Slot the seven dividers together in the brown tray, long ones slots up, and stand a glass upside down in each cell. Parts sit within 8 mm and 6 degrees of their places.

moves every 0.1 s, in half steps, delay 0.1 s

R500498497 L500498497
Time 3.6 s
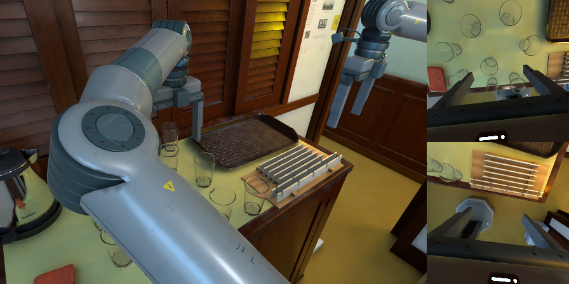C533 R597582409500600500577500564128e681532412 L480598388500600500577500564128e474545304

B504500500
B515500500
B527500500
B536500500
B539500500
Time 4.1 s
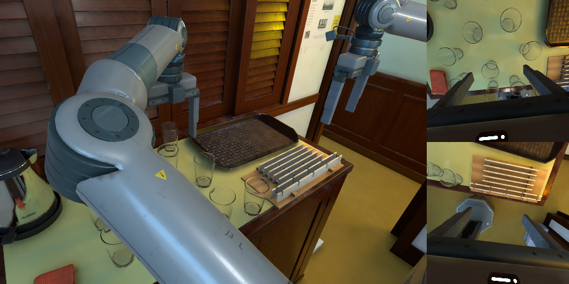C533 R593582415500600500577500564128e676532416 L476598394500600500577500564128e471546309

B536500500
B525500500
B511500500
hold
hold
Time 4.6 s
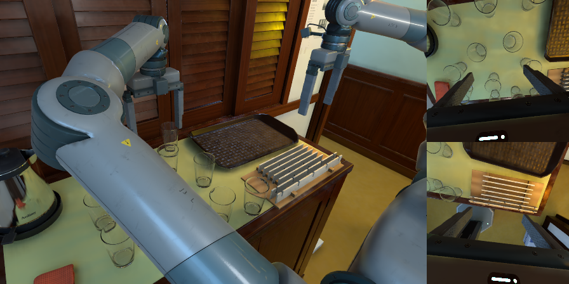C533 R584582426500600500577500564128e667532428 L467598405500600500577500564128e461545320

hold
hold
hold
hold
hold
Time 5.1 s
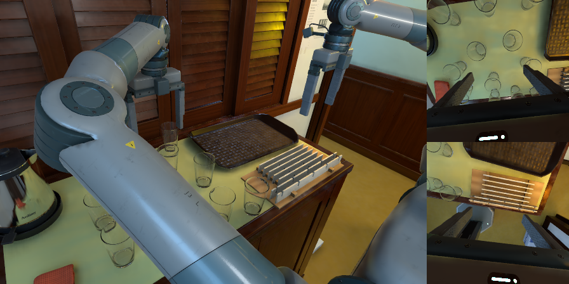C533 R583582426500600500577500564128e667532428 L467599405500600499577500564128e461546321

hold
hold
hold
hold
R503508497500508500460
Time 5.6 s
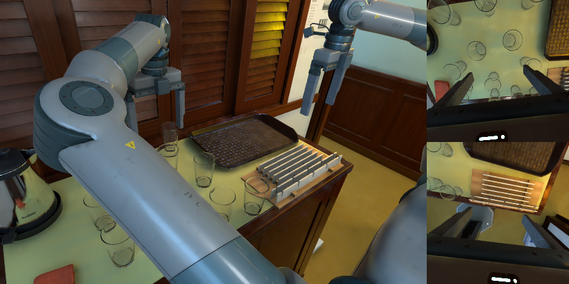C533 R584582426500600500577500564128e667532428 L467598405500600500577500564128e461545321

R507518496500518500460
R510534495500532500460
R513544495500540500460
R514552497500546500460e517512502
R515554495500548500465e516522509
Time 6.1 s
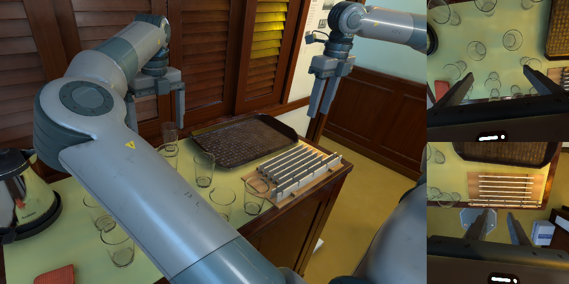C533 R585589426500600500589500546034e670534428 L467598404500600500577500564128e461545321

R517554497500550500500e515532516
R517554497500550500500
R515556498500550500500
R514556497500548500500
R515554495500548500500e509532517
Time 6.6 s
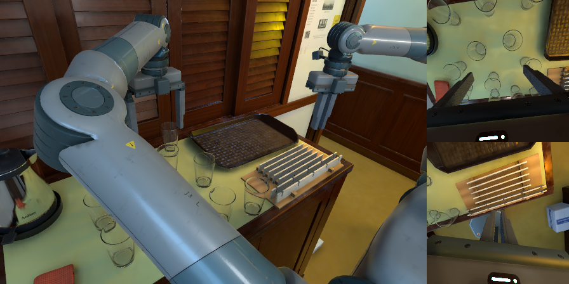C533 R588600426500600500599500516012e673538430 L467598405500600500577500564128e461545321

R515554495500550500500e509538519
R515554495500550500500e509534517
R514556497500550500500e510526510
R514556497500550500500
R514554497500550500500e510530512
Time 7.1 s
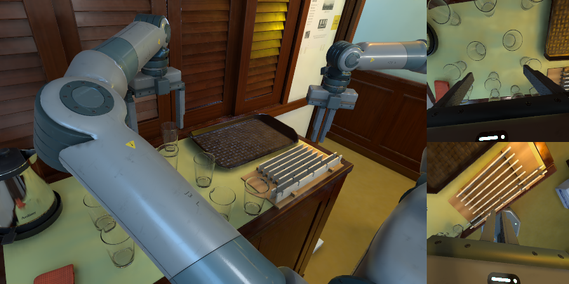C533 R592613425500600500597500478012e676545433 L467598405500600500577500564128e461546321

R515554495500548500500e508540518
R515554495500548500500
R515556495500550500500
R515554495500550500500
R514554497501548499500e509534514
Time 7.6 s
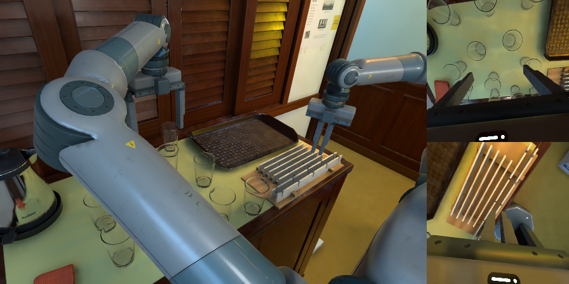C533 R595624425500600499584500445012e679552436 L467598405500600500577500564128e461545321

R514554497500548500500e508542515
R514554497500544500500e506540514
R511554497500538500500
R508548497501526501500
R506540497501518501500
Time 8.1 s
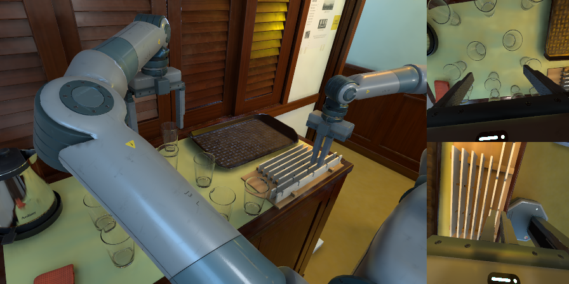C533 R597636425500600499564499424012e681560438 L467598405500600500577500564128e461545321

R503524497
hold
hold
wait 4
R500496494
hold
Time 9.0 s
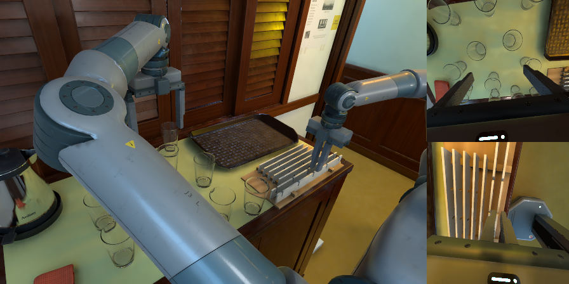C533 R598639425500600500561500421012e681562438 L467598405500600500577500564128e461545321

hold
hold
R498522496e489522512
R497546497e486536517
R497558497
R497554497501500499500 L500498497
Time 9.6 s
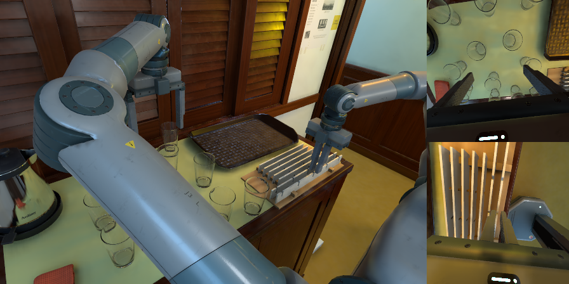C533 R597643424500600500561500421012e680565440 L467598404500600500577500564128e461545321

R500536497
hold
R500504497500500500500
hold
R500498497500500500487
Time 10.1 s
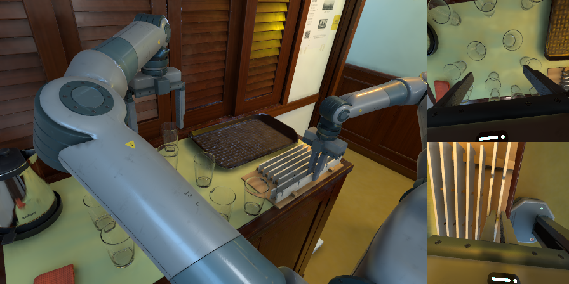C533 R597649425501600500561500421012e679567442 L467598404500600500577500564128e461545321

hold
hold
hold
R500494497
R500470497
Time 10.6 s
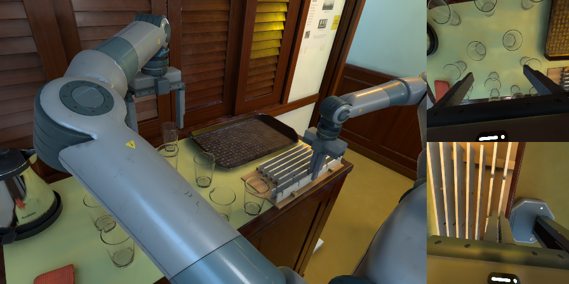C533 R597649425500600500561500421005e679567442 L467598404500600500577500564128e461545321

R497442500
R486416515
R471404534e481456494
R448424561500502500500e456456503
R427452588e434464515
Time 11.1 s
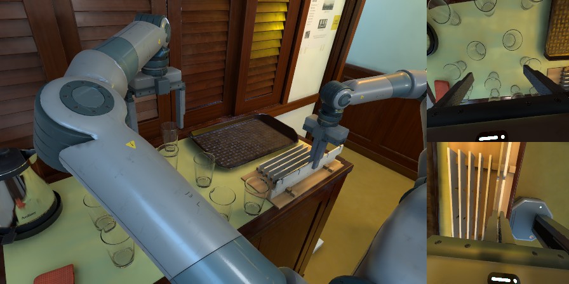C533 R595636428500600500561500421005e679563440 L467598404500600500577500564128e461545321

R413480605e417476524
R408492614501502501500e408484526
R406498615501504501500e403488525
R406498615e399492523
R406500615e393498524
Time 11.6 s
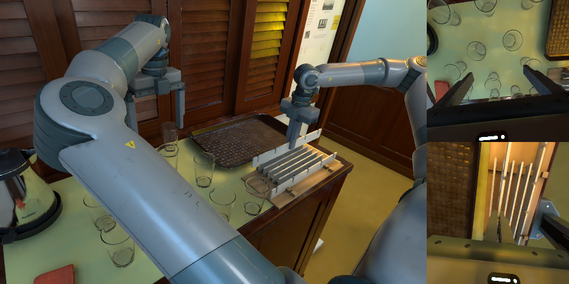C533 R575632452501600498559498419005e659557445 L467598405500600500577500564128e461545321

R406500615504502501500e388502521
R407500618504504501500e385508518
R407500618e377512514
R405498617
R408498614503502500500
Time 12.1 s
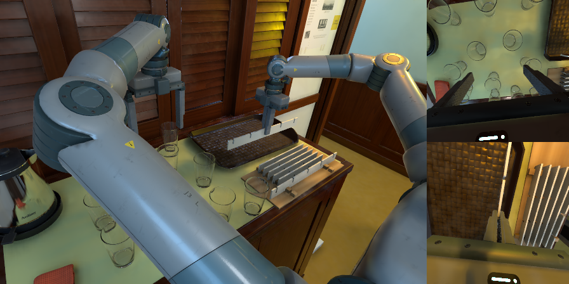C533 R556633476501600499558498418005e636558448 L467598404500600500577500564128e461545320

R412500609503504500500
R415500606e357550495
R424510593e360562492
R435522579504502501500e369562488
R457534555
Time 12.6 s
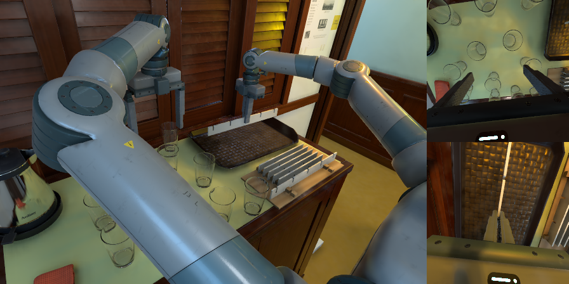C533 R539634497500600499556499417005e609567448 L467598404500600500577500564128e461545320

R477538531
R492530512
R501518501
hold
hold
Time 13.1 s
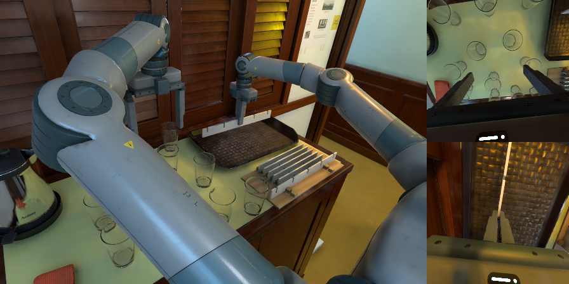C533 R536639501500600500556500417005e604572448 L467598404500600500577500564128e461545320

hold
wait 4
R504496496
hold
R503496497
hold
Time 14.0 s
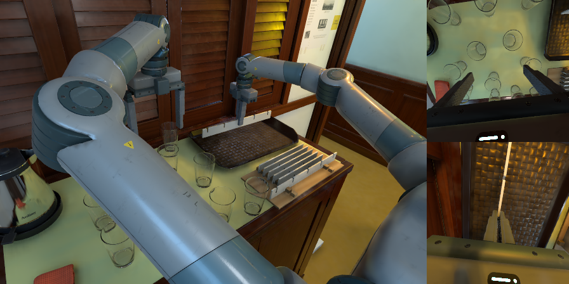C533 R537639501500600500556500417005e604572448 L467598404500600500577500564128e461545320

hold
R500514497
R500532497
R500548497
R500552497
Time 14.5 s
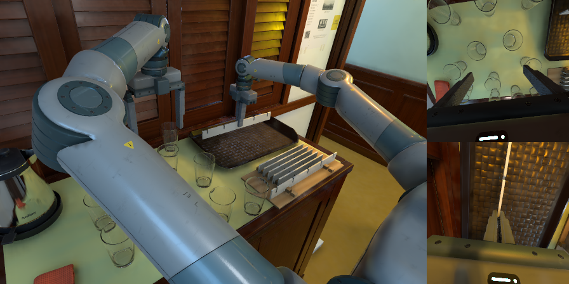C533 R536644501500600500556500417005e604574448 L467598404500600500577500564128e461545320

R501546496
R501532496
R501518496
R503508497500500500517
hold
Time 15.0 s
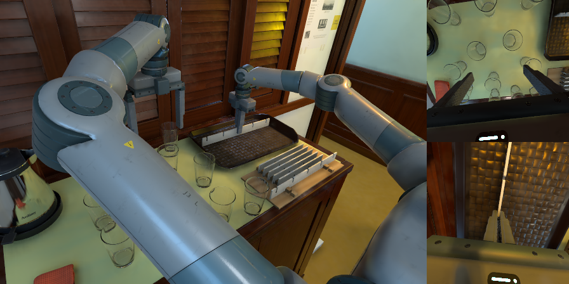C533 R536650501500600500556500417005e604577449 L467598404500600500577500564128e461545320

hold
R500498497
R500492497
R500470497
R504444493
R519422474
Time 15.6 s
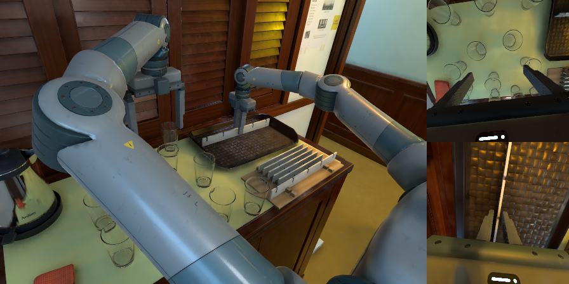C533 R536649501500600500556500417022e604576449 L467598404500600500577500564128e461545320

R541418448500498500491
R562438421
R580464402e625454510
R588486391497498500500e630466507
R592496384497496500500
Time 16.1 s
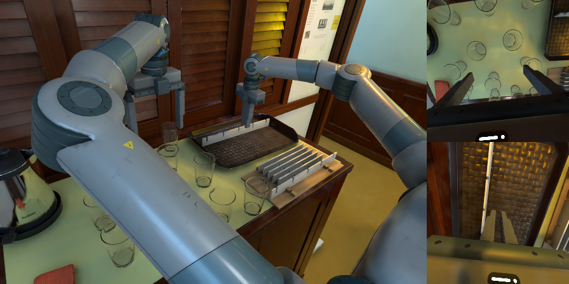C533 R546637489500600501557501418013e626565450 L467598404500600500577500564128e461545320

R593500379
R595500378
R596500376499498499500e611494489
R598500378499496499500e604498485
R598500378e598500482
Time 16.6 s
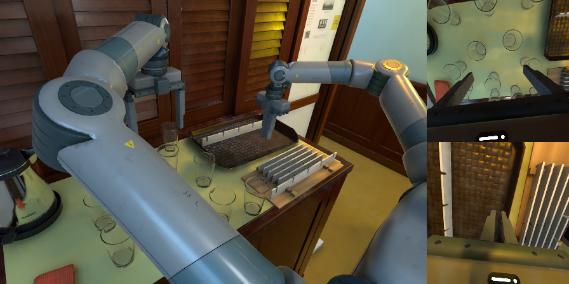C533 R565636466500600501558501419013e651562449 L467598404500600500577500564128e461545320

R595500378e594506481
R595500378496498499500e590510480
R593500379496496499500e586514479
R587502389e574514479
R576504404
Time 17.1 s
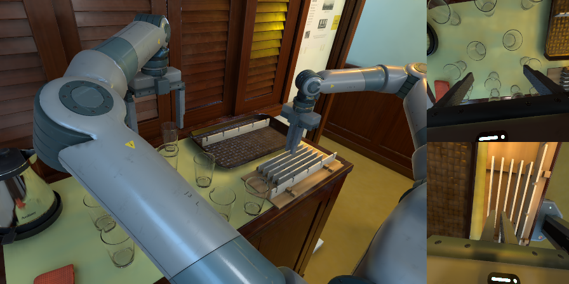C533 R584637442500600501560501420013e671564444 L467598404500600500577500564128e461545320

R557508424499498499500
R540512445
R523510467
hold
hold
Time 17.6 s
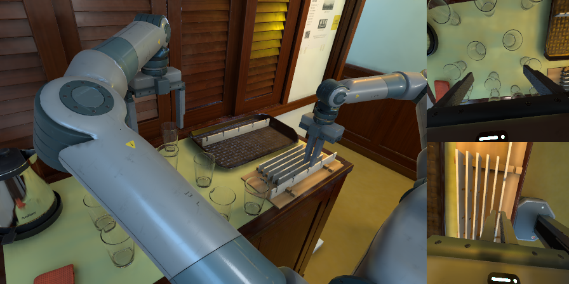C533 R594639429500600500561500421013e678567442 L467598404500600500577500564128e461545321

hold
hold
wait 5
R499522499
R499546499
R499560499
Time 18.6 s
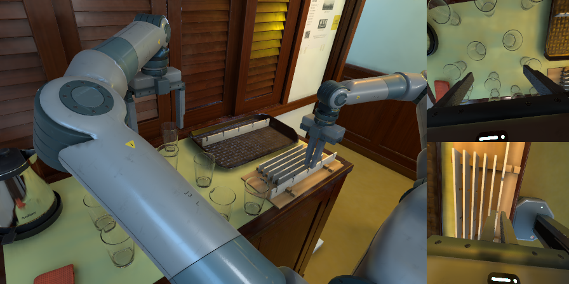C533 R594640429500600500561500421013e677568442 L467598404500600500577500564128e461545321

R500554497e489518509
R500536497
hold
hold
hold
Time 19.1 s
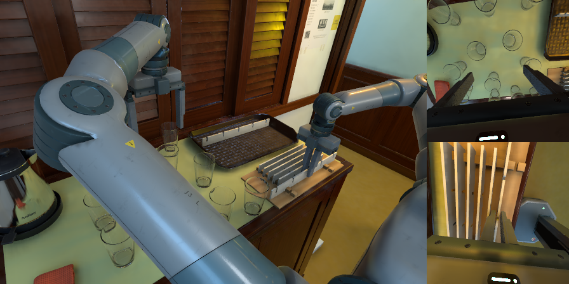C533 R594649429500600500561500421013e677570444 L467598404500600500577500564128e461545320

hold
R500498497500500500487
hold
hold
hold
R500484497
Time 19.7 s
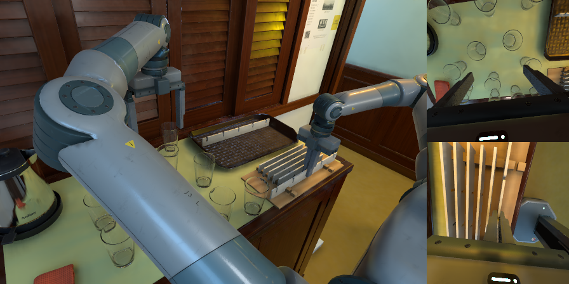C533 R594649429500600500561500421004e677570443 L467598404500600500577500564128e461545321

R499460499
R492430506
R482406519
R462410541500502500500e467456500
R440436570e442460509
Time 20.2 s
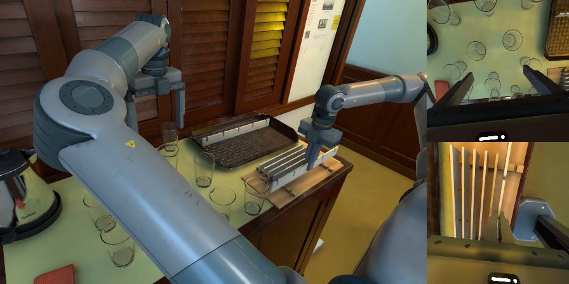C533 R592639431500600500561500421005e676566443 L467598404500600500577500564128e461545320

R421466591501504499500e420468518
R412486604e410480523
R406494609503504500500e406490525
R406498609501504501500e400492522
R406498609503504503500e396496521
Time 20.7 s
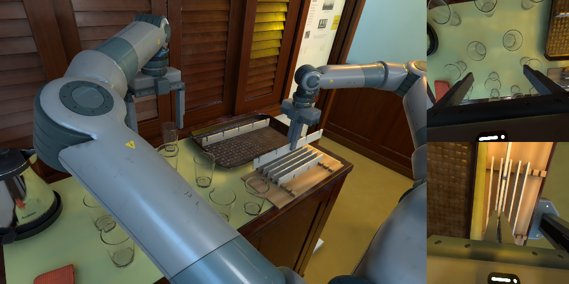C533 R576633450501600499559498419005e658561447 L467598405500600500577500564128e461545321

R406500609504504501500e390500518
R406500609504504501500e387504515
R406500609503504500500e380510511
R414508601e386516508
R429518585
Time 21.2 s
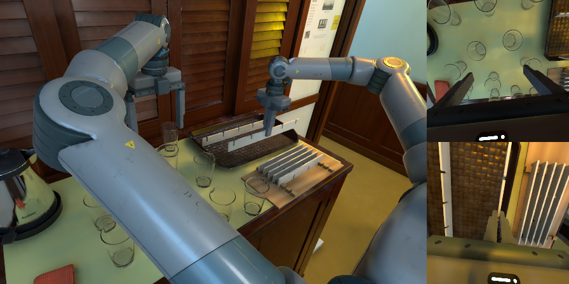C533 R557633473501600499557498418005e636561450 L467598404500600500577500564128e461545320

R450530560504502501500
R473536532
R488532513
R497520503
hold
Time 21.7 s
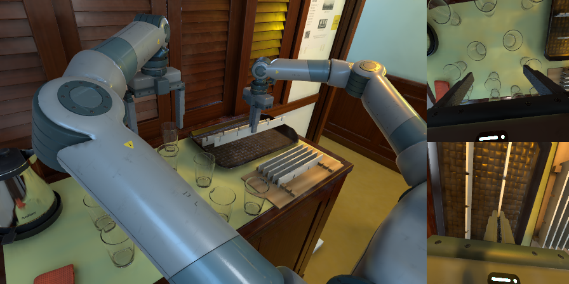C533 R549639483500600500556500417005e628565451 L467598404500600500577500564128e461545320

hold
hold
hold
R501514496
R503530494
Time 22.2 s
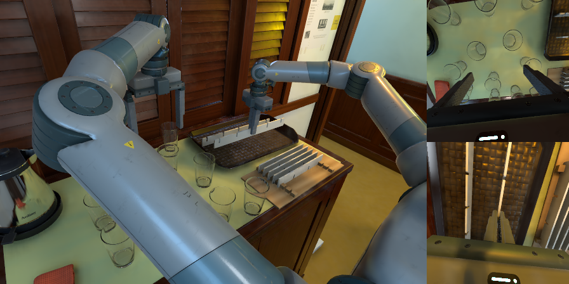C533 R549640483500600500556500417005e628566451 L467598404500600500577500564128e461545320

R503546494
R501550496
R500544497
R500534497
R500518497
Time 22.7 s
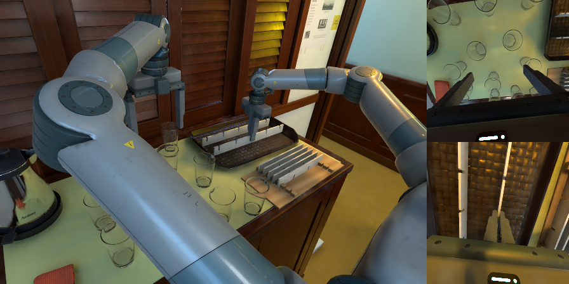C533 R549650483500600500556500417005e628570452 L467598404500600500577500564128e461545320

R501508496500500500517
hold
hold
R500498497
R500492497
R500472497
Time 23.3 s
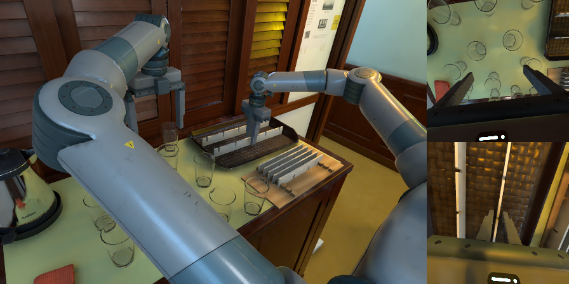C533 R549651483500600500556500417022e628571452 L467598404500600500577500564128e461545320

R503446494
R516424477e517462491
R534418455500500500491e541454489
R555436426500498500500e568460489
R572462403500496500500e587476491
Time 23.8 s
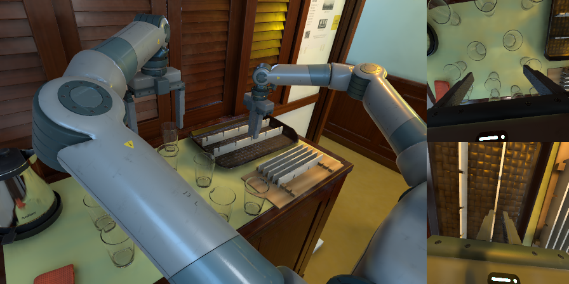C533 R552639479500600500556500417012e634564450 L467598404500600500577500564128e461545320

R582484391e596486491
R588494385497496500500e597494489
R588498382497496500500e594498487
R588500382497494500500e589502484
R586500381
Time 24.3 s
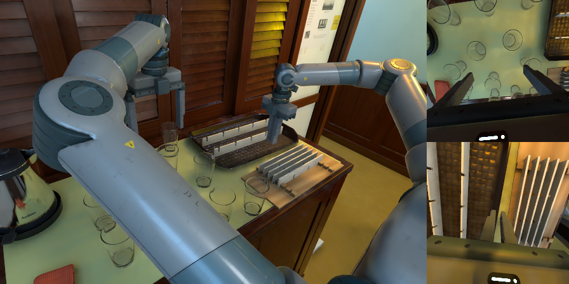C533 R568636457499600500558501419013e655562448 L467598404500600500577500564128e461545320

R585500385499496499500
R578502395499496499500
R568506410
R551508430e536508490
R535512451e520504494
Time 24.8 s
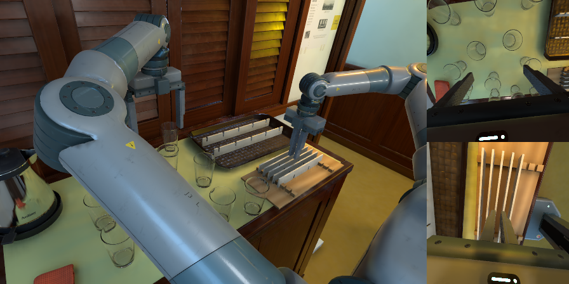C533 R584637436499600501561501420013e670564444 L467598404500600500577500564128e461545321

R520510470
hold
hold
hold
hold
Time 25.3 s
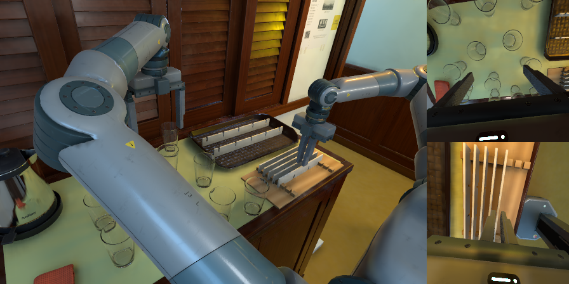C533 R588639432500600500561500421013e671564444 L467598404500600500577500564128e461545321

R503510500500498500500
R506526503
R512542505
R514550508
R513544507
R510534504
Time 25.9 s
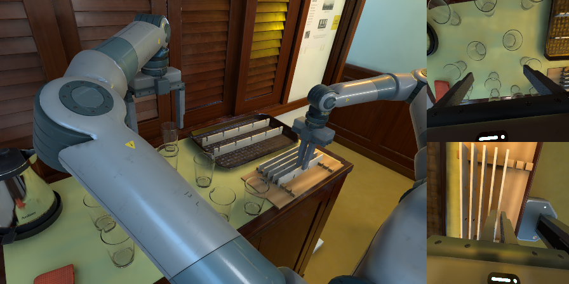C533 R589646433500600500561500421013e673569444 L467598404500600500577500564128e461545321

R506518503
R503508500
hold
hold
R500498497500500500487
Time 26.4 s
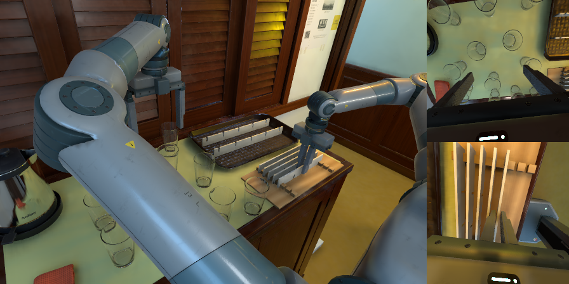C533 R590649434500600500561500421013e674570444 L467598404500600500577500564128e461545320

hold
hold
hold
R500494497
R500470497
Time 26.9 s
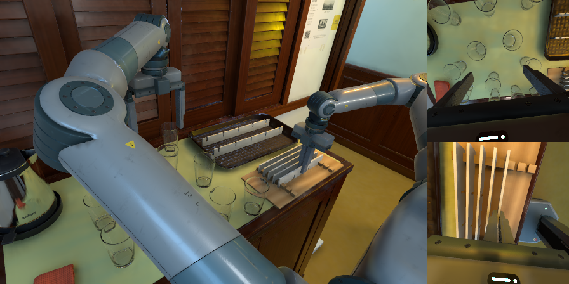C533 R590649434500600500561500421004e674570444 L467598404500600500577500564128e461545321

R499442499e496472493
R490414507501508499500e491458492
R482404519504516498500e480450492
R467424535504530498500e466456498
R458454548507540498500
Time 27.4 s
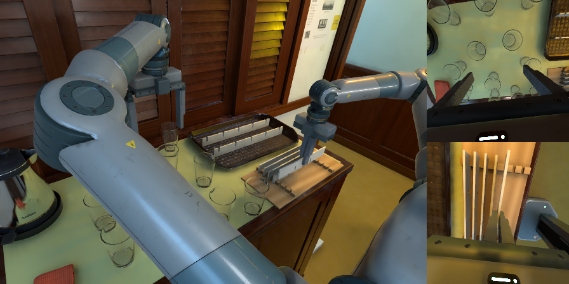C533 R589638435500600500559500419004e674565443 L467598404500600500577500564128e461545321

R451480558507548498500
R448492561508550500500
R448496561508552500500
R448496561508550500500
R448496561508550500500e434480509
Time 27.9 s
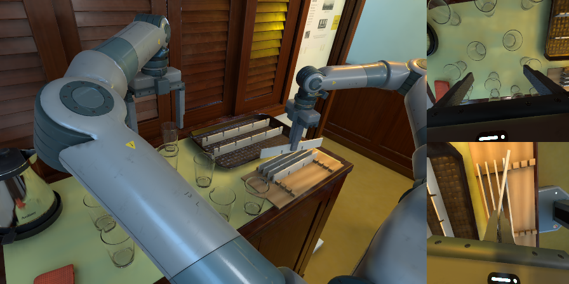C533 R579633448502600504527503404004e661559445 L467598405500600500577500564128e461545321

R448496561510550498500e430480508
R448498561510552498500e428482507
R448498561510552498500e425486507
R447498563508552500500e427490505
R448496561508550500500e425492504
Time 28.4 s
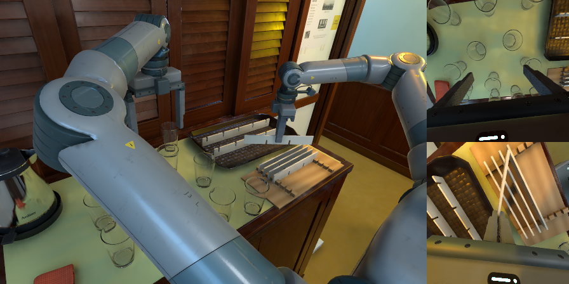C533 R568633461506599508491509401004e647555447 L467598404500600500577500564128e461545320

R448498561508550500500e424494503
R448496561508550500500
R448498561511550500500
R448496561511550500500
R450498560510552498500
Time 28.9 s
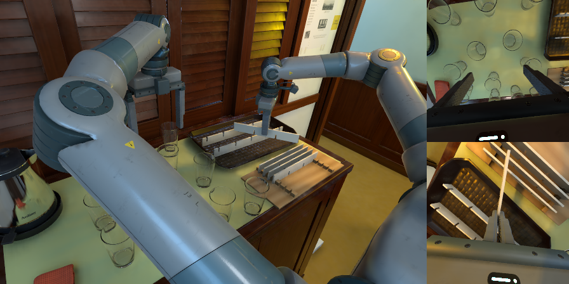C533 R558633474510599510456514411004e632554447 L467598404500600500577500564128e461545320

R451496561508552500500
R451498561508550500500
R451498558508550500500
R454504553508544500500
R462510544508538500500
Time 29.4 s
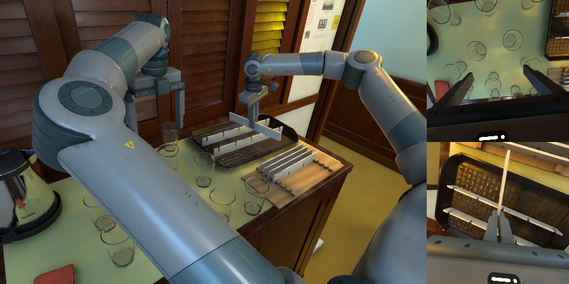C533 R547633487515598511428518433004e614557446 L467598404500600500577500564128e461545320

R476520529507526498500
R486528515
R496522504
hold
hold
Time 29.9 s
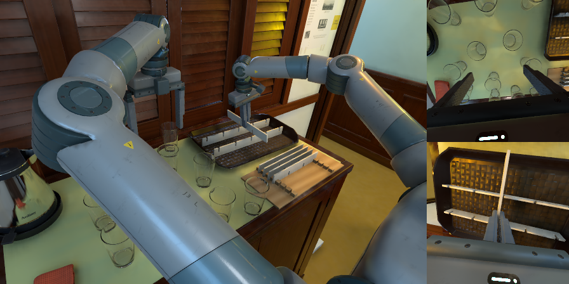C533 R543637492518598511419521445004e607561446 L467598404500600500577500564128e461545320

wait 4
R503498497
hold
hold
hold
R501512499
R501526499
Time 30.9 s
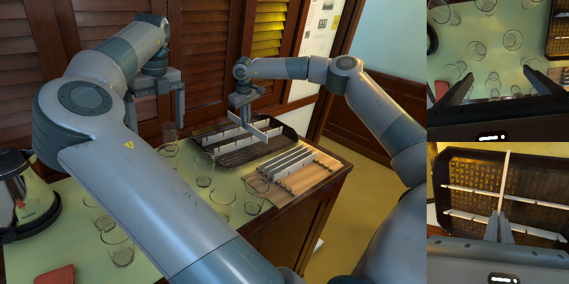C533 R543638492517598512419521445004e608561446 L467598404500600500577500564128e461545320

R501538499
R500540497
R500536497e490518502
R501536496497500503500
R500536497492500512500
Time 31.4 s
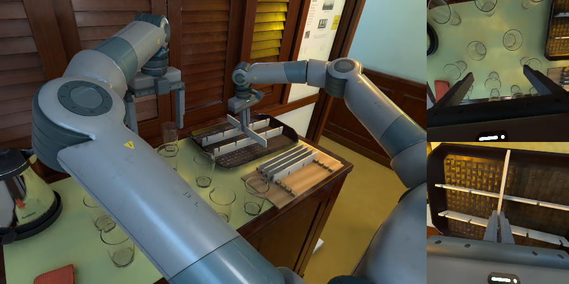C533 R543644492518598512419521445005e607564447 L467598404500600500577500564128e461545320

R499534499485502522500
R500532497483502528500
R501532496481500526500
R504536496484500518500
R503540497489500509500
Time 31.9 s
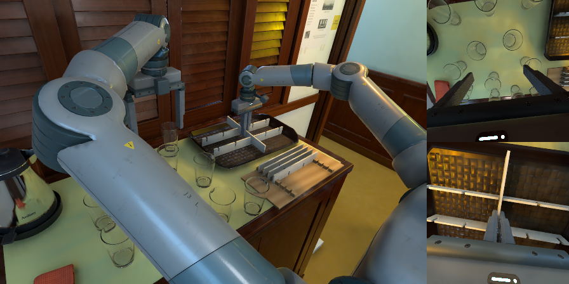C533 R543648492503600503417504444005e615569450 L467598404500600500577500564128e461545320

R501534499
hold
hold
hold
hold
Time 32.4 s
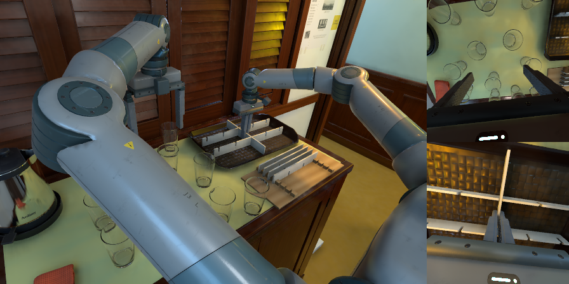C533 R543651492500600500417500445004e616570451 L467598404500600500577500564128e461545320

R503508497
R503500497
R503498497
R503498497500500500518
hold
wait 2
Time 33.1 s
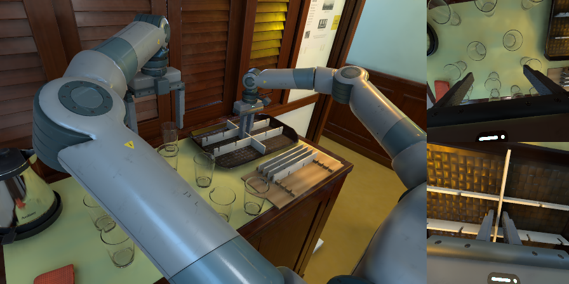C533 R543651492500600500417500445022e617570451 L467598404500600500577500564128e461545320

R501492496
R500472497
R501448496500498500500
R509424487500490500500
R519414474500480500491
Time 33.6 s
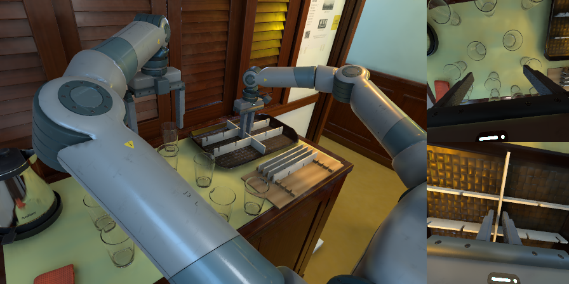C533 R543647492500600500417500444022e618567450 L467598404500600500577500564128e461545320

R530432459500468500500
R538460448500458500500e551474498
R543484442500452500500e557484501
R545494440500450500500e559490501
R544498438497450500500e557496501
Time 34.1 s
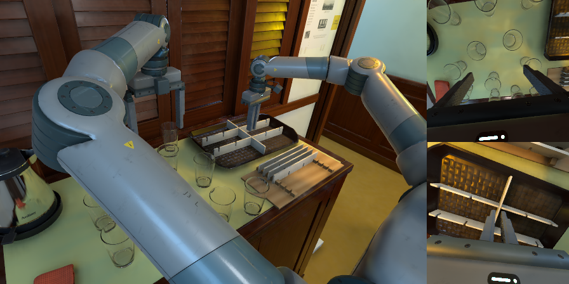C533 R549637485500600500431500428013e627561449 L467598404500600500577500564128e461545320

R544498438497450500500
R544498438499450499500
R544498438500450500500
R544498438500450500500
R544498438499450499500
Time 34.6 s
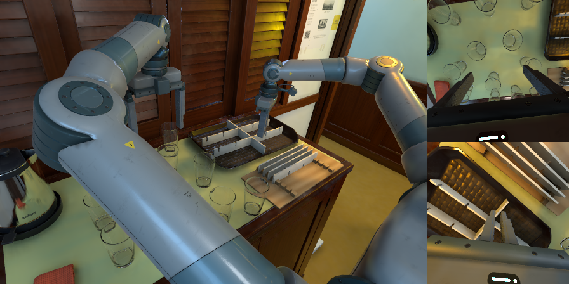C533 R558637471500600500464500407013e642561449 L467598404500600500577500564128e461545320

R544498438499450499500
R544498438499450499500
R544498438500450500500
R544498438500450500500e544504494
R544498438499450499500e541504494
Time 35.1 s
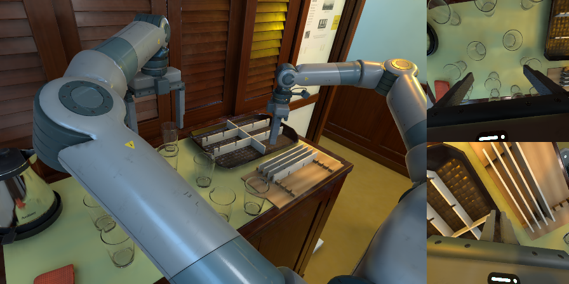C533 R567637459500600500499500400013e653562448 L467598404500600500577500564128e461545320

R544498438499450499500e539504493
R543498439499452499500e538508494
R543500439499450499500e541510494
R543498439499450499500e538510494
R543498439499452499500e537508493
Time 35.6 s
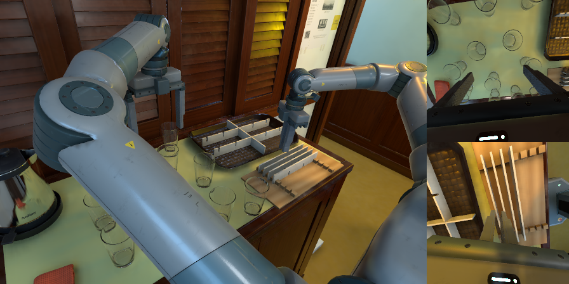C533 R575637448500600500530500405013e661563447 L467598404500600500577500564128e461545320

R539500443499456499500
R534504452500462500500
R527508462500472500500
R517510472500480500500
R511508483
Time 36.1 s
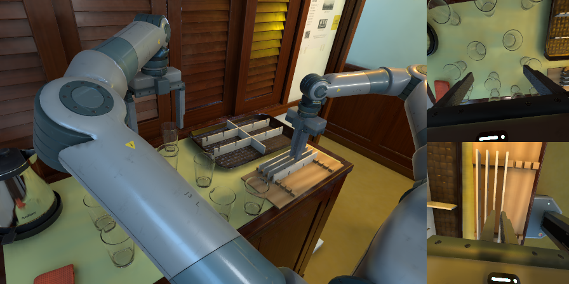C533 R584638437500600500558500419013e668565445 L467598404500600500577500564128e461545321

R504504490499494499500
hold
hold
hold
R504512501
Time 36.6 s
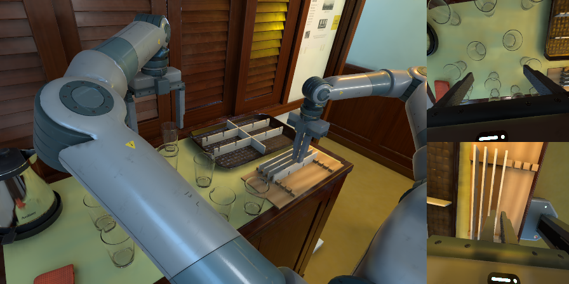C533 R584639436500600500561500421013e669566445 L467598404500600500577500564128e461545321

R507526504
R510542507
R512548508
R512546508
R509534505
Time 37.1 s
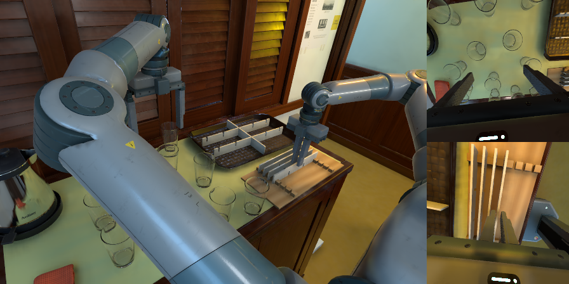C533 R586645438501600500561499421013e670570446 L467598404500600500577500564128e461545321

R506520503
R503508500
hold
hold
R500498497500500500487
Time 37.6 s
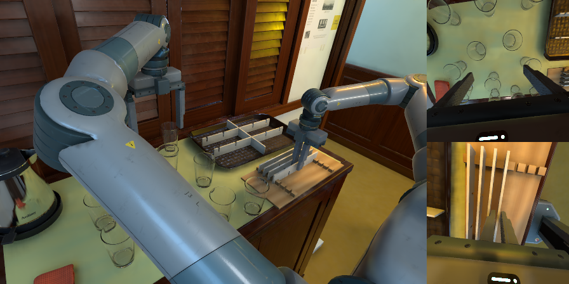C533 R587649438500600500561499421013e671572446 L467598404500600500577500564128e461545320

hold
hold
hold
R500494497
R500470497e500484497
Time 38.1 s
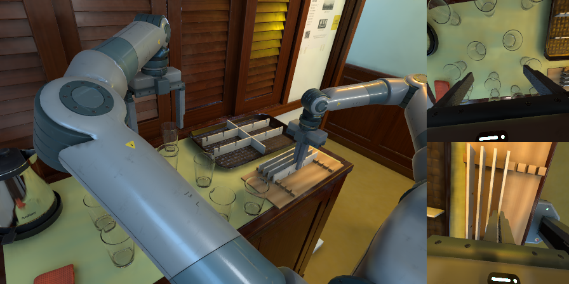C533 R587649438500600500561499421004e671572446 L467598404500600500577500564128e461545321

R499442499e501472493
R495414509501508501500e498460490
R489404520503518500500e491458492
R482424540506530500500e479464497
R476454555507540498500e470474502
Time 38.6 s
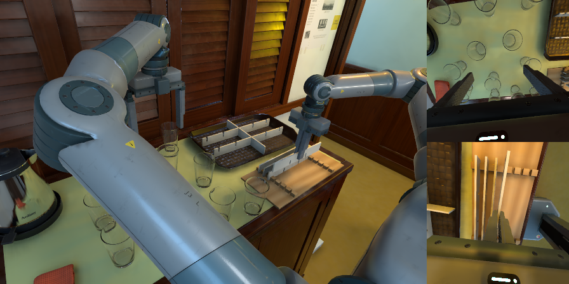C533 R586635442500600501555501416004e671565444 L467598404500600500577500564128e461545320

R473480565507548498500e463482507
R471492569507550498500e459486509
R471496572508552500500
R471498572510550498500
R471496572510552498500
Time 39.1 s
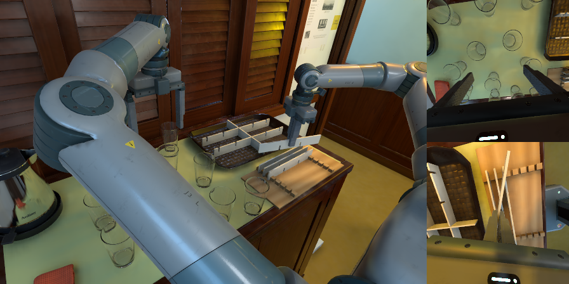C533 R580633456502600505523504403004e663562446 L467598405500600500577500564128e461545320

R473496570510550498500
R471498569508552500500
R471498569508550500500e446490508
R473498570508552500500e445488506
R473496570510550498500
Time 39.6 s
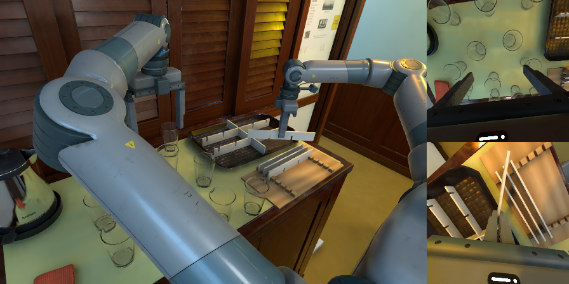C533 R574633471506600508487509401004e654560447 L467598404500600500577500564128e461545320

R471496569510552498500
R471496569510552498500
R471496569510552498500
R473496570510550498500
R473496570511550500500
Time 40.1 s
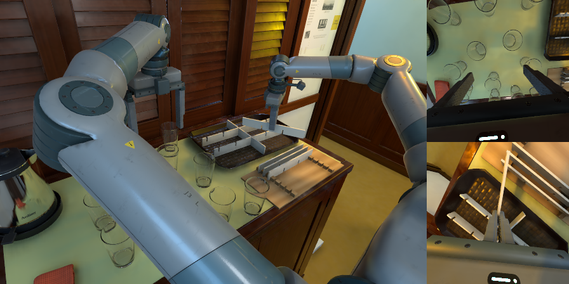C533 R569633484510599510455514412004e644559448 L467598404500600500577500564128e461545320

R473498567510550501500
R473498567508550500500
R473498567508550500500
R475504562508546500500
R478510550508540500500
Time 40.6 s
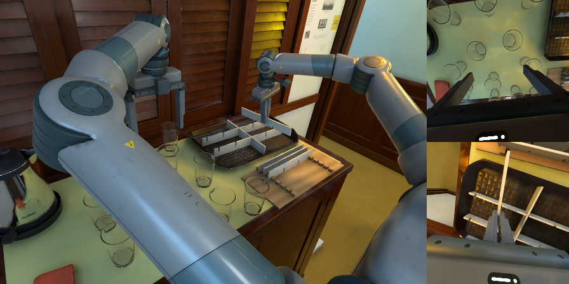C533 R563633500515598511425519436004e626561449 L467598404500600500577500564128e461545320

R487520532507526498500
R493526516
R499522504
R500512500
hold
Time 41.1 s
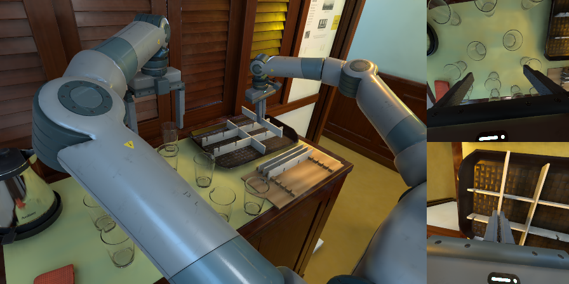C533 R561637505517598512419521446004e621564449 L467598404500600500577500564128e461545320

hold
hold
R500512497
R500526497e490512502
R501538496
R501540496
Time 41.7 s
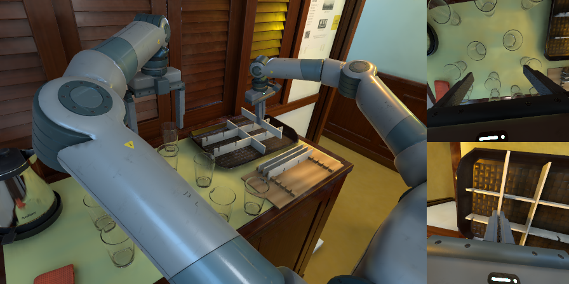C533 R561640505517598512419521445004e621565450 L467598404500600500577500564128e461545320

R500540497
R500544500499500504500
R501534499492500512500
R500528497484500520500
R501528496480500525500
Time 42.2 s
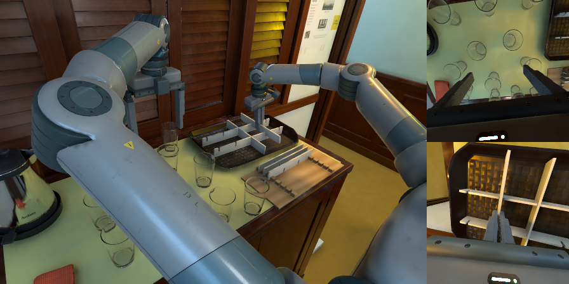C533 R561646505514598511418518445004e623569451 L467598404500600500577500564128e461545320

R501530496480500525500
R501534496485500519500
R503536497490500510500
R503528497
hold
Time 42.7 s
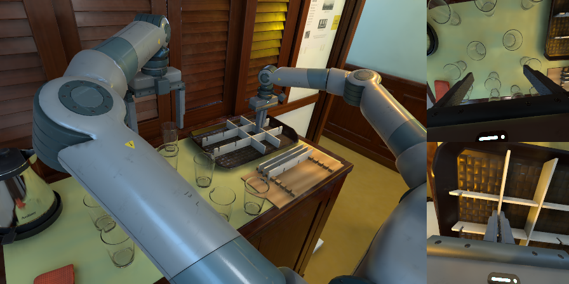C533 R561651504499600501417500444005e629573453 L467598404500600500577500564128e461545320

hold
R503520497
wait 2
R503510497
R503500497
R503498497
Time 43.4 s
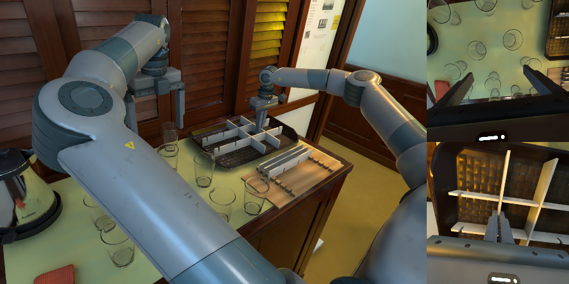C533 R561651504499600501417500444004e629574453 L467598404500600500577500564128e461545321

R503498497497500500518
hold
hold
R501496496
R501492496
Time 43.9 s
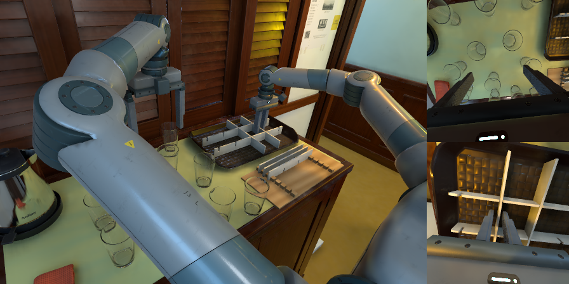C533 R561651504499600500417499444022e629574453 L467598404500600500577500564128e461545320

R501472496
R500446494501498499500
R504424484501490499500
R507416469500480500491
R515436451500468500500
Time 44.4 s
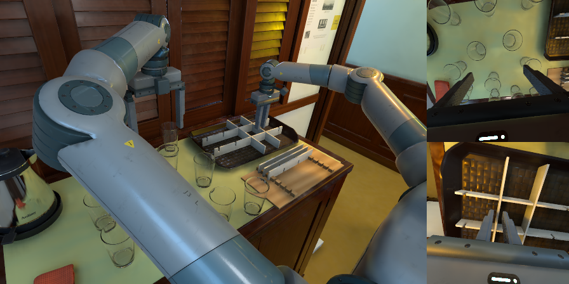C533 R561641503500600500420500440013e631569452 L467598404500600500577500564128e461545320

R519462441500458500500e539474493
R523484434500452500500
R522494430499450499500
R522498430499450499500
R520498429499450499500
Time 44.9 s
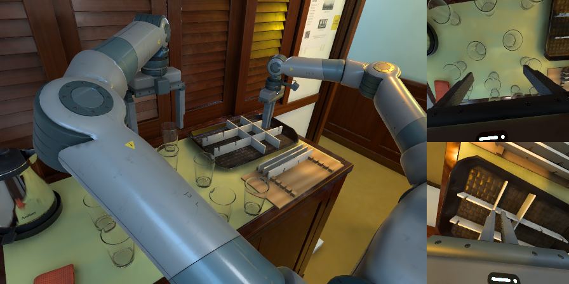C533 R565637490500600500443500418013e641565450 L467598404500600500577500564128e461545320

R520498429500450500500
R522498430499452501500
R522498430499450501500
R522498430499450499500
R520498429499450499500
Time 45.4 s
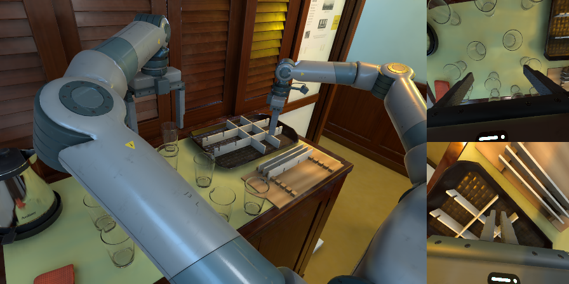C533 R570637476499600500475500403013e651565449 L467598404500600500577500564128e461545320

R520498429499450499500e527498495
R522498430499450499500
R522498430499450499500
R522498430500450500500
R522498430500450500500
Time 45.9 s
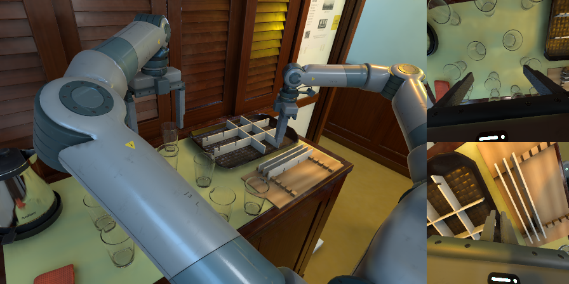C533 R574637463500600500510500401013e658565448 L467598404500600500577500564128e461545320

R522498430499452501500
R522498430499452499500
R522498430499452499500
R519498433499452499500e514500497
R516500439499456499500e511496497
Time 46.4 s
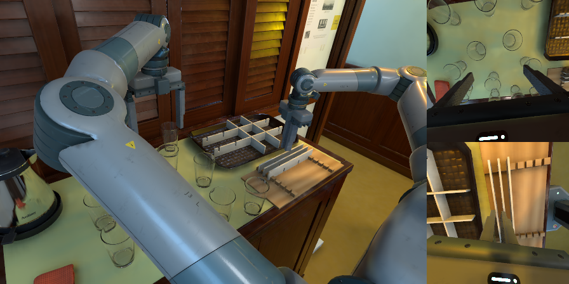C533 R578637449500600500543500410013e663566447 L467598404500600500577500564128e461545320

R515502446500462500500
R513508457500470500500
R509510470499480501500
R505508483497488500500
hold
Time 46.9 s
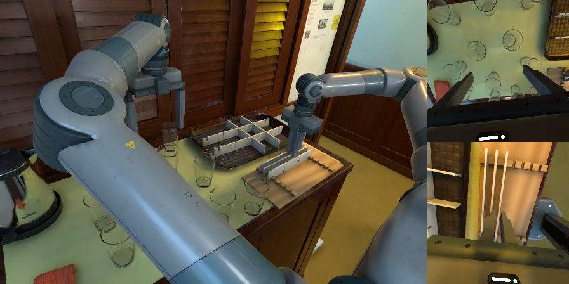C533 R580638441500600500560500420013e665566447 L467598404500600500577500564128e461545321

R500500494
hold
hold
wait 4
R503512500
R506528503
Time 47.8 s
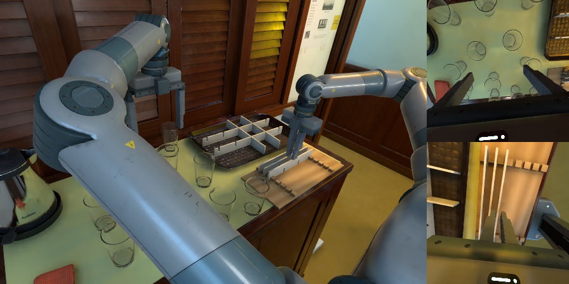C533 R580639441500600499561499421013e665567447 L467598404500600500577500564128e461545320

R512544505
R514550508503500500500
R513544507
R510534504
R506518503
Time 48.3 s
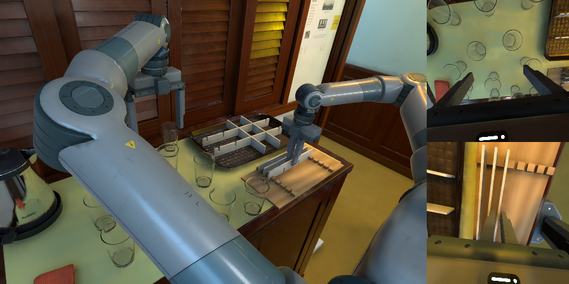C533 R583648443500600500561500421013e667572447 L467598405500600500577500564128e461545320

hold
hold
hold
R500498497500500500487
hold
hold
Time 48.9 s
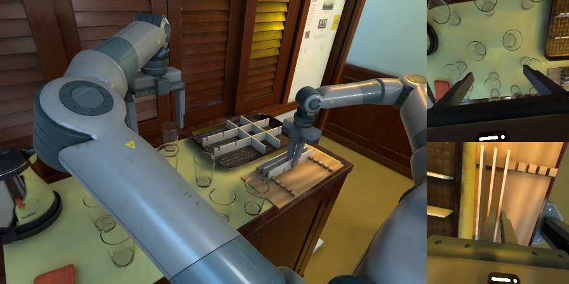C533 R583649443500600500561500421004e668573447 L467598404500600500577500564128e461545320

hold
R500494497
R500472497
R499444499500502500500e497474494
R499414510500508500500e497464492
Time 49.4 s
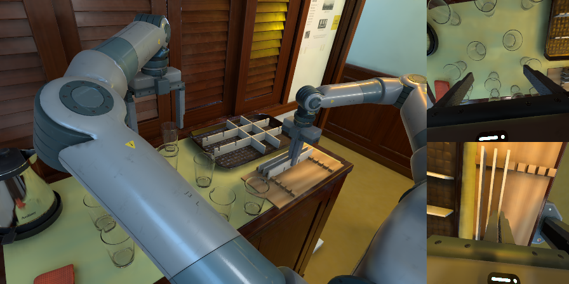C533 R583646443500600500561500421004e668571447 L467598405500600500577500564128e461545320

R498402523503518500500e495458490
R494422544504530498500e491468495
R495454561507540498500e484480499
R494480574507546498500e482488502
R496492578507550498500
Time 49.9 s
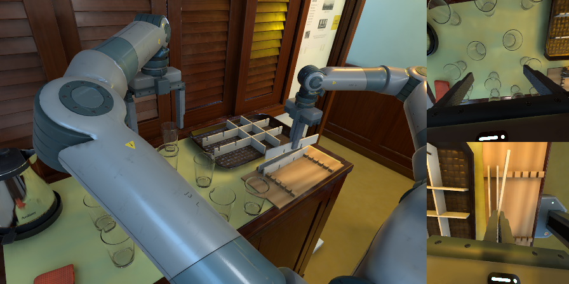C533 R582633452501600502544502410004e667566446 L467598404500600500577500564128e461545320

R494496579510552498500
R496498578510552498500
R496498578510552498500
R496498578508550500500
R496496578508550500500
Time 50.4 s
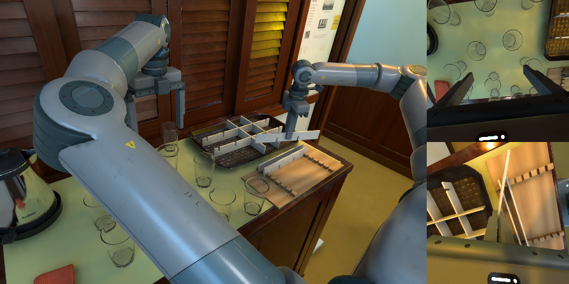C533 R581633469504600507508506401004e662565447 L467598404500600500577500564128e461545320

R496496578510550498500
R494496579510552498500e458490507
R494496579510552498500
R494496577510552498500
R494498577510550498500
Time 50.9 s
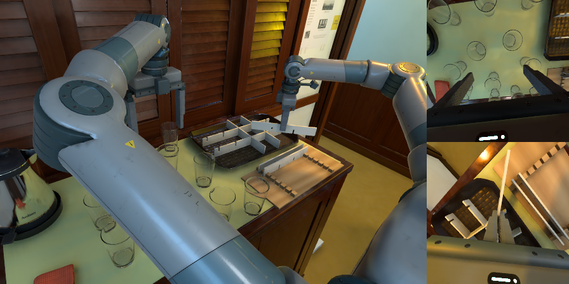C533 R580633484507599509476511404004e657564448 L467598404500600500577500564128e461545320

R496498575508550500500
R496496578508550500500
R496496578508550500500
R496496578510550498500
R496496575510550498500
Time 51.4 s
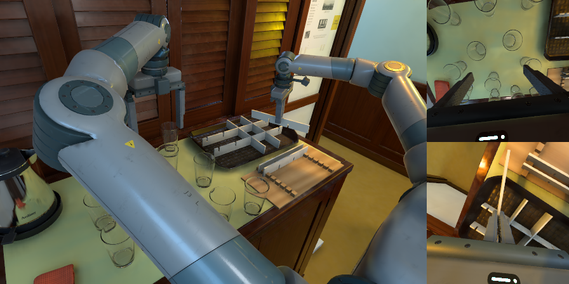C533 R579633500512599511444515419004e647564450 L467598404500600500577500564128e461545320

R494498574510550498500
R497504568510546498500
R498510558507540498500
R498520537507526498500
R499526518
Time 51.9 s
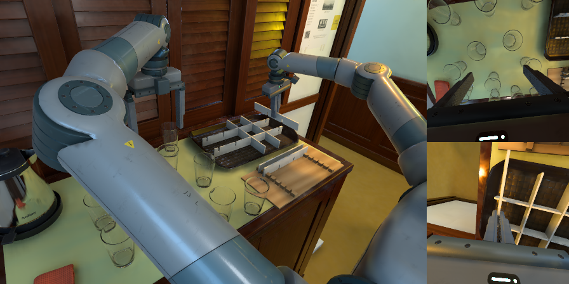C533 R579635516517598511420520443004e631567451 L467598405500600500577500564128e461545320

R502522504
hold
R500502497
hold
hold
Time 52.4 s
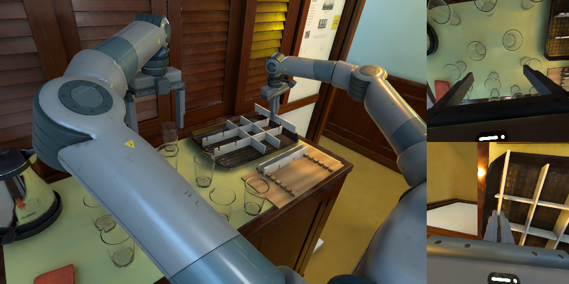C533 R579638517517598512419521445004e631568452 L467598404500600500577500564128e461545320

hold
R499500499
R499504501
R499514501
R499522499
R500530497500498500500
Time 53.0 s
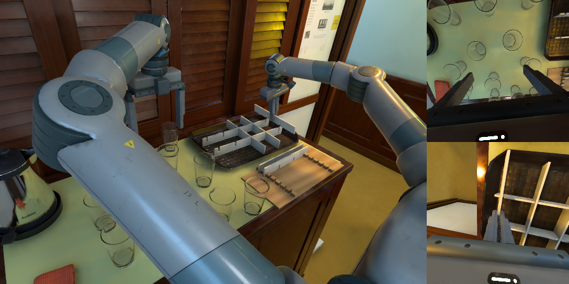C533 R578640517517598512419521445004e631570452 L467598404500600500577500564128e461545320

R500534497e489516503
R500534497
R500534497500500503500
R500532497492500512500
R498530496485500522500
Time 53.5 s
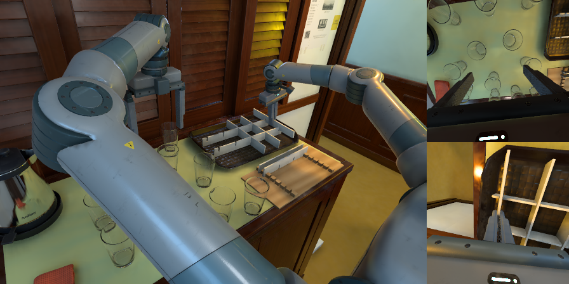C533 R578645517517598512419521445004e630571452 L467598404500600500577500564128e461545320

R501530496481500526500
R503534494481500523500
R501536496485500516500
R501536496489500512500
R504528496
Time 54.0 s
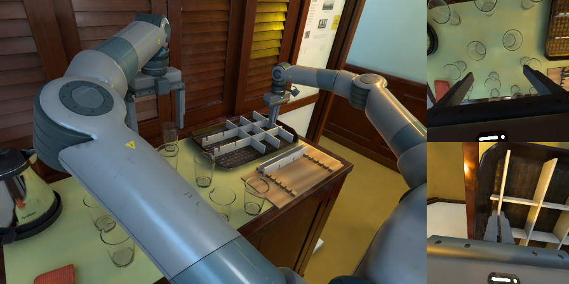C533 R578650517501600501418501443004e635577453 L467598404500600500577500564128e461545320

R503524497
hold
hold
hold
R503510497
R503500497
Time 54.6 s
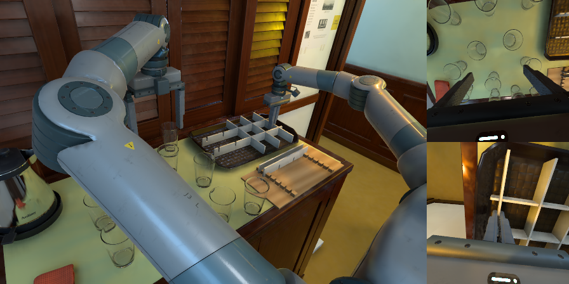C533 R578651517500600500417500443004e635578454 L467598404500600500577500564128e461545321

hold
R503498497500500500518
hold
hold
hold
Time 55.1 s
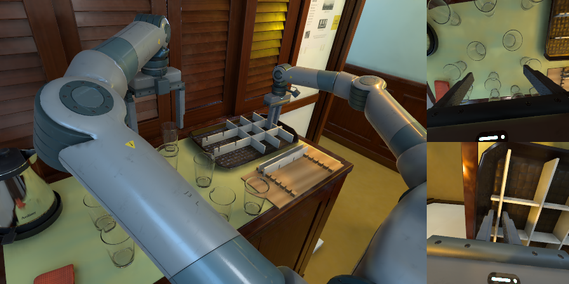C533 R578651517500600500418499443022e636578454 L467598405500600500577500564128e461545320

R501492496
R500472497
R500448494500498500500
R498424482500490500500
R499416466500480500491
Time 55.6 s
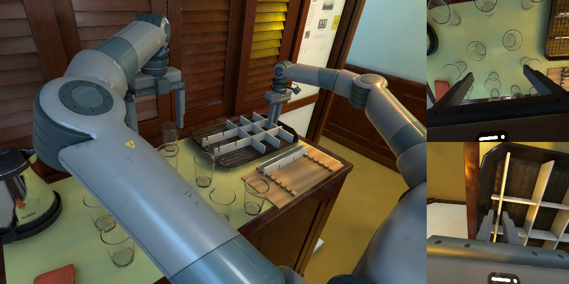C533 R578645516499600500418499442022e636575453 L467598405500600500577500564128e461545320

R501434446500468500500
R500460432500460500500
R499484425500454500500
R499494422499452499500e539488493
R499496422499450499500
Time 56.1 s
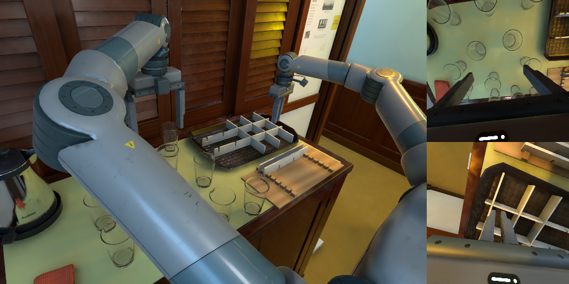C533 R578637504500600500437500422013e646570451 L467598404500600500577500564128e461545320

R499498419499450499500
R499498419500450500500
R500498421500450500500
R500498421499450501500
R499498419497450500500
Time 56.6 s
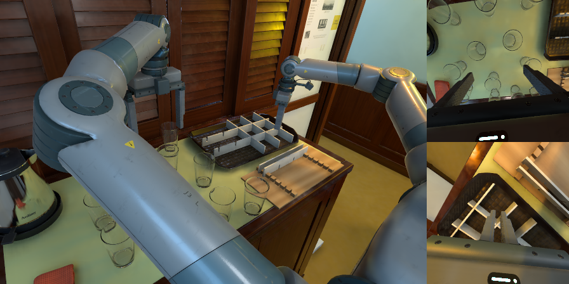C533 R578637489500600501468501405013e654569450 L467598404500600500577500564128e461545320

R499498419497450500500
R499498419499450499500
R499496422500450500500
R497496421500450500500e513494495
R499498422500452500500
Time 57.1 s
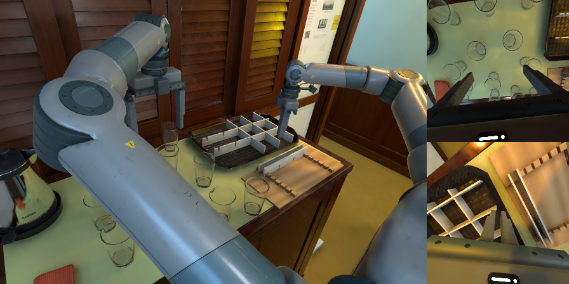C533 R577637473500600501503501400013e659569449 L467598404500600500577500564128e461545320

R500498421499452499500
R500498421499450499500
R500498421497450500500
R499498422497450500500
R499498422497452500500
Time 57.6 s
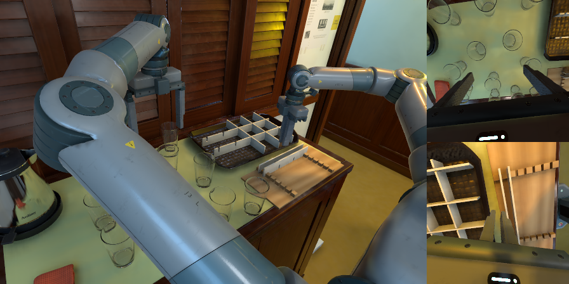C533 R577637458500600500537500407013e662569448 L467598404500600500577500564128e461545320

R497500429500456500500
R499504439500462500500
R500508453500472500500
R499510466499480499500
R501508479
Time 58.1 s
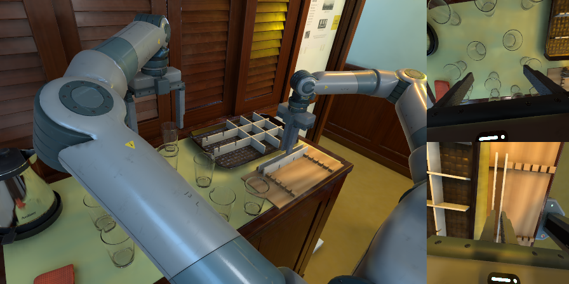C533 R577638446500600500559500420013e662569448 L467598404500600500577500564128e461545321

R500504489
R500500494500498500500
hold
hold
R503512500e501502501
R509528503e504510501
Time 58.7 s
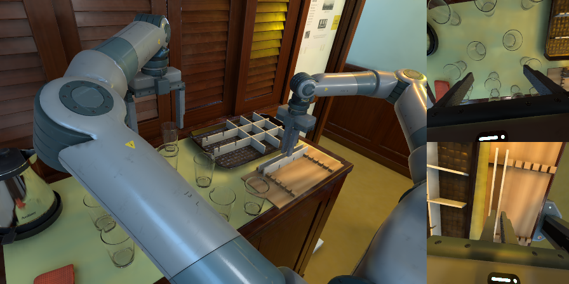C533 R577639445500600500561500421013e662569448 L467598404500600500577500564128e461545320

R513542507e509518503
R514548508e510526504
R513544507e507524504
R509534505e506516503
R504520501
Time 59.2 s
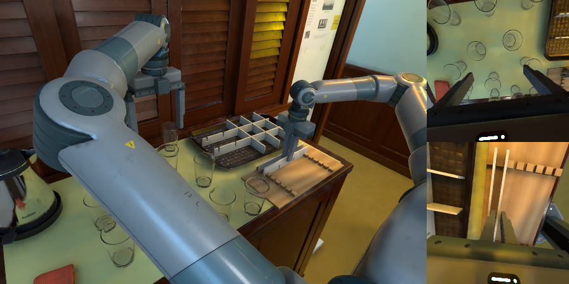C533 R579647447501600500561500421013e664573449 L467598405500600500577500564128e461545320

hold
hold
hold
R501498499500500500487
hold
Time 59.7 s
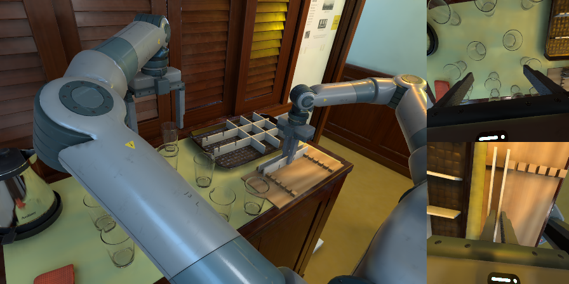C533 R579649447500600500561500421009e664573449 L467598404500600500577500564128e461545320

hold
hold
R500492497
R500470497
R499442499
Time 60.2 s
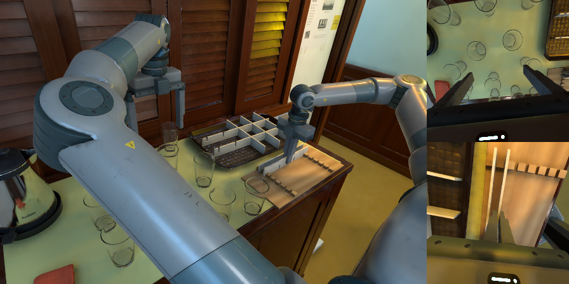C533 R580649447501600500561500421004e664574449 L467598404500600500577500564128e461545320

R490416502499508501500
R479404508499516501500
R465422517496530502500
R453454524494540500500e449470505
R444480530494548500500
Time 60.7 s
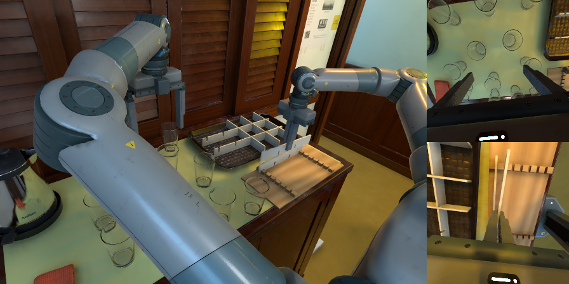C533 R575633450499600498550498413004e660567448 L467598404500600500577500564128e461545320

R440492532494550500500
R440496532493550502500
R440498532493550502500
R440498532494552503500
R440498532496552502500
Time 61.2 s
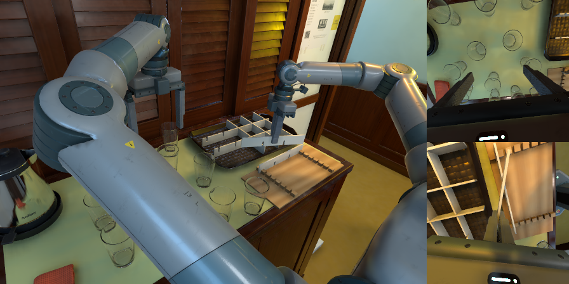C533 R563633457498600493516493402004e649565450 L467598404500600500577500564128e461545320

R439498533496552502500
R439498533493550502500
R439496533493550502500e441496502
R440496535493550502500e439496501
R440498535496552502500
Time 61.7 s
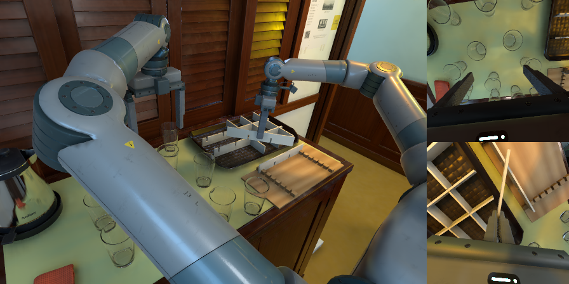C533 R551633465494599489480488403004e638564450 L467598404500600500577500564128e461545320

R439498533496552502500
R439498533496552502500
R439496533493550502500
R439496533493550502500
R440496535494550503500
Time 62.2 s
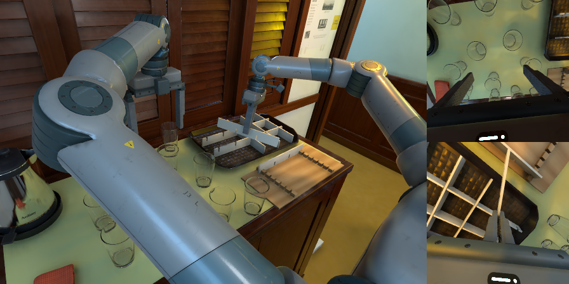C533 R538633472489599487447483417004e626565450 L467598404500600500577500564128e461545320

R440498535494550503500
R442498533496550502500
R447504530496546502500
R454512526496540502500
R469522515497526500500
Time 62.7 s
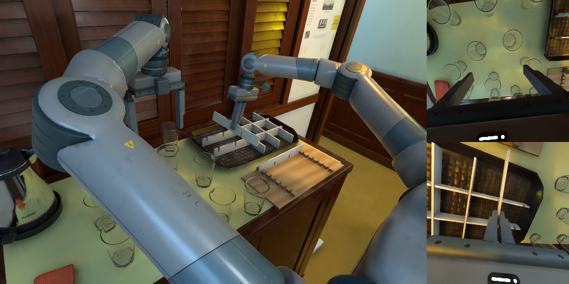C533 R526634479484598488423480440004e614567449 L467598404500600500577500564128e461545320

R485528508
R494522500500506500500
hold
hold
hold
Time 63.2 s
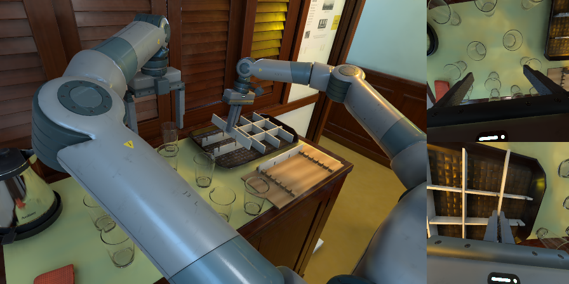C533 R524638480483598488419479445004e612569449 L467598404500600500577500564128e461545320

hold
R501502496
R501506496
R503516494
R501524496
R501532496
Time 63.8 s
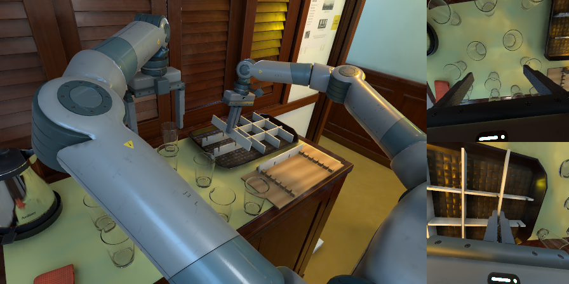C533 R524640480483598488419479445004e613569450 L467598404500600500577500564128e461545320

R501536499e493518502
R503534497e493516502
R503534497501498499500
R504534498507498490500
R504532498515498481500
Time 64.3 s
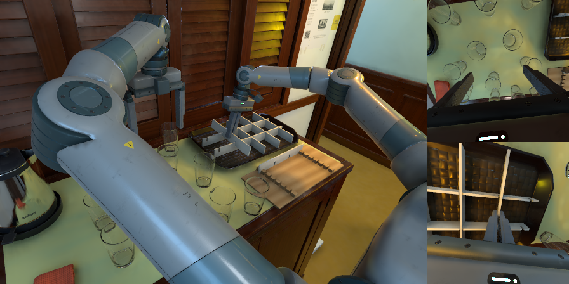C533 R524646480484598489419480444004e612572450 L467598404500600500577500564128e461545320

R506528500519500474500
R507528498517500472500
R506534497512500478500
R504536498505500486500
R504530498
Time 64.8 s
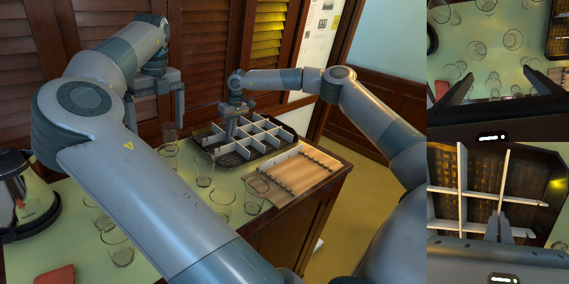C533 R525650480498600500418498443004e604570447 L467598404500600500577500564128e461545320

hold
hold
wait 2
R503510497
R503502497
R503500497
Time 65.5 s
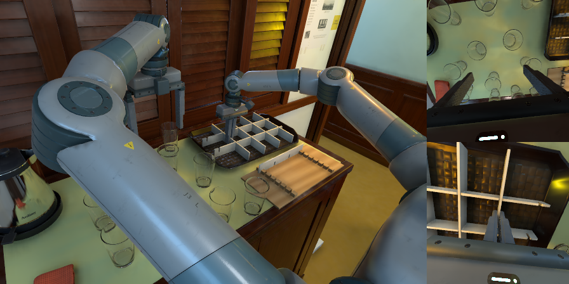C533 R525651480500600500418499443004e603571447 L467598404500600500577500564128e461545321

R503500497501500499518
hold
R503498497
hold
R503492497
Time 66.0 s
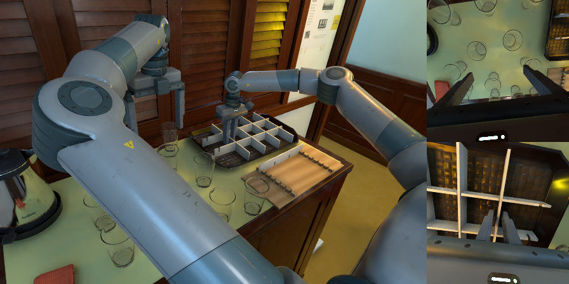C533 R525651480500600500418500443022e603570447 L467598404500600500577500564128e461545320

R501472499
R503448497500498500500
R511424491500490500500
R522416485500480500491
R536434476500468500500
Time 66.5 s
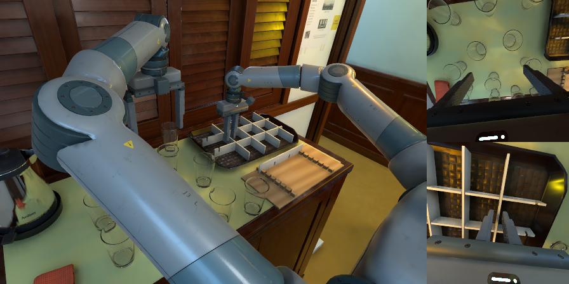C533 R526643480500600500419500441022e605565446 L467598404500600500577500564128e461545320

R544462470500458500500
R551486468500452500500e554488509
R553494467499450501500e553492511
R551498466499450501500
R552498464499452499500
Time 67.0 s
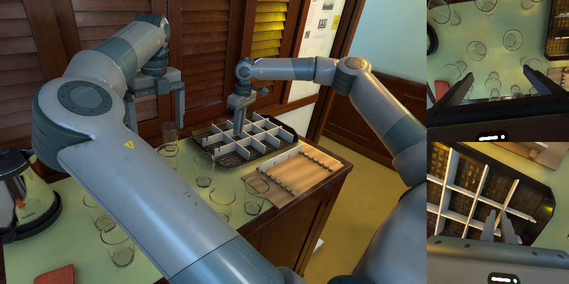C533 R535637474500600500440500420013e618561448 L467598404500600500577500564128e461545320

R552498464499452499500
R552498464499450499500
R551498466500450500500
R551498466500450500500
R553498467500450500500
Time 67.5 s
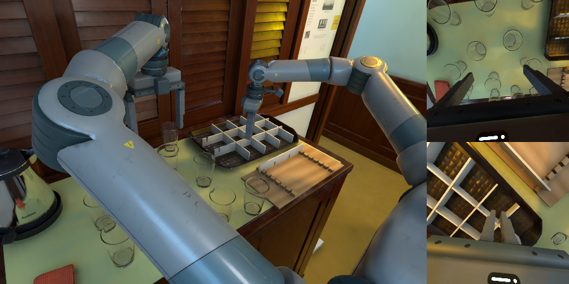C533 R545637467500600500472500404013e630561449 L467598404500600500577500564128e461545320

R554498466499450499500
R552498464499450499500
R552498464499452499500e547504500
R551498466500452500500e548504498
R551498466500450500500e548506498
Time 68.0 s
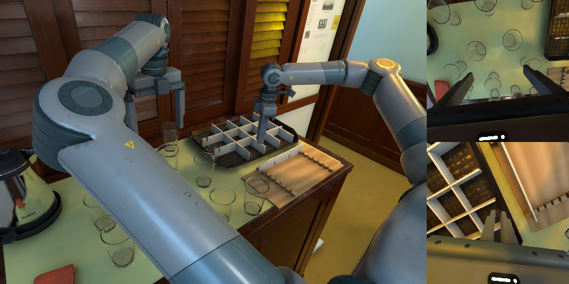C533 R556637461500600500507500400013e641562450 L467598404500600500577500564128e461545320

R551498466500450500500e548510498
R551498466499450499500e545510498
R551500466499452499500
R551500466499452499500
R546500469500456500500
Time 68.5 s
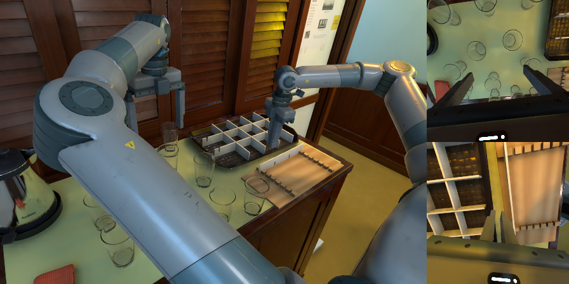C533 R566637454500600500541500409013e652564449 L467598404500600500577500564128e461545320

R539502473500462500500
R530506479500472500500
R521510484499480499500
R512510490
hold
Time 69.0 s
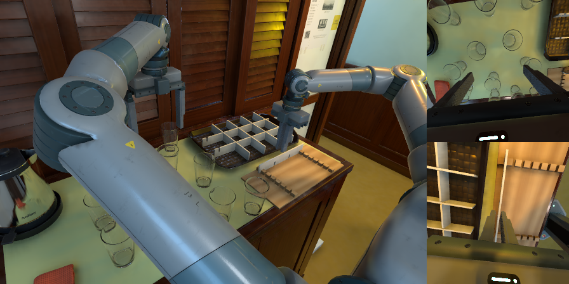C533 R573638450500600500560500420013e658566448 L467598404500600500577500564128e461545320

hold
hold
hold
R503512500 L507500496500500500460
R507526504 L514502494500498500500
R513542507 L524506492500496500500
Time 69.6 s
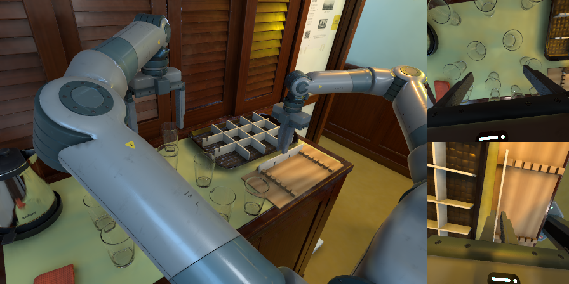C533 R573639450500600500561500421013e658567448 L467598404500600500577500564118e461545320

R514548508e507520504 L532508492500494500500
R513544507 L542512487500492500500
R510534504 L549514486500492500500
L556516484500490500500
R503508500503500500487 L557516485501490499500
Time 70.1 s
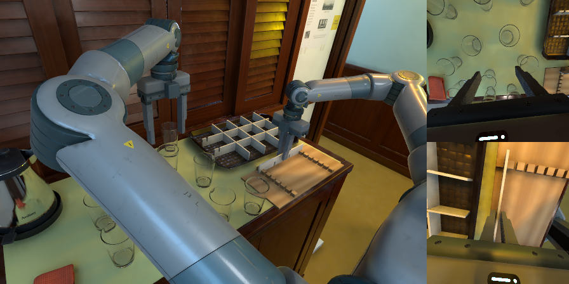C533 R576649452500600499561499421013e661571449 L475601403500600500574501567088e461544319

L559516484501490499500
R500494497 L559518484501490499500
R500474497500500500500 L559518484500490500500
R499448499500498500500 L557518485500490500500e510492507
R490418499500494500500 L559516487500490500500
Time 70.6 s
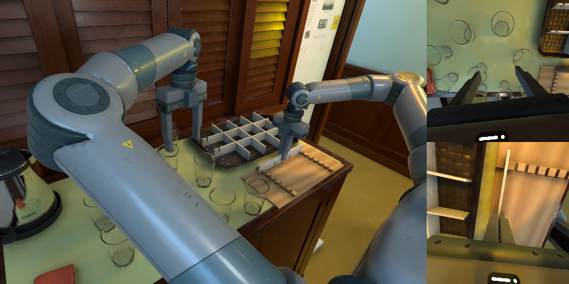C533 R576648452500600500561500421004e661570449 L487604400500600500569500572088e462543319

R479402502500486503500 L559516484500490500500
R459420506500474503500 L559516484501490499500
R441450511500464506500e449476505 L557518482500490497500
R428478515502456507500 L557518485500490497500
R423492515502454507500 L557518485499490499500
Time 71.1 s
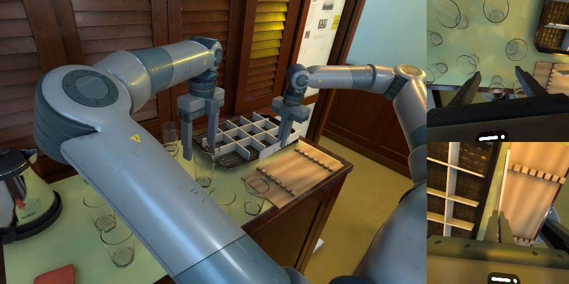C533 R571634453498600500570501429004e657565448 L498608398500600500564500577088e463541320

R423496515503452508500 L559516487500490500500
R423496515503452508500 L560516485500490500500
R421496514503452508500 L559516484500490500500
R421498514502452507500 L559516484501490499500e519490515
R421498514502452507500 L559516484501490499500
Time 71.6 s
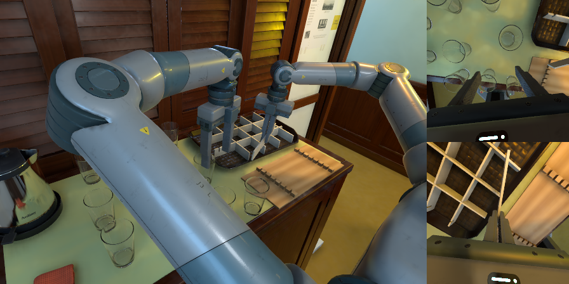C533 R555633457493600499590506456004e645565450 L510612396500600500558500581088e466540323

R421498514502452510500 L559516484501490499500
R424496514502452510500e435510502 L559518484500490500500
R424498514502452510500e434510501 L557518485500490500500
R423496515503452508500 L557518485500490500500
R421498514503452508500 L557516485500492500500
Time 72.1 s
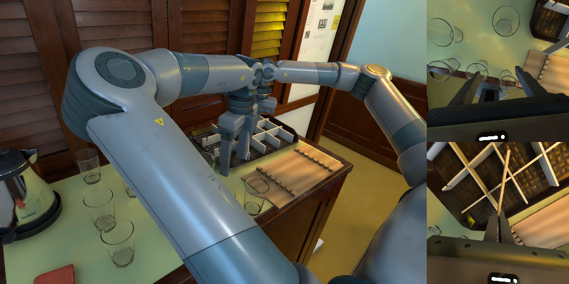C533 R539633461489599496599511489004e632567451 L522615393499600500552500585088e471537326

R421498514503452508500 L555516485501492499500
R423496513502452507500 L552516485500492497500
R424498514502452507500 L546516486500492497500
R423496513503452508500 L542516487500492500500
R425498513503454508500 L536516490500494500500e520494519
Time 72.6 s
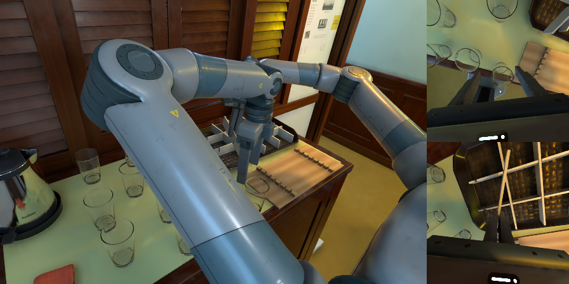C533 R523633464485599493596516523004e617570450 L533619391500600500547500588088e475535330

R428500512503454508500 L531514490500494500500
R435506511502458507500 L527512492
R445514509502466507500 L521512492
R462522506502478504500 L514510494500498500500
R480526501 L508508497
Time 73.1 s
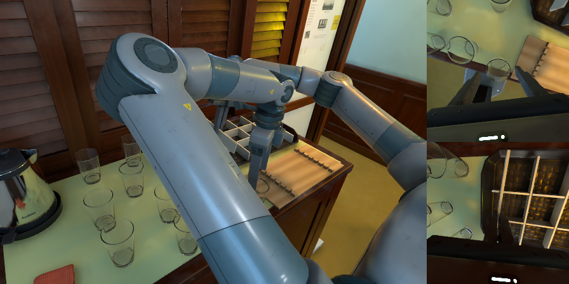C533 R509634467483598488583520551004e601574448 L539622389500600500544500590088e479534333

R493520499 L506504497
L503502497
hold
hold
hold
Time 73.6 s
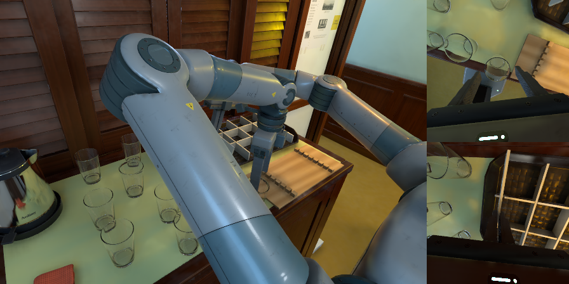C533 R507638468483598488581521555004e599577447 L540624389500600500543500590088e480534334

hold
hold
L501496496
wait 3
R503512497
R504526496
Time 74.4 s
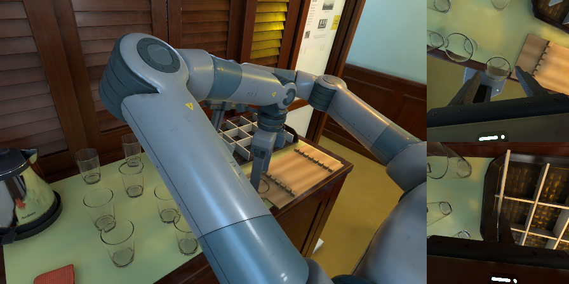C533 R507638468483598488581521555004e599577447 L540623389500600500543500590088e480534333

R504538496
R503540497 L500498497
R501536496
R501538499501498499500
R503538500508498488500 L499500499
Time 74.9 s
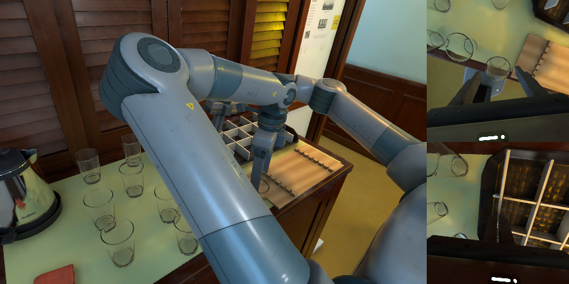C533 R507644467482598488580522555005e600581448 L540623388500600500543500590088e479534333

R504536501515500478500
R507532501520500472500
R506532500520500472500
R506540500516500480500
R504550498509500487500
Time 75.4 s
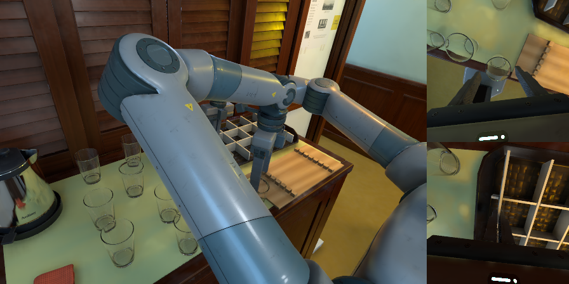C533 R507648468497600498582504557005e591579445 L540623388500600500543500590088e479534333

R504546498
R504526498501500496500
hold
hold
hold
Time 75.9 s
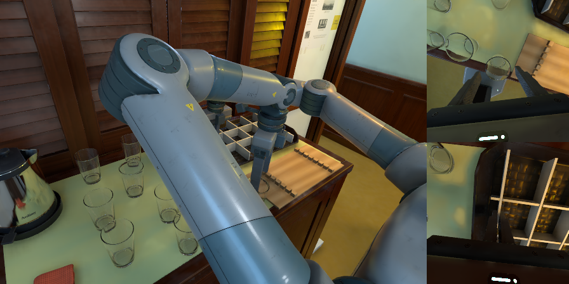C533 R507651468499600501582500557004e590580444 L540623388500600500543500590088e479534333

R504508498
R504500498
R503498497
R503498497499500499518
hold
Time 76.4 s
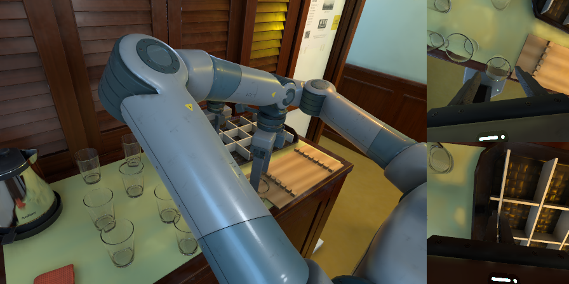C533 R507651468499600501582500557005e590580444 L540624389500600500543500590088e479534333

hold
hold
R503494497e493498496
R501480499e493486493
R501464499e490484493
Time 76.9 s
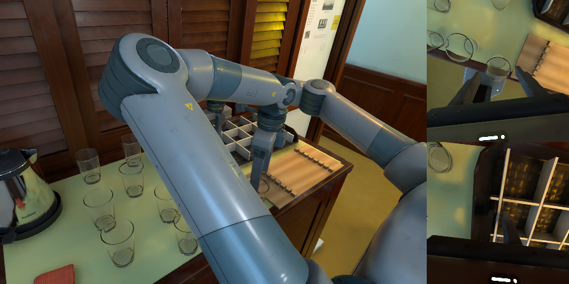C533 R508651468500600500582500557022e590580444 L540623389500600500543500590088e479534333

R500450497e490476490
R498444496
R496454493
R491466492
hold
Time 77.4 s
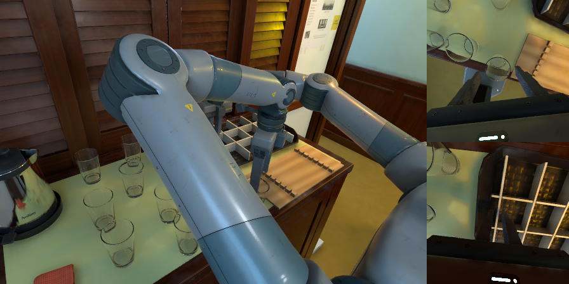C533 R507642467500600500582500557022e589574442 L540623389500600500543500590088e479534333

R496490496
hold
hold
R501498496500500500478
hold
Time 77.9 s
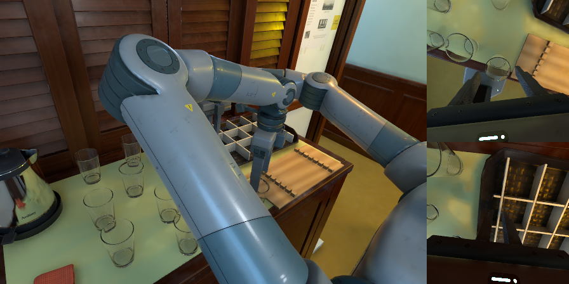C533 R506641467500600500582500557021e588574442 L540623389500600500543500590088e479534333

hold
hold
R501500499
R501508499
R501516499
R501526499
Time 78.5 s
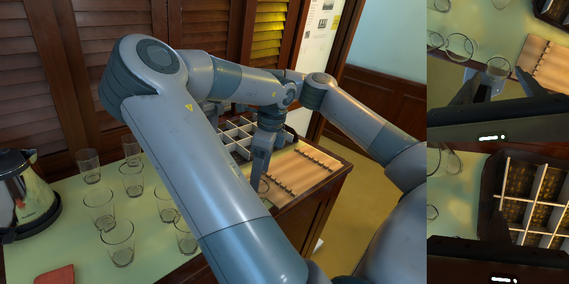C533 R506642467500600500582500557000e588574442 L540623389500600500543500590088e479534333

R500530497
R500530497
R500528497
R500530497
hold
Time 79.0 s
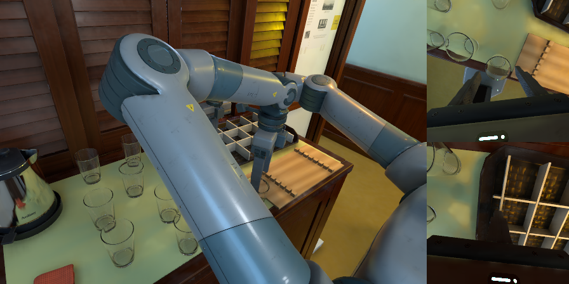C533 R506644467499600500582500557000e588576442 L540623388500600500543500590088e479534333

hold
hold
hold
L499514501
L497530500
L497546500
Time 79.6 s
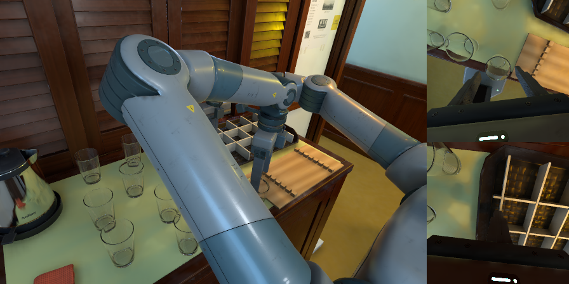C533 R506644467500600500582500557000e588576442 L540624388500600500543500590088e479535333

R501528499 L497552497
R501514499 L499548499e495518514
R501502499 L499538499
R500500497
hold
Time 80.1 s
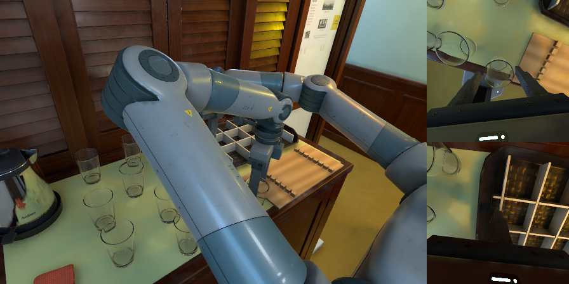C533 R506644467500600500582500557000e588576442 L539634388500600500543500590088e478539337

L500502497
R501500496
hold
L500498497501500499467
hold
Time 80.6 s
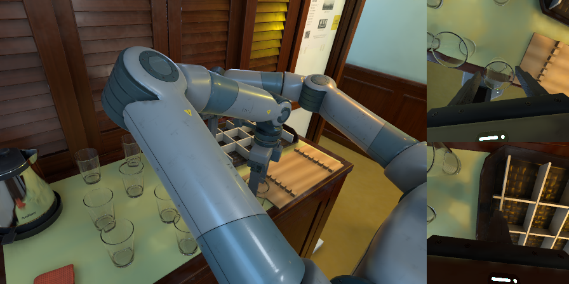C533 R506644467500600500582500557000e588576442 L539635389500600500543500590088e478539337

hold
hold
R501496496 L501494499
R501478496499500501500 L501472499
R503456494496502504500 L499444501501498499500
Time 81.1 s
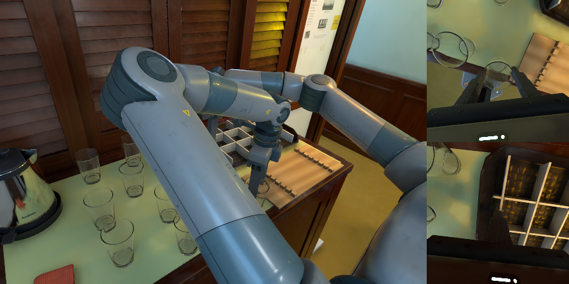C533 R506644467500600500582500557000e588575442 L539634389500600500543500590071e478539336

R508432488486508512500 L488420513511496488500
R512422484477512519540 L480406528519494477500e445496433
R516422480470514524540 L469412539527492468500
R516424480467514527540 L463424545531492464500
R516426480467516527540 L462436547534492461500
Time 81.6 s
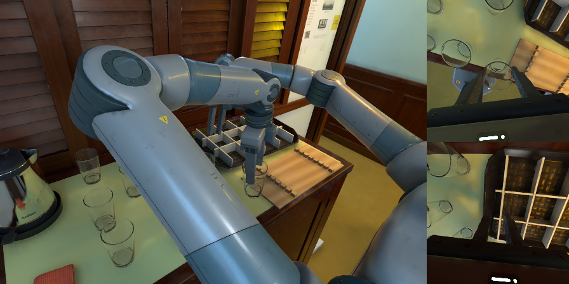C533 R508631465489599488585516551040e595572445 L536619393513599511539485591071e471537327

R516428480466516528534 L462440547534492461500
R516426480466516528500 L462440547534490461500
R516426480466516528500 L461440548534490461500
R516426480466516528500 L461440548534490461500e439568443
R516426480467516527500 L459440547534490461500e446572450
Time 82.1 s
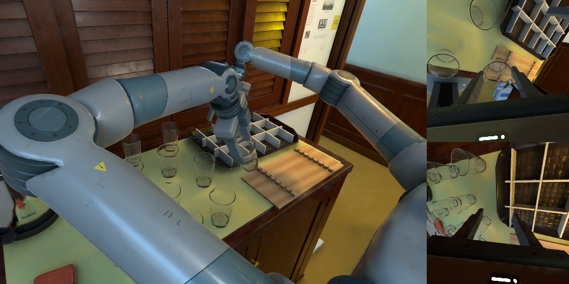C533 R511616461468589468584543534074e609573449 L528607403538586534525455586071e455548312

R518426481467514527500 L459438547534492461500e452572452
R518424481466514528500 L459436547534492461500
R519422482466516528500e560518512 L459436547533492459500
R519422482466516528500 L458436545533490459500
R518422484466516528500 L458434545533490459500
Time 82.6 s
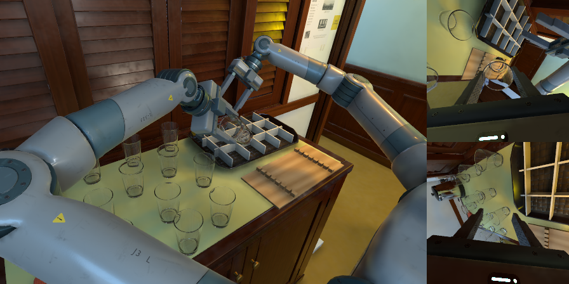C533 R515600457446569453575566510074e625577453 L519593415558560556502431572071e444565301

R518422484466514528500 L456434544534490461500
R519422485466514528500 L455434543534490461500
R519420485466516528500 L455434543534490461500
R519420485466516528500 L453432541534490461500
R519420485467516527500 L455434543534490461500
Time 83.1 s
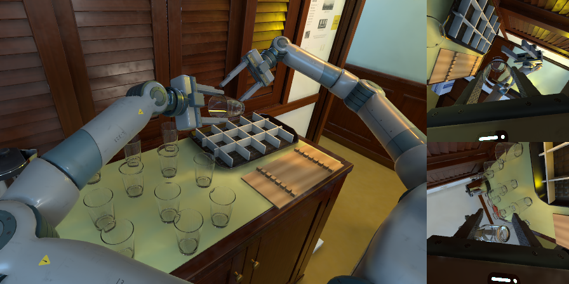C533 R518584455428545446560578485074e638583454 L510580424566527570476419554071e439583298

R516422482467514527500e550528500 L463438542531492464500
R509426476468514525500e541526500 L472448545527492468500
R492442462475510521500e528520499 L490462543519494477500
R476460450484508515500 L504476537514496485500
R469478452 L511486524507498493500
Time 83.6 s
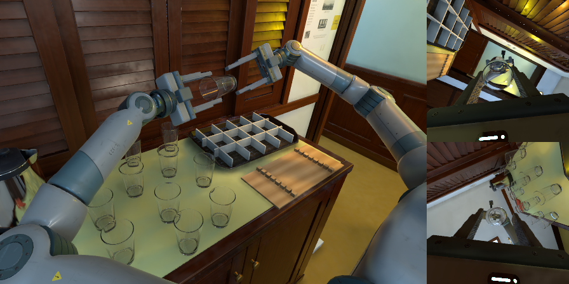C533 R519572450419523446546582466074e646587454 L505571432565503576458418539071e440596302

R473488459
R482494472499500501500
hold
hold
hold
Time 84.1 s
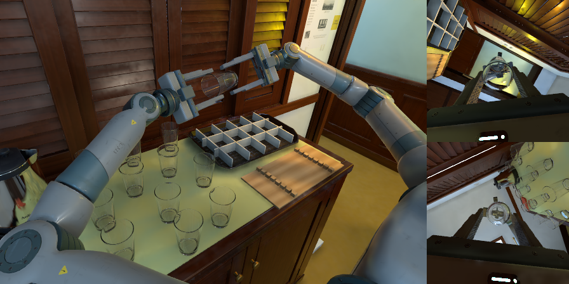C533 R514570444418520447544582463074e645587454 L506570435565500576456418537071e441597306

hold
R500500497500500500468
hold
hold
hold
L501496496501500499517
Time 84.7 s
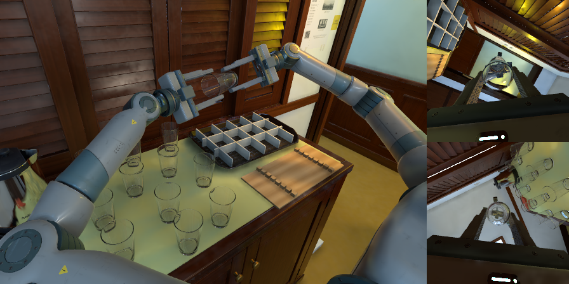C533 R514570444418520447544582463058e645588454 L506570435565500576456418537071e441597306

hold
hold
hold
R509498508501500499500 L495502487497502503500
R524502527506500497500 L486508468496502507500
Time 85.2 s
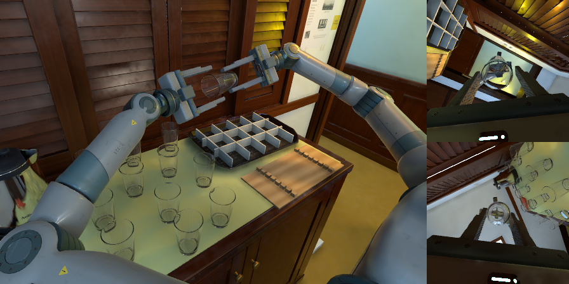C533 R514571444418520447544582463058e645587454 L506570435565500576456418537088e441597305

R537514551512500490500 L486520451489504515500
R544528571523500481500 L495536438481506523500
R545542580532500475500 L506548435473508532500
R544548585537500469500e479452497 L512556437469508536500e497418465
R543552586538500467500e476450494 L515558440467508538500
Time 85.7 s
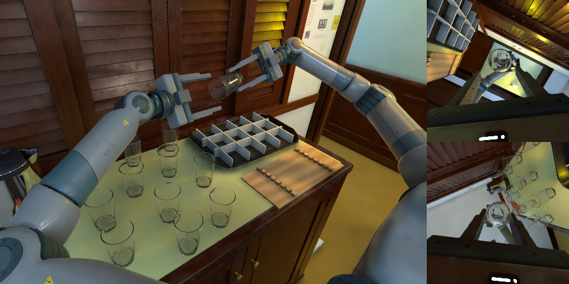C533 R522576457421536450553581474058e645582454 L505576425566517573469418548088e438588297

R543550586538500467500 L515560440469508539500
R544548585538500467500 L516558439469508539500
R544548585540502466500 L515558437469508539500
R544548585540502466500 L515556437467508538500
R544548588540500466500 L515556437466510539500
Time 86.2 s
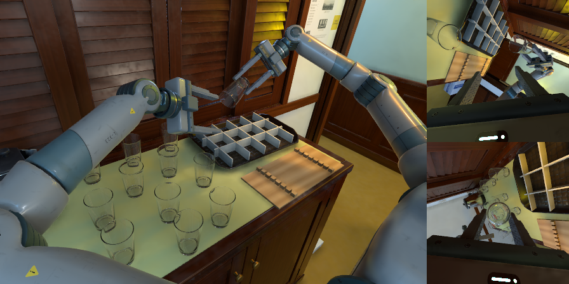C533 R530586473431562462569572493058e641575453 L508588415562546564491424564088e439576293

R544548588540500466500 L513556439466510539500
R544548588540500466500 L513556439466510539500
R546548589541500467500 L512554437467508538500
R546544589541500467500 L510552436469508539500e526440525
R546542589541500467500 L512552434469508539500e529440527
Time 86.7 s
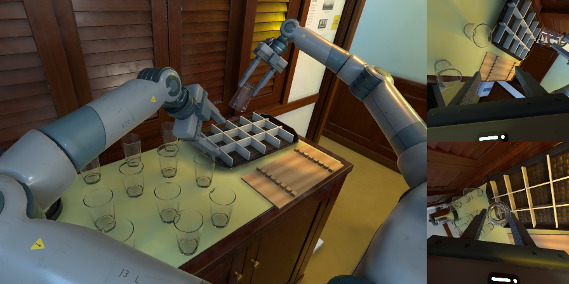C533 R539597493451586485585551512058e634568451 L511601401547576544516444581088e444561296

R546542589540500466500e466478493 L510552436469510539500e532442533
R546542589540500466500 L510552436467510538500
R547540590540500466500 L509550437467510538500
R546542589541500467500 L509550435467508538500
R546540589541500467500 L508550436469508539500
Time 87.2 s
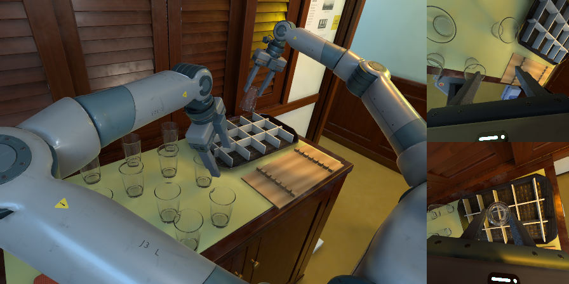C533 R549606512472596509594525522058e629565450 L513612389526594522534469589088e450550303

R541544582539500470500 L508546439472508536500
R535552571533500473500 L507542446473508532500e541464549
R525556553523500481500 L506538456478506526500
R514552529515500490500 L503534467485504519500
R506538511 L502526477491502513500
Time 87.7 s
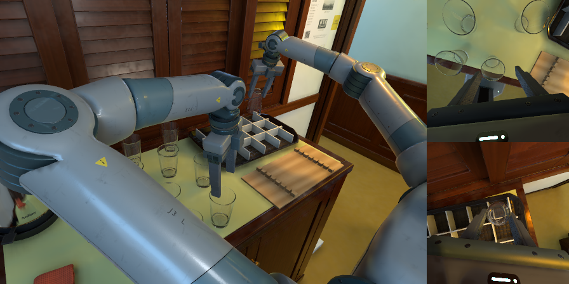C533 R556617527490595531597502525058e627568451 L514621378504600503542495591088e458543311

R501518501504500498500
hold
R501498496
hold
hold
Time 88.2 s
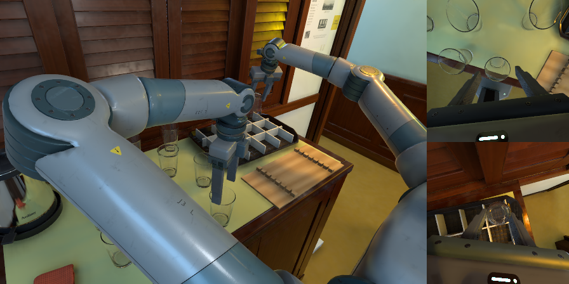C533 R557621528491594533597500525058e628569451 L514624376500600500543500590088e459542313

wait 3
R501494496
hold
hold
R498516496 L500514497
R498538496 L498530496
R498558496 L497546497
R500562497 L497552497
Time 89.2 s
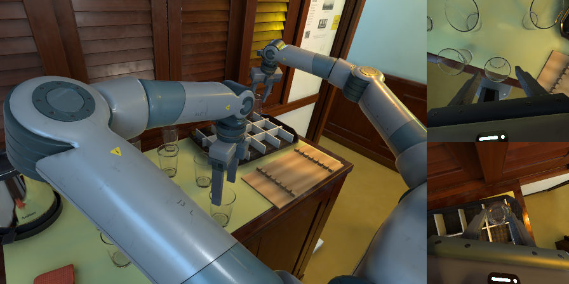C533 R557625528491594533597500525058e629571452 L514626376500600500543500590088e458545314

R501550496 L498546496
R501538496 L498536496
R501520496 L500520497
L500510497
hold
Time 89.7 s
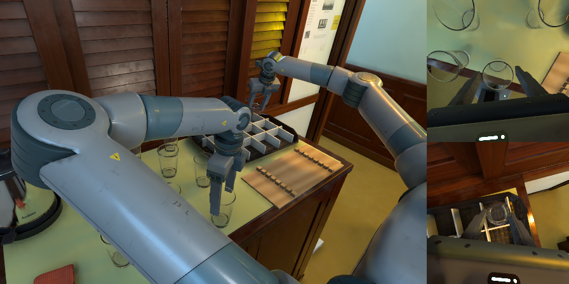C533 R557634528491594533597500525058e630575453 L514634376500600500543500590088e457549316

L500500497499500499500
hold
R501496496500498500516 L500498497500500500467
hold
hold
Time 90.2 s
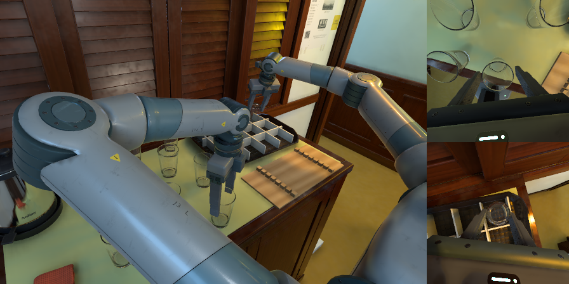C533 R557635528491594533597500525059e630575453 L514635376500600500543500590087e457549316

hold
R500484497 L500486497e501492496
R500460497 L500462497e504482490
R492432485496500504500 L499436507505498494500e499478475
R485412464486500512500 L497414521514496483500e486488457
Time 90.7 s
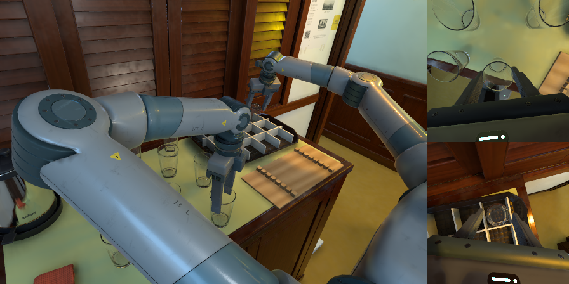C533 R557631528491594533597500526074e630573453 L514632376500600500543500590071e457546314

R474410440477502519500 L496410537522494474500
R465422423468500525500 L493420548527494468500
R459434415464500530500 L492434555530492465500
R460442414462500533500 L492442558531492464500
R461442412462500533500 L491444560531492464500
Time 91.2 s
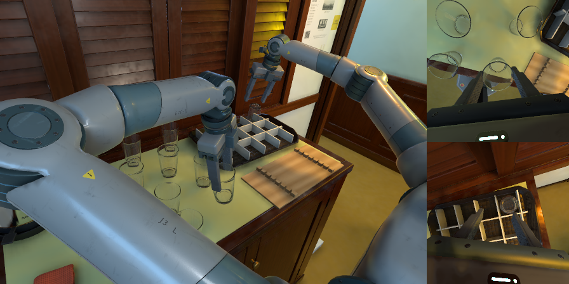C533 R551616516477596516595519524074e632569452 L513616385519597516537478590071e451550304

R461442409462500533500e513500501 L491444557531492464500
R460440408462500533500e513502501 L491442557531492464500
R459440409460500534500e516508501 L489444556531492464500
R460440411460500534500 L489442556531490464500
R461440412460500534500 L489442556531490464500e477554478
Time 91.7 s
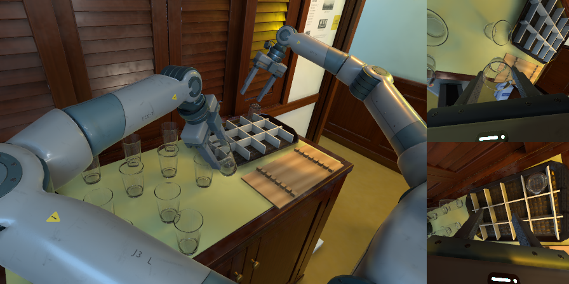C533 R544605500457590493589544516074e635569452 L511607396539585535525454585071e445558298

R461438412462498533500 L489440556531492464500e478556482
R461438412462498533500 L488440557533492462500e480558487
R461436412460498534500 L488440554533492462500
R461436412460500534500 L486440556533490462500
R463434414460500534500 L486438553531490464500
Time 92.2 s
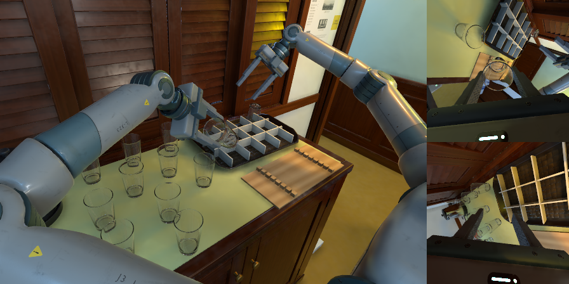C533 R534592481436570469574567499074e642574453 L509594409558560556502431572071e440572294

R464434415460500534500 L486438553531492464500
R464434415462500533500 L486438553531492464500
R466434416462500533500 L483438553530492462500
R463434414462498533500 L483438553531490464500
R460432411460498534500e511542502 L485438551531490464500
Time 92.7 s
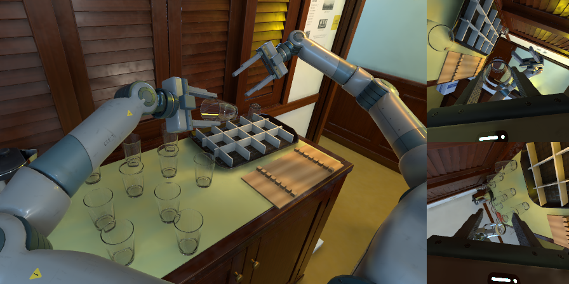C533 R527581466424546455559578481074e646581453 L506583420565534568481420557071e438582295

R457442411466498528500 L488442551530492465500
R452456414475500521500 L493448551527492468500
R452472425485500513500 L502458548520494475500e513552548
R458486439 L511472541514496485500e513530542
R473494459 L515484528508498491500e511514535
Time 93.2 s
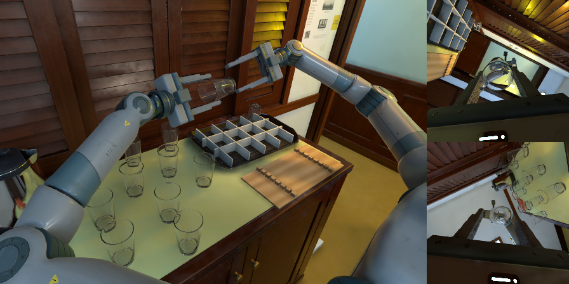C533 R518571449418522447545582464074e647587454 L504572431566505575460418540071e439596302

R486496476 L513490515
hold
L503496500
hold
hold
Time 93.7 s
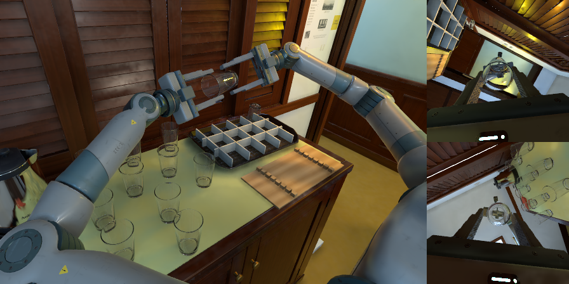C533 R514570444418520447544582463074e646587454 L506570435565500576456418537071e441597306

hold
hold
hold
R501500499
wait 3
R501498496500500500468
hold
hold
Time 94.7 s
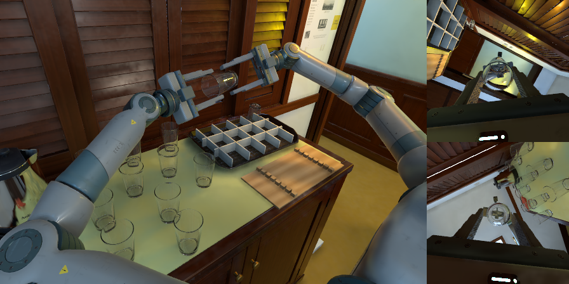C533 R514570444418520447544582463057e646587454 L506570435565500576456418537071e441597306

hold
L501498496500500500518
hold
hold
hold
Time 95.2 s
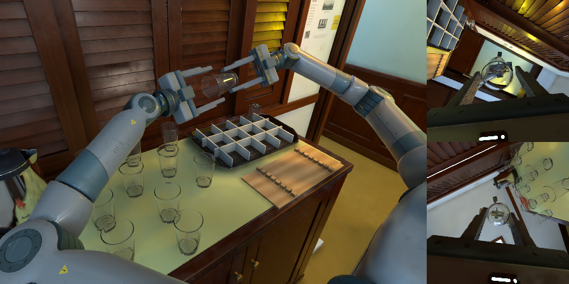C533 R514570444418520447544582463057e646587454 L506570435565500576456418537089e441597305

R503498500 L498498496
R513502518504500498500 L491504483497500503500
R527508539508500494500 L481514471492502509500
R532522557519500485500 L480530465484504520500
R531536567527500476500 L488542469476506529500
R527546571534500472500 L496552477473508535500
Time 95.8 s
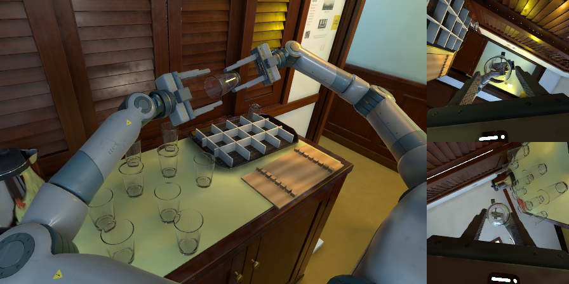C533 R518573451419527448548582468057e646584454 L504574431566508575462418542089e439592301

R524550571537500469500 L499556483469508536500
R524552571538500467500 L501558484467510538500
R522550570540502466500 L501558484467508538500
R525548570540502466500e460450493 L502558483469508539500
R525548570540500466500e460454490 L499556483469508539500
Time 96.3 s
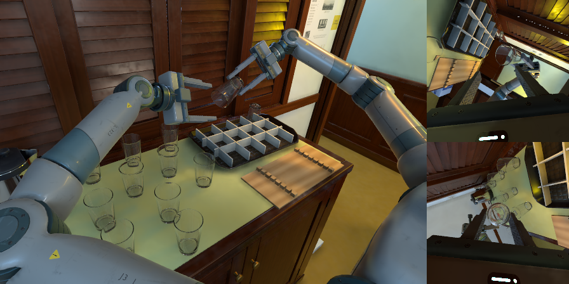C533 R523584466429557459566575489057e639575453 L504585428564540566486422561089e441579304

R525548573538500467500e457456490 L499554483469508539500
R524548571538500467500 L499556483467508541500
R525546573538500467500 L497556483466508539500
R525544573541500467500 L498554482467508538500e539438550
R527544574541500467500 L496552480467508538500e541444552
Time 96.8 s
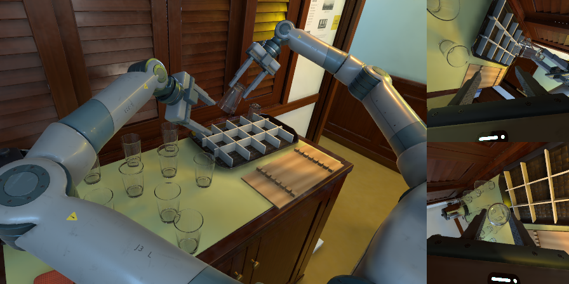C533 R527593480443578475580560506057e633568452 L503596426554567552508435576089e446569310

R525544573540500469500 L496552480469508539500e544448555
R525542573538500467500 L495552482469508539500e546456559
R527542574538502467500 L495550482469508539500e549458562
R527540574540502466500 L495550482469508539500e553462563
R527540574541500467500 L495550479469510539500
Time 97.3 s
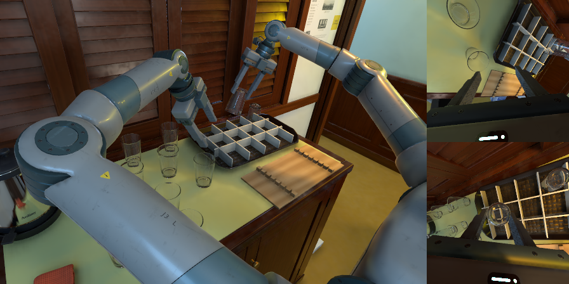C533 R533603495463593499591536519057e626564450 L502607423535588531527458587089e454558320

R527540574540500469500 L494548480469510539500
R525540573538500467500 L494546480469508536500
R522548564534500472500 L494544483471506534500
R517556552527500476500 L494540483476506529500
R511554532519500485500 L494536486481506523500
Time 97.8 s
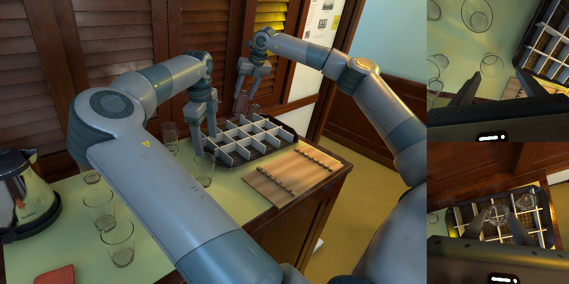C533 R538613512487595527597507525057e619563449 L501619419510599507541490591089e467552334

R508546515 L497530489488504516500
R503526503 L500520492
L500510494
L498502496500500503500
L500500497
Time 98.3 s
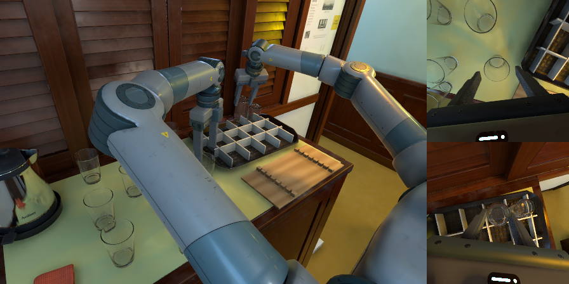C533 R540621516491594533597500525057e619566450 L501624418501600500543500590089e470552338

hold
hold
R500496497
R500500497 L498500496
R498518496 L498512496
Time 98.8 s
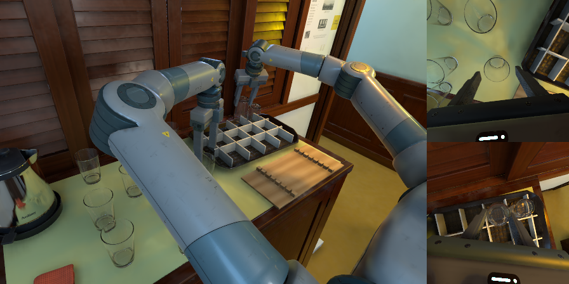C533 R539621516491594533597500525057e619566450 L501624418500600500543500590089e470552338

R498540496 L498528496
R500556497 L498544496
R499560499 L498550496e492526509
R500550497 L498546496e493522507
R498536496 L500536494
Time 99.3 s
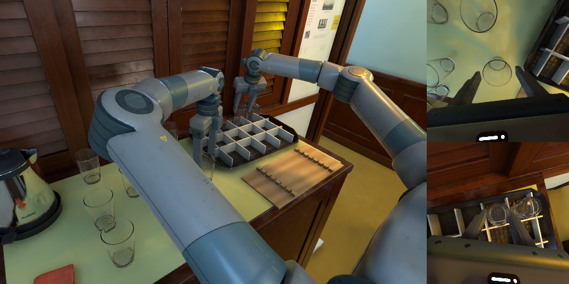C533 R539632516491594533597500525057e620571451 L500632418500600500543500590089e469555339

R501520496 L500520494
hold
R500500497
hold
R500498497500500500517 L500500497500500500467
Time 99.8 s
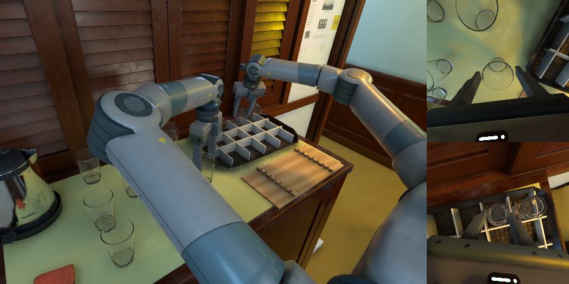C533 R539635516491594533597500525057e620572451 L500635417500600500543500590089e468557339

hold
hold
L500498497
R500494497 L500494497
R500472497 L500474497
R498446493 L501450499503500497500
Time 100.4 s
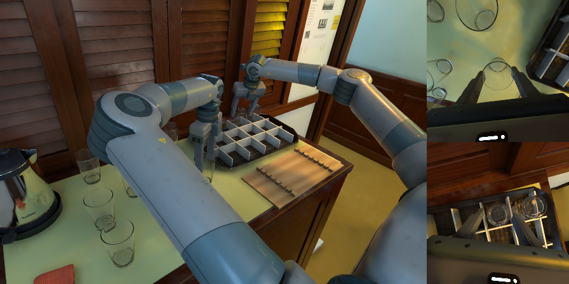C533 R539635516491594533597500525074e620572451 L500635417500600500543500590071e468556339

R494420478490500507500 L503422503510498490500
R490410458481500515500 L503408506518496478500
R485414443473500524500 L505412510524494471500
R482428431466500528500 L506426511527492465500e454510446
R480438427463500531500 L506438514530492465500e451520444
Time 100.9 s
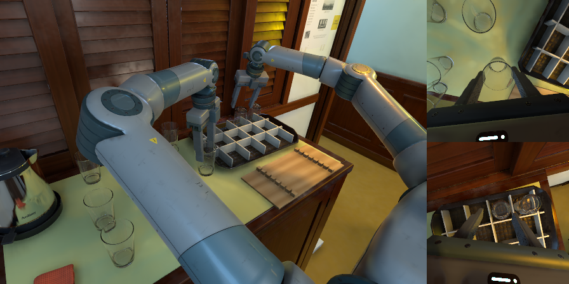C533 R538621511485596525597509525074e621567450 L501621419509599508541489591071e465553333

R479442426462500533500e524500503 L506444514530492462500e450528442
R477442424462500533500 L506444514531492464500
R479442423462500533500 L506444511531492464500
R479442423462498533500 L506442511531492464500
R480442424462498533500 L505442513531492461500
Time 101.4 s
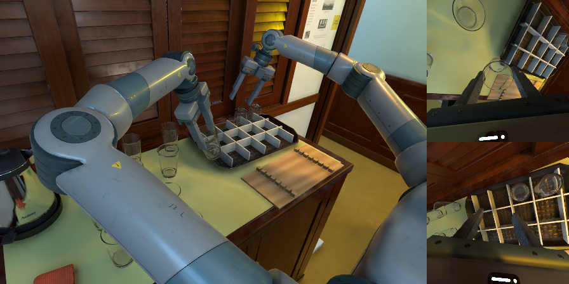C533 R533608495461592498591538518074e629567451 L502609422535589531528459587071e453559319

R482440426460500534500 L503442514531492461500
R480438427460500534500 L502442513530492462500
R480438427460500534500 L503440511531490464500
R482436426462498533500 L503440511531490464500
R482436426462500533500 L502438510531492464500e472558463
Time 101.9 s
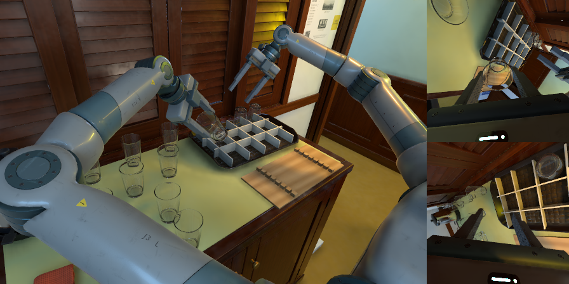C533 R529596481441577475579562504074e636572453 L503597426553568551509436576071e445570309

R482436426462500533500 L500438508531492464500e475560466
R482436428462500533500 L500438508530492462500e478560468
R483434430462498533500 L502438510531492464500e481564474
R485432431460498534500 L499436510533492462500e484566479
R483432430460500534500 L500438508533492462500e487572485
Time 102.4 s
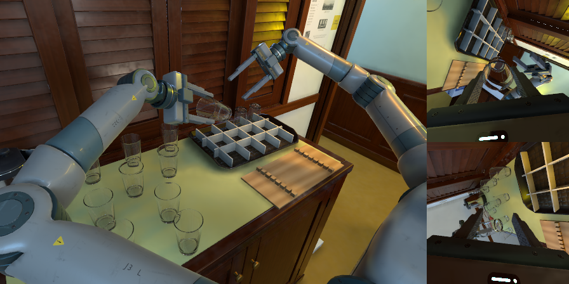C533 R525584467426553457563576485074e643579454 L503585428564540566486422561071e441581303

R483434427460500534500e526542502 L496438507531492464500e487576491
R477436424463500531500 L497440509530492465500e494578500
R467448421471500525500 L502444513527492468500e499570510
R459464424481500518500 L508452518523494472500e505558521
R458480434 L516466523516496480500
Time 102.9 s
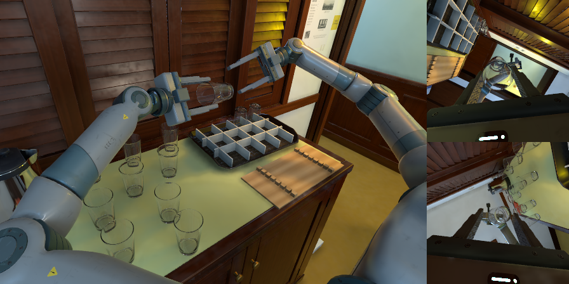C533 R521573454419526448547582467074e648585454 L503575430566512574465417544071e439592301

R467490450495498506500 L519476523511498485500
R479494470 L518488516
hold
R497498492500500500500
R500498494 L503496497
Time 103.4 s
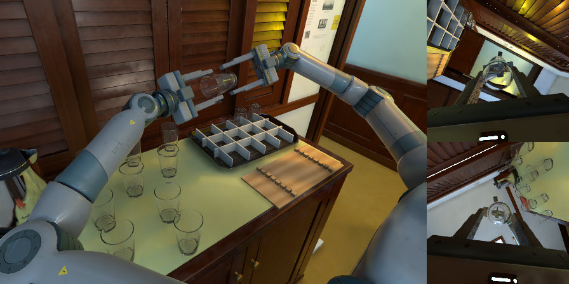C533 R514570445418519446544582463074e645587454 L506571435565500576456418538071e441597305

hold
hold
R501498499500500500468
hold
hold
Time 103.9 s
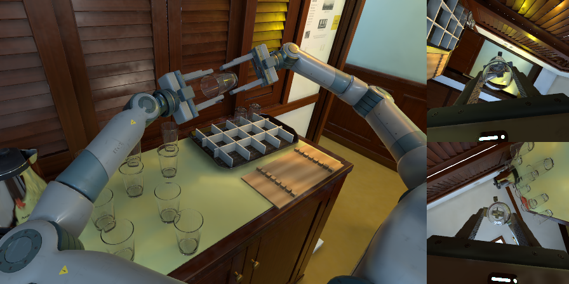C533 R514570444418520446544582463057e645587454 L506570435565500576456418537071e441597305

hold
L501498496501500501518
hold
hold
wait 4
R501496496
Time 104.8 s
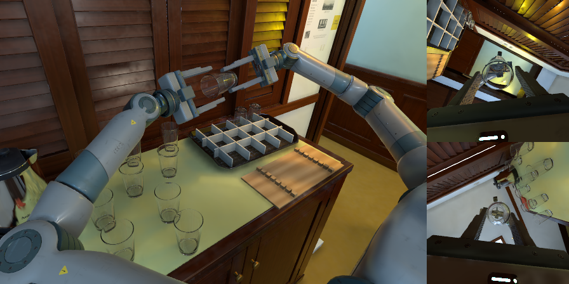C533 R514570444418520447544582463057e645587454 L506570435565500576456418537089e441597305

R509500505501500499500 L494500486499500501500
R518504525506500497500 L485506467495502506500
R524516544514500488500 L477518443488504513500
R520530554523500481500 L477534424481506523500
R513542556533500473500 L483548416474508531500
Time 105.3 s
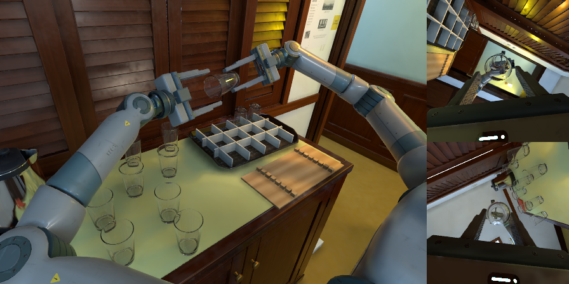C533 R517572449419525447547582467057e646586454 L504572430566505575460418541089e439596302

R505548556537500469500 L490556414470508535500
R502550557538502467500 L493558414467508538500
R503550558538502467500e454446493 L494560415469508539500
R503550558538502467500 L494558415467510541500
R506548558538500467500 L493558414467510541500
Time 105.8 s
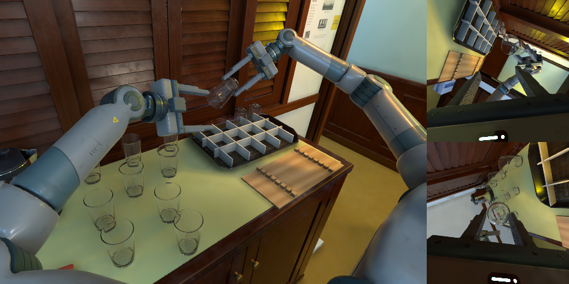C533 R518583461427554458564576487057e639577453 L501584413564536567483421559089e437584289

R505548559538500467500 L493558414466508539500e506442473
R505548559540500469500 L490558414467508538500e508444477
R505548559540500469500 L490556414467508538500
R506546561541500467500 L490554414467510538500
R506544561538502467500 L488554413466510539500
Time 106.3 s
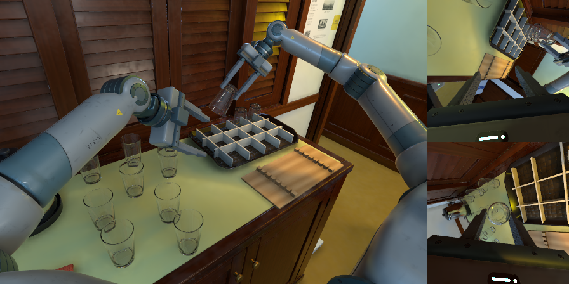C533 R519594475445580478581558508057e627566451 L499597394552569550509437577089e438571281

R508544562538502467500 L488554413466510539500
R506542561538500467500 L488554413469508539500
R509542561541500467500 L488552413469508539500e513460501
R509542561541500467500 L487550411469508539500e514458502
R508540562540500469500 L487548411466510539500e514458508
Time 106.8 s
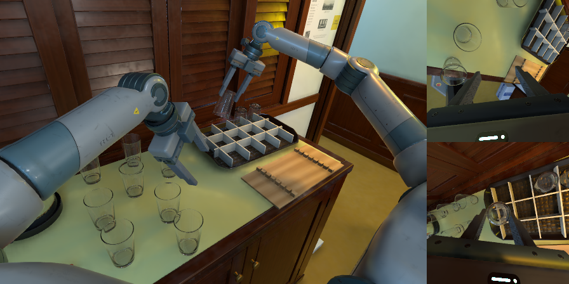C533 R520604488466594503592533520057e617561448 L497608377533590530529460587089e441562280

R508540562538500467500 L487548411467510538500
R508540562538500467500 L487548414467508538500
R508546556536500470500 L487548417469508536500
R506554549532500475500e456506489 L489544427473508532500
R506556535523500481500e467514494 L491540439478506526500
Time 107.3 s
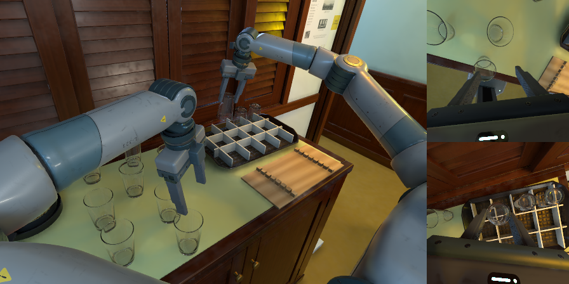C533 R521612500485596525596509525057e608560446 L494618361511599510540486591089e443557281

R504552520515500490500 L494534456484504520500
R503538508 L496524472
L501514484495502506500
hold
hold
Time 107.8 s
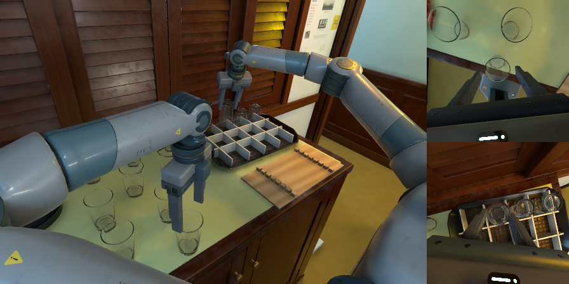C533 R521621504491594533597500525057e605563446 L493624354500600500543499590089e444555284

hold
hold
L501498499
hold
R503496497 L503498500
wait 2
R504518498 L501514499
R504540498 L501528499
R503558500 L501544499e493522510
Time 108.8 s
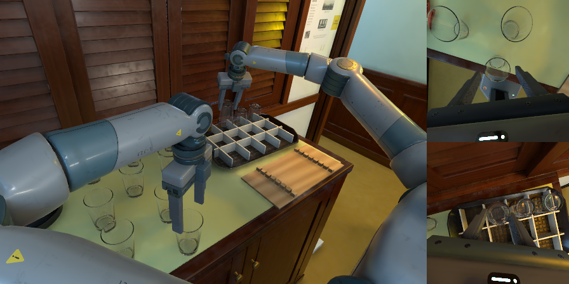C533 R522624503491594533597500525057e606564446 L493626354500600500543499590089e443556285

R503562500 L501552499e493522510
R501552499 L499546499
R503538497 L500536497
R501522496 L500522497
R503508497501500499500
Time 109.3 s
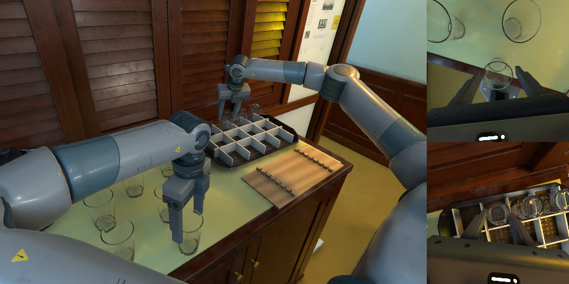C533 R522634504491594533597500525057e607569448 L492634354501600500543500590089e442560286

hold
hold
hold
R501498499500500500517 L503498500499500501466
hold
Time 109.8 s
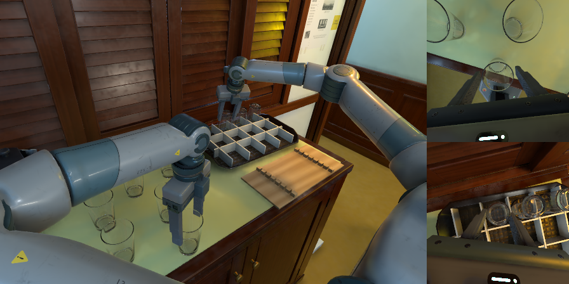C533 R522635504492594534597500525074e607569448 L492635354500600500543500590089e442560286

hold
hold
R501484499 L501484499
R501460499 L501462499
R501434490493500504500 L503434511505498494500
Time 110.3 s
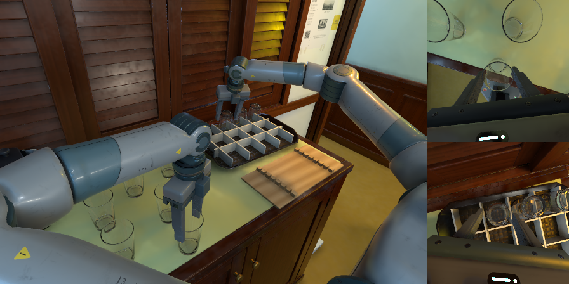C533 R522634504492594534597500525074e606569448 L492634354500600499543500590072e442560286

R502414474485500513500 L508414532515496484500
R501412460475500521500 L512412555522494474500e499496477
R501422449470500527500 L515420572527492468500e495508479
R501434443464500530500 L516432580530492465500e492518485
R501444441463500531500 L516440583531492464500
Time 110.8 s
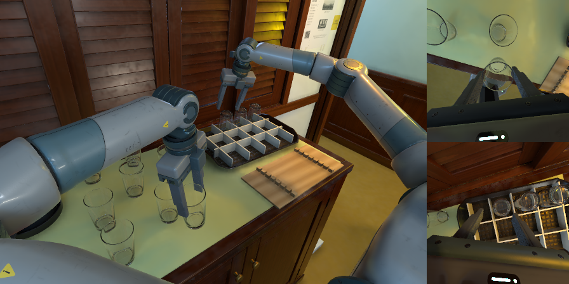C533 R521618498481596521596514524074e611564447 L494619363514598511539484591072e443557282

R501444441462500533500 L516444583531492464500
R499444439462500533500 L514444582531490464500
R501442441460500534500 L516444580531490464500
R501442441460500534500 L514442582531490464500
R501440441462500533500 L514442582531492464500
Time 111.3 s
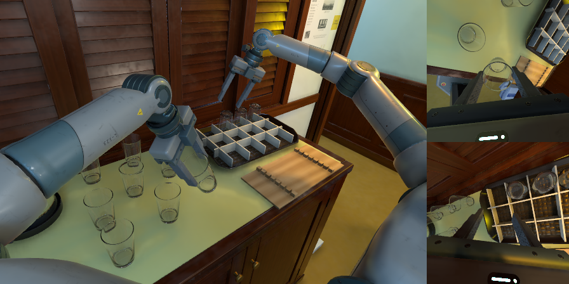C533 R521606485457590493589544515074e624566450 L498606382539585535524454585072e440565281

R501440441462498533500e539520509 L513442580531492464500e489538509
R501438441462498533500 L513442580533492462500e490540510
R501438441462498533500 L510440580533490462500
R502436442460500534500 L510438580533490462500
R504436443459500533500 L510438577531490464500
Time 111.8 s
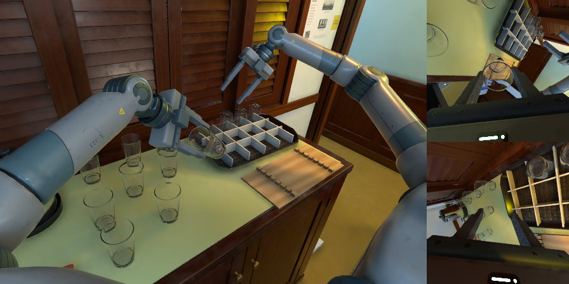C533 R521594473438573471576565501074e633571452 L500595399556563554504433574072e438573283

R504436443462500533500 L510438577531490464500
R504436443462500533500 L510438577531492464500
R504434443462500533500 L508438579533492462500
R504432443460498534500 L507438578533492462500
R504434443462498533500 L506438576533490462500
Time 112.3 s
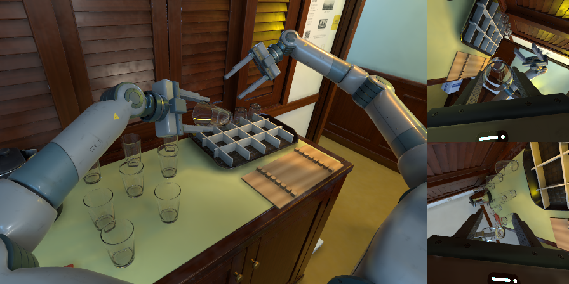C533 R521581462424547455559578481074e642579454 L502583415565533568481420557072e437584290

R501434441462498533500 L507436575531490464500
R491440437466500528500e523538502 L510440572529492466500
R473454429474500522500e503528503 L514448570526492469500
R465470432484500515500e493516502 L519460562519494477500
R464484442 L520474549514496485500
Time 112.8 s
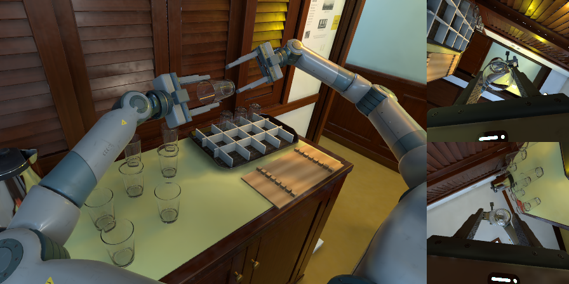C533 R518571449418522447545582464074e647586454 L504572431565505575460418540072e439596301

R475492460 L517484532508498491500e511512535
R486496476 L513490515e508508524
Le503504508
L504498498
hold
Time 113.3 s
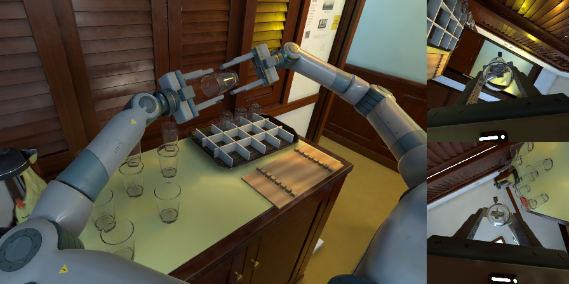C533 R514570445418520447544582463074e646586454 L506570435565500576456418537072e441596306

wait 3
L501496496
hold
hold
R501498496500500500468 L501496496
hold
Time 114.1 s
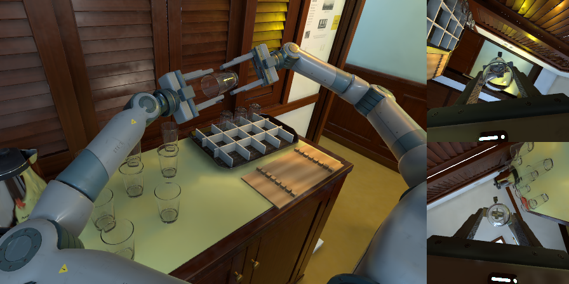C533 R514570445418520447544582463071e646586454 L506570435565500576456418537072e441596306

hold
hold
L500498497500500500516
hold
R500496497
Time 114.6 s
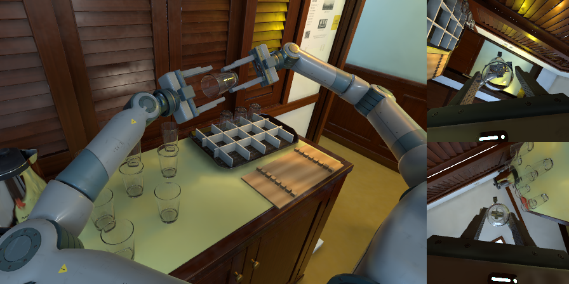C533 R514570445418520447544582463058e646586454 L506570435565500576456418538088e441596305

hold
R507498507501500499500 L494502486499500501500
R515504525507500496500 L480506468497502506500
R517516540514500488500 L470518450489504515500
R509530546523500481500 L468534440481506523500
R496542545530500473500 L470548439474506531500
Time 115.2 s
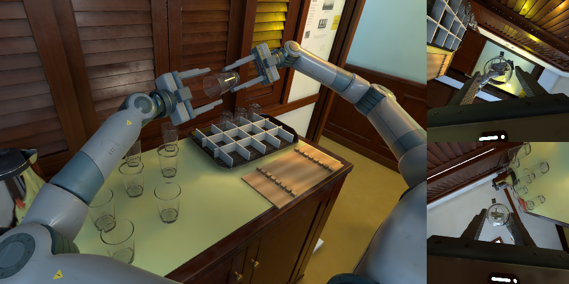C533 R516572449419526448547582467058e645583454 L503572430566506575460418541088e439594300

R487548543537500469500 L472556439470508535500
R483552542538500467500 L474558440469508539500
R482550543538500467500 L474558440467508541500
R483550544540502469500 L475558441466508539500
R485548546540502469500 L474556443467508538500e507440490
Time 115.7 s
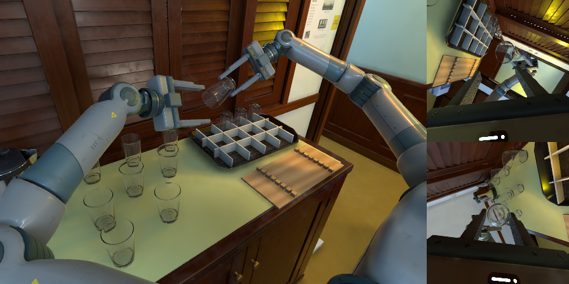C533 R514583459428554457564575487058e634573453 L497584419564537567484421559088e438582293

R486548544540502469500 L472556442467510538500
R486546544538500467500 L472556442467510538500
R486544544538500467500 L472554439466510539500
R487546546538500467500e427458479 L472554439467508541500
R488546549540500466500e425460474 L472554439469508539500
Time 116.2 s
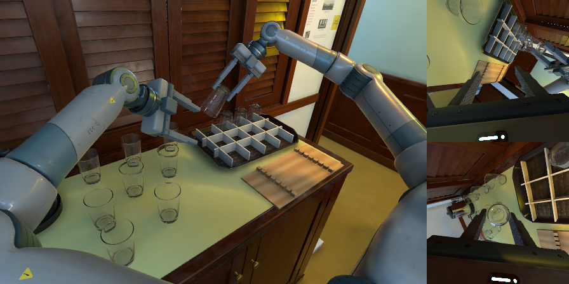C533 R510593468443579476580560506058e621565450 L492596407554567552507435576088e440572291

R488544549541500467500 L471554440469508539500
R489542547540500469500 L471552440467508538500
R487540546540500469500 L470552439466508539500
R489540547538502467500 L470550439466510539500e516462521
R488540549538502467500 L470550439469510539500e516464521
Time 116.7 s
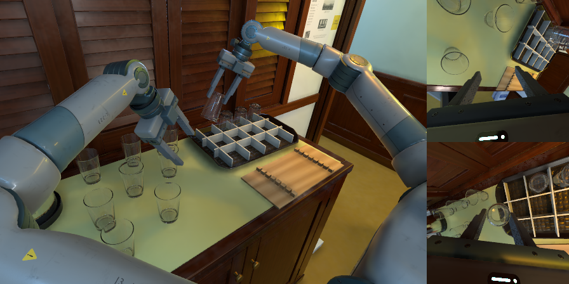C533 R507603478463593500591536519058e607559445 L485607395535588532527458587088e442564293

R488540549538500467500 L470548439469510539500e518464522
R489538547540500469500 L470548439469508539500
R490544543537500472500 L470546442469508536500
R491552539532500475500 L473542447473506532500
R494556527523500481500 L479538458478506526500
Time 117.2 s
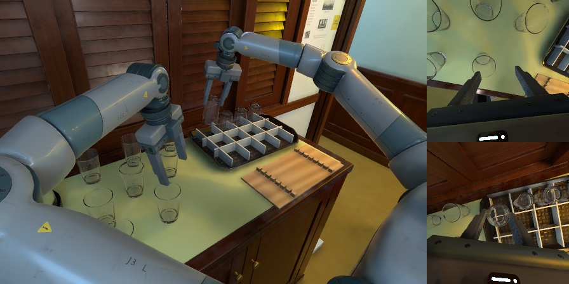C533 R505612488485596525597509525058e593558439 L479617383511599510540487591088e445558296

R498552517 L485534469485504519500
R500538506508500494500 L491526481489502512500
L497514489
hold
hold
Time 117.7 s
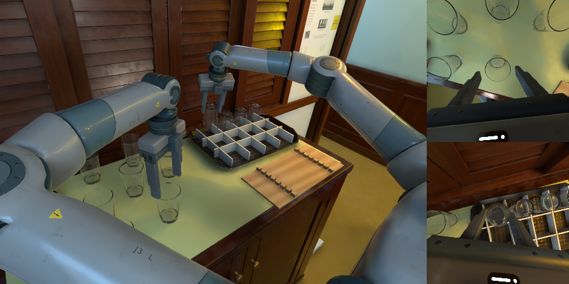C533 R504621491492594533597499525058e590561439 L476623379501600500543499590088e446557298

R503498497
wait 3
L503498500
L504500501
hold
hold
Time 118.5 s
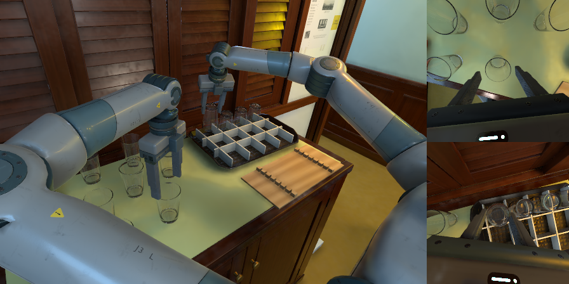C533 R504621491492594533597499525058e590561439 L476624379501600500543500590088e446558299

hold
R501518499 L501512499
R501540501 L501528499
R501560501499500501500 L501544499
R501564501 L501550499e493522507
R503554500 L503546497501502501500
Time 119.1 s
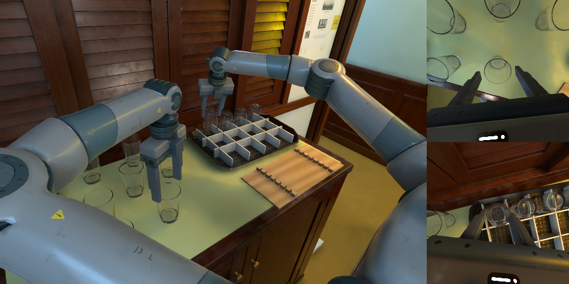C533 R504628492492594533597500525058e590565441 L476629379501600500543500590088e445560299

R504538498 L503534497
R504522496 L503520497
L501508499500500500500
hold
R501500499
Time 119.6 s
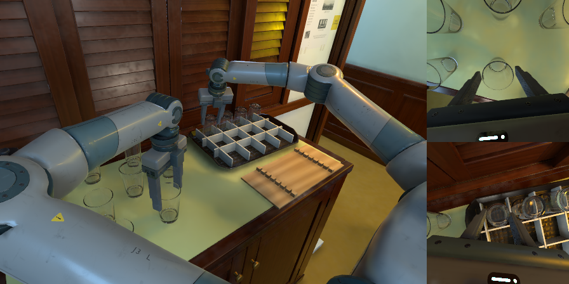C533 R504634492491594533597500525058e591567442 L476634379500600500543500590088e444562299

hold
R501500499500500500516 L501498499500500500467
hold
hold
hold
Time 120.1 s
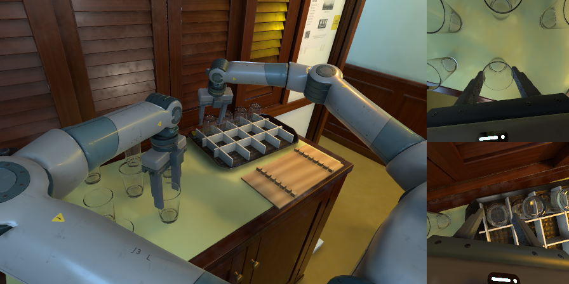C533 R504635492491594533597500525074e591568442 L476635379500600500543500590071e444562299

R503492497 L501496499
R503470497 L501478499
R503444497499500501500 L504456501
R507422487490498507500 L510428512507498493500
R512414476479498516500 L519412526514498483500
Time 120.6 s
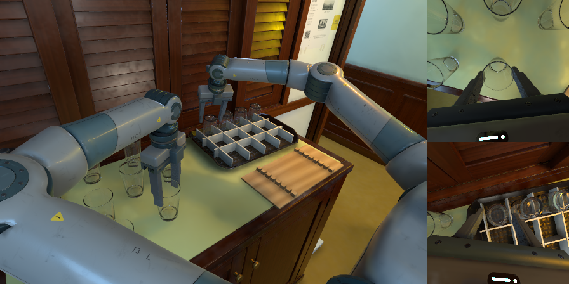C533 R504630492491594533597501525074e591566441 L476631379501600500543499590071e444561299

R517422464470498524500 L525414540520496472500
R518434460463498528500e559492519 L529426549523496467500e495508490
R518446457460496531500e563502523 L529440554524496465500e494516492
R520450455459496533500 L529446554526496464500e491522495
R518450454459498533500 L529448554526496464500
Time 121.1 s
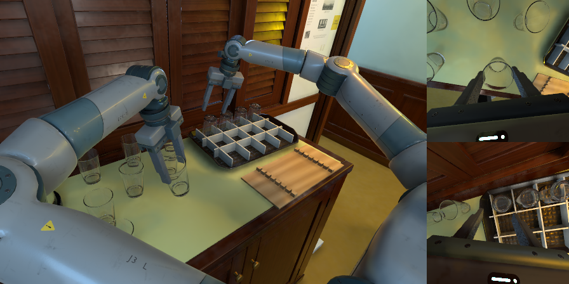C533 R507615484472596508594526524074e604562445 L481615389523596516538476589071e444561296

R520448453459498533500 L530446553526496464500
R520448453460496531500 L530446553527496462500
R521448454460496531500 L529446554527496462500
R521446454459496533500 L527446553527496462500
R521446454457496531500 L527446553526496464500
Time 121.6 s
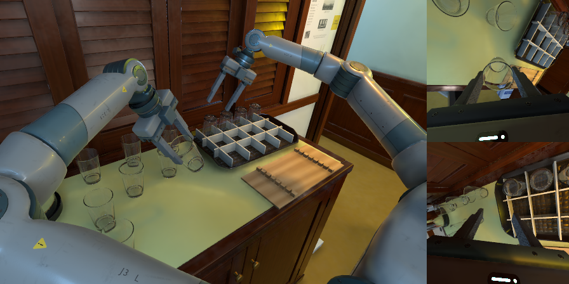C533 R510605474451585482585551515074e618567450 L487605400546582533526452584071e441568296

R522444455457496531500 L527446553526496464500
R522442455457496531500 L527444553526496464500e493542510
R521442457459496533500 L526442551527496462500e495540512
R521442457459496533500 L527442550527496462500
R523442458460496531500 L524440550527496462500
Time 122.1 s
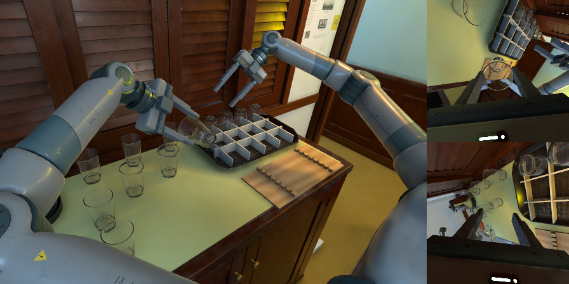C533 R514594466435564458571571498074e629575453 L492594411564561548509433574071e440576297

R523440458460496531500 L524442550527496462500
R524438460460498531500 L524442550527496462500
R524438460459498533500e544550506 L523442549527496462500
R525438458459496533500 L523440549526496464500
R527438459459496533500 L522440547526494464500
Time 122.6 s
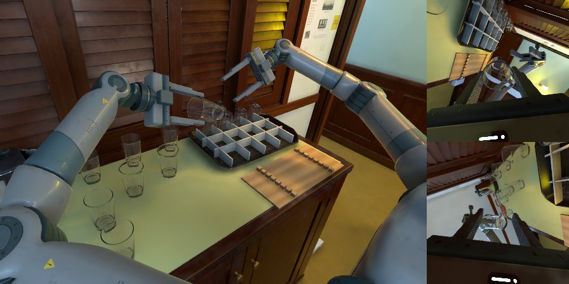C533 R519582458425534443554581478074e639585454 L497583422575533558488421561071e440587302

R523440458459496533500 L522440547526494464500
R515442457460496531500 L520444546526496464500
R495450449467496524500 L523450546522496468500
R474462443475498518500 L530460544519498474500
R463476446 L531470537514498483500
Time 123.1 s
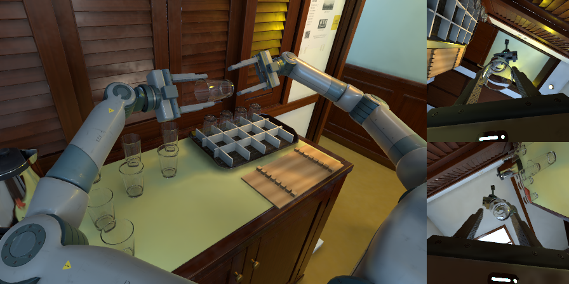C533 R521572450423506437539582459074e645594455 L501573431577508563469418548071e441596308

R464488456e476506502 L528482526
R476494473 L519488515
hold
L504498501501500499500
L501498499
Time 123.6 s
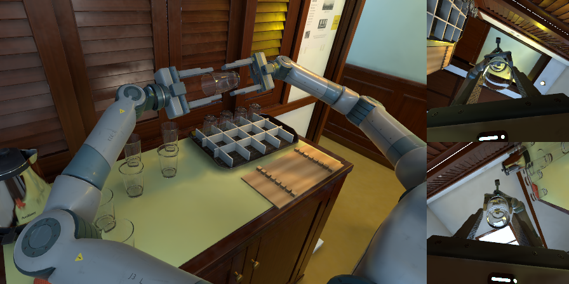C533 R515570444423500437537582456074e642596455 L506570436577501564464418544071e444600314

hold
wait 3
R500498494 L500496494
hold
hold
R500498497
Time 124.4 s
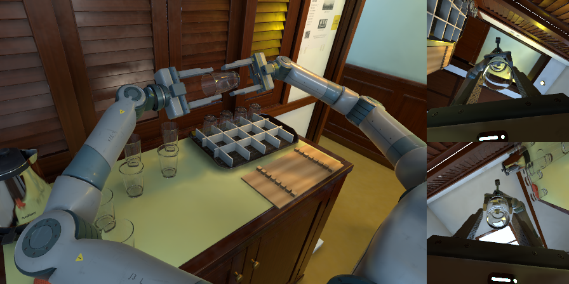C533 R515570444423500437537582456074e642596455 L506570436577500564464418544071e444600313

hold
hold
hold
R501498496500500500468
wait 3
L500498497500500500517
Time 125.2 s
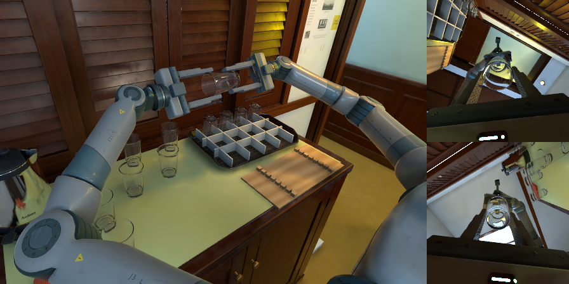C533 R515570444423500437537582456058e642596455 L506570436577500564464418544071e444600313

hold
hold
hold
R509498505 L491502492500500503500
R522500518503498500500 L474508484499500507500
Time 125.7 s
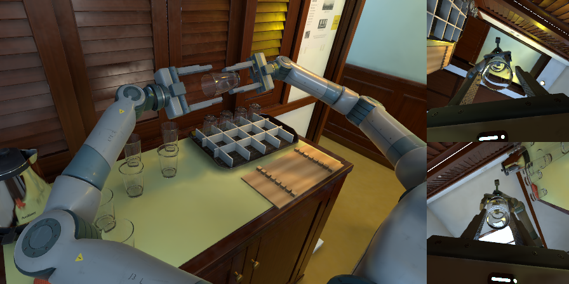C533 R515570444423501437537582456058e642596455 L505570436577500564464418544088e444600314

R537508534508498494500 L460518487496498519500e494476489
R548522548518498484500e504492501 L458530502495498531500e500456500
R553532555525498476500e501456499 L462540517493500543500e503462506
R550540558527496471500 L468546528492500547500e515436533
R549542556530496468500 L469548534489500550500
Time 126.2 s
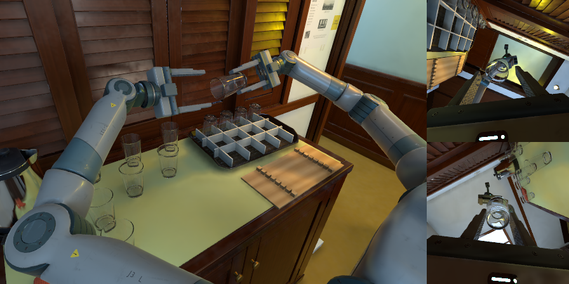C533 R524575453425516436547582466058e644591455 L498577437575519564482414547088e444593314

R547544555530496468500 L466548534489500550500
R547542555531496469500 L466548534491500551500
R546542556531496469500 L464548532491498551500
R546542556531496469500 L467548532491498551500
R547542558531496469500 L464548532491498551500
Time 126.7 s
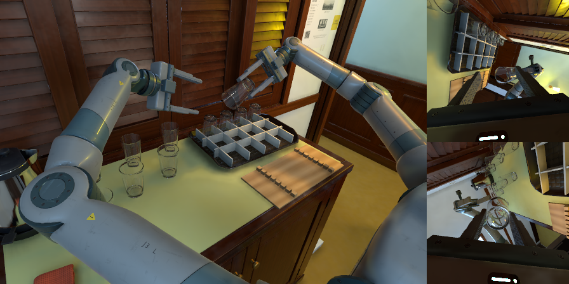C533 R533584464433543440563576483058e642583454 L491586444565545561509415552088e448582320

R549542556531496469500e467454494 L464546532491498551500
R547542558533498468500 L462546533492498550500
R550540558533496468500 L462544533492498550500
R550538558533496468500 L463544531492500550500
R549538559531496469500 L462542533491500551500
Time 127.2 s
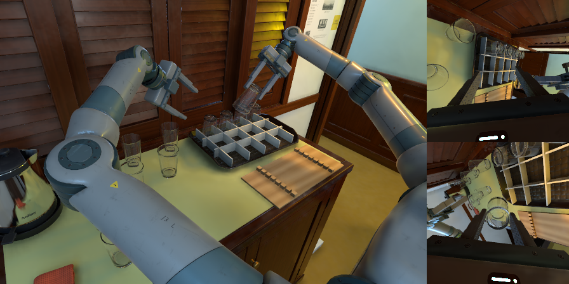C533 R542593477447569451579561500058e637575453 L484596451544568558537427557088e454572328

R549538559531496469500 L460544531491500551500
R549538559531496469500 L462542533491498551500
R550538560531496469500 L460542531492498550500
R549536559531496469500 L460538531492498550500
R550534560531496469500 L459540530492498550500
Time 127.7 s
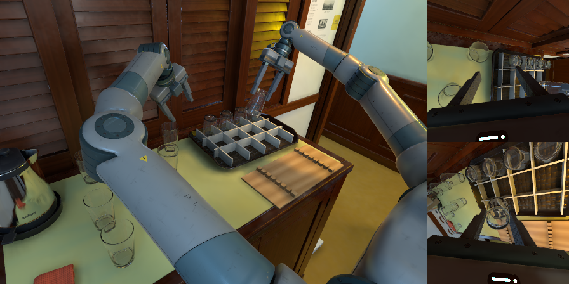C533 R554603491467589469591539515058e630568451 L475606459515584553561450562088e465564339

R550534560533496468500 L460538531491500551500
R552534562533496468500 L460536531492500553500
R550534560531496469500 L460536531491500551500
R549536559530498471500 L460534531492498550500
R544542552527498474500 L463534528492498547500
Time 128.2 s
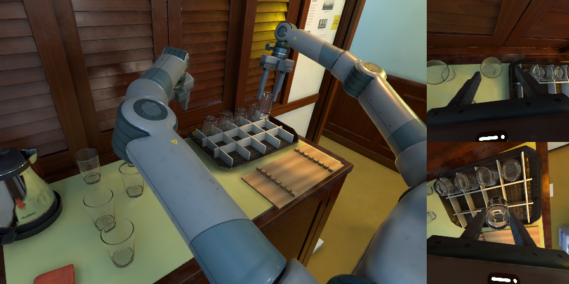C533 R563610503487598487596516523058e628566451 L468614466487587548573476564088e474562347

R537550543523498478500e494508503 L467532527493500543500
R526550527515498484500 L474530519496500534500
R515544514508498491500 L481528515498500526500
R506530503 L488522508499500516500
hold
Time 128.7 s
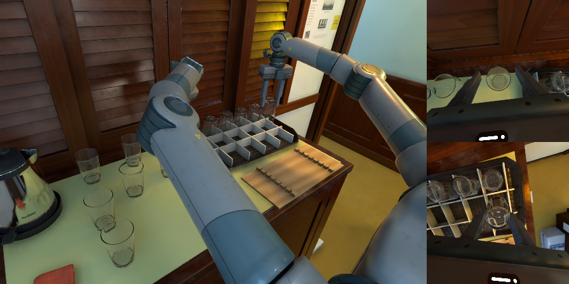C533 R569620511500600499597501525058e628567451 L462621471465583544576498565088e483564355

hold
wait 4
R498494496
hold
hold
hold
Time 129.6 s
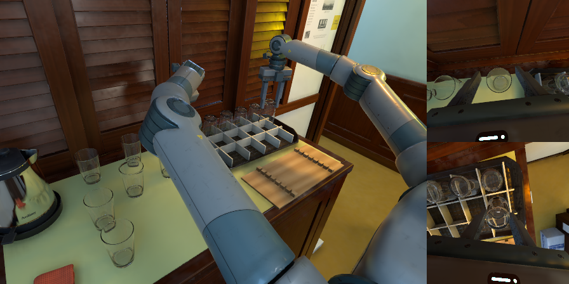C533 R569621511500600499597500526058e629568451 L462622472463582544576500565088e484565356

hold
R501518496 L500514494
R501540496 L500530494e503516511
R503558497501500499500 L498548496
R501562499 L500552497
R500554497 L500548497
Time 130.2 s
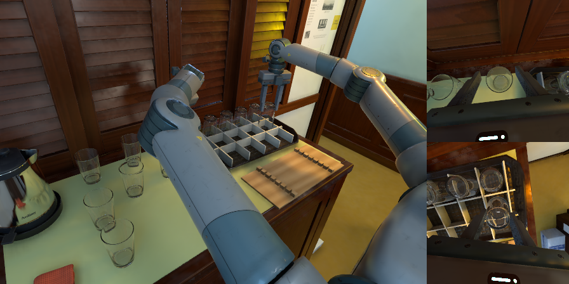C533 R569628511500600500597500526058e631572452 L461627472463582544576500565088e483567356

R501538496 L498536496500498500500
R500522494 L500522494
hold
hold
hold
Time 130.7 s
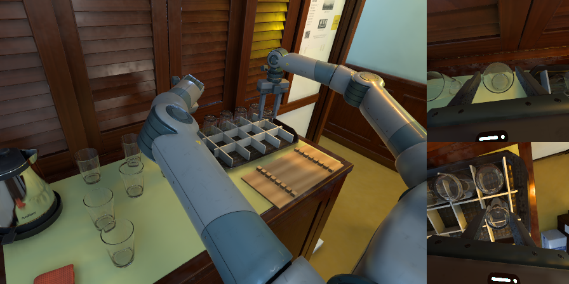C533 R569635511500600500597500526058e632575453 L461633472463582543576500565088e483569357

R500496497500500500516 L501498496501500501467
hold
hold
L500496497500500500500
R501494496 L500494497
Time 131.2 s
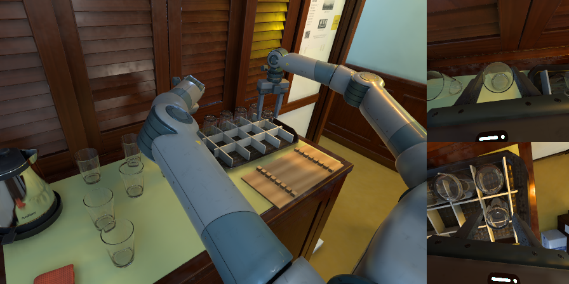C533 R569635511500600500597500526074e632575453 L461634471462582544576500565071e482569357

R501470496 L500474497
R498444493500502503500 L503448494501500499500
R486418476493504510500 L511420485504498487500
R473408456485506522500 L522408474508496474500
R462416438477508531500 L531416466510496463500
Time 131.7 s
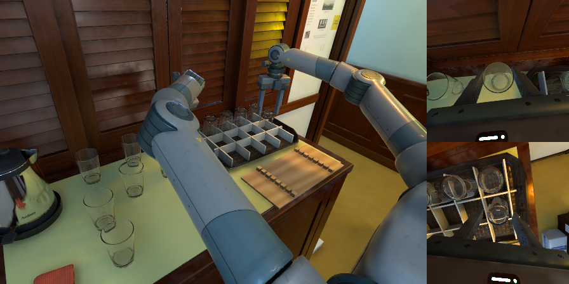C533 R568626510497600498597503524074e632571452 L462626471465583544575497566071e482564354

R455428428474510536500 L537428460511494456500
R452440422472512539500 L540442460511494453500
R450442421470512541500e540508501 L541446462511494453500
R450442421469512542500 L541448462511494453500
R450440421469512542500 L540446460513494454500
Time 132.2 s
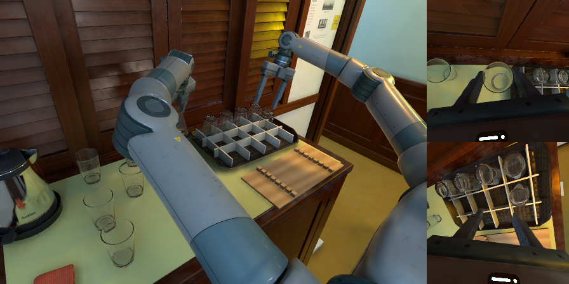C533 R560614497474595483595528515074e638571452 L469614465487586549569473567071e473561346

R450440421469512542500 L540446460513494454500
R452440422469512542500 L540446460511494453500
R452438422470512541500 L538446462511492453500
R452438422469512542500 L538446462511492453500
R453438424469512542500 L540444460511494453500
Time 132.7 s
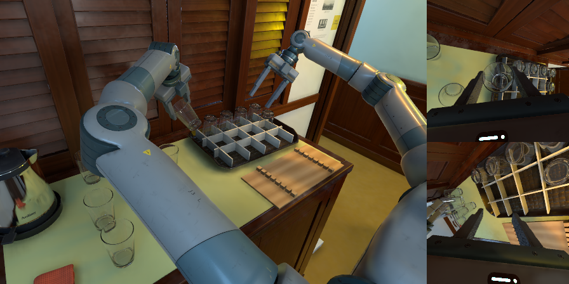C533 R549602482446578468583556499074e649575452 L477603457512582555552447567071e463561335

R455436425469512542500e544534497 L538444459512494451500e457520452
R454436427469512542500 L537442460514494453500
R454434427469510542500 L537442460514494453500
R455434428470512541500 L537442460511494453500
R455434428470512541500 L537442460511494453500
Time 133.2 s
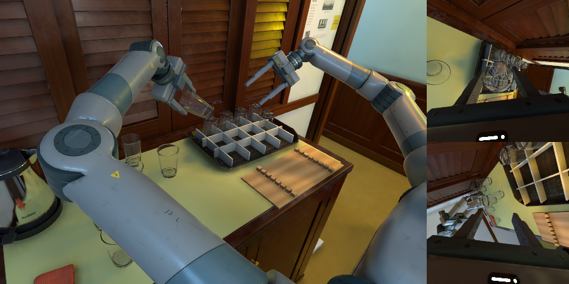C533 R539589466423549460560576477074e661584451 L486591449536568564525427563071e453566322

R456434429470512541500 L535442462511494453500
R458434428469510542500 L534440461511494453500
R455434428469510542500e515542498 L534438461513494454500
R449438428470510541500 L534442463513494454500
R438450434477510533500 L540448469511494459500
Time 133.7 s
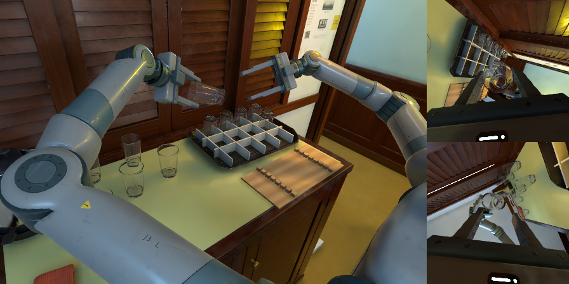C533 R529576452410516460534583456074e666591450 L493580442552548571497419558071e446572312

R430464443484506523500 L543454477509496464500
R435480456 L542468487506498476500
R448488468 L538478497504498484500
R468494481 L527490500
L517494499
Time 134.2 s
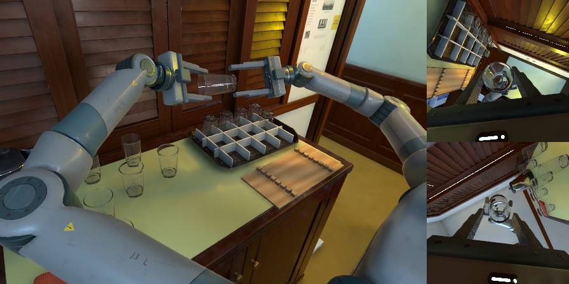C533 R517570443407500462522582447074e659594452 L500573440558534574479418554071e444575310

hold
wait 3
L500496497501500499500
R500500497
hold
hold
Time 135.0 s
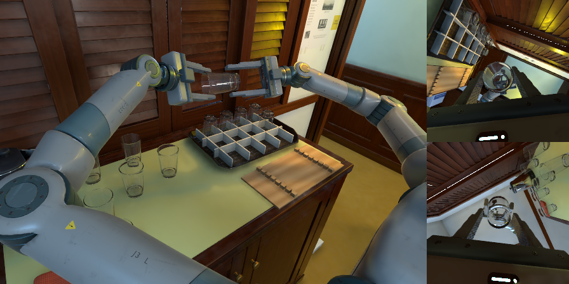C533 R516570442408500462522582447074e658594452 L502573440558533574478418553071e444575310

hold
R501498496500502500468
hold
hold
R501498499500500500500
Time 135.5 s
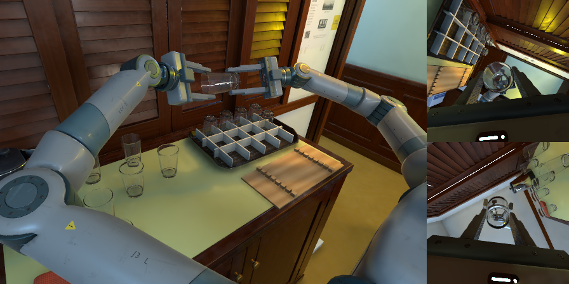C533 R516570442407500462522582447058e659594452 L502572440558533574478418553071e444575310

L500498497500500500517
hold
hold
hold
R504496498 L498500496
R520502508503498497500 L485504489499500501500
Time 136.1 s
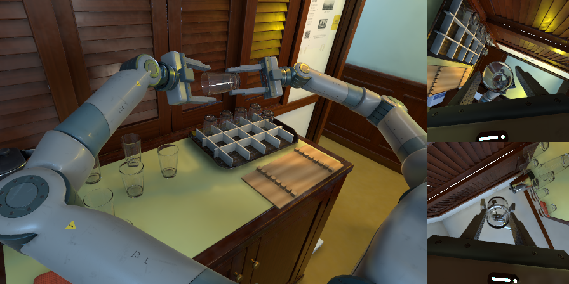C533 R516570442407501462522582447058e659594452 L502572440558533574478418553088e444575310

R538508521508498491500 L470510486496502504500
R545522537515494481500 L460524482488504513500
R544534547522492471500e503458497 L457538482481506520500e507480507
R537546551526488464500 L461548483475508526500
R534548554530488459500 L464554486474508528500
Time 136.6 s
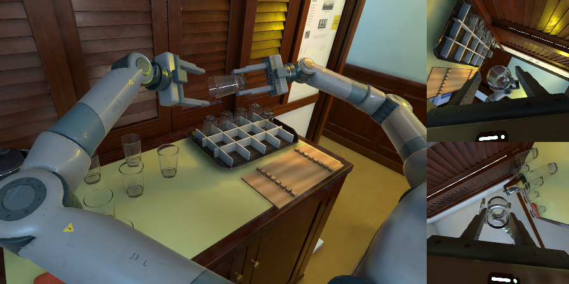C533 R523575449410514460533583455058e661589452 L495577437557542570486421559088e445573310

R533550553530488459500 L470556486473508529500
R532548554530490459500 L470556486471508531500
R532548554530490459500 L470556486471508531500
R532548554530490459500 L470554486471508531500
R533548555531488458500 L467556486473508529500
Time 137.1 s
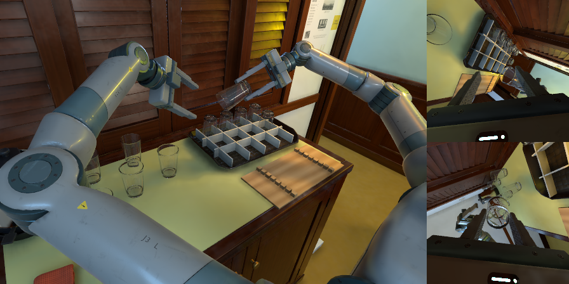C533 R530586460422547459560577476058e654580452 L489589435550566556505433574088e449567316

R533548555531488458500e442450498 L468554487473508529500
R535546557531488458500 L467554486473508529500
R535544557531488461500 L468552484471508531500
R536544558531488461500 L468552484471508531500
R536544558531488461500 L468552484471508531500
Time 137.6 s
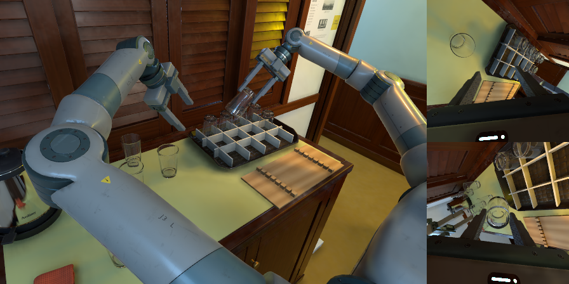C533 R537596472444575466581559496058e643570452 L482600433537584539522451585088e455562324

R536544558531488458500 L467550486473508529500
R536542558531488458500 L467550486474508531500
R536540558531488458500 L465550484473508529500
R536540558531488458500 L467550483473508529500e546492556
R535540560533488459500 L468548484473508529500
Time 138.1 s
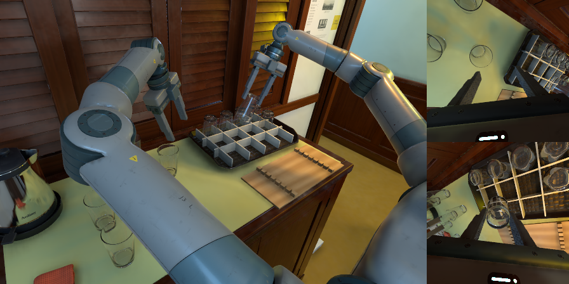C533 R544605485471594480594532514058e630564450 L476611431520596520535474590088e463560334

R535542560531488461500 L470546486474508528500
R533550553527490465500 L471542487478508526500
R527558544523492469500 L476538488482506522500
R518558528516494480500e472512501 L483532489486504515500
R509548514 L488528492490502510500
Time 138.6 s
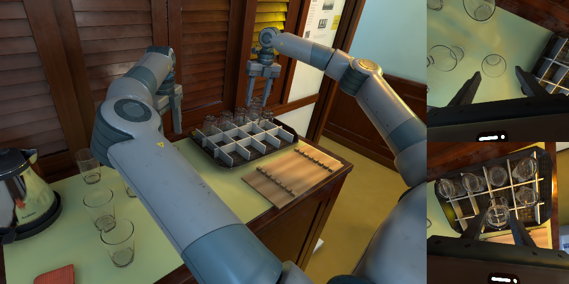C533 R550614496495600496597506523058e622564449 L470620429505600504542494591088e469560341

R503528503
R501512499
hold
hold
hold
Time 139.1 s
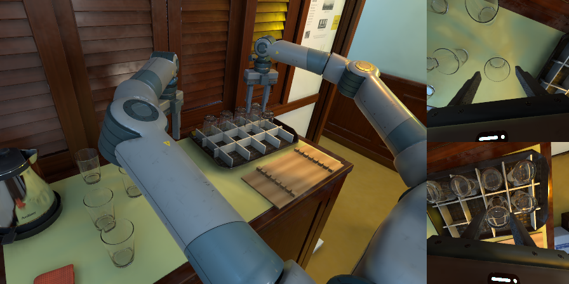C533 R551621498500600500597500525058e622565450 L469624428500600500543500590088e470561343

R500518497 L498514496
R500540497 L498530496
R500558497 L498546496
R500562497 L498552496
R500552497 L498546496
R501538496 L500536494
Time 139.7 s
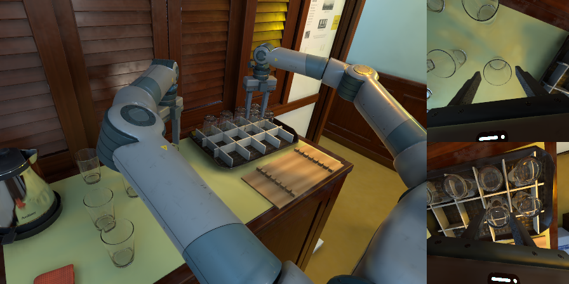C533 R551631498500600500597500525058e624570451 L468631428500600500543500590088e468565342

R501520496 L500520494
hold
hold
hold
R500500497499500499516 L500498497500500500467
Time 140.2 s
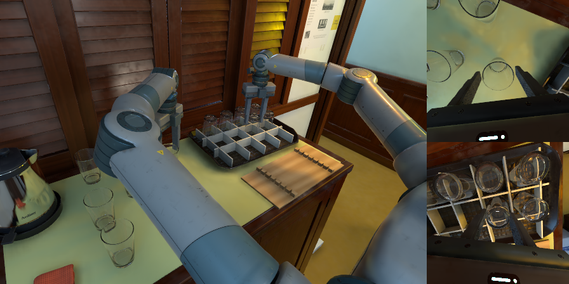C533 R551635498499600500597500525058e624572452 L468635428500600500543500590088e467566342

hold
hold
hold
R500492497 L500494497
R500470497 L500476497
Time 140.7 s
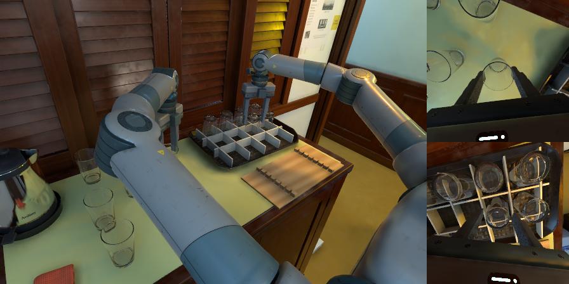C533 R552635498500600500597500525074e623572452 L468635428500600499543501590070e467566342

R498444493 L503450497503500497500
R492420482492500509500 L513422498510500490500
R483408465484502518500 L523406499518498478500
R476416453474504528500 L530412500523496469500
R470428444470504532500 L534426502526496464500
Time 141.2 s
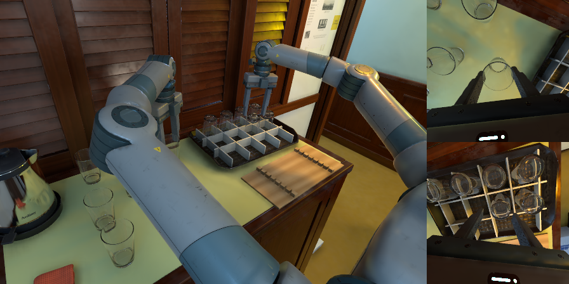C533 R550623496494600494597507524074e623568451 L471623428507600505542492590070e467563340

R468438443466504534500 L537438504525496461500e464506456
R467442442464504535500 L540444504527496459500
R467442442463504537500 L540442504527496459500
R467442442463504537500 L538442503528496461500
R468442440464504535500e519520506 L537442502528496461500
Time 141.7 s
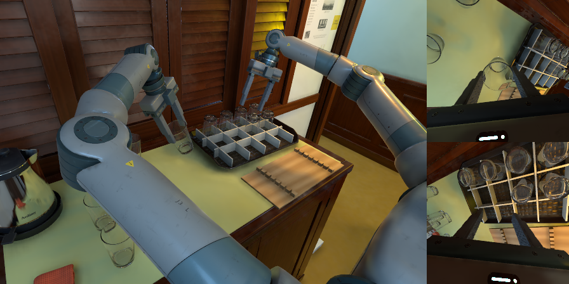C533 R542609484468590470591538515074e629570452 L479610430535590525533463587070e457564328

R467440442464504535500e520520505 L537444502528496461500
R467438442464504535500 L537442502527496459500
R468438443463504537500 L537440502527496459500
R470438444465504538500 L537440502527496459500
R473438444465504538500 L535440500527496459500
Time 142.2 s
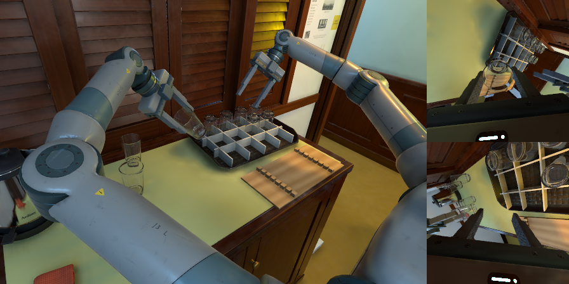C533 R536598472447569451579561500074e635575453 L486599431557571542516440578070e449571319

R473436444464504535500 L533438500528496461500
R473434444464504535500 L533438500528496461500
R471434446464504535500 L533436500528496461500
R473436447463504537500 L533436500527496459500
R473434447463504537500 L533436500527496459500e485560478
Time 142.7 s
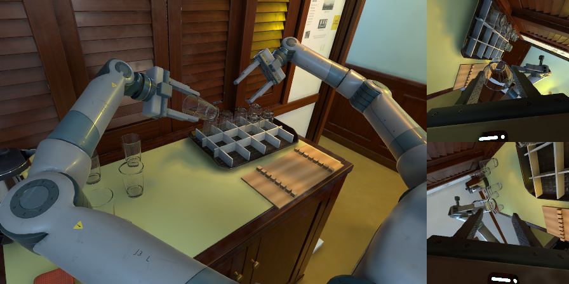C533 R530585462431540440561577481074e642583454 L493586432571543555495424565070e444582313

R474434449463504537500 L531438499527496459500e488564486
R471434446464504535500 L530438498528496461500e491566492
R465436443466504534500e511548500 L530438498528496461500e493570496
R455448439473504529500e494540503 L530444503524496465500
R447464440481502520500e479528502 L533452509522498471500
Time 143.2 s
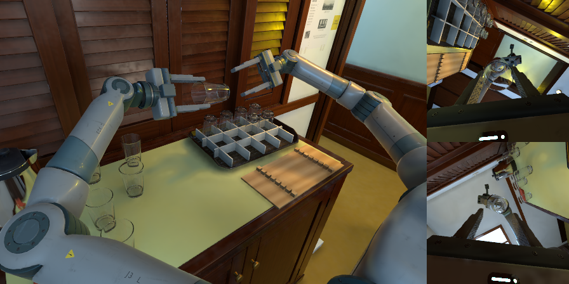C533 R523573451423507436541582460074e646593454 L500575432577512563472418550070e442594309

R449480447489502512500 L536466514515498478500
R459490459 L535480516509500487500
R475494474 L524488512
L514492505503500497500
hold
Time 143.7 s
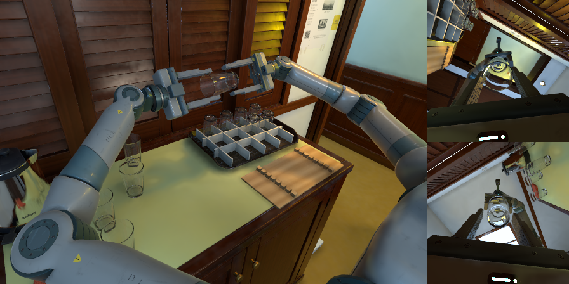C533 R515570444423500437536582456074e642595455 L505570436577501564464418545070e443599313

hold
hold
R500500497500500500468
hold
hold
hold
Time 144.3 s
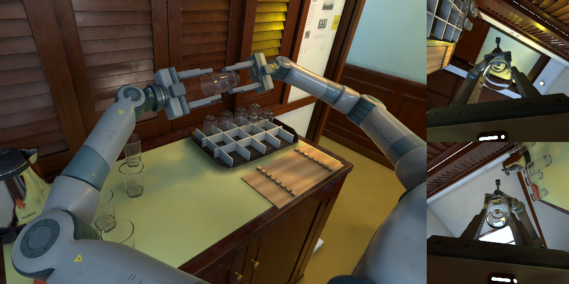C533 R515570444423500437536582456057e642595455 L505570436577500564463418544070e443599313

L501496496500500500518
hold
hold
hold
R503496500 L497500494
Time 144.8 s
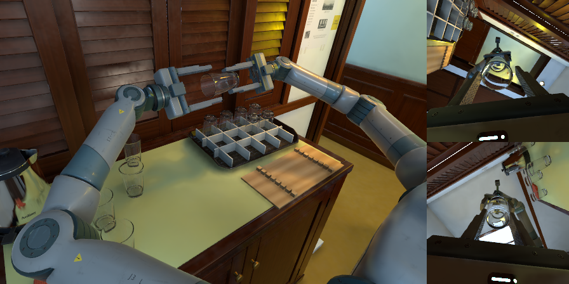C533 R515571444423500437537582456057e642595455 L505570436577500564463418544088e443599313

R516500512503500497500 L482506484499500504500
R529508527508498491500 L462512470495502509500
R534522537516498482500 L448526462487502520500
R527536539526496475500 L440542458480504530500
R520544538533496468500 L438552461474504536500
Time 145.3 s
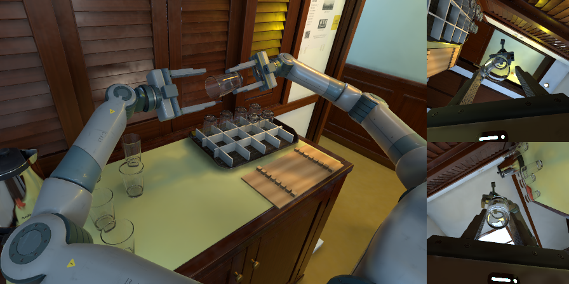C533 R519573449424508436542582461057e643593455 L499573432577508563469418548088e442598310

R515548536536496465500 L441558464472504539500
R514550538536496465500e459438497 L439558465470504541500e503434494
R516550539536496465500 L442558465472504542500e506432500
R516548539536496465500 L442558465472504542500
R517548540537496463500 L441558464472504542500
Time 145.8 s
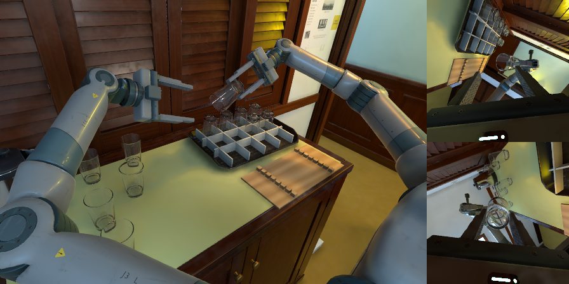C533 R522584457432541440562576482057e638582454 L487585425572540556493423564088e441585306

R516548539537496463500 L441556464472504542500
R517548540537496463500 L439556463472504542500
R517546540536496465500 L438556464472504542500
R520544540536496465500 L438554464470504541500
R520544540536496465500 L438554464470504541500
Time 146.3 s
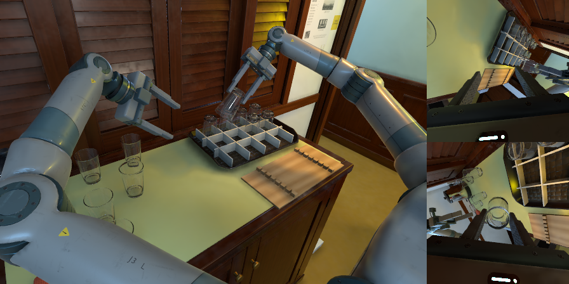C533 R525594466448571452580560502057e629572452 L475597418558569543515439577088e443575307

R520544543537496463500e446458482 L439552463470504541500
R520544543537496463500 L436552463472504542500
R521542545537496463500 L435550461472504542500
R520540543536496465500 L435550461472504542500
R521540545536496465500 L435550461472504542500e521470528
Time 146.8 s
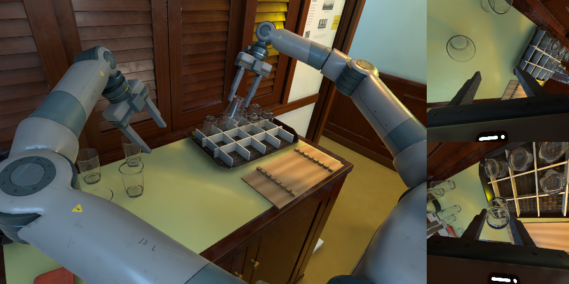C533 R529605476473593474593532518057e618563449 L460609410533591524534465587088e447567311

R521540545536496465500 L436550463472504542500
R520540543536496465500 L438546464473504541500
R518548539531496469500 L442544465474504536500
R515556531526496475500 L451540471478504532500
R511556521518498484500 L464536477482502525500
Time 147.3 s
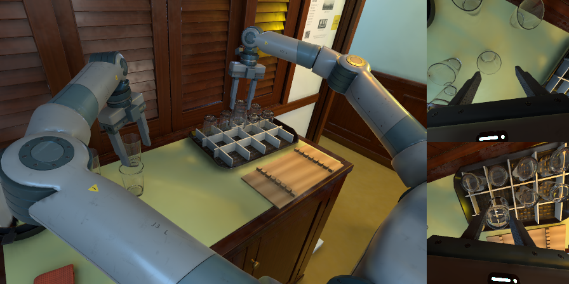C533 R533613484494600494597507524057e611560446 L449618404510599507542489590088e450563314

R507548510 L477530484489502517500
R506528503504500496500 L488520489493502510500
hold
L498502496
hold
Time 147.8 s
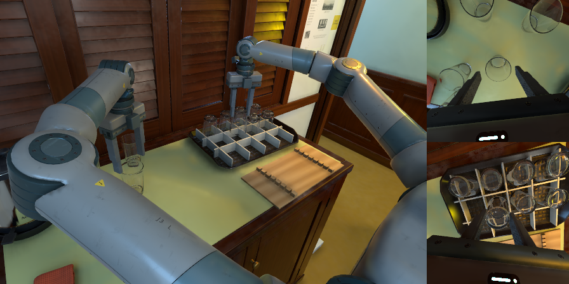C533 R534621486500600500597500525057e609563447 L444624402500600500544500590088e450563316

hold
hold
hold
hold
L503498500
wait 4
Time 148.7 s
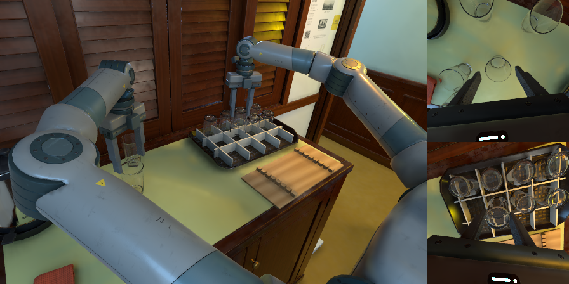C533 R534621486501600500597499525057e609563447 L444624402500600500544500590088e451563317

R501518499 L501512499
R500540500 L501528499
R500558500 L501544499500498500500
R500562500 L500552500
R500552497e497524506 L501546499
R501538496 L503536497
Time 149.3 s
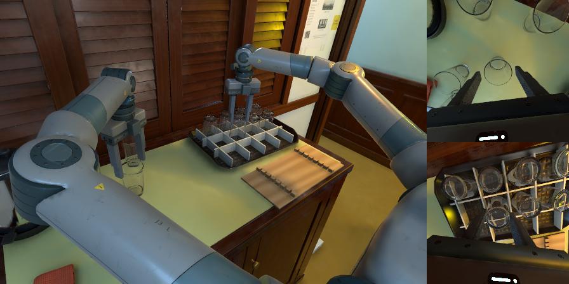C533 R534629487501600500597499525057e610567448 L444630403500600500543500590088e450566317

R501522496 L501520499
hold
hold
hold
R501498499500500500517 L501498499500500500467
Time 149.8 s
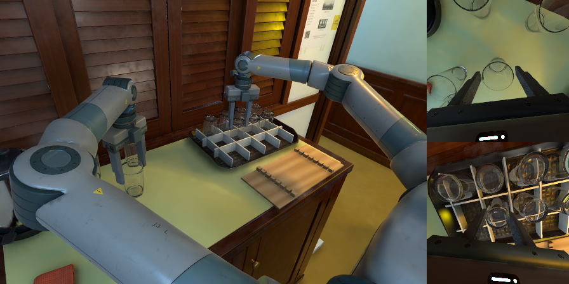C533 R534634486500600500597500525057e611569449 L444635403500600500543500590088e449569317

hold
hold
hold
R503494497 L501494496
R501472499 L503474497
R501446496499500501500 L504450498501500499500
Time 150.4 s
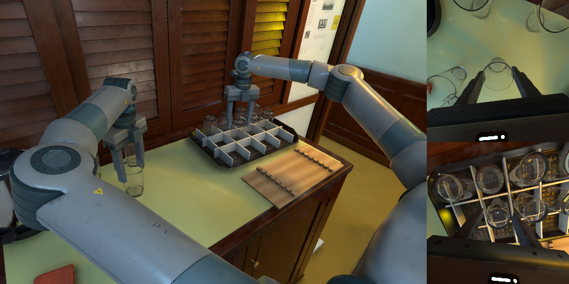C533 R534634486500600500597500525074e611568449 L444635403500600500543500590072e449568317

R497422486490502510500 L520422508510500490500
R496412475482502519500 L537408516516498480500
R492416465474504528500 L553412525523496469500
R491428459470504532500 L560426529526496464500
R489438457466504534500 L563438532525496461500e492510488
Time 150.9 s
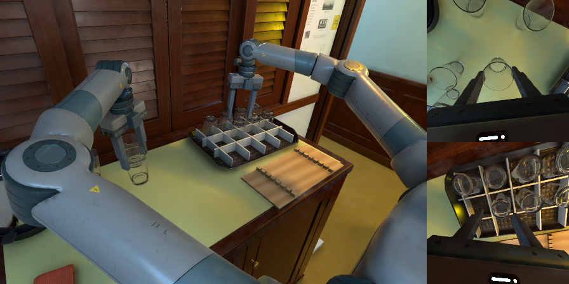C533 R532619483490599490596512523074e615565449 L450620405512599509541487590072e449565314

R487444455464504535500 L565444533525496461500e492514488
R487444455464504535500 L566444532528496461500
R489442457464504535500 L566442532528496461500
R490440455463504537500e536524511 L565442530528496461500
R489440457463504537500 L563442529527496459500
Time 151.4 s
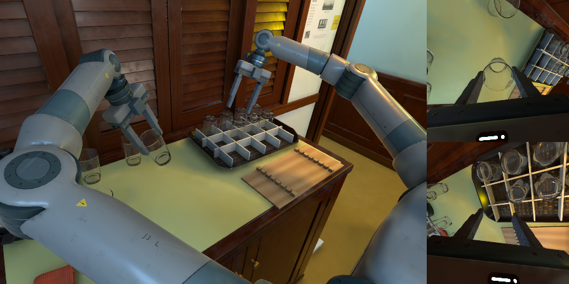C533 R530609475468590470591537515074e622568451 L462610412535590526532463587072e447567311

R489440457463504537500 L562442530527496459500
R489440457464504535500 L562440530527496459500
R490438458464504535500 L562440530528496461500
R490438458464504535500 L560438529528496461500
R491436459463504537500 L562438528528496461500
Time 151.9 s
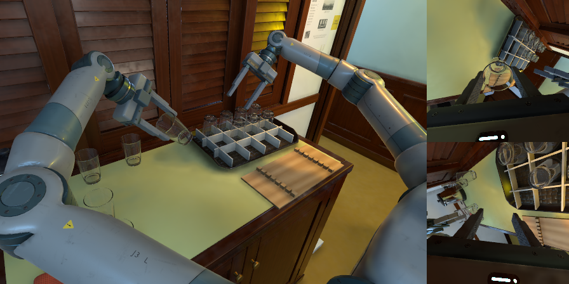C533 R527596466445567450578563498074e633575453 L476597419558568544514438577072e443576307

R491436459463504537500 L560436526528496458500e490548493
R493436461463504537500 L559438528528496458500
R493434461466504537500 L558438526528496458500
R494434462466506537500 L556436528528496461500
R494434462464506535500e534548502 L558436526528496461500
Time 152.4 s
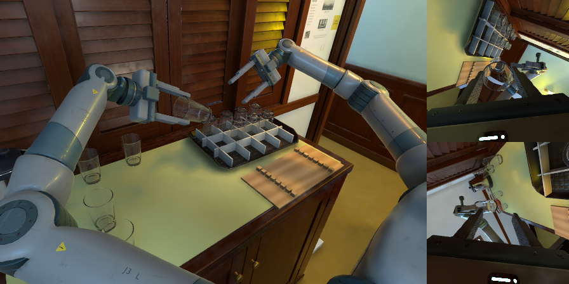C533 R525584458430536439559578479074e641585454 L488585425573539556492423564072e441586306

R491436459464504535500e527552500 L556436525528496461500
R486438457466504534500e514550502 L556438525527496462500
R470448450473502529500e499546501 L553444528524496465500
R457462446480502522500e483534503 L553454528520498470500
R454478449e476520502 L548468528515498478500
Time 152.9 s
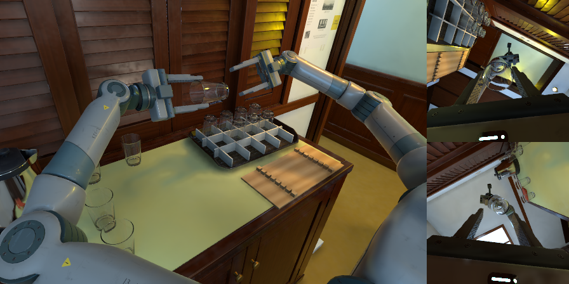C533 R521572450423505436540582459074e645593455 L499573432577509563470418549072e442597310

R460488460 L539480523
R476496473 L523488513
R488498483 L514494505
L506496500501500499500
hold
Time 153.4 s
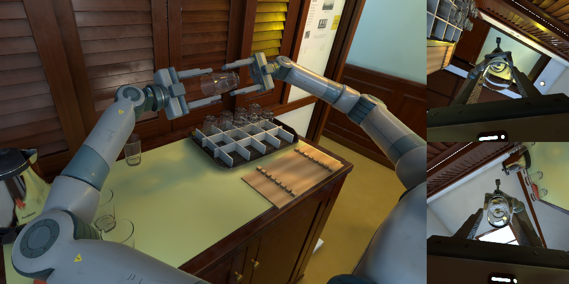C533 R515570444423500436536582456074e643595455 L505570436577501564464418544072e444599313

hold
hold
hold
R500498497
R500500497 L498496496
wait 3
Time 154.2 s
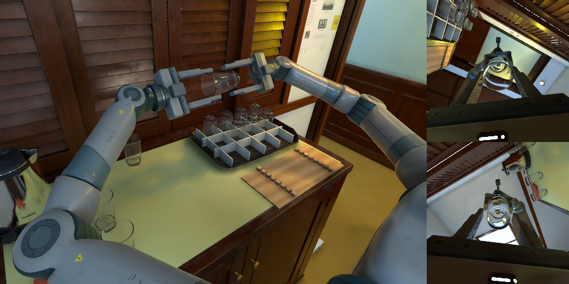C533 R515570444423500436536582456074e642595455 L505570436577500564464418544072e444600313

hold
R500498497500500500468
hold
hold
hold
L501498496500500500516
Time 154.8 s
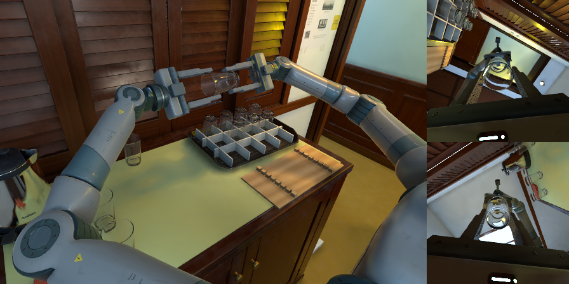C533 R515570444423500436536582456058e642595455 L505570436577500564463418544072e444600313

hold
hold
hold
R509498505501500499500 L492502488
R522504518505500494500 L476506470499500504500
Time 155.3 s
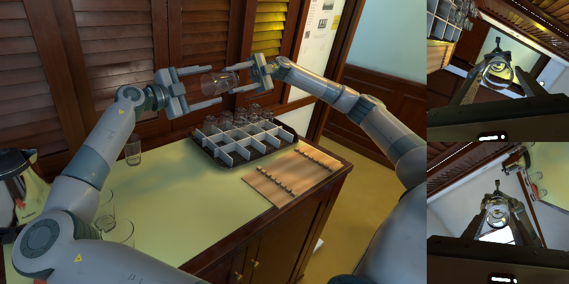C533 R515571444423501436537582456058e642595455 L505570435577500564463418544088e443600313

R526516527512498487500 L460518446491502513500
R519528529520496478500 L449532423482504525500
R507538525529496472500 L447546407477504533500e477442424
R497546524534496466500 L447554401473504538500
R494548524536496465500 L450560401473504541500
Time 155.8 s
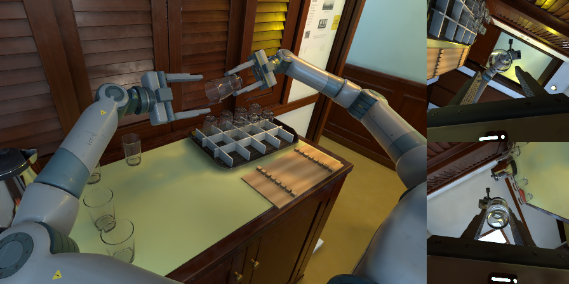C533 R518576450425518436548581467058e642590455 L497576423577516562475418552088e440595303

R494548524537496463500e447434492 L450560401472504542500
R495548526536496465500 L451558403472504542500
R497548524536496465500 L450558401469506542500
R498548526536496465500 L450556401469506542500e500448453
R497548527536498465500 L450558401469506542500
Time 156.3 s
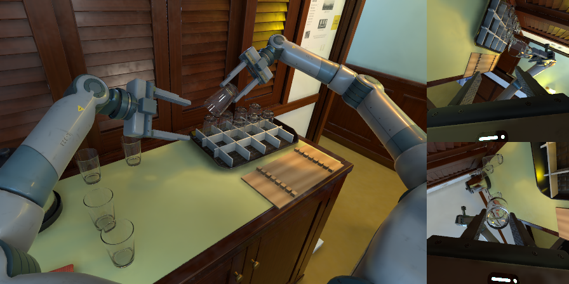C533 R517588456438554444570571490058e630575453 L485590402568552552502428570088e437582286

R498546528537498463500 L448556400472504542500
R498544528537496463500 L448556400472504542500
R500544530536496465500 L447556399470504541500
R500544530536496465500 L445554400470504541500e503472467
R500544530536496465500 L445554400469506542500e504470466
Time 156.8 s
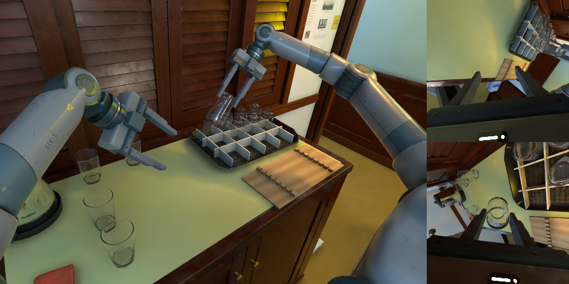C533 R516598462457580459586551508058e618566449 L474602382550578537522447582088e437575276

R502542530536496465500 L445552400470506544500
R502540530536496465500 L445550400472506542500
R501540531536496465500 L445550400472504542500
R501540531536496465500 L445550400470504541500
R503540532537496463500 L445548400470504541500e505488472
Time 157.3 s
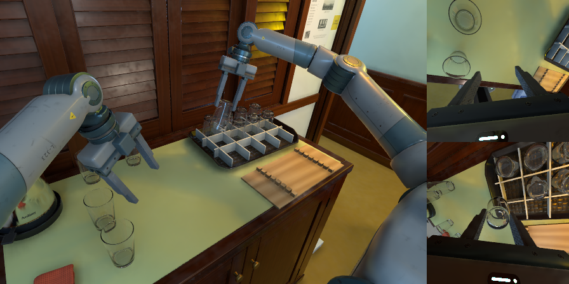C533 R516607469480596480595524520058e604560444 L463613362525595519537473589088e438572268

R502544530534496466500e432488467 L449546406472504539500
R504552525530496471500 L455542417476504535500
R504554520522496479500 L464538433480504528500
R503552511514498488500 L474534451485502519500
R503540506 L486524471491502513500
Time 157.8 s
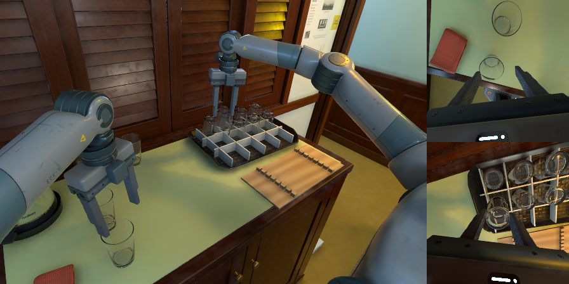C533 R516617474499600499597501525058e594559440 L453622346503600502543496590088e438571262

L495514485
hold
hold
hold
hold
hold
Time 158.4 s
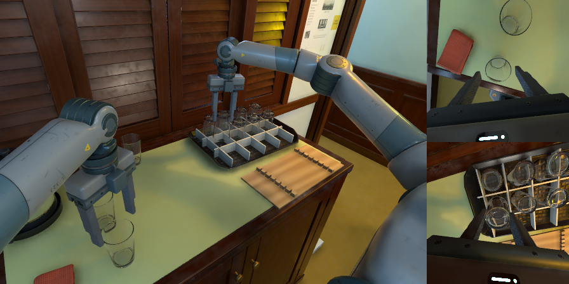C533 R516621474500600500597500525058e595560441 L452624344500600500543500590088e438572261

hold
R504496498 L504496501
R506496500 L506496503
hold
L504498501
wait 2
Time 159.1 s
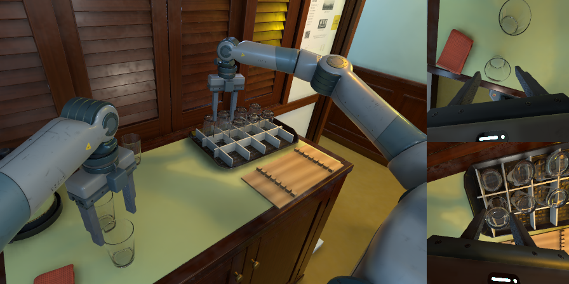C533 R516620474500600500597500525058e595560441 L453624344500600500543500590088e438571261

R503520500 L503512500
R503542500 L503528500
R504560501 L503544500
R503562500 L503552500
R504554498 L501546499
R504540498 L503534497
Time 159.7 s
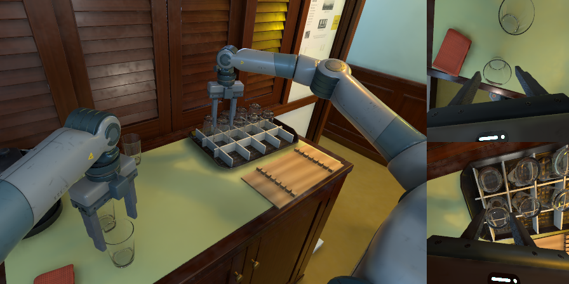C533 R516630474500600500597500525058e596565443 L452631345500600500543500590088e437575261

R504522498 L503520497
hold
hold
hold
R503498500500500500516 L503498500499500501467
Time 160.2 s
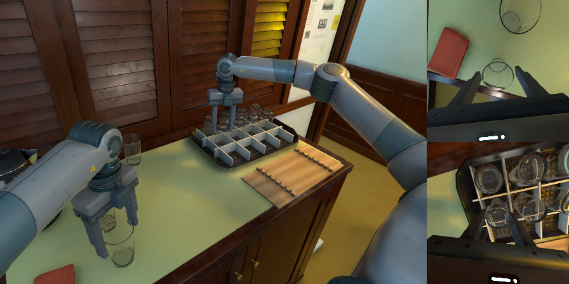C533 R516634474500600500597500525058e596567444 L452635344500600500543499590088e437577261

hold
hold
hold
R503494497 L503494500
R503472497 L503474500
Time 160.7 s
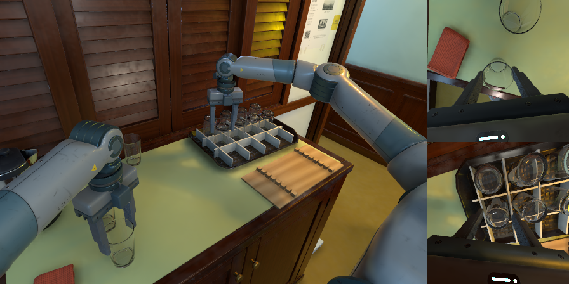C533 R516634475500600500597500525074e596567444 L452635344500600500543500590072e437576261

R503446497499500501500 L504448504501498499500e503478506
R505422491492500509500 L519422526508498488500e505468515
R507412484482502519500 L533410553515498478500
R509418478474504528500 L548414575523498469500
R509430473467504532500 L554424589526496464500
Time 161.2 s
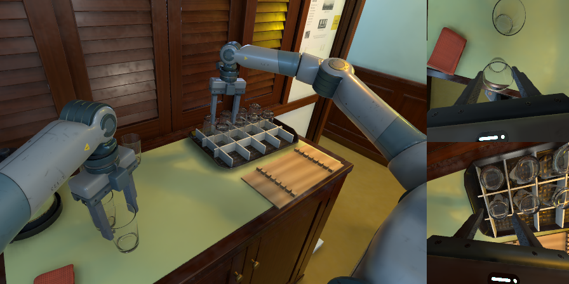C533 R516620472492599493597510524074e600562444 L456622351510599506542490590072e438572264

R510440471466504534500 L557434594527496462500
R509444470464504535500e559514522 L557440597528496461500e497504541
R509444470464504535500 L559442596528496461500e497508541
R509442470464504535500 L559444596528494461500e497512538
R509442470464504535500 L557442594528494461500e497516541
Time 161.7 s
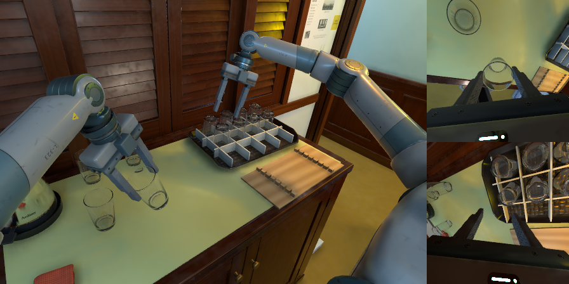C533 R518609467468590470592537515074e614565448 L468610370536590525532463587072e438572272

R509442470463504537500 L556442596528494461500e497520541
R509440470463504537500 L554442594528496461500
R509440473463504537500 L554440594530496459500
R510438471464504535500 L554440594530496459500
R510438474464504535500 L553438593530496459500
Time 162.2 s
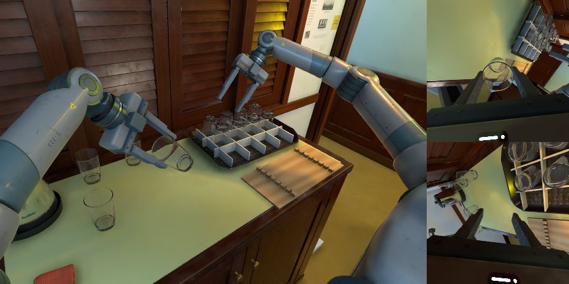C533 R519597461447569451579561500074e627572452 L479598390557570542516440578072e437577280

R512436473464504535500 L553438593528494461500e500534552
R510436474463504537500 L553436590528494461500e502536554
R513436474463504537500 L551436592527494459500e503542558
R513436474463504537500 L550436590528496458500e505546562
R513436474464504535500 L550436590530496459500e508552565
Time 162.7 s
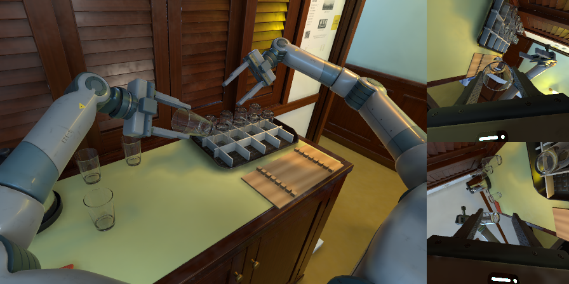C533 R521585456431540439561577480074e638581454 L489586409572542555494424565072e437584291

R512436476464504535500 L548438589530496459500
R510436474466504537500 L548438589528494461500
R505438472467504535500 L546438586527494462500
R487448461473504529500 L548444580524496465500
R469462452478502521500 L548454572520498472500
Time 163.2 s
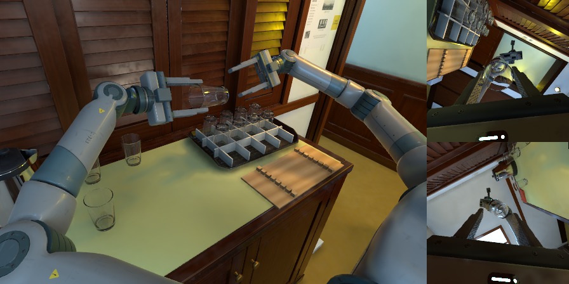C533 R522573451423508436541582460074e645592455 L499574428577511563471418550072e441595305

R460476452e479518502 L542470555513498480500e522534553
R463488460e476506502 L534482537e517514543
R475494474 L522488518
R488496483 L513492507
hold
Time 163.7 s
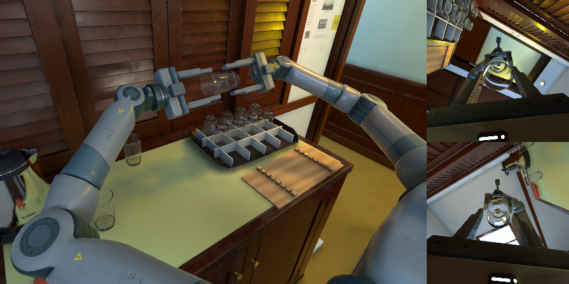C533 R515570445423500436537582456074e643594455 L505570436577501564464418545072e443599313

L501498499501500499500
R500498497 L500498497
hold
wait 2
R498498496 L498496493
hold
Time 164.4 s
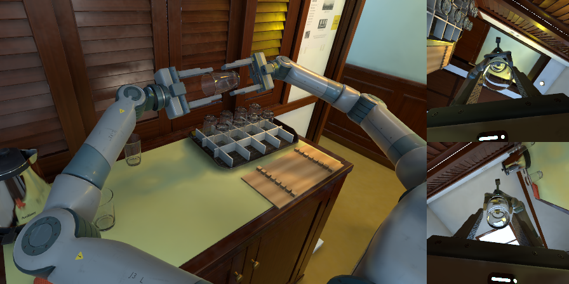C533 R515570444423500436537582456074e643594455 L505570436577500564463418545072e444599313

hold
R498498496
hold
hold
R501498496500500500468
hold
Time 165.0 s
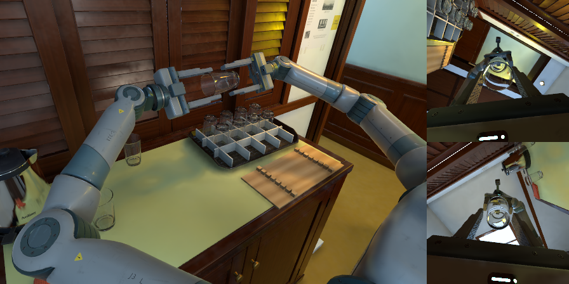C533 R515570444423500436537582456074e642594455 L505570436577500564463418545072e444599313

hold
hold
L500498497500500500516
hold
hold
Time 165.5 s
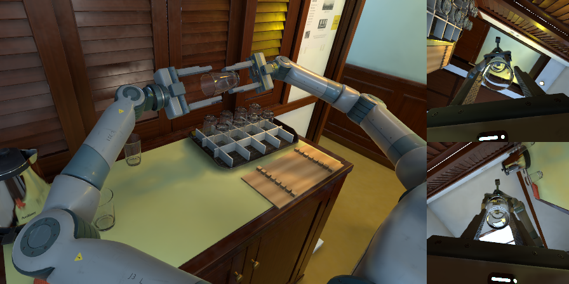C533 R515570444423500436537582456058e642594455 L505570436577500564463418545088e444599313

hold
R501496499
R513498507503500500500 L485502489499500504500
R529502519504500498500 L465508479497498509500
R546514532511500491500 L445522479494498521500
R558526538518498481500 L439536487488496533500
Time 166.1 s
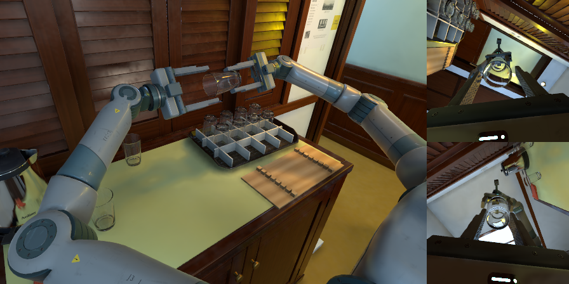C533 R518571447423503436538582458058e645593455 L500572434577505564467417546088e442597311

R561536540526496472500 L438544499484496540500
R562542542529496469500e508450497 L437548507483496544500
R559542539531496469500 L437550509482496546500
R559544539531496469500 L437550509482496549500
R559544539531496469500 L437550509482496549500
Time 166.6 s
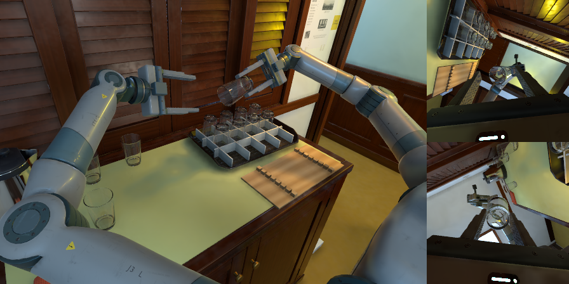C533 R529579455427528437554580473058e648586454 L489581435571531564488416553088e443588310

R559542539531496469500 L437548509482494549500
R559542539531496469500 L437548509480494547500
R561542540531496469500 L435548508480494547500
R561540540530496468500 L434548507483496547500
R561540540530496468500e491462495 L434546507483496547500e528450534
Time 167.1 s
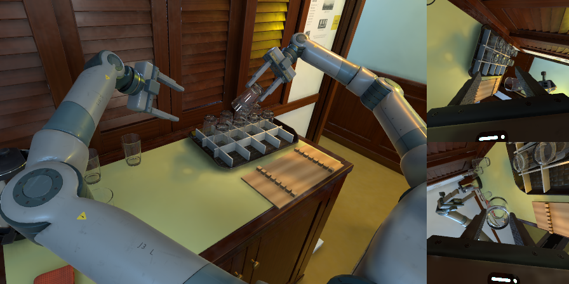C533 R543589464440558446572569493058e649577453 L475592438551562559516425565088e447574316

R560540542531496469500 L431546507483494547500
R562538542531496469500 L431544507482494549500
R562538542531496469500 L431542507482494549500
R562538542531496469500 L434542507480496547500
R562538544531496469500 L431542507482496546500
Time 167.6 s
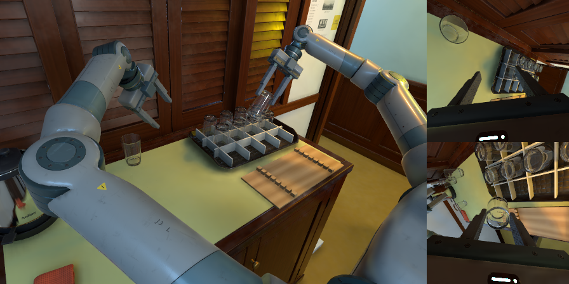C533 R555598473456580459586551508058e649571451 L461602440525582551536443574088e453565322

R562536544531496469500 L431542507483496547500
R562534544531496466500e497476492 L429540505483494547500
R564532543531496466500 L428538504483494547500
R564532543531496469500 L431538504483494547500
R564532543531496469500 L429536505483496547500
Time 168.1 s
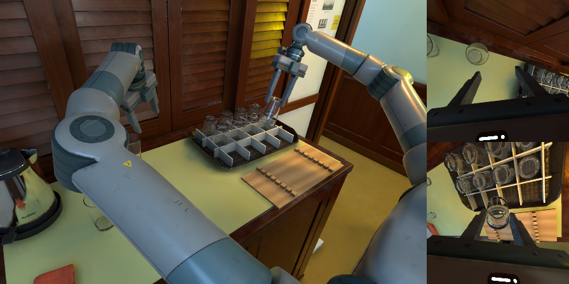C533 R568606483477595478594527520058e650567450 L446610442496591541548466581088e459561330

R562534544531498469500 L432538505482496549500
R560536542530498471500 L432536505483496547500
R551544536525498474500 L436534504485496543500
R542550528519496480500 L443532502487496537500
R528548517512498487500 L458528502490496529500
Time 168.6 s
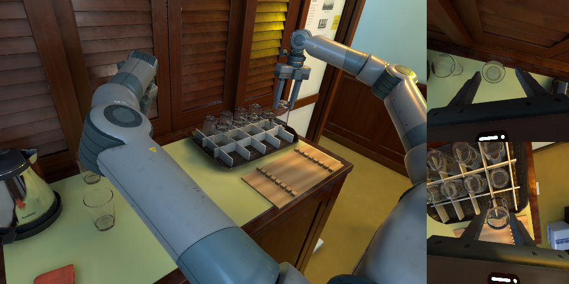C533 R580615492497600497597504525058e652567450 L433618444466589530553492584088e466561338

R514542508 L470526500492498520500
R506526500 L484518499496498513500
R501512496501500499500
L496502496500500503500
hold
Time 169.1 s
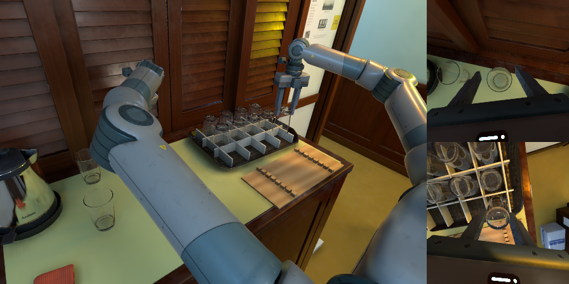C533 R582621493500600499597500525058e654569450 L429622444457587526552500585088e467563341

R500496497
hold
hold
L501498496
R498494496
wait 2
R500494497
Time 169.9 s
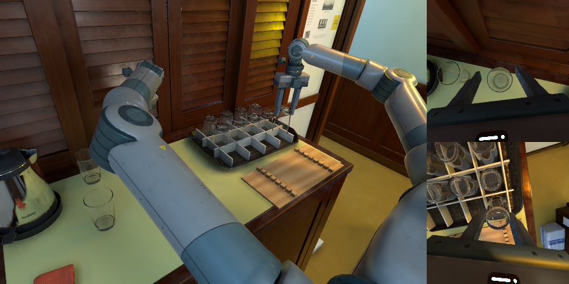C533 R582621493500600499597500525058e654569450 L429622444457587526552500585088e467563341

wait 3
R500518497e496504502 L501514496
R501540496 L501530496
R501558496 L503548497
R500562497 L503554497
R500554497501500501500 L503550497
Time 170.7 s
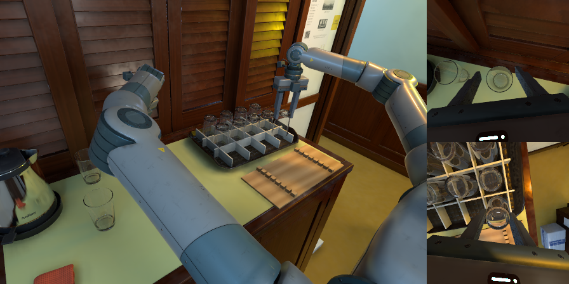C533 R582626493500600500597500525058e654571450 L429626444457587526552500585088e466565341

R501538496 L501538496e502518510
R501520496 L501520496
L501508496
R500500497
hold
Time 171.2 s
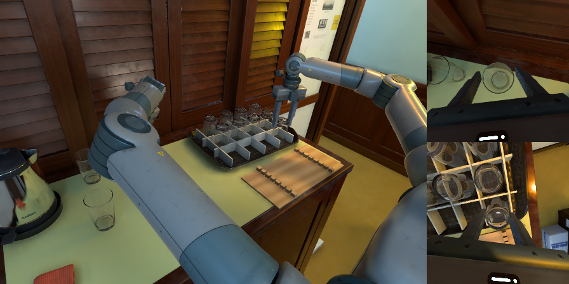C533 R582634493500600500597500525058e656575451 L430634444457587526552500585088e466567341

hold
R500496497500500500516 L501498496500500500467
hold
hold
hold
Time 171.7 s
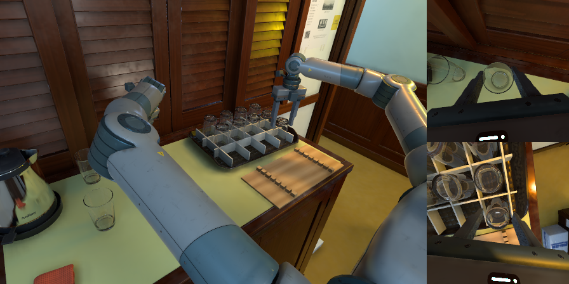C533 R582634493500600500597500525074e656575451 L430634444457587526552500585071e466567341

R500484497 L500486497
R500458497 L500462497
R490432488496500504500 L511436497504500493500
R475412474489504515500 L531414493508500483500
R459412459481506526500e493476496 L551412490513500471500
R446422450474510533500 L565422489518498463500
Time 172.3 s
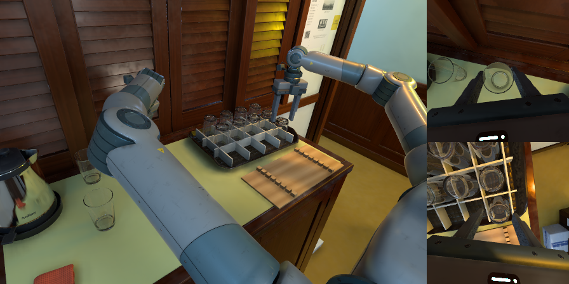C533 R580626492497600498597503525074e655572450 L431626444460588527552497585071e466564340

R440434444472510536500 L572434490520500458500
R436442443469510539500 L575444490520500455500
R436444443469510539500 L575446490520500455500
R436442443469512542500 L575446490520500455500
R436440443470512541500 L575446490520500455500
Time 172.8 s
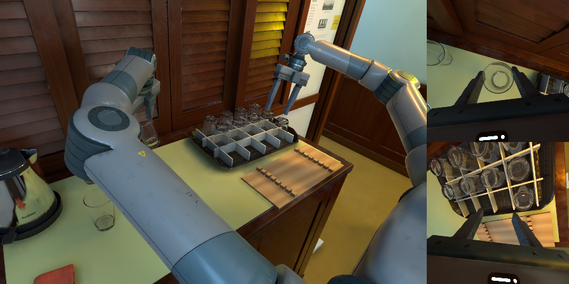C533 R567611481469593478593534513074e657572450 L447612443488591540547469583071e459560329

R436438443470512541500 L575446490520500455500
R437440444470510541500 L575446490520500455500
R437438444469510542500e516522501 L573446489520500455500
R439438446467510541500 L573444489520500455500
R439436446467510541500 L573442489520500455500
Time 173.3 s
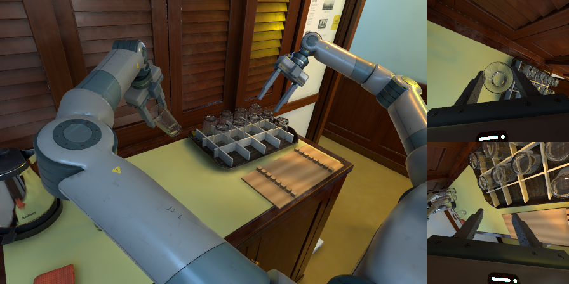C533 R554600470443574464580560496074e662576450 L462601441515584552533446577071e453562321

R439436446469512539500 L572442488520500455500
R440438447470512541500 L570440489521500457500
R442436448469512542500 L570442489521500457500e475532468
R442434448469510542500 L572440488521500454500e476534470
R442434448469510542500 L572438488521500454500
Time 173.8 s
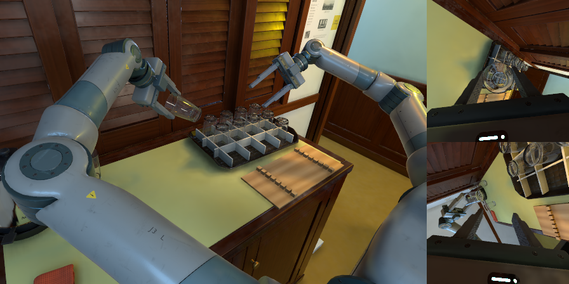C533 R543588461424549457561576478074e665582450 L475591440537569562516430570071e449567315

R443434450470510541500 L569440488520500455500
R442434451469512539500 L569438488520500455500
R439434448469510539500e489542506 L569440488520500455500
R433444449473510535500e475536509 L568442489518500460500
R425458449480506528500e458528513 L568450495517500464500
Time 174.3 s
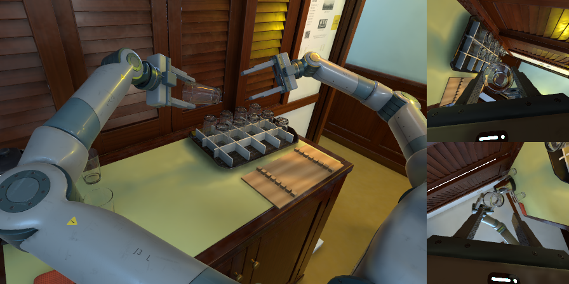C533 R529574450411513457534583455074e665591451 L491578438556543571489419558071e444575309

R426472456488504519500e445516515 L562460501512500473500
R436486463493502510500 L553476505508500483500
R457492476 L538484506
R477496484
L511494500503502497500
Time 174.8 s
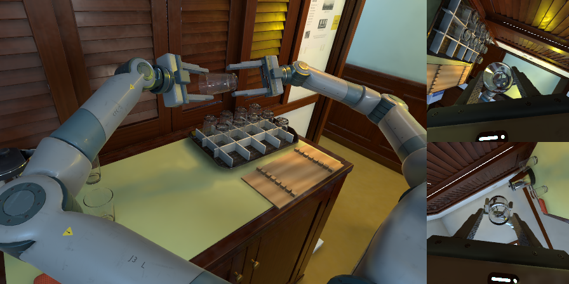C533 R516570443409500458524582448074e658593453 L501572439561530573477418553071e444577310

hold
hold
hold
hold
hold
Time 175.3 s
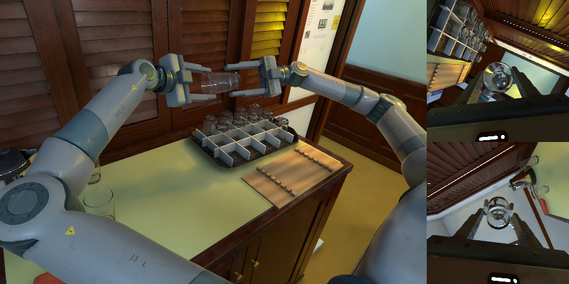C533 R516570442409500458524582448074e657592453 L502572439562529573476418552071e444578310

hold
R503500497
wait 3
R500498497500500500468
hold
hold
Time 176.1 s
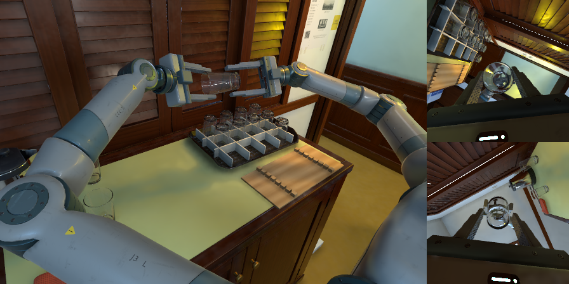C533 R516570443409500458524582448057e658593453 L502572439562529573476418552071e444578310

hold
L501498496500500500517
hold
hold
hold
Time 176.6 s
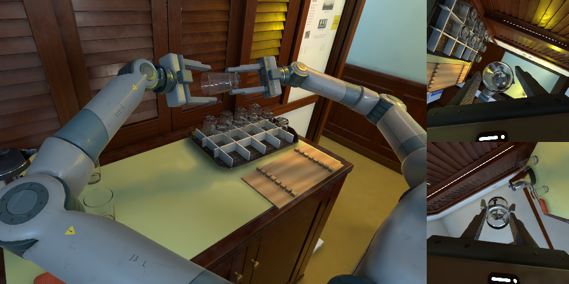C533 R516570443409500458524582448057e658593453 L502572439562529573476418552088e444578310

R504496498 L498498496
R521502506504500496500 L484502488499500501500
R542508517508498491500 L467506474496500504500
R552522526515494481500 L446520455489502512500
R555534532522492471500 L431536439484504520500
R551544534528490464500 L425548428478508526500
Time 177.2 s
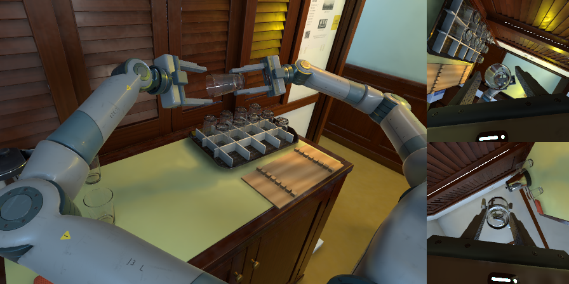C533 R522573446410508457530583453057e662589452 L497574435561534572480419555088e442578306

R547548535531490461500 L422556422473508529500
R545550534530490459500 L426556421471508531500e496472466
R545548534530490459500 L428556419471508531500e499464469
R548548534530490459500e474448498 L429556420471508534500e500468473
R548548534533490459500 L428556419470508532500e501474479
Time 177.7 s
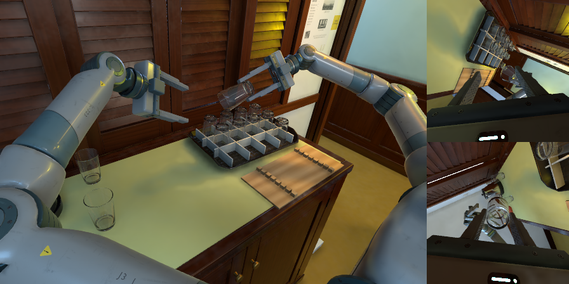C533 R531583453420541456556578473057e660580451 L481586420555557560499428570088e441573297

R548546536533490459500 L426556421470508532500e501480484
R549546538531488461500 L426556421470508532500e502478483
R549546538530488459500 L426554421473508532500
R549546538530490459500 L425554419473508532500
R549544538531490461500 L425552419470508532500
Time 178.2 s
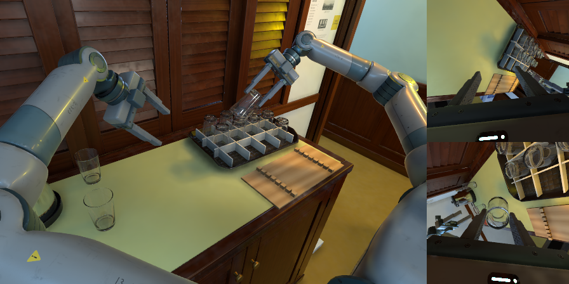C533 R541594461440571462578563494057e654571450 L466598405543579544517445582088e441569292

R551544539533490459500 L425552419470508532500
R551542539531488461500 L425552419470508532500
R552544541531488458500 L425552419470508532500e502486489
R552542541531488461500 L425552419470508532500e502486489
R552540541531490461500 L425550419473508532500e501488490
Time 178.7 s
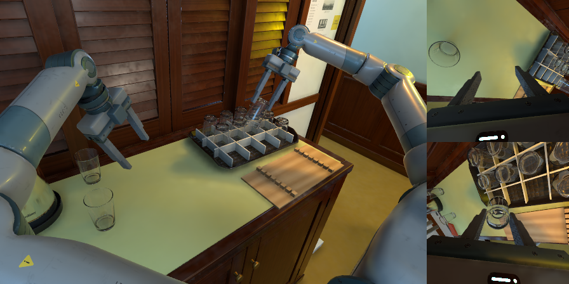C533 R552603470466591476592537512057e648565450 L451609389525594525532468589088e441566289

R552540541531490461500 L426548421473508532500
R551540539531490461500 L431546425474508531500
R547548535528490464500e472486498 L437544433475508526500
R539556531523492469500 L448542444480506522500
R526554519513494480500 L462534459485504516500
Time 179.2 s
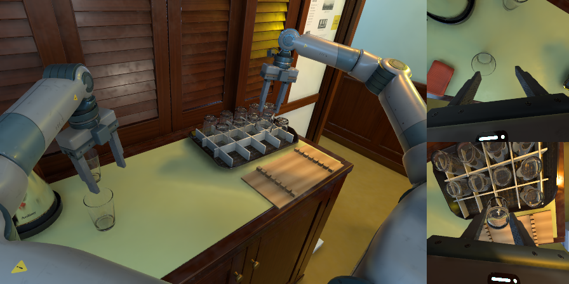C533 R562613478493600495597508523057e644562449 L436619374506600506541492591088e440566286

R516546509508498488500 L476528473490502510500
R509530503 L490516485495502506500
hold
hold
R500498497 L500500497
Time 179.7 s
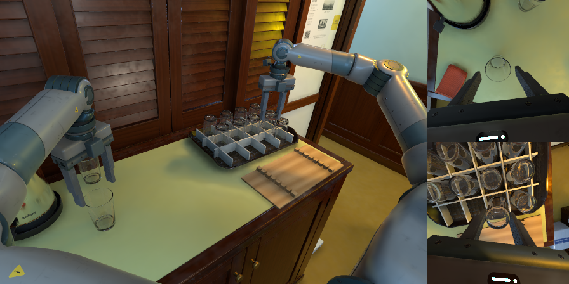C533 R564621480500600500597499525057e643563450 L432623370500600500543500590088e440567285

hold
hold
L501498499
hold
L503498500
hold
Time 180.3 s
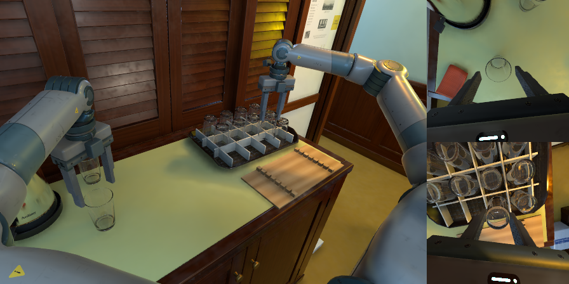C533 R564621480500600500597500525057e643563450 L432624370500600500543500590088e440567285

L503498500
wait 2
R501520499 L501512499
R501542499 L501528499
R501560499 L501546499
R501562499 L501552499
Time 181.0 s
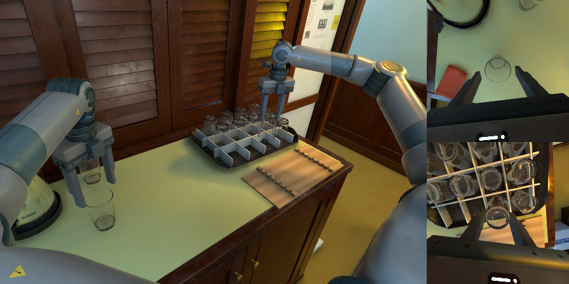C533 R564625480500600500597500525057e644566451 L432626370500600500543500590088e439569285

R501552499 L501546499
R501538499 L503536497
R500522497 L503520497
hold
hold
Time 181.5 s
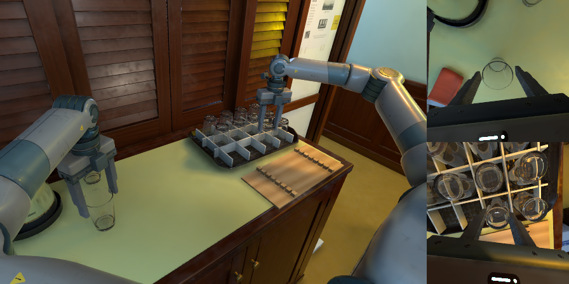C533 R564634480500600500597500525057e644570452 L432634370500600500543500590088e438572284

hold
R501498499499500501516 L501498499500500500467
hold
hold
L501498499
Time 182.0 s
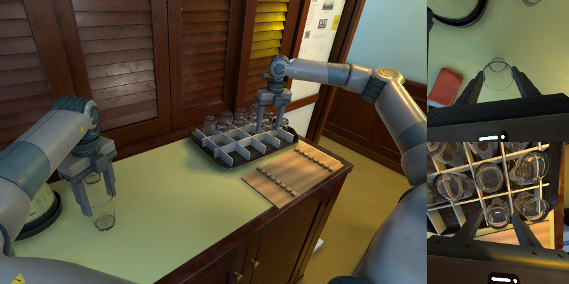C533 R564634480500600500597500525073e644570452 L432635370500600500543500590072e438572285

R501494499 L501494499
R501472499e491484497 L501474499e504484507
R500446497e490472493 L504450501501500499500
R490422488492500509500 L522422518508498488500
R478412477484502518500 L544408535516496480500
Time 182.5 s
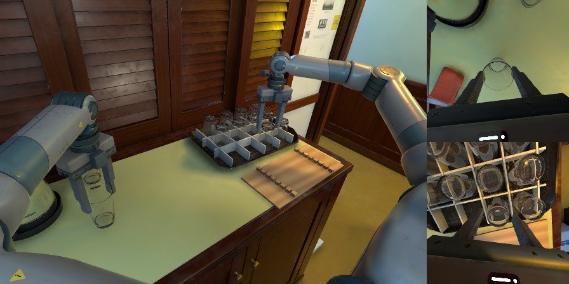C533 R563628480499600499597501525073e644567451 L433629371502600501543498590072e439569285

R465418470474502528500 L564414551523496469500
R459430465469504531500 L573426562526496464500
R455440463466504534500 L577436567527496462500
R455442463464504535500 L579442568527496459500e501508523
R453442462465504538500 L580444566528496461500
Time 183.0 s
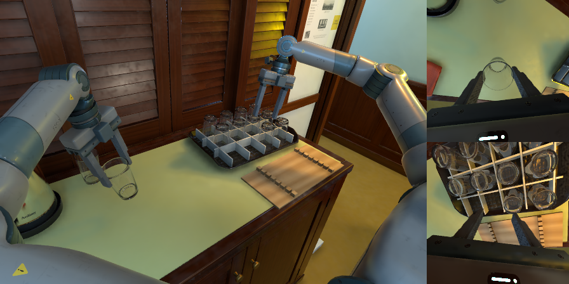C533 R555614474478595479594526520073e645567451 L447614383525595518537473589072e440568288

R456442462465504538500 L579442565528496461500
R456442462466504537500 L579440565528496461500
R455440463464504535500 L577442567527496459500
R455440463464504535500e497524506 L577442567527496459500
R453440465463504537500e502526504 L576442565530496459500
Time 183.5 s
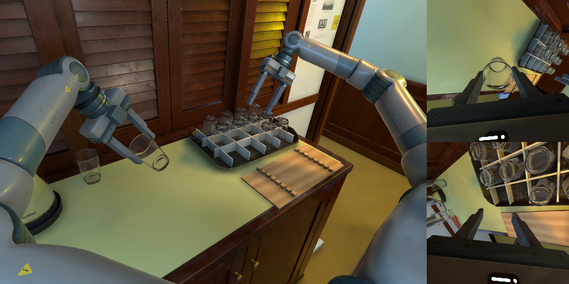C533 R546602467455579458585553507073e646572452 L463603397549580536523449583072e439573291

R456438465463506537500 L576438565530496459500
R456436465463506537500 L574438564530496459500e498534520
R456436465464504535500 L574436564528496461500
R458438466466504537500 L573438562527496459500
R458436466466504537500 L573438562527496459500
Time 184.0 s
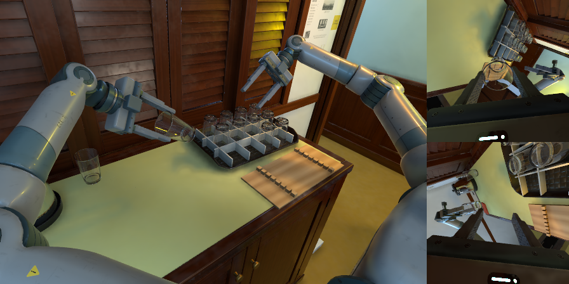C533 R536590460436552443569572489073e648578453 L478591411567554551504429571072e439579295

R459436467463504537500 L573438562528496458500
R459434467463504537500 L572436561530494459500
R461434469463506537500 L569436561528494461500
R458434466464506535500 L570436560528496461500e510556548
R455438463466504534500e487544505 L569438558527496462500e516554550
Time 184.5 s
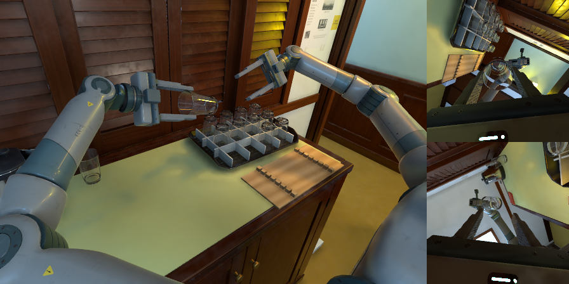C533 R528577454425519436548581467073e649588454 L492579424576523561480419556072e440590302

R446450455474504528500 L567446557524496465500e515552555
R439464448481502520500 L563454553519496471500
R443478450 L552470543513498480500
R456488459 L539480531
R475494474 L525490518
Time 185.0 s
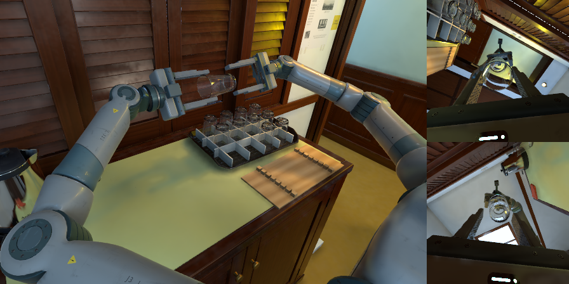C533 R517570445423500436537582456073e644593455 L504571435577502564464418545072e443597311

L513492507503500497500
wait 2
R500498497
hold
L501498496
R500498497500500500468
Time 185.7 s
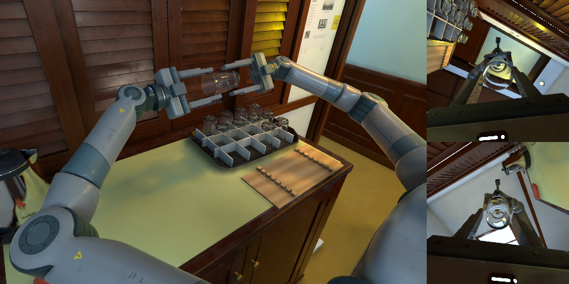C533 R515570444423500436537582456073e643593455 L506570436577500564463418544072e443598313

hold
hold
hold
L501498496500500500516
hold
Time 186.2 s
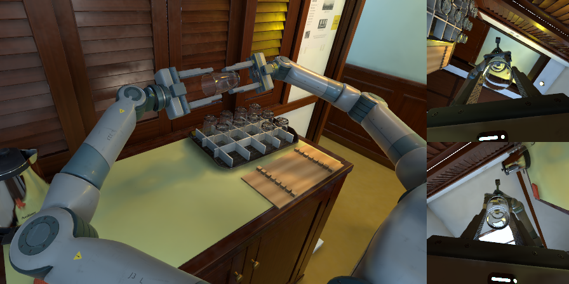C533 R515570444423500436537582456059e643593455 L506570436577500564463418544079e443598313

hold
hold
R504496498 L498498496
R516500509501500499500 L480502487499500504500
R529504519504500496500 L458510475496500510500
R535516524514498488500e510474498 L434522471491498522500
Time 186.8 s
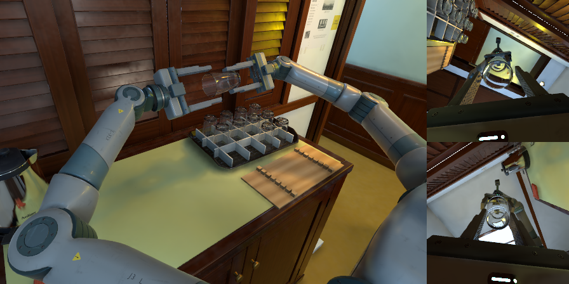C533 R517571446423501436537582456059e644592455 L503571435577502564465418545088e443597311

R535528521522496479500 L420536472484496532500
R532538519527496474500 L411544478482496540500
R529544516530496471500 L412550481479496543500
R526544516531498469500 L410550485479496543500
R525544515531498469500 L410550485478496545500
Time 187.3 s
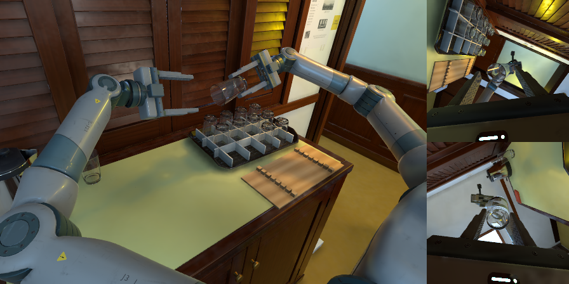C533 R523579450427526437552580472059e645584454 L486580431571529564485417554088e441586306

R525542515530496468500 L410550485478494545500
R525542515530496468500 L410548482479494546500
R525542515531496469500 L410548482479494546500e513446512
R526542516531496469500e479454494 L409548483479496546500e519448515
R528540517531496469500 L409548483478496545500e520448519
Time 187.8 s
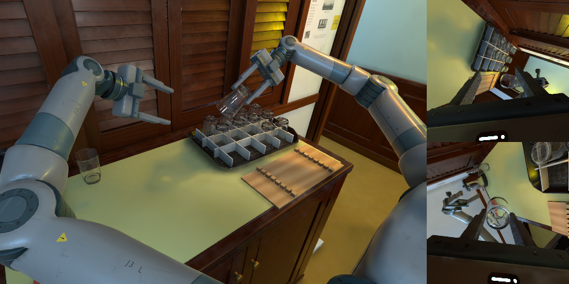C533 R528588453438554444570571491059e643575453 L467590428555558560508425566088e443575307

R528540517531496469500 L407546482478496545500e521456522
R528540517531496469500 L407544482478494545500
R528540517531496469500 L406544481479494546500
R529540519531498469500 L407544482480494545500
R529538519531498469500 L407544482479496546500
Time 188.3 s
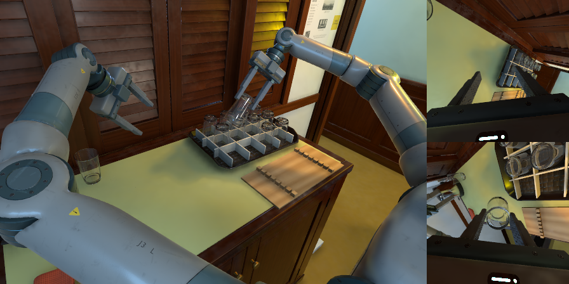C533 R533597458454577457584554506059e639567451 L448600425532580551527441576088e446567310

R529538519531496469500 L406542481478494545500
R530536520531496469500 L405540482479494546500
R530536520530496468500 L405540482479494546500
R530536520530496468500 L406540481480496545500
R529534522531496469500e469470490 L404538479480496545500
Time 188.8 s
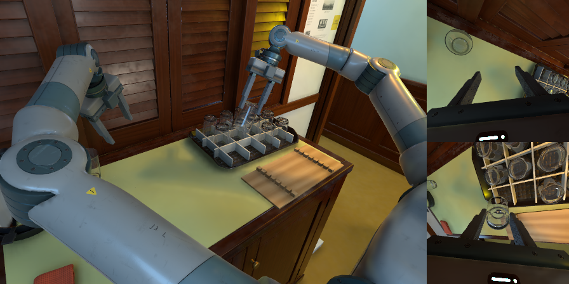C533 R539604462472592473593534517059e636562450 L431608422506592539538461584088e449564314

R529534522531496469500 L404538479478496545500
R529534522530496471500 L404536479478494545500
R529538519529496472500 L409536481479494543500
R525546518525498476500 L417534483482496540500
R519552512519498480500 L430532484484498535500
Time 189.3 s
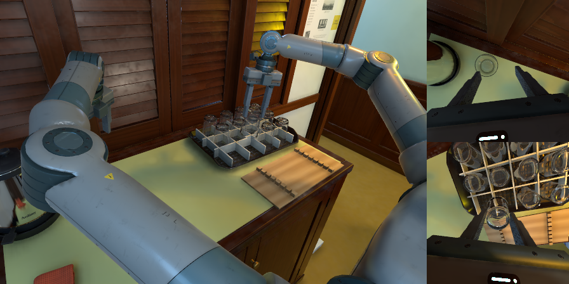C533 R545614467494600495597507525059e631557448 L409617418474594524543489589088e453563321

R513548507 L449530488488498527500
R507538501 L464526491494498519500
R504524498 L481518494496498510500
R503510497503500500500
hold
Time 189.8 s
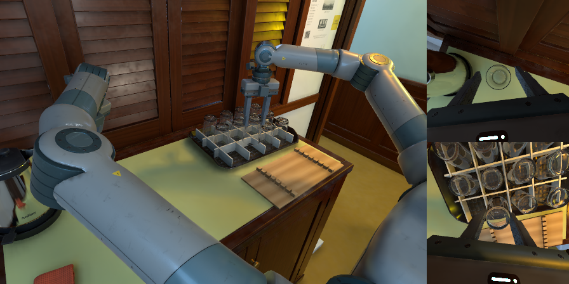C533 R546622468500600500597500525059e630559448 L402622417462591518543500590088e453565323

hold
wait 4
R500496500
hold
hold
hold
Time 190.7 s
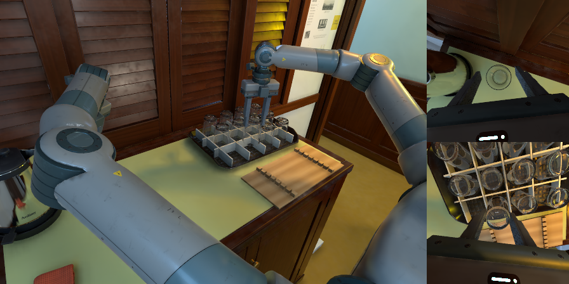C533 R546622468500600500597500525059e630559448 L402622417462591518543500590088e453565323

hold
R503518497 L500512497e504506507
R503540497 L500530497
R503558497e496522507 L500546497
R501562499 L501554499
R501552499 L500550497
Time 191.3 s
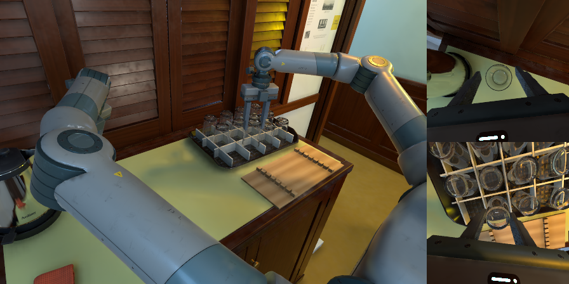C533 R546628468500600500597500525059e630562449 L402627417462591518543500590088e453567323

R503538497 L501538496
R501522496 L501522496
hold
hold
hold
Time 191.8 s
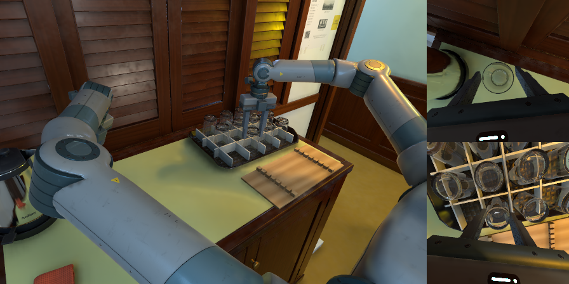C533 R546635468500600500597500525059e630564450 L402634417462591518543500590088e452569322

R501498499500500500515 L501498499500500500467
hold
hold
hold
R500492497 L503494497
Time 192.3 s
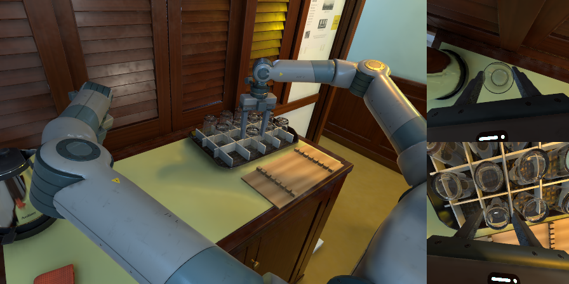C533 R547635468500600500597500525074e630564450 L402634417462591518543500590072e452569323

R500472497 L503474497
R500444497499500501500 L507450498501500499500
R495422490490502510500 L530422503507500490500
R489410482484504520500 L560410509513500480500
R484418477477508531500 L584414515519500468500
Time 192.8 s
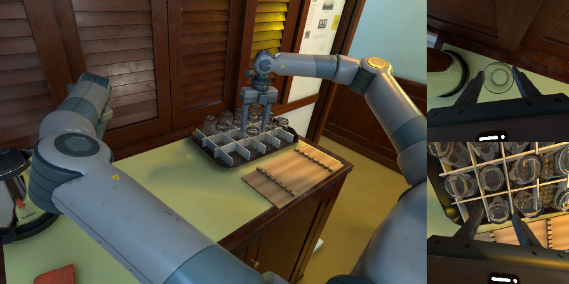C533 R546625467495600496597505524074e632561449 L405625418466592521543495590072e452565321

R478428474473508535500 L598426518521502462500
R475438474470510538500 L604438520523502458500
R475442474469510539500e537522507 L607446520524502457500
R475442474469510539500e541524506 L607448520524502457500
R476442473469510539500e538526506 L608446519524502457500
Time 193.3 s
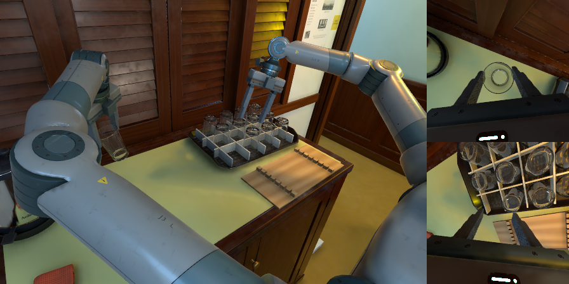C533 R541613463472594480594531515074e639563450 L424613422490594534539473588072e451562317

R476440473469510539500 L608446519524502457500
R476440473469510539500 L605444519522502455500
R476440473467510541500 L607446520522502455500
R476440475467510541500 L605444519522502455500e488518486
R476438475467510541500 L605442519524500457500e487520482
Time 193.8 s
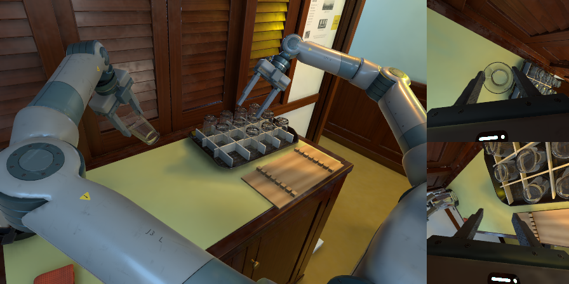C533 R535600457444574462580560497074e650571451 L447602427520584549527447580072e448564311

R476436475469510539500 L605440519524500457500e487522485
R479436475469510539500 L604440518524500457500e487526485
R479436475469510539500 L604440518524502457500
R479436478469510539500 L602440516524502457500
R479434478469508539500 L602440516524502457500
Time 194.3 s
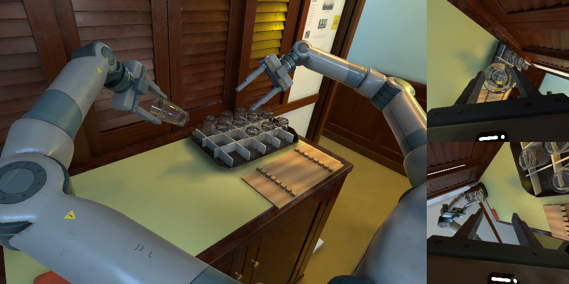C533 R531588453424546454560576477074e658579451 L469590431543566562508429570072e445569307

R481434479469510539500 L601438515524502457500
R481434479469510539500e518546501 L601438515524502457500
R481434479467510541500e516548501 L600438516524502457500
R475438477469508539500 L598438515523502458500
R458448469476508532500 L593446518521502462500
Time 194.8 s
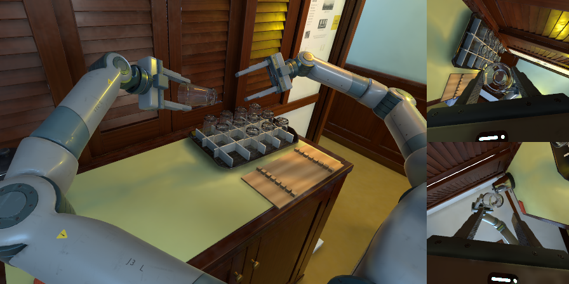C533 R526575449413513453536582456074e662588451 L489578435559539570486419557072e443577306

R444462464482506522500 L586456517516502468500
R441476464491504513500 L569470517512500478500
R451490468 L551480512
R470494480 L531490507
hold
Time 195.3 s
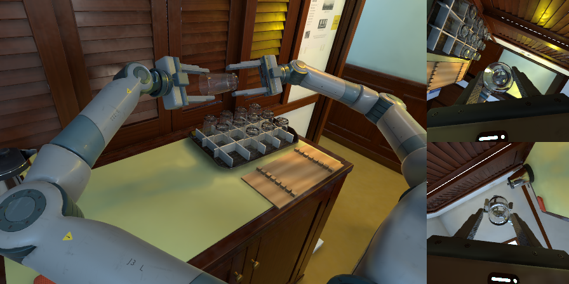C533 R516570443411500455526582449074e656592453 L502572439564525572474418551072e443580310

L507496498
L503496497501502499500
hold
L500498497
hold
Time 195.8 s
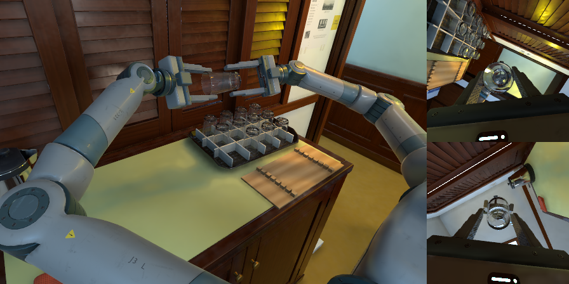C533 R516570443411500455526582449074e656592453 L503572439565525572474418551072e443581310

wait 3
L500496494
hold
hold
R501498496500500500468
hold
hold
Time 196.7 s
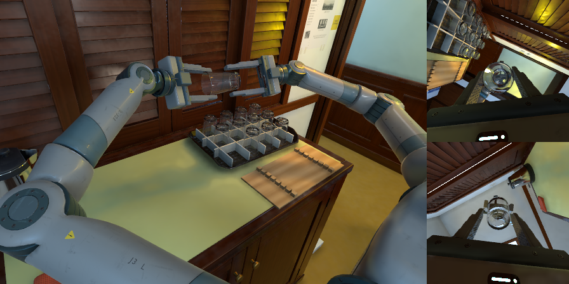C533 R516570443411500455526582449058e656592453 L503572439565525572474418551072e443581310

hold
R500496497 L500500497500500500516
hold
hold
hold
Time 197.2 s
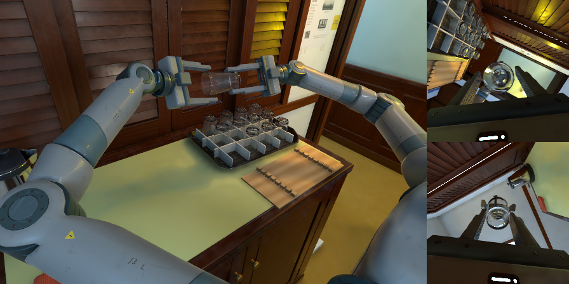C533 R516570443411500455526582449058e656592453 L503572439565525572474418551088e443581310

R510500501501498499500 L490498490
R526504510505498494500 L468498478
R533516517512496487500e514476497 L445496454e484510455
R530528514519494477500 L431496422
R519540509527492468500 L434496392
R509546505530490462500 L442498372
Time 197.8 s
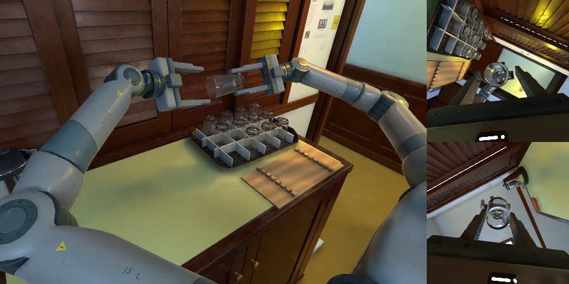C533 R520574446413511453535583456058e658587452 L494572431565525572474418551088e440583300

R506550505531490461500 L451498362500500500500
R506550505531490461500 L460498359
R509550508531492461500 L464500365e487516379
R509548508531492461500 L470498379
R510548510531492461500e450442495 L477498402
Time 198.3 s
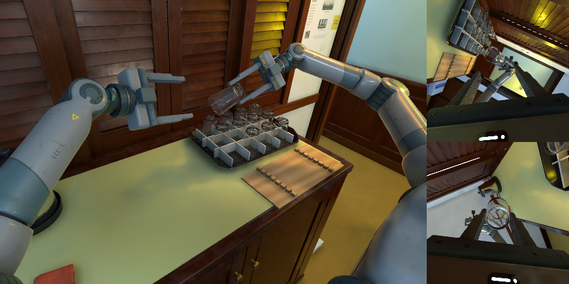C533 R522584447424545453559577476058e650575452 L484572404564524573474418551088e435587274

R510548510531490461500e445440492 L485498426
R510548510533490459500 L490498452
R510546512534490461500 L495498473
R512546514534490461500
R513544512531490461500
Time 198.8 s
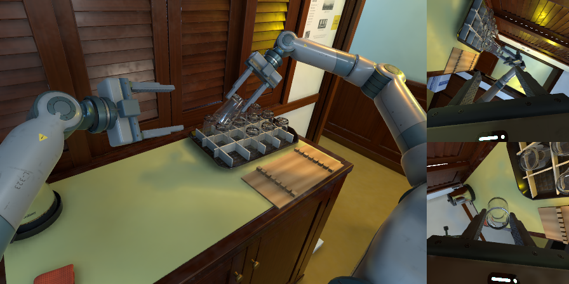C533 R523595449444573462580560497058e640564450 L481572392565524572474418551088e436588264

R513544512531490461500
R513542512531490461500
R513542512531490461500
R515542514531490461500e430460478
R513540515533492462500
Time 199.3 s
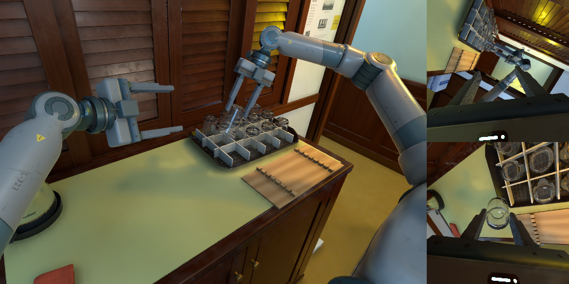C533 R526604452470593477593534514058e626556447 L481572392565525572474418551088e436588264

R515538516533490462500
R515544514530492465500
R513552512526492469500
R510558510519494477500
R509554505512496484500
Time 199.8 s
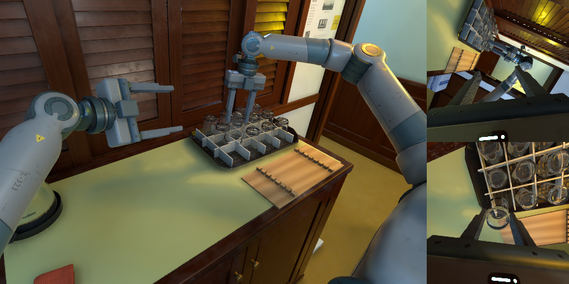C533 R528614455495600496597506524058e615551443 L481572392565524572474418551088e436588264

R506540503
hold
L504498498
hold
hold
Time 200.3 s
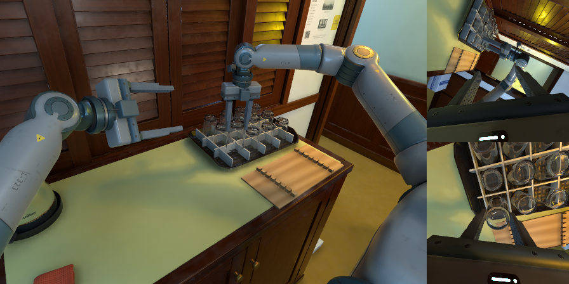C533 R528621456500600500597500525058e613553444 L481572392565524572474418551088e436588264

hold
hold
hold
R504498498 L504498501
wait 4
R503518500 L504498498
R504540498
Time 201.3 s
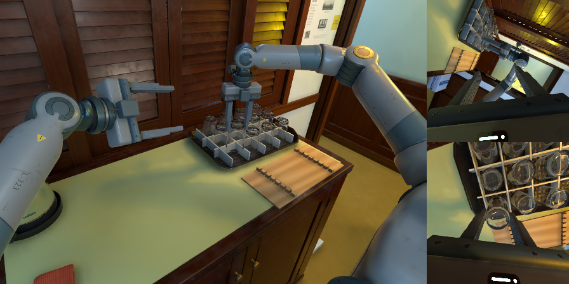C533 R528621456500600500597500525058e613553444 L481572392565524572474418551088e436588265

R504560498e496526510
R504562498
R504552498
R504540498
R504524498
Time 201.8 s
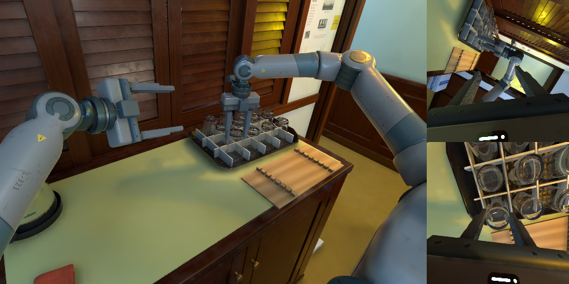C533 R529632456500600500597500525058e613558446 L481572392565524572474418551088e436588265

hold
hold
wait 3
R503500500
hold
hold
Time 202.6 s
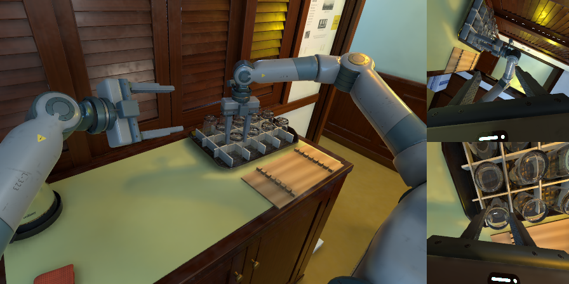C533 R529635456500600500597500525058e614559446 L481572392565524572474418551088e436588265

R503500500500500500516
hold
hold
hold
R501486499
R501464499
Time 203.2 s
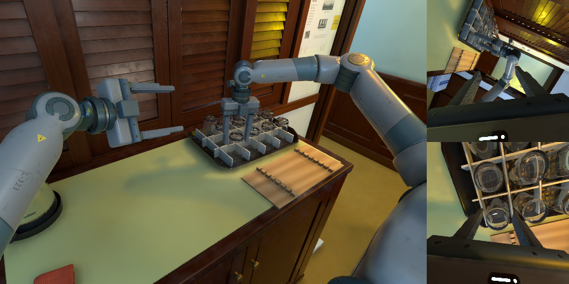C533 R529635456500600500597500525074e614559446 L481572392565524572474418551088e436588265

R504434496
R510404490
R522388477e513446480
R534384461e526440478
R542396452e535444480
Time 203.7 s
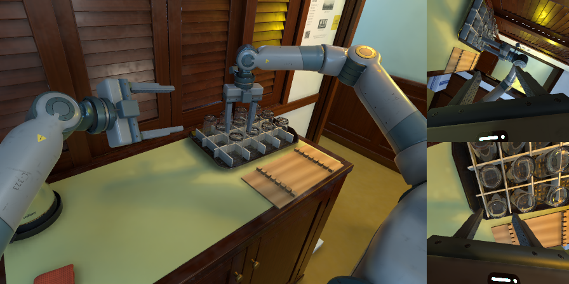C533 R531617453500600500597500525074e616550443 L481572392565524572474418551088e436588265

R544412450e535454483
R538432456
R529450466
R520466478
hold
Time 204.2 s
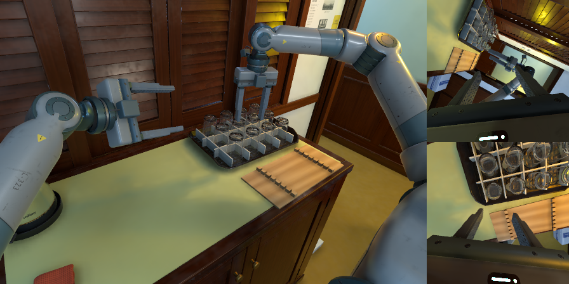C533 R538603445500600500597500525074e623542440 L481572392565524572474418551088e436588265

hold
hold
hold
hold
hold
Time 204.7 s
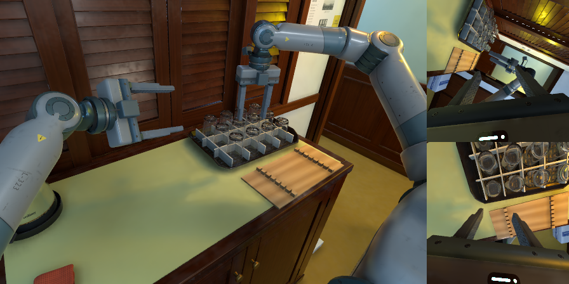C533 R538602444500600500597500525074e623542440 L481572392565524572474418551088e436588265

hold
hold
hold
hold
hold
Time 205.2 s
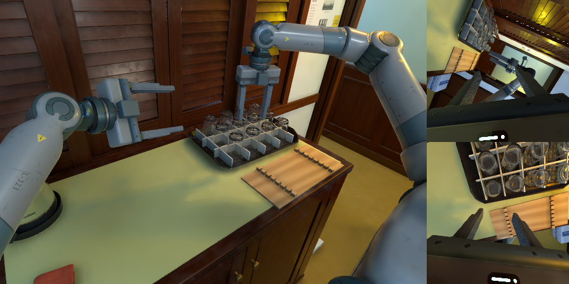C533 R538603444500600500597500525074e623542440 L481572392565524572474418551088e436588265

done
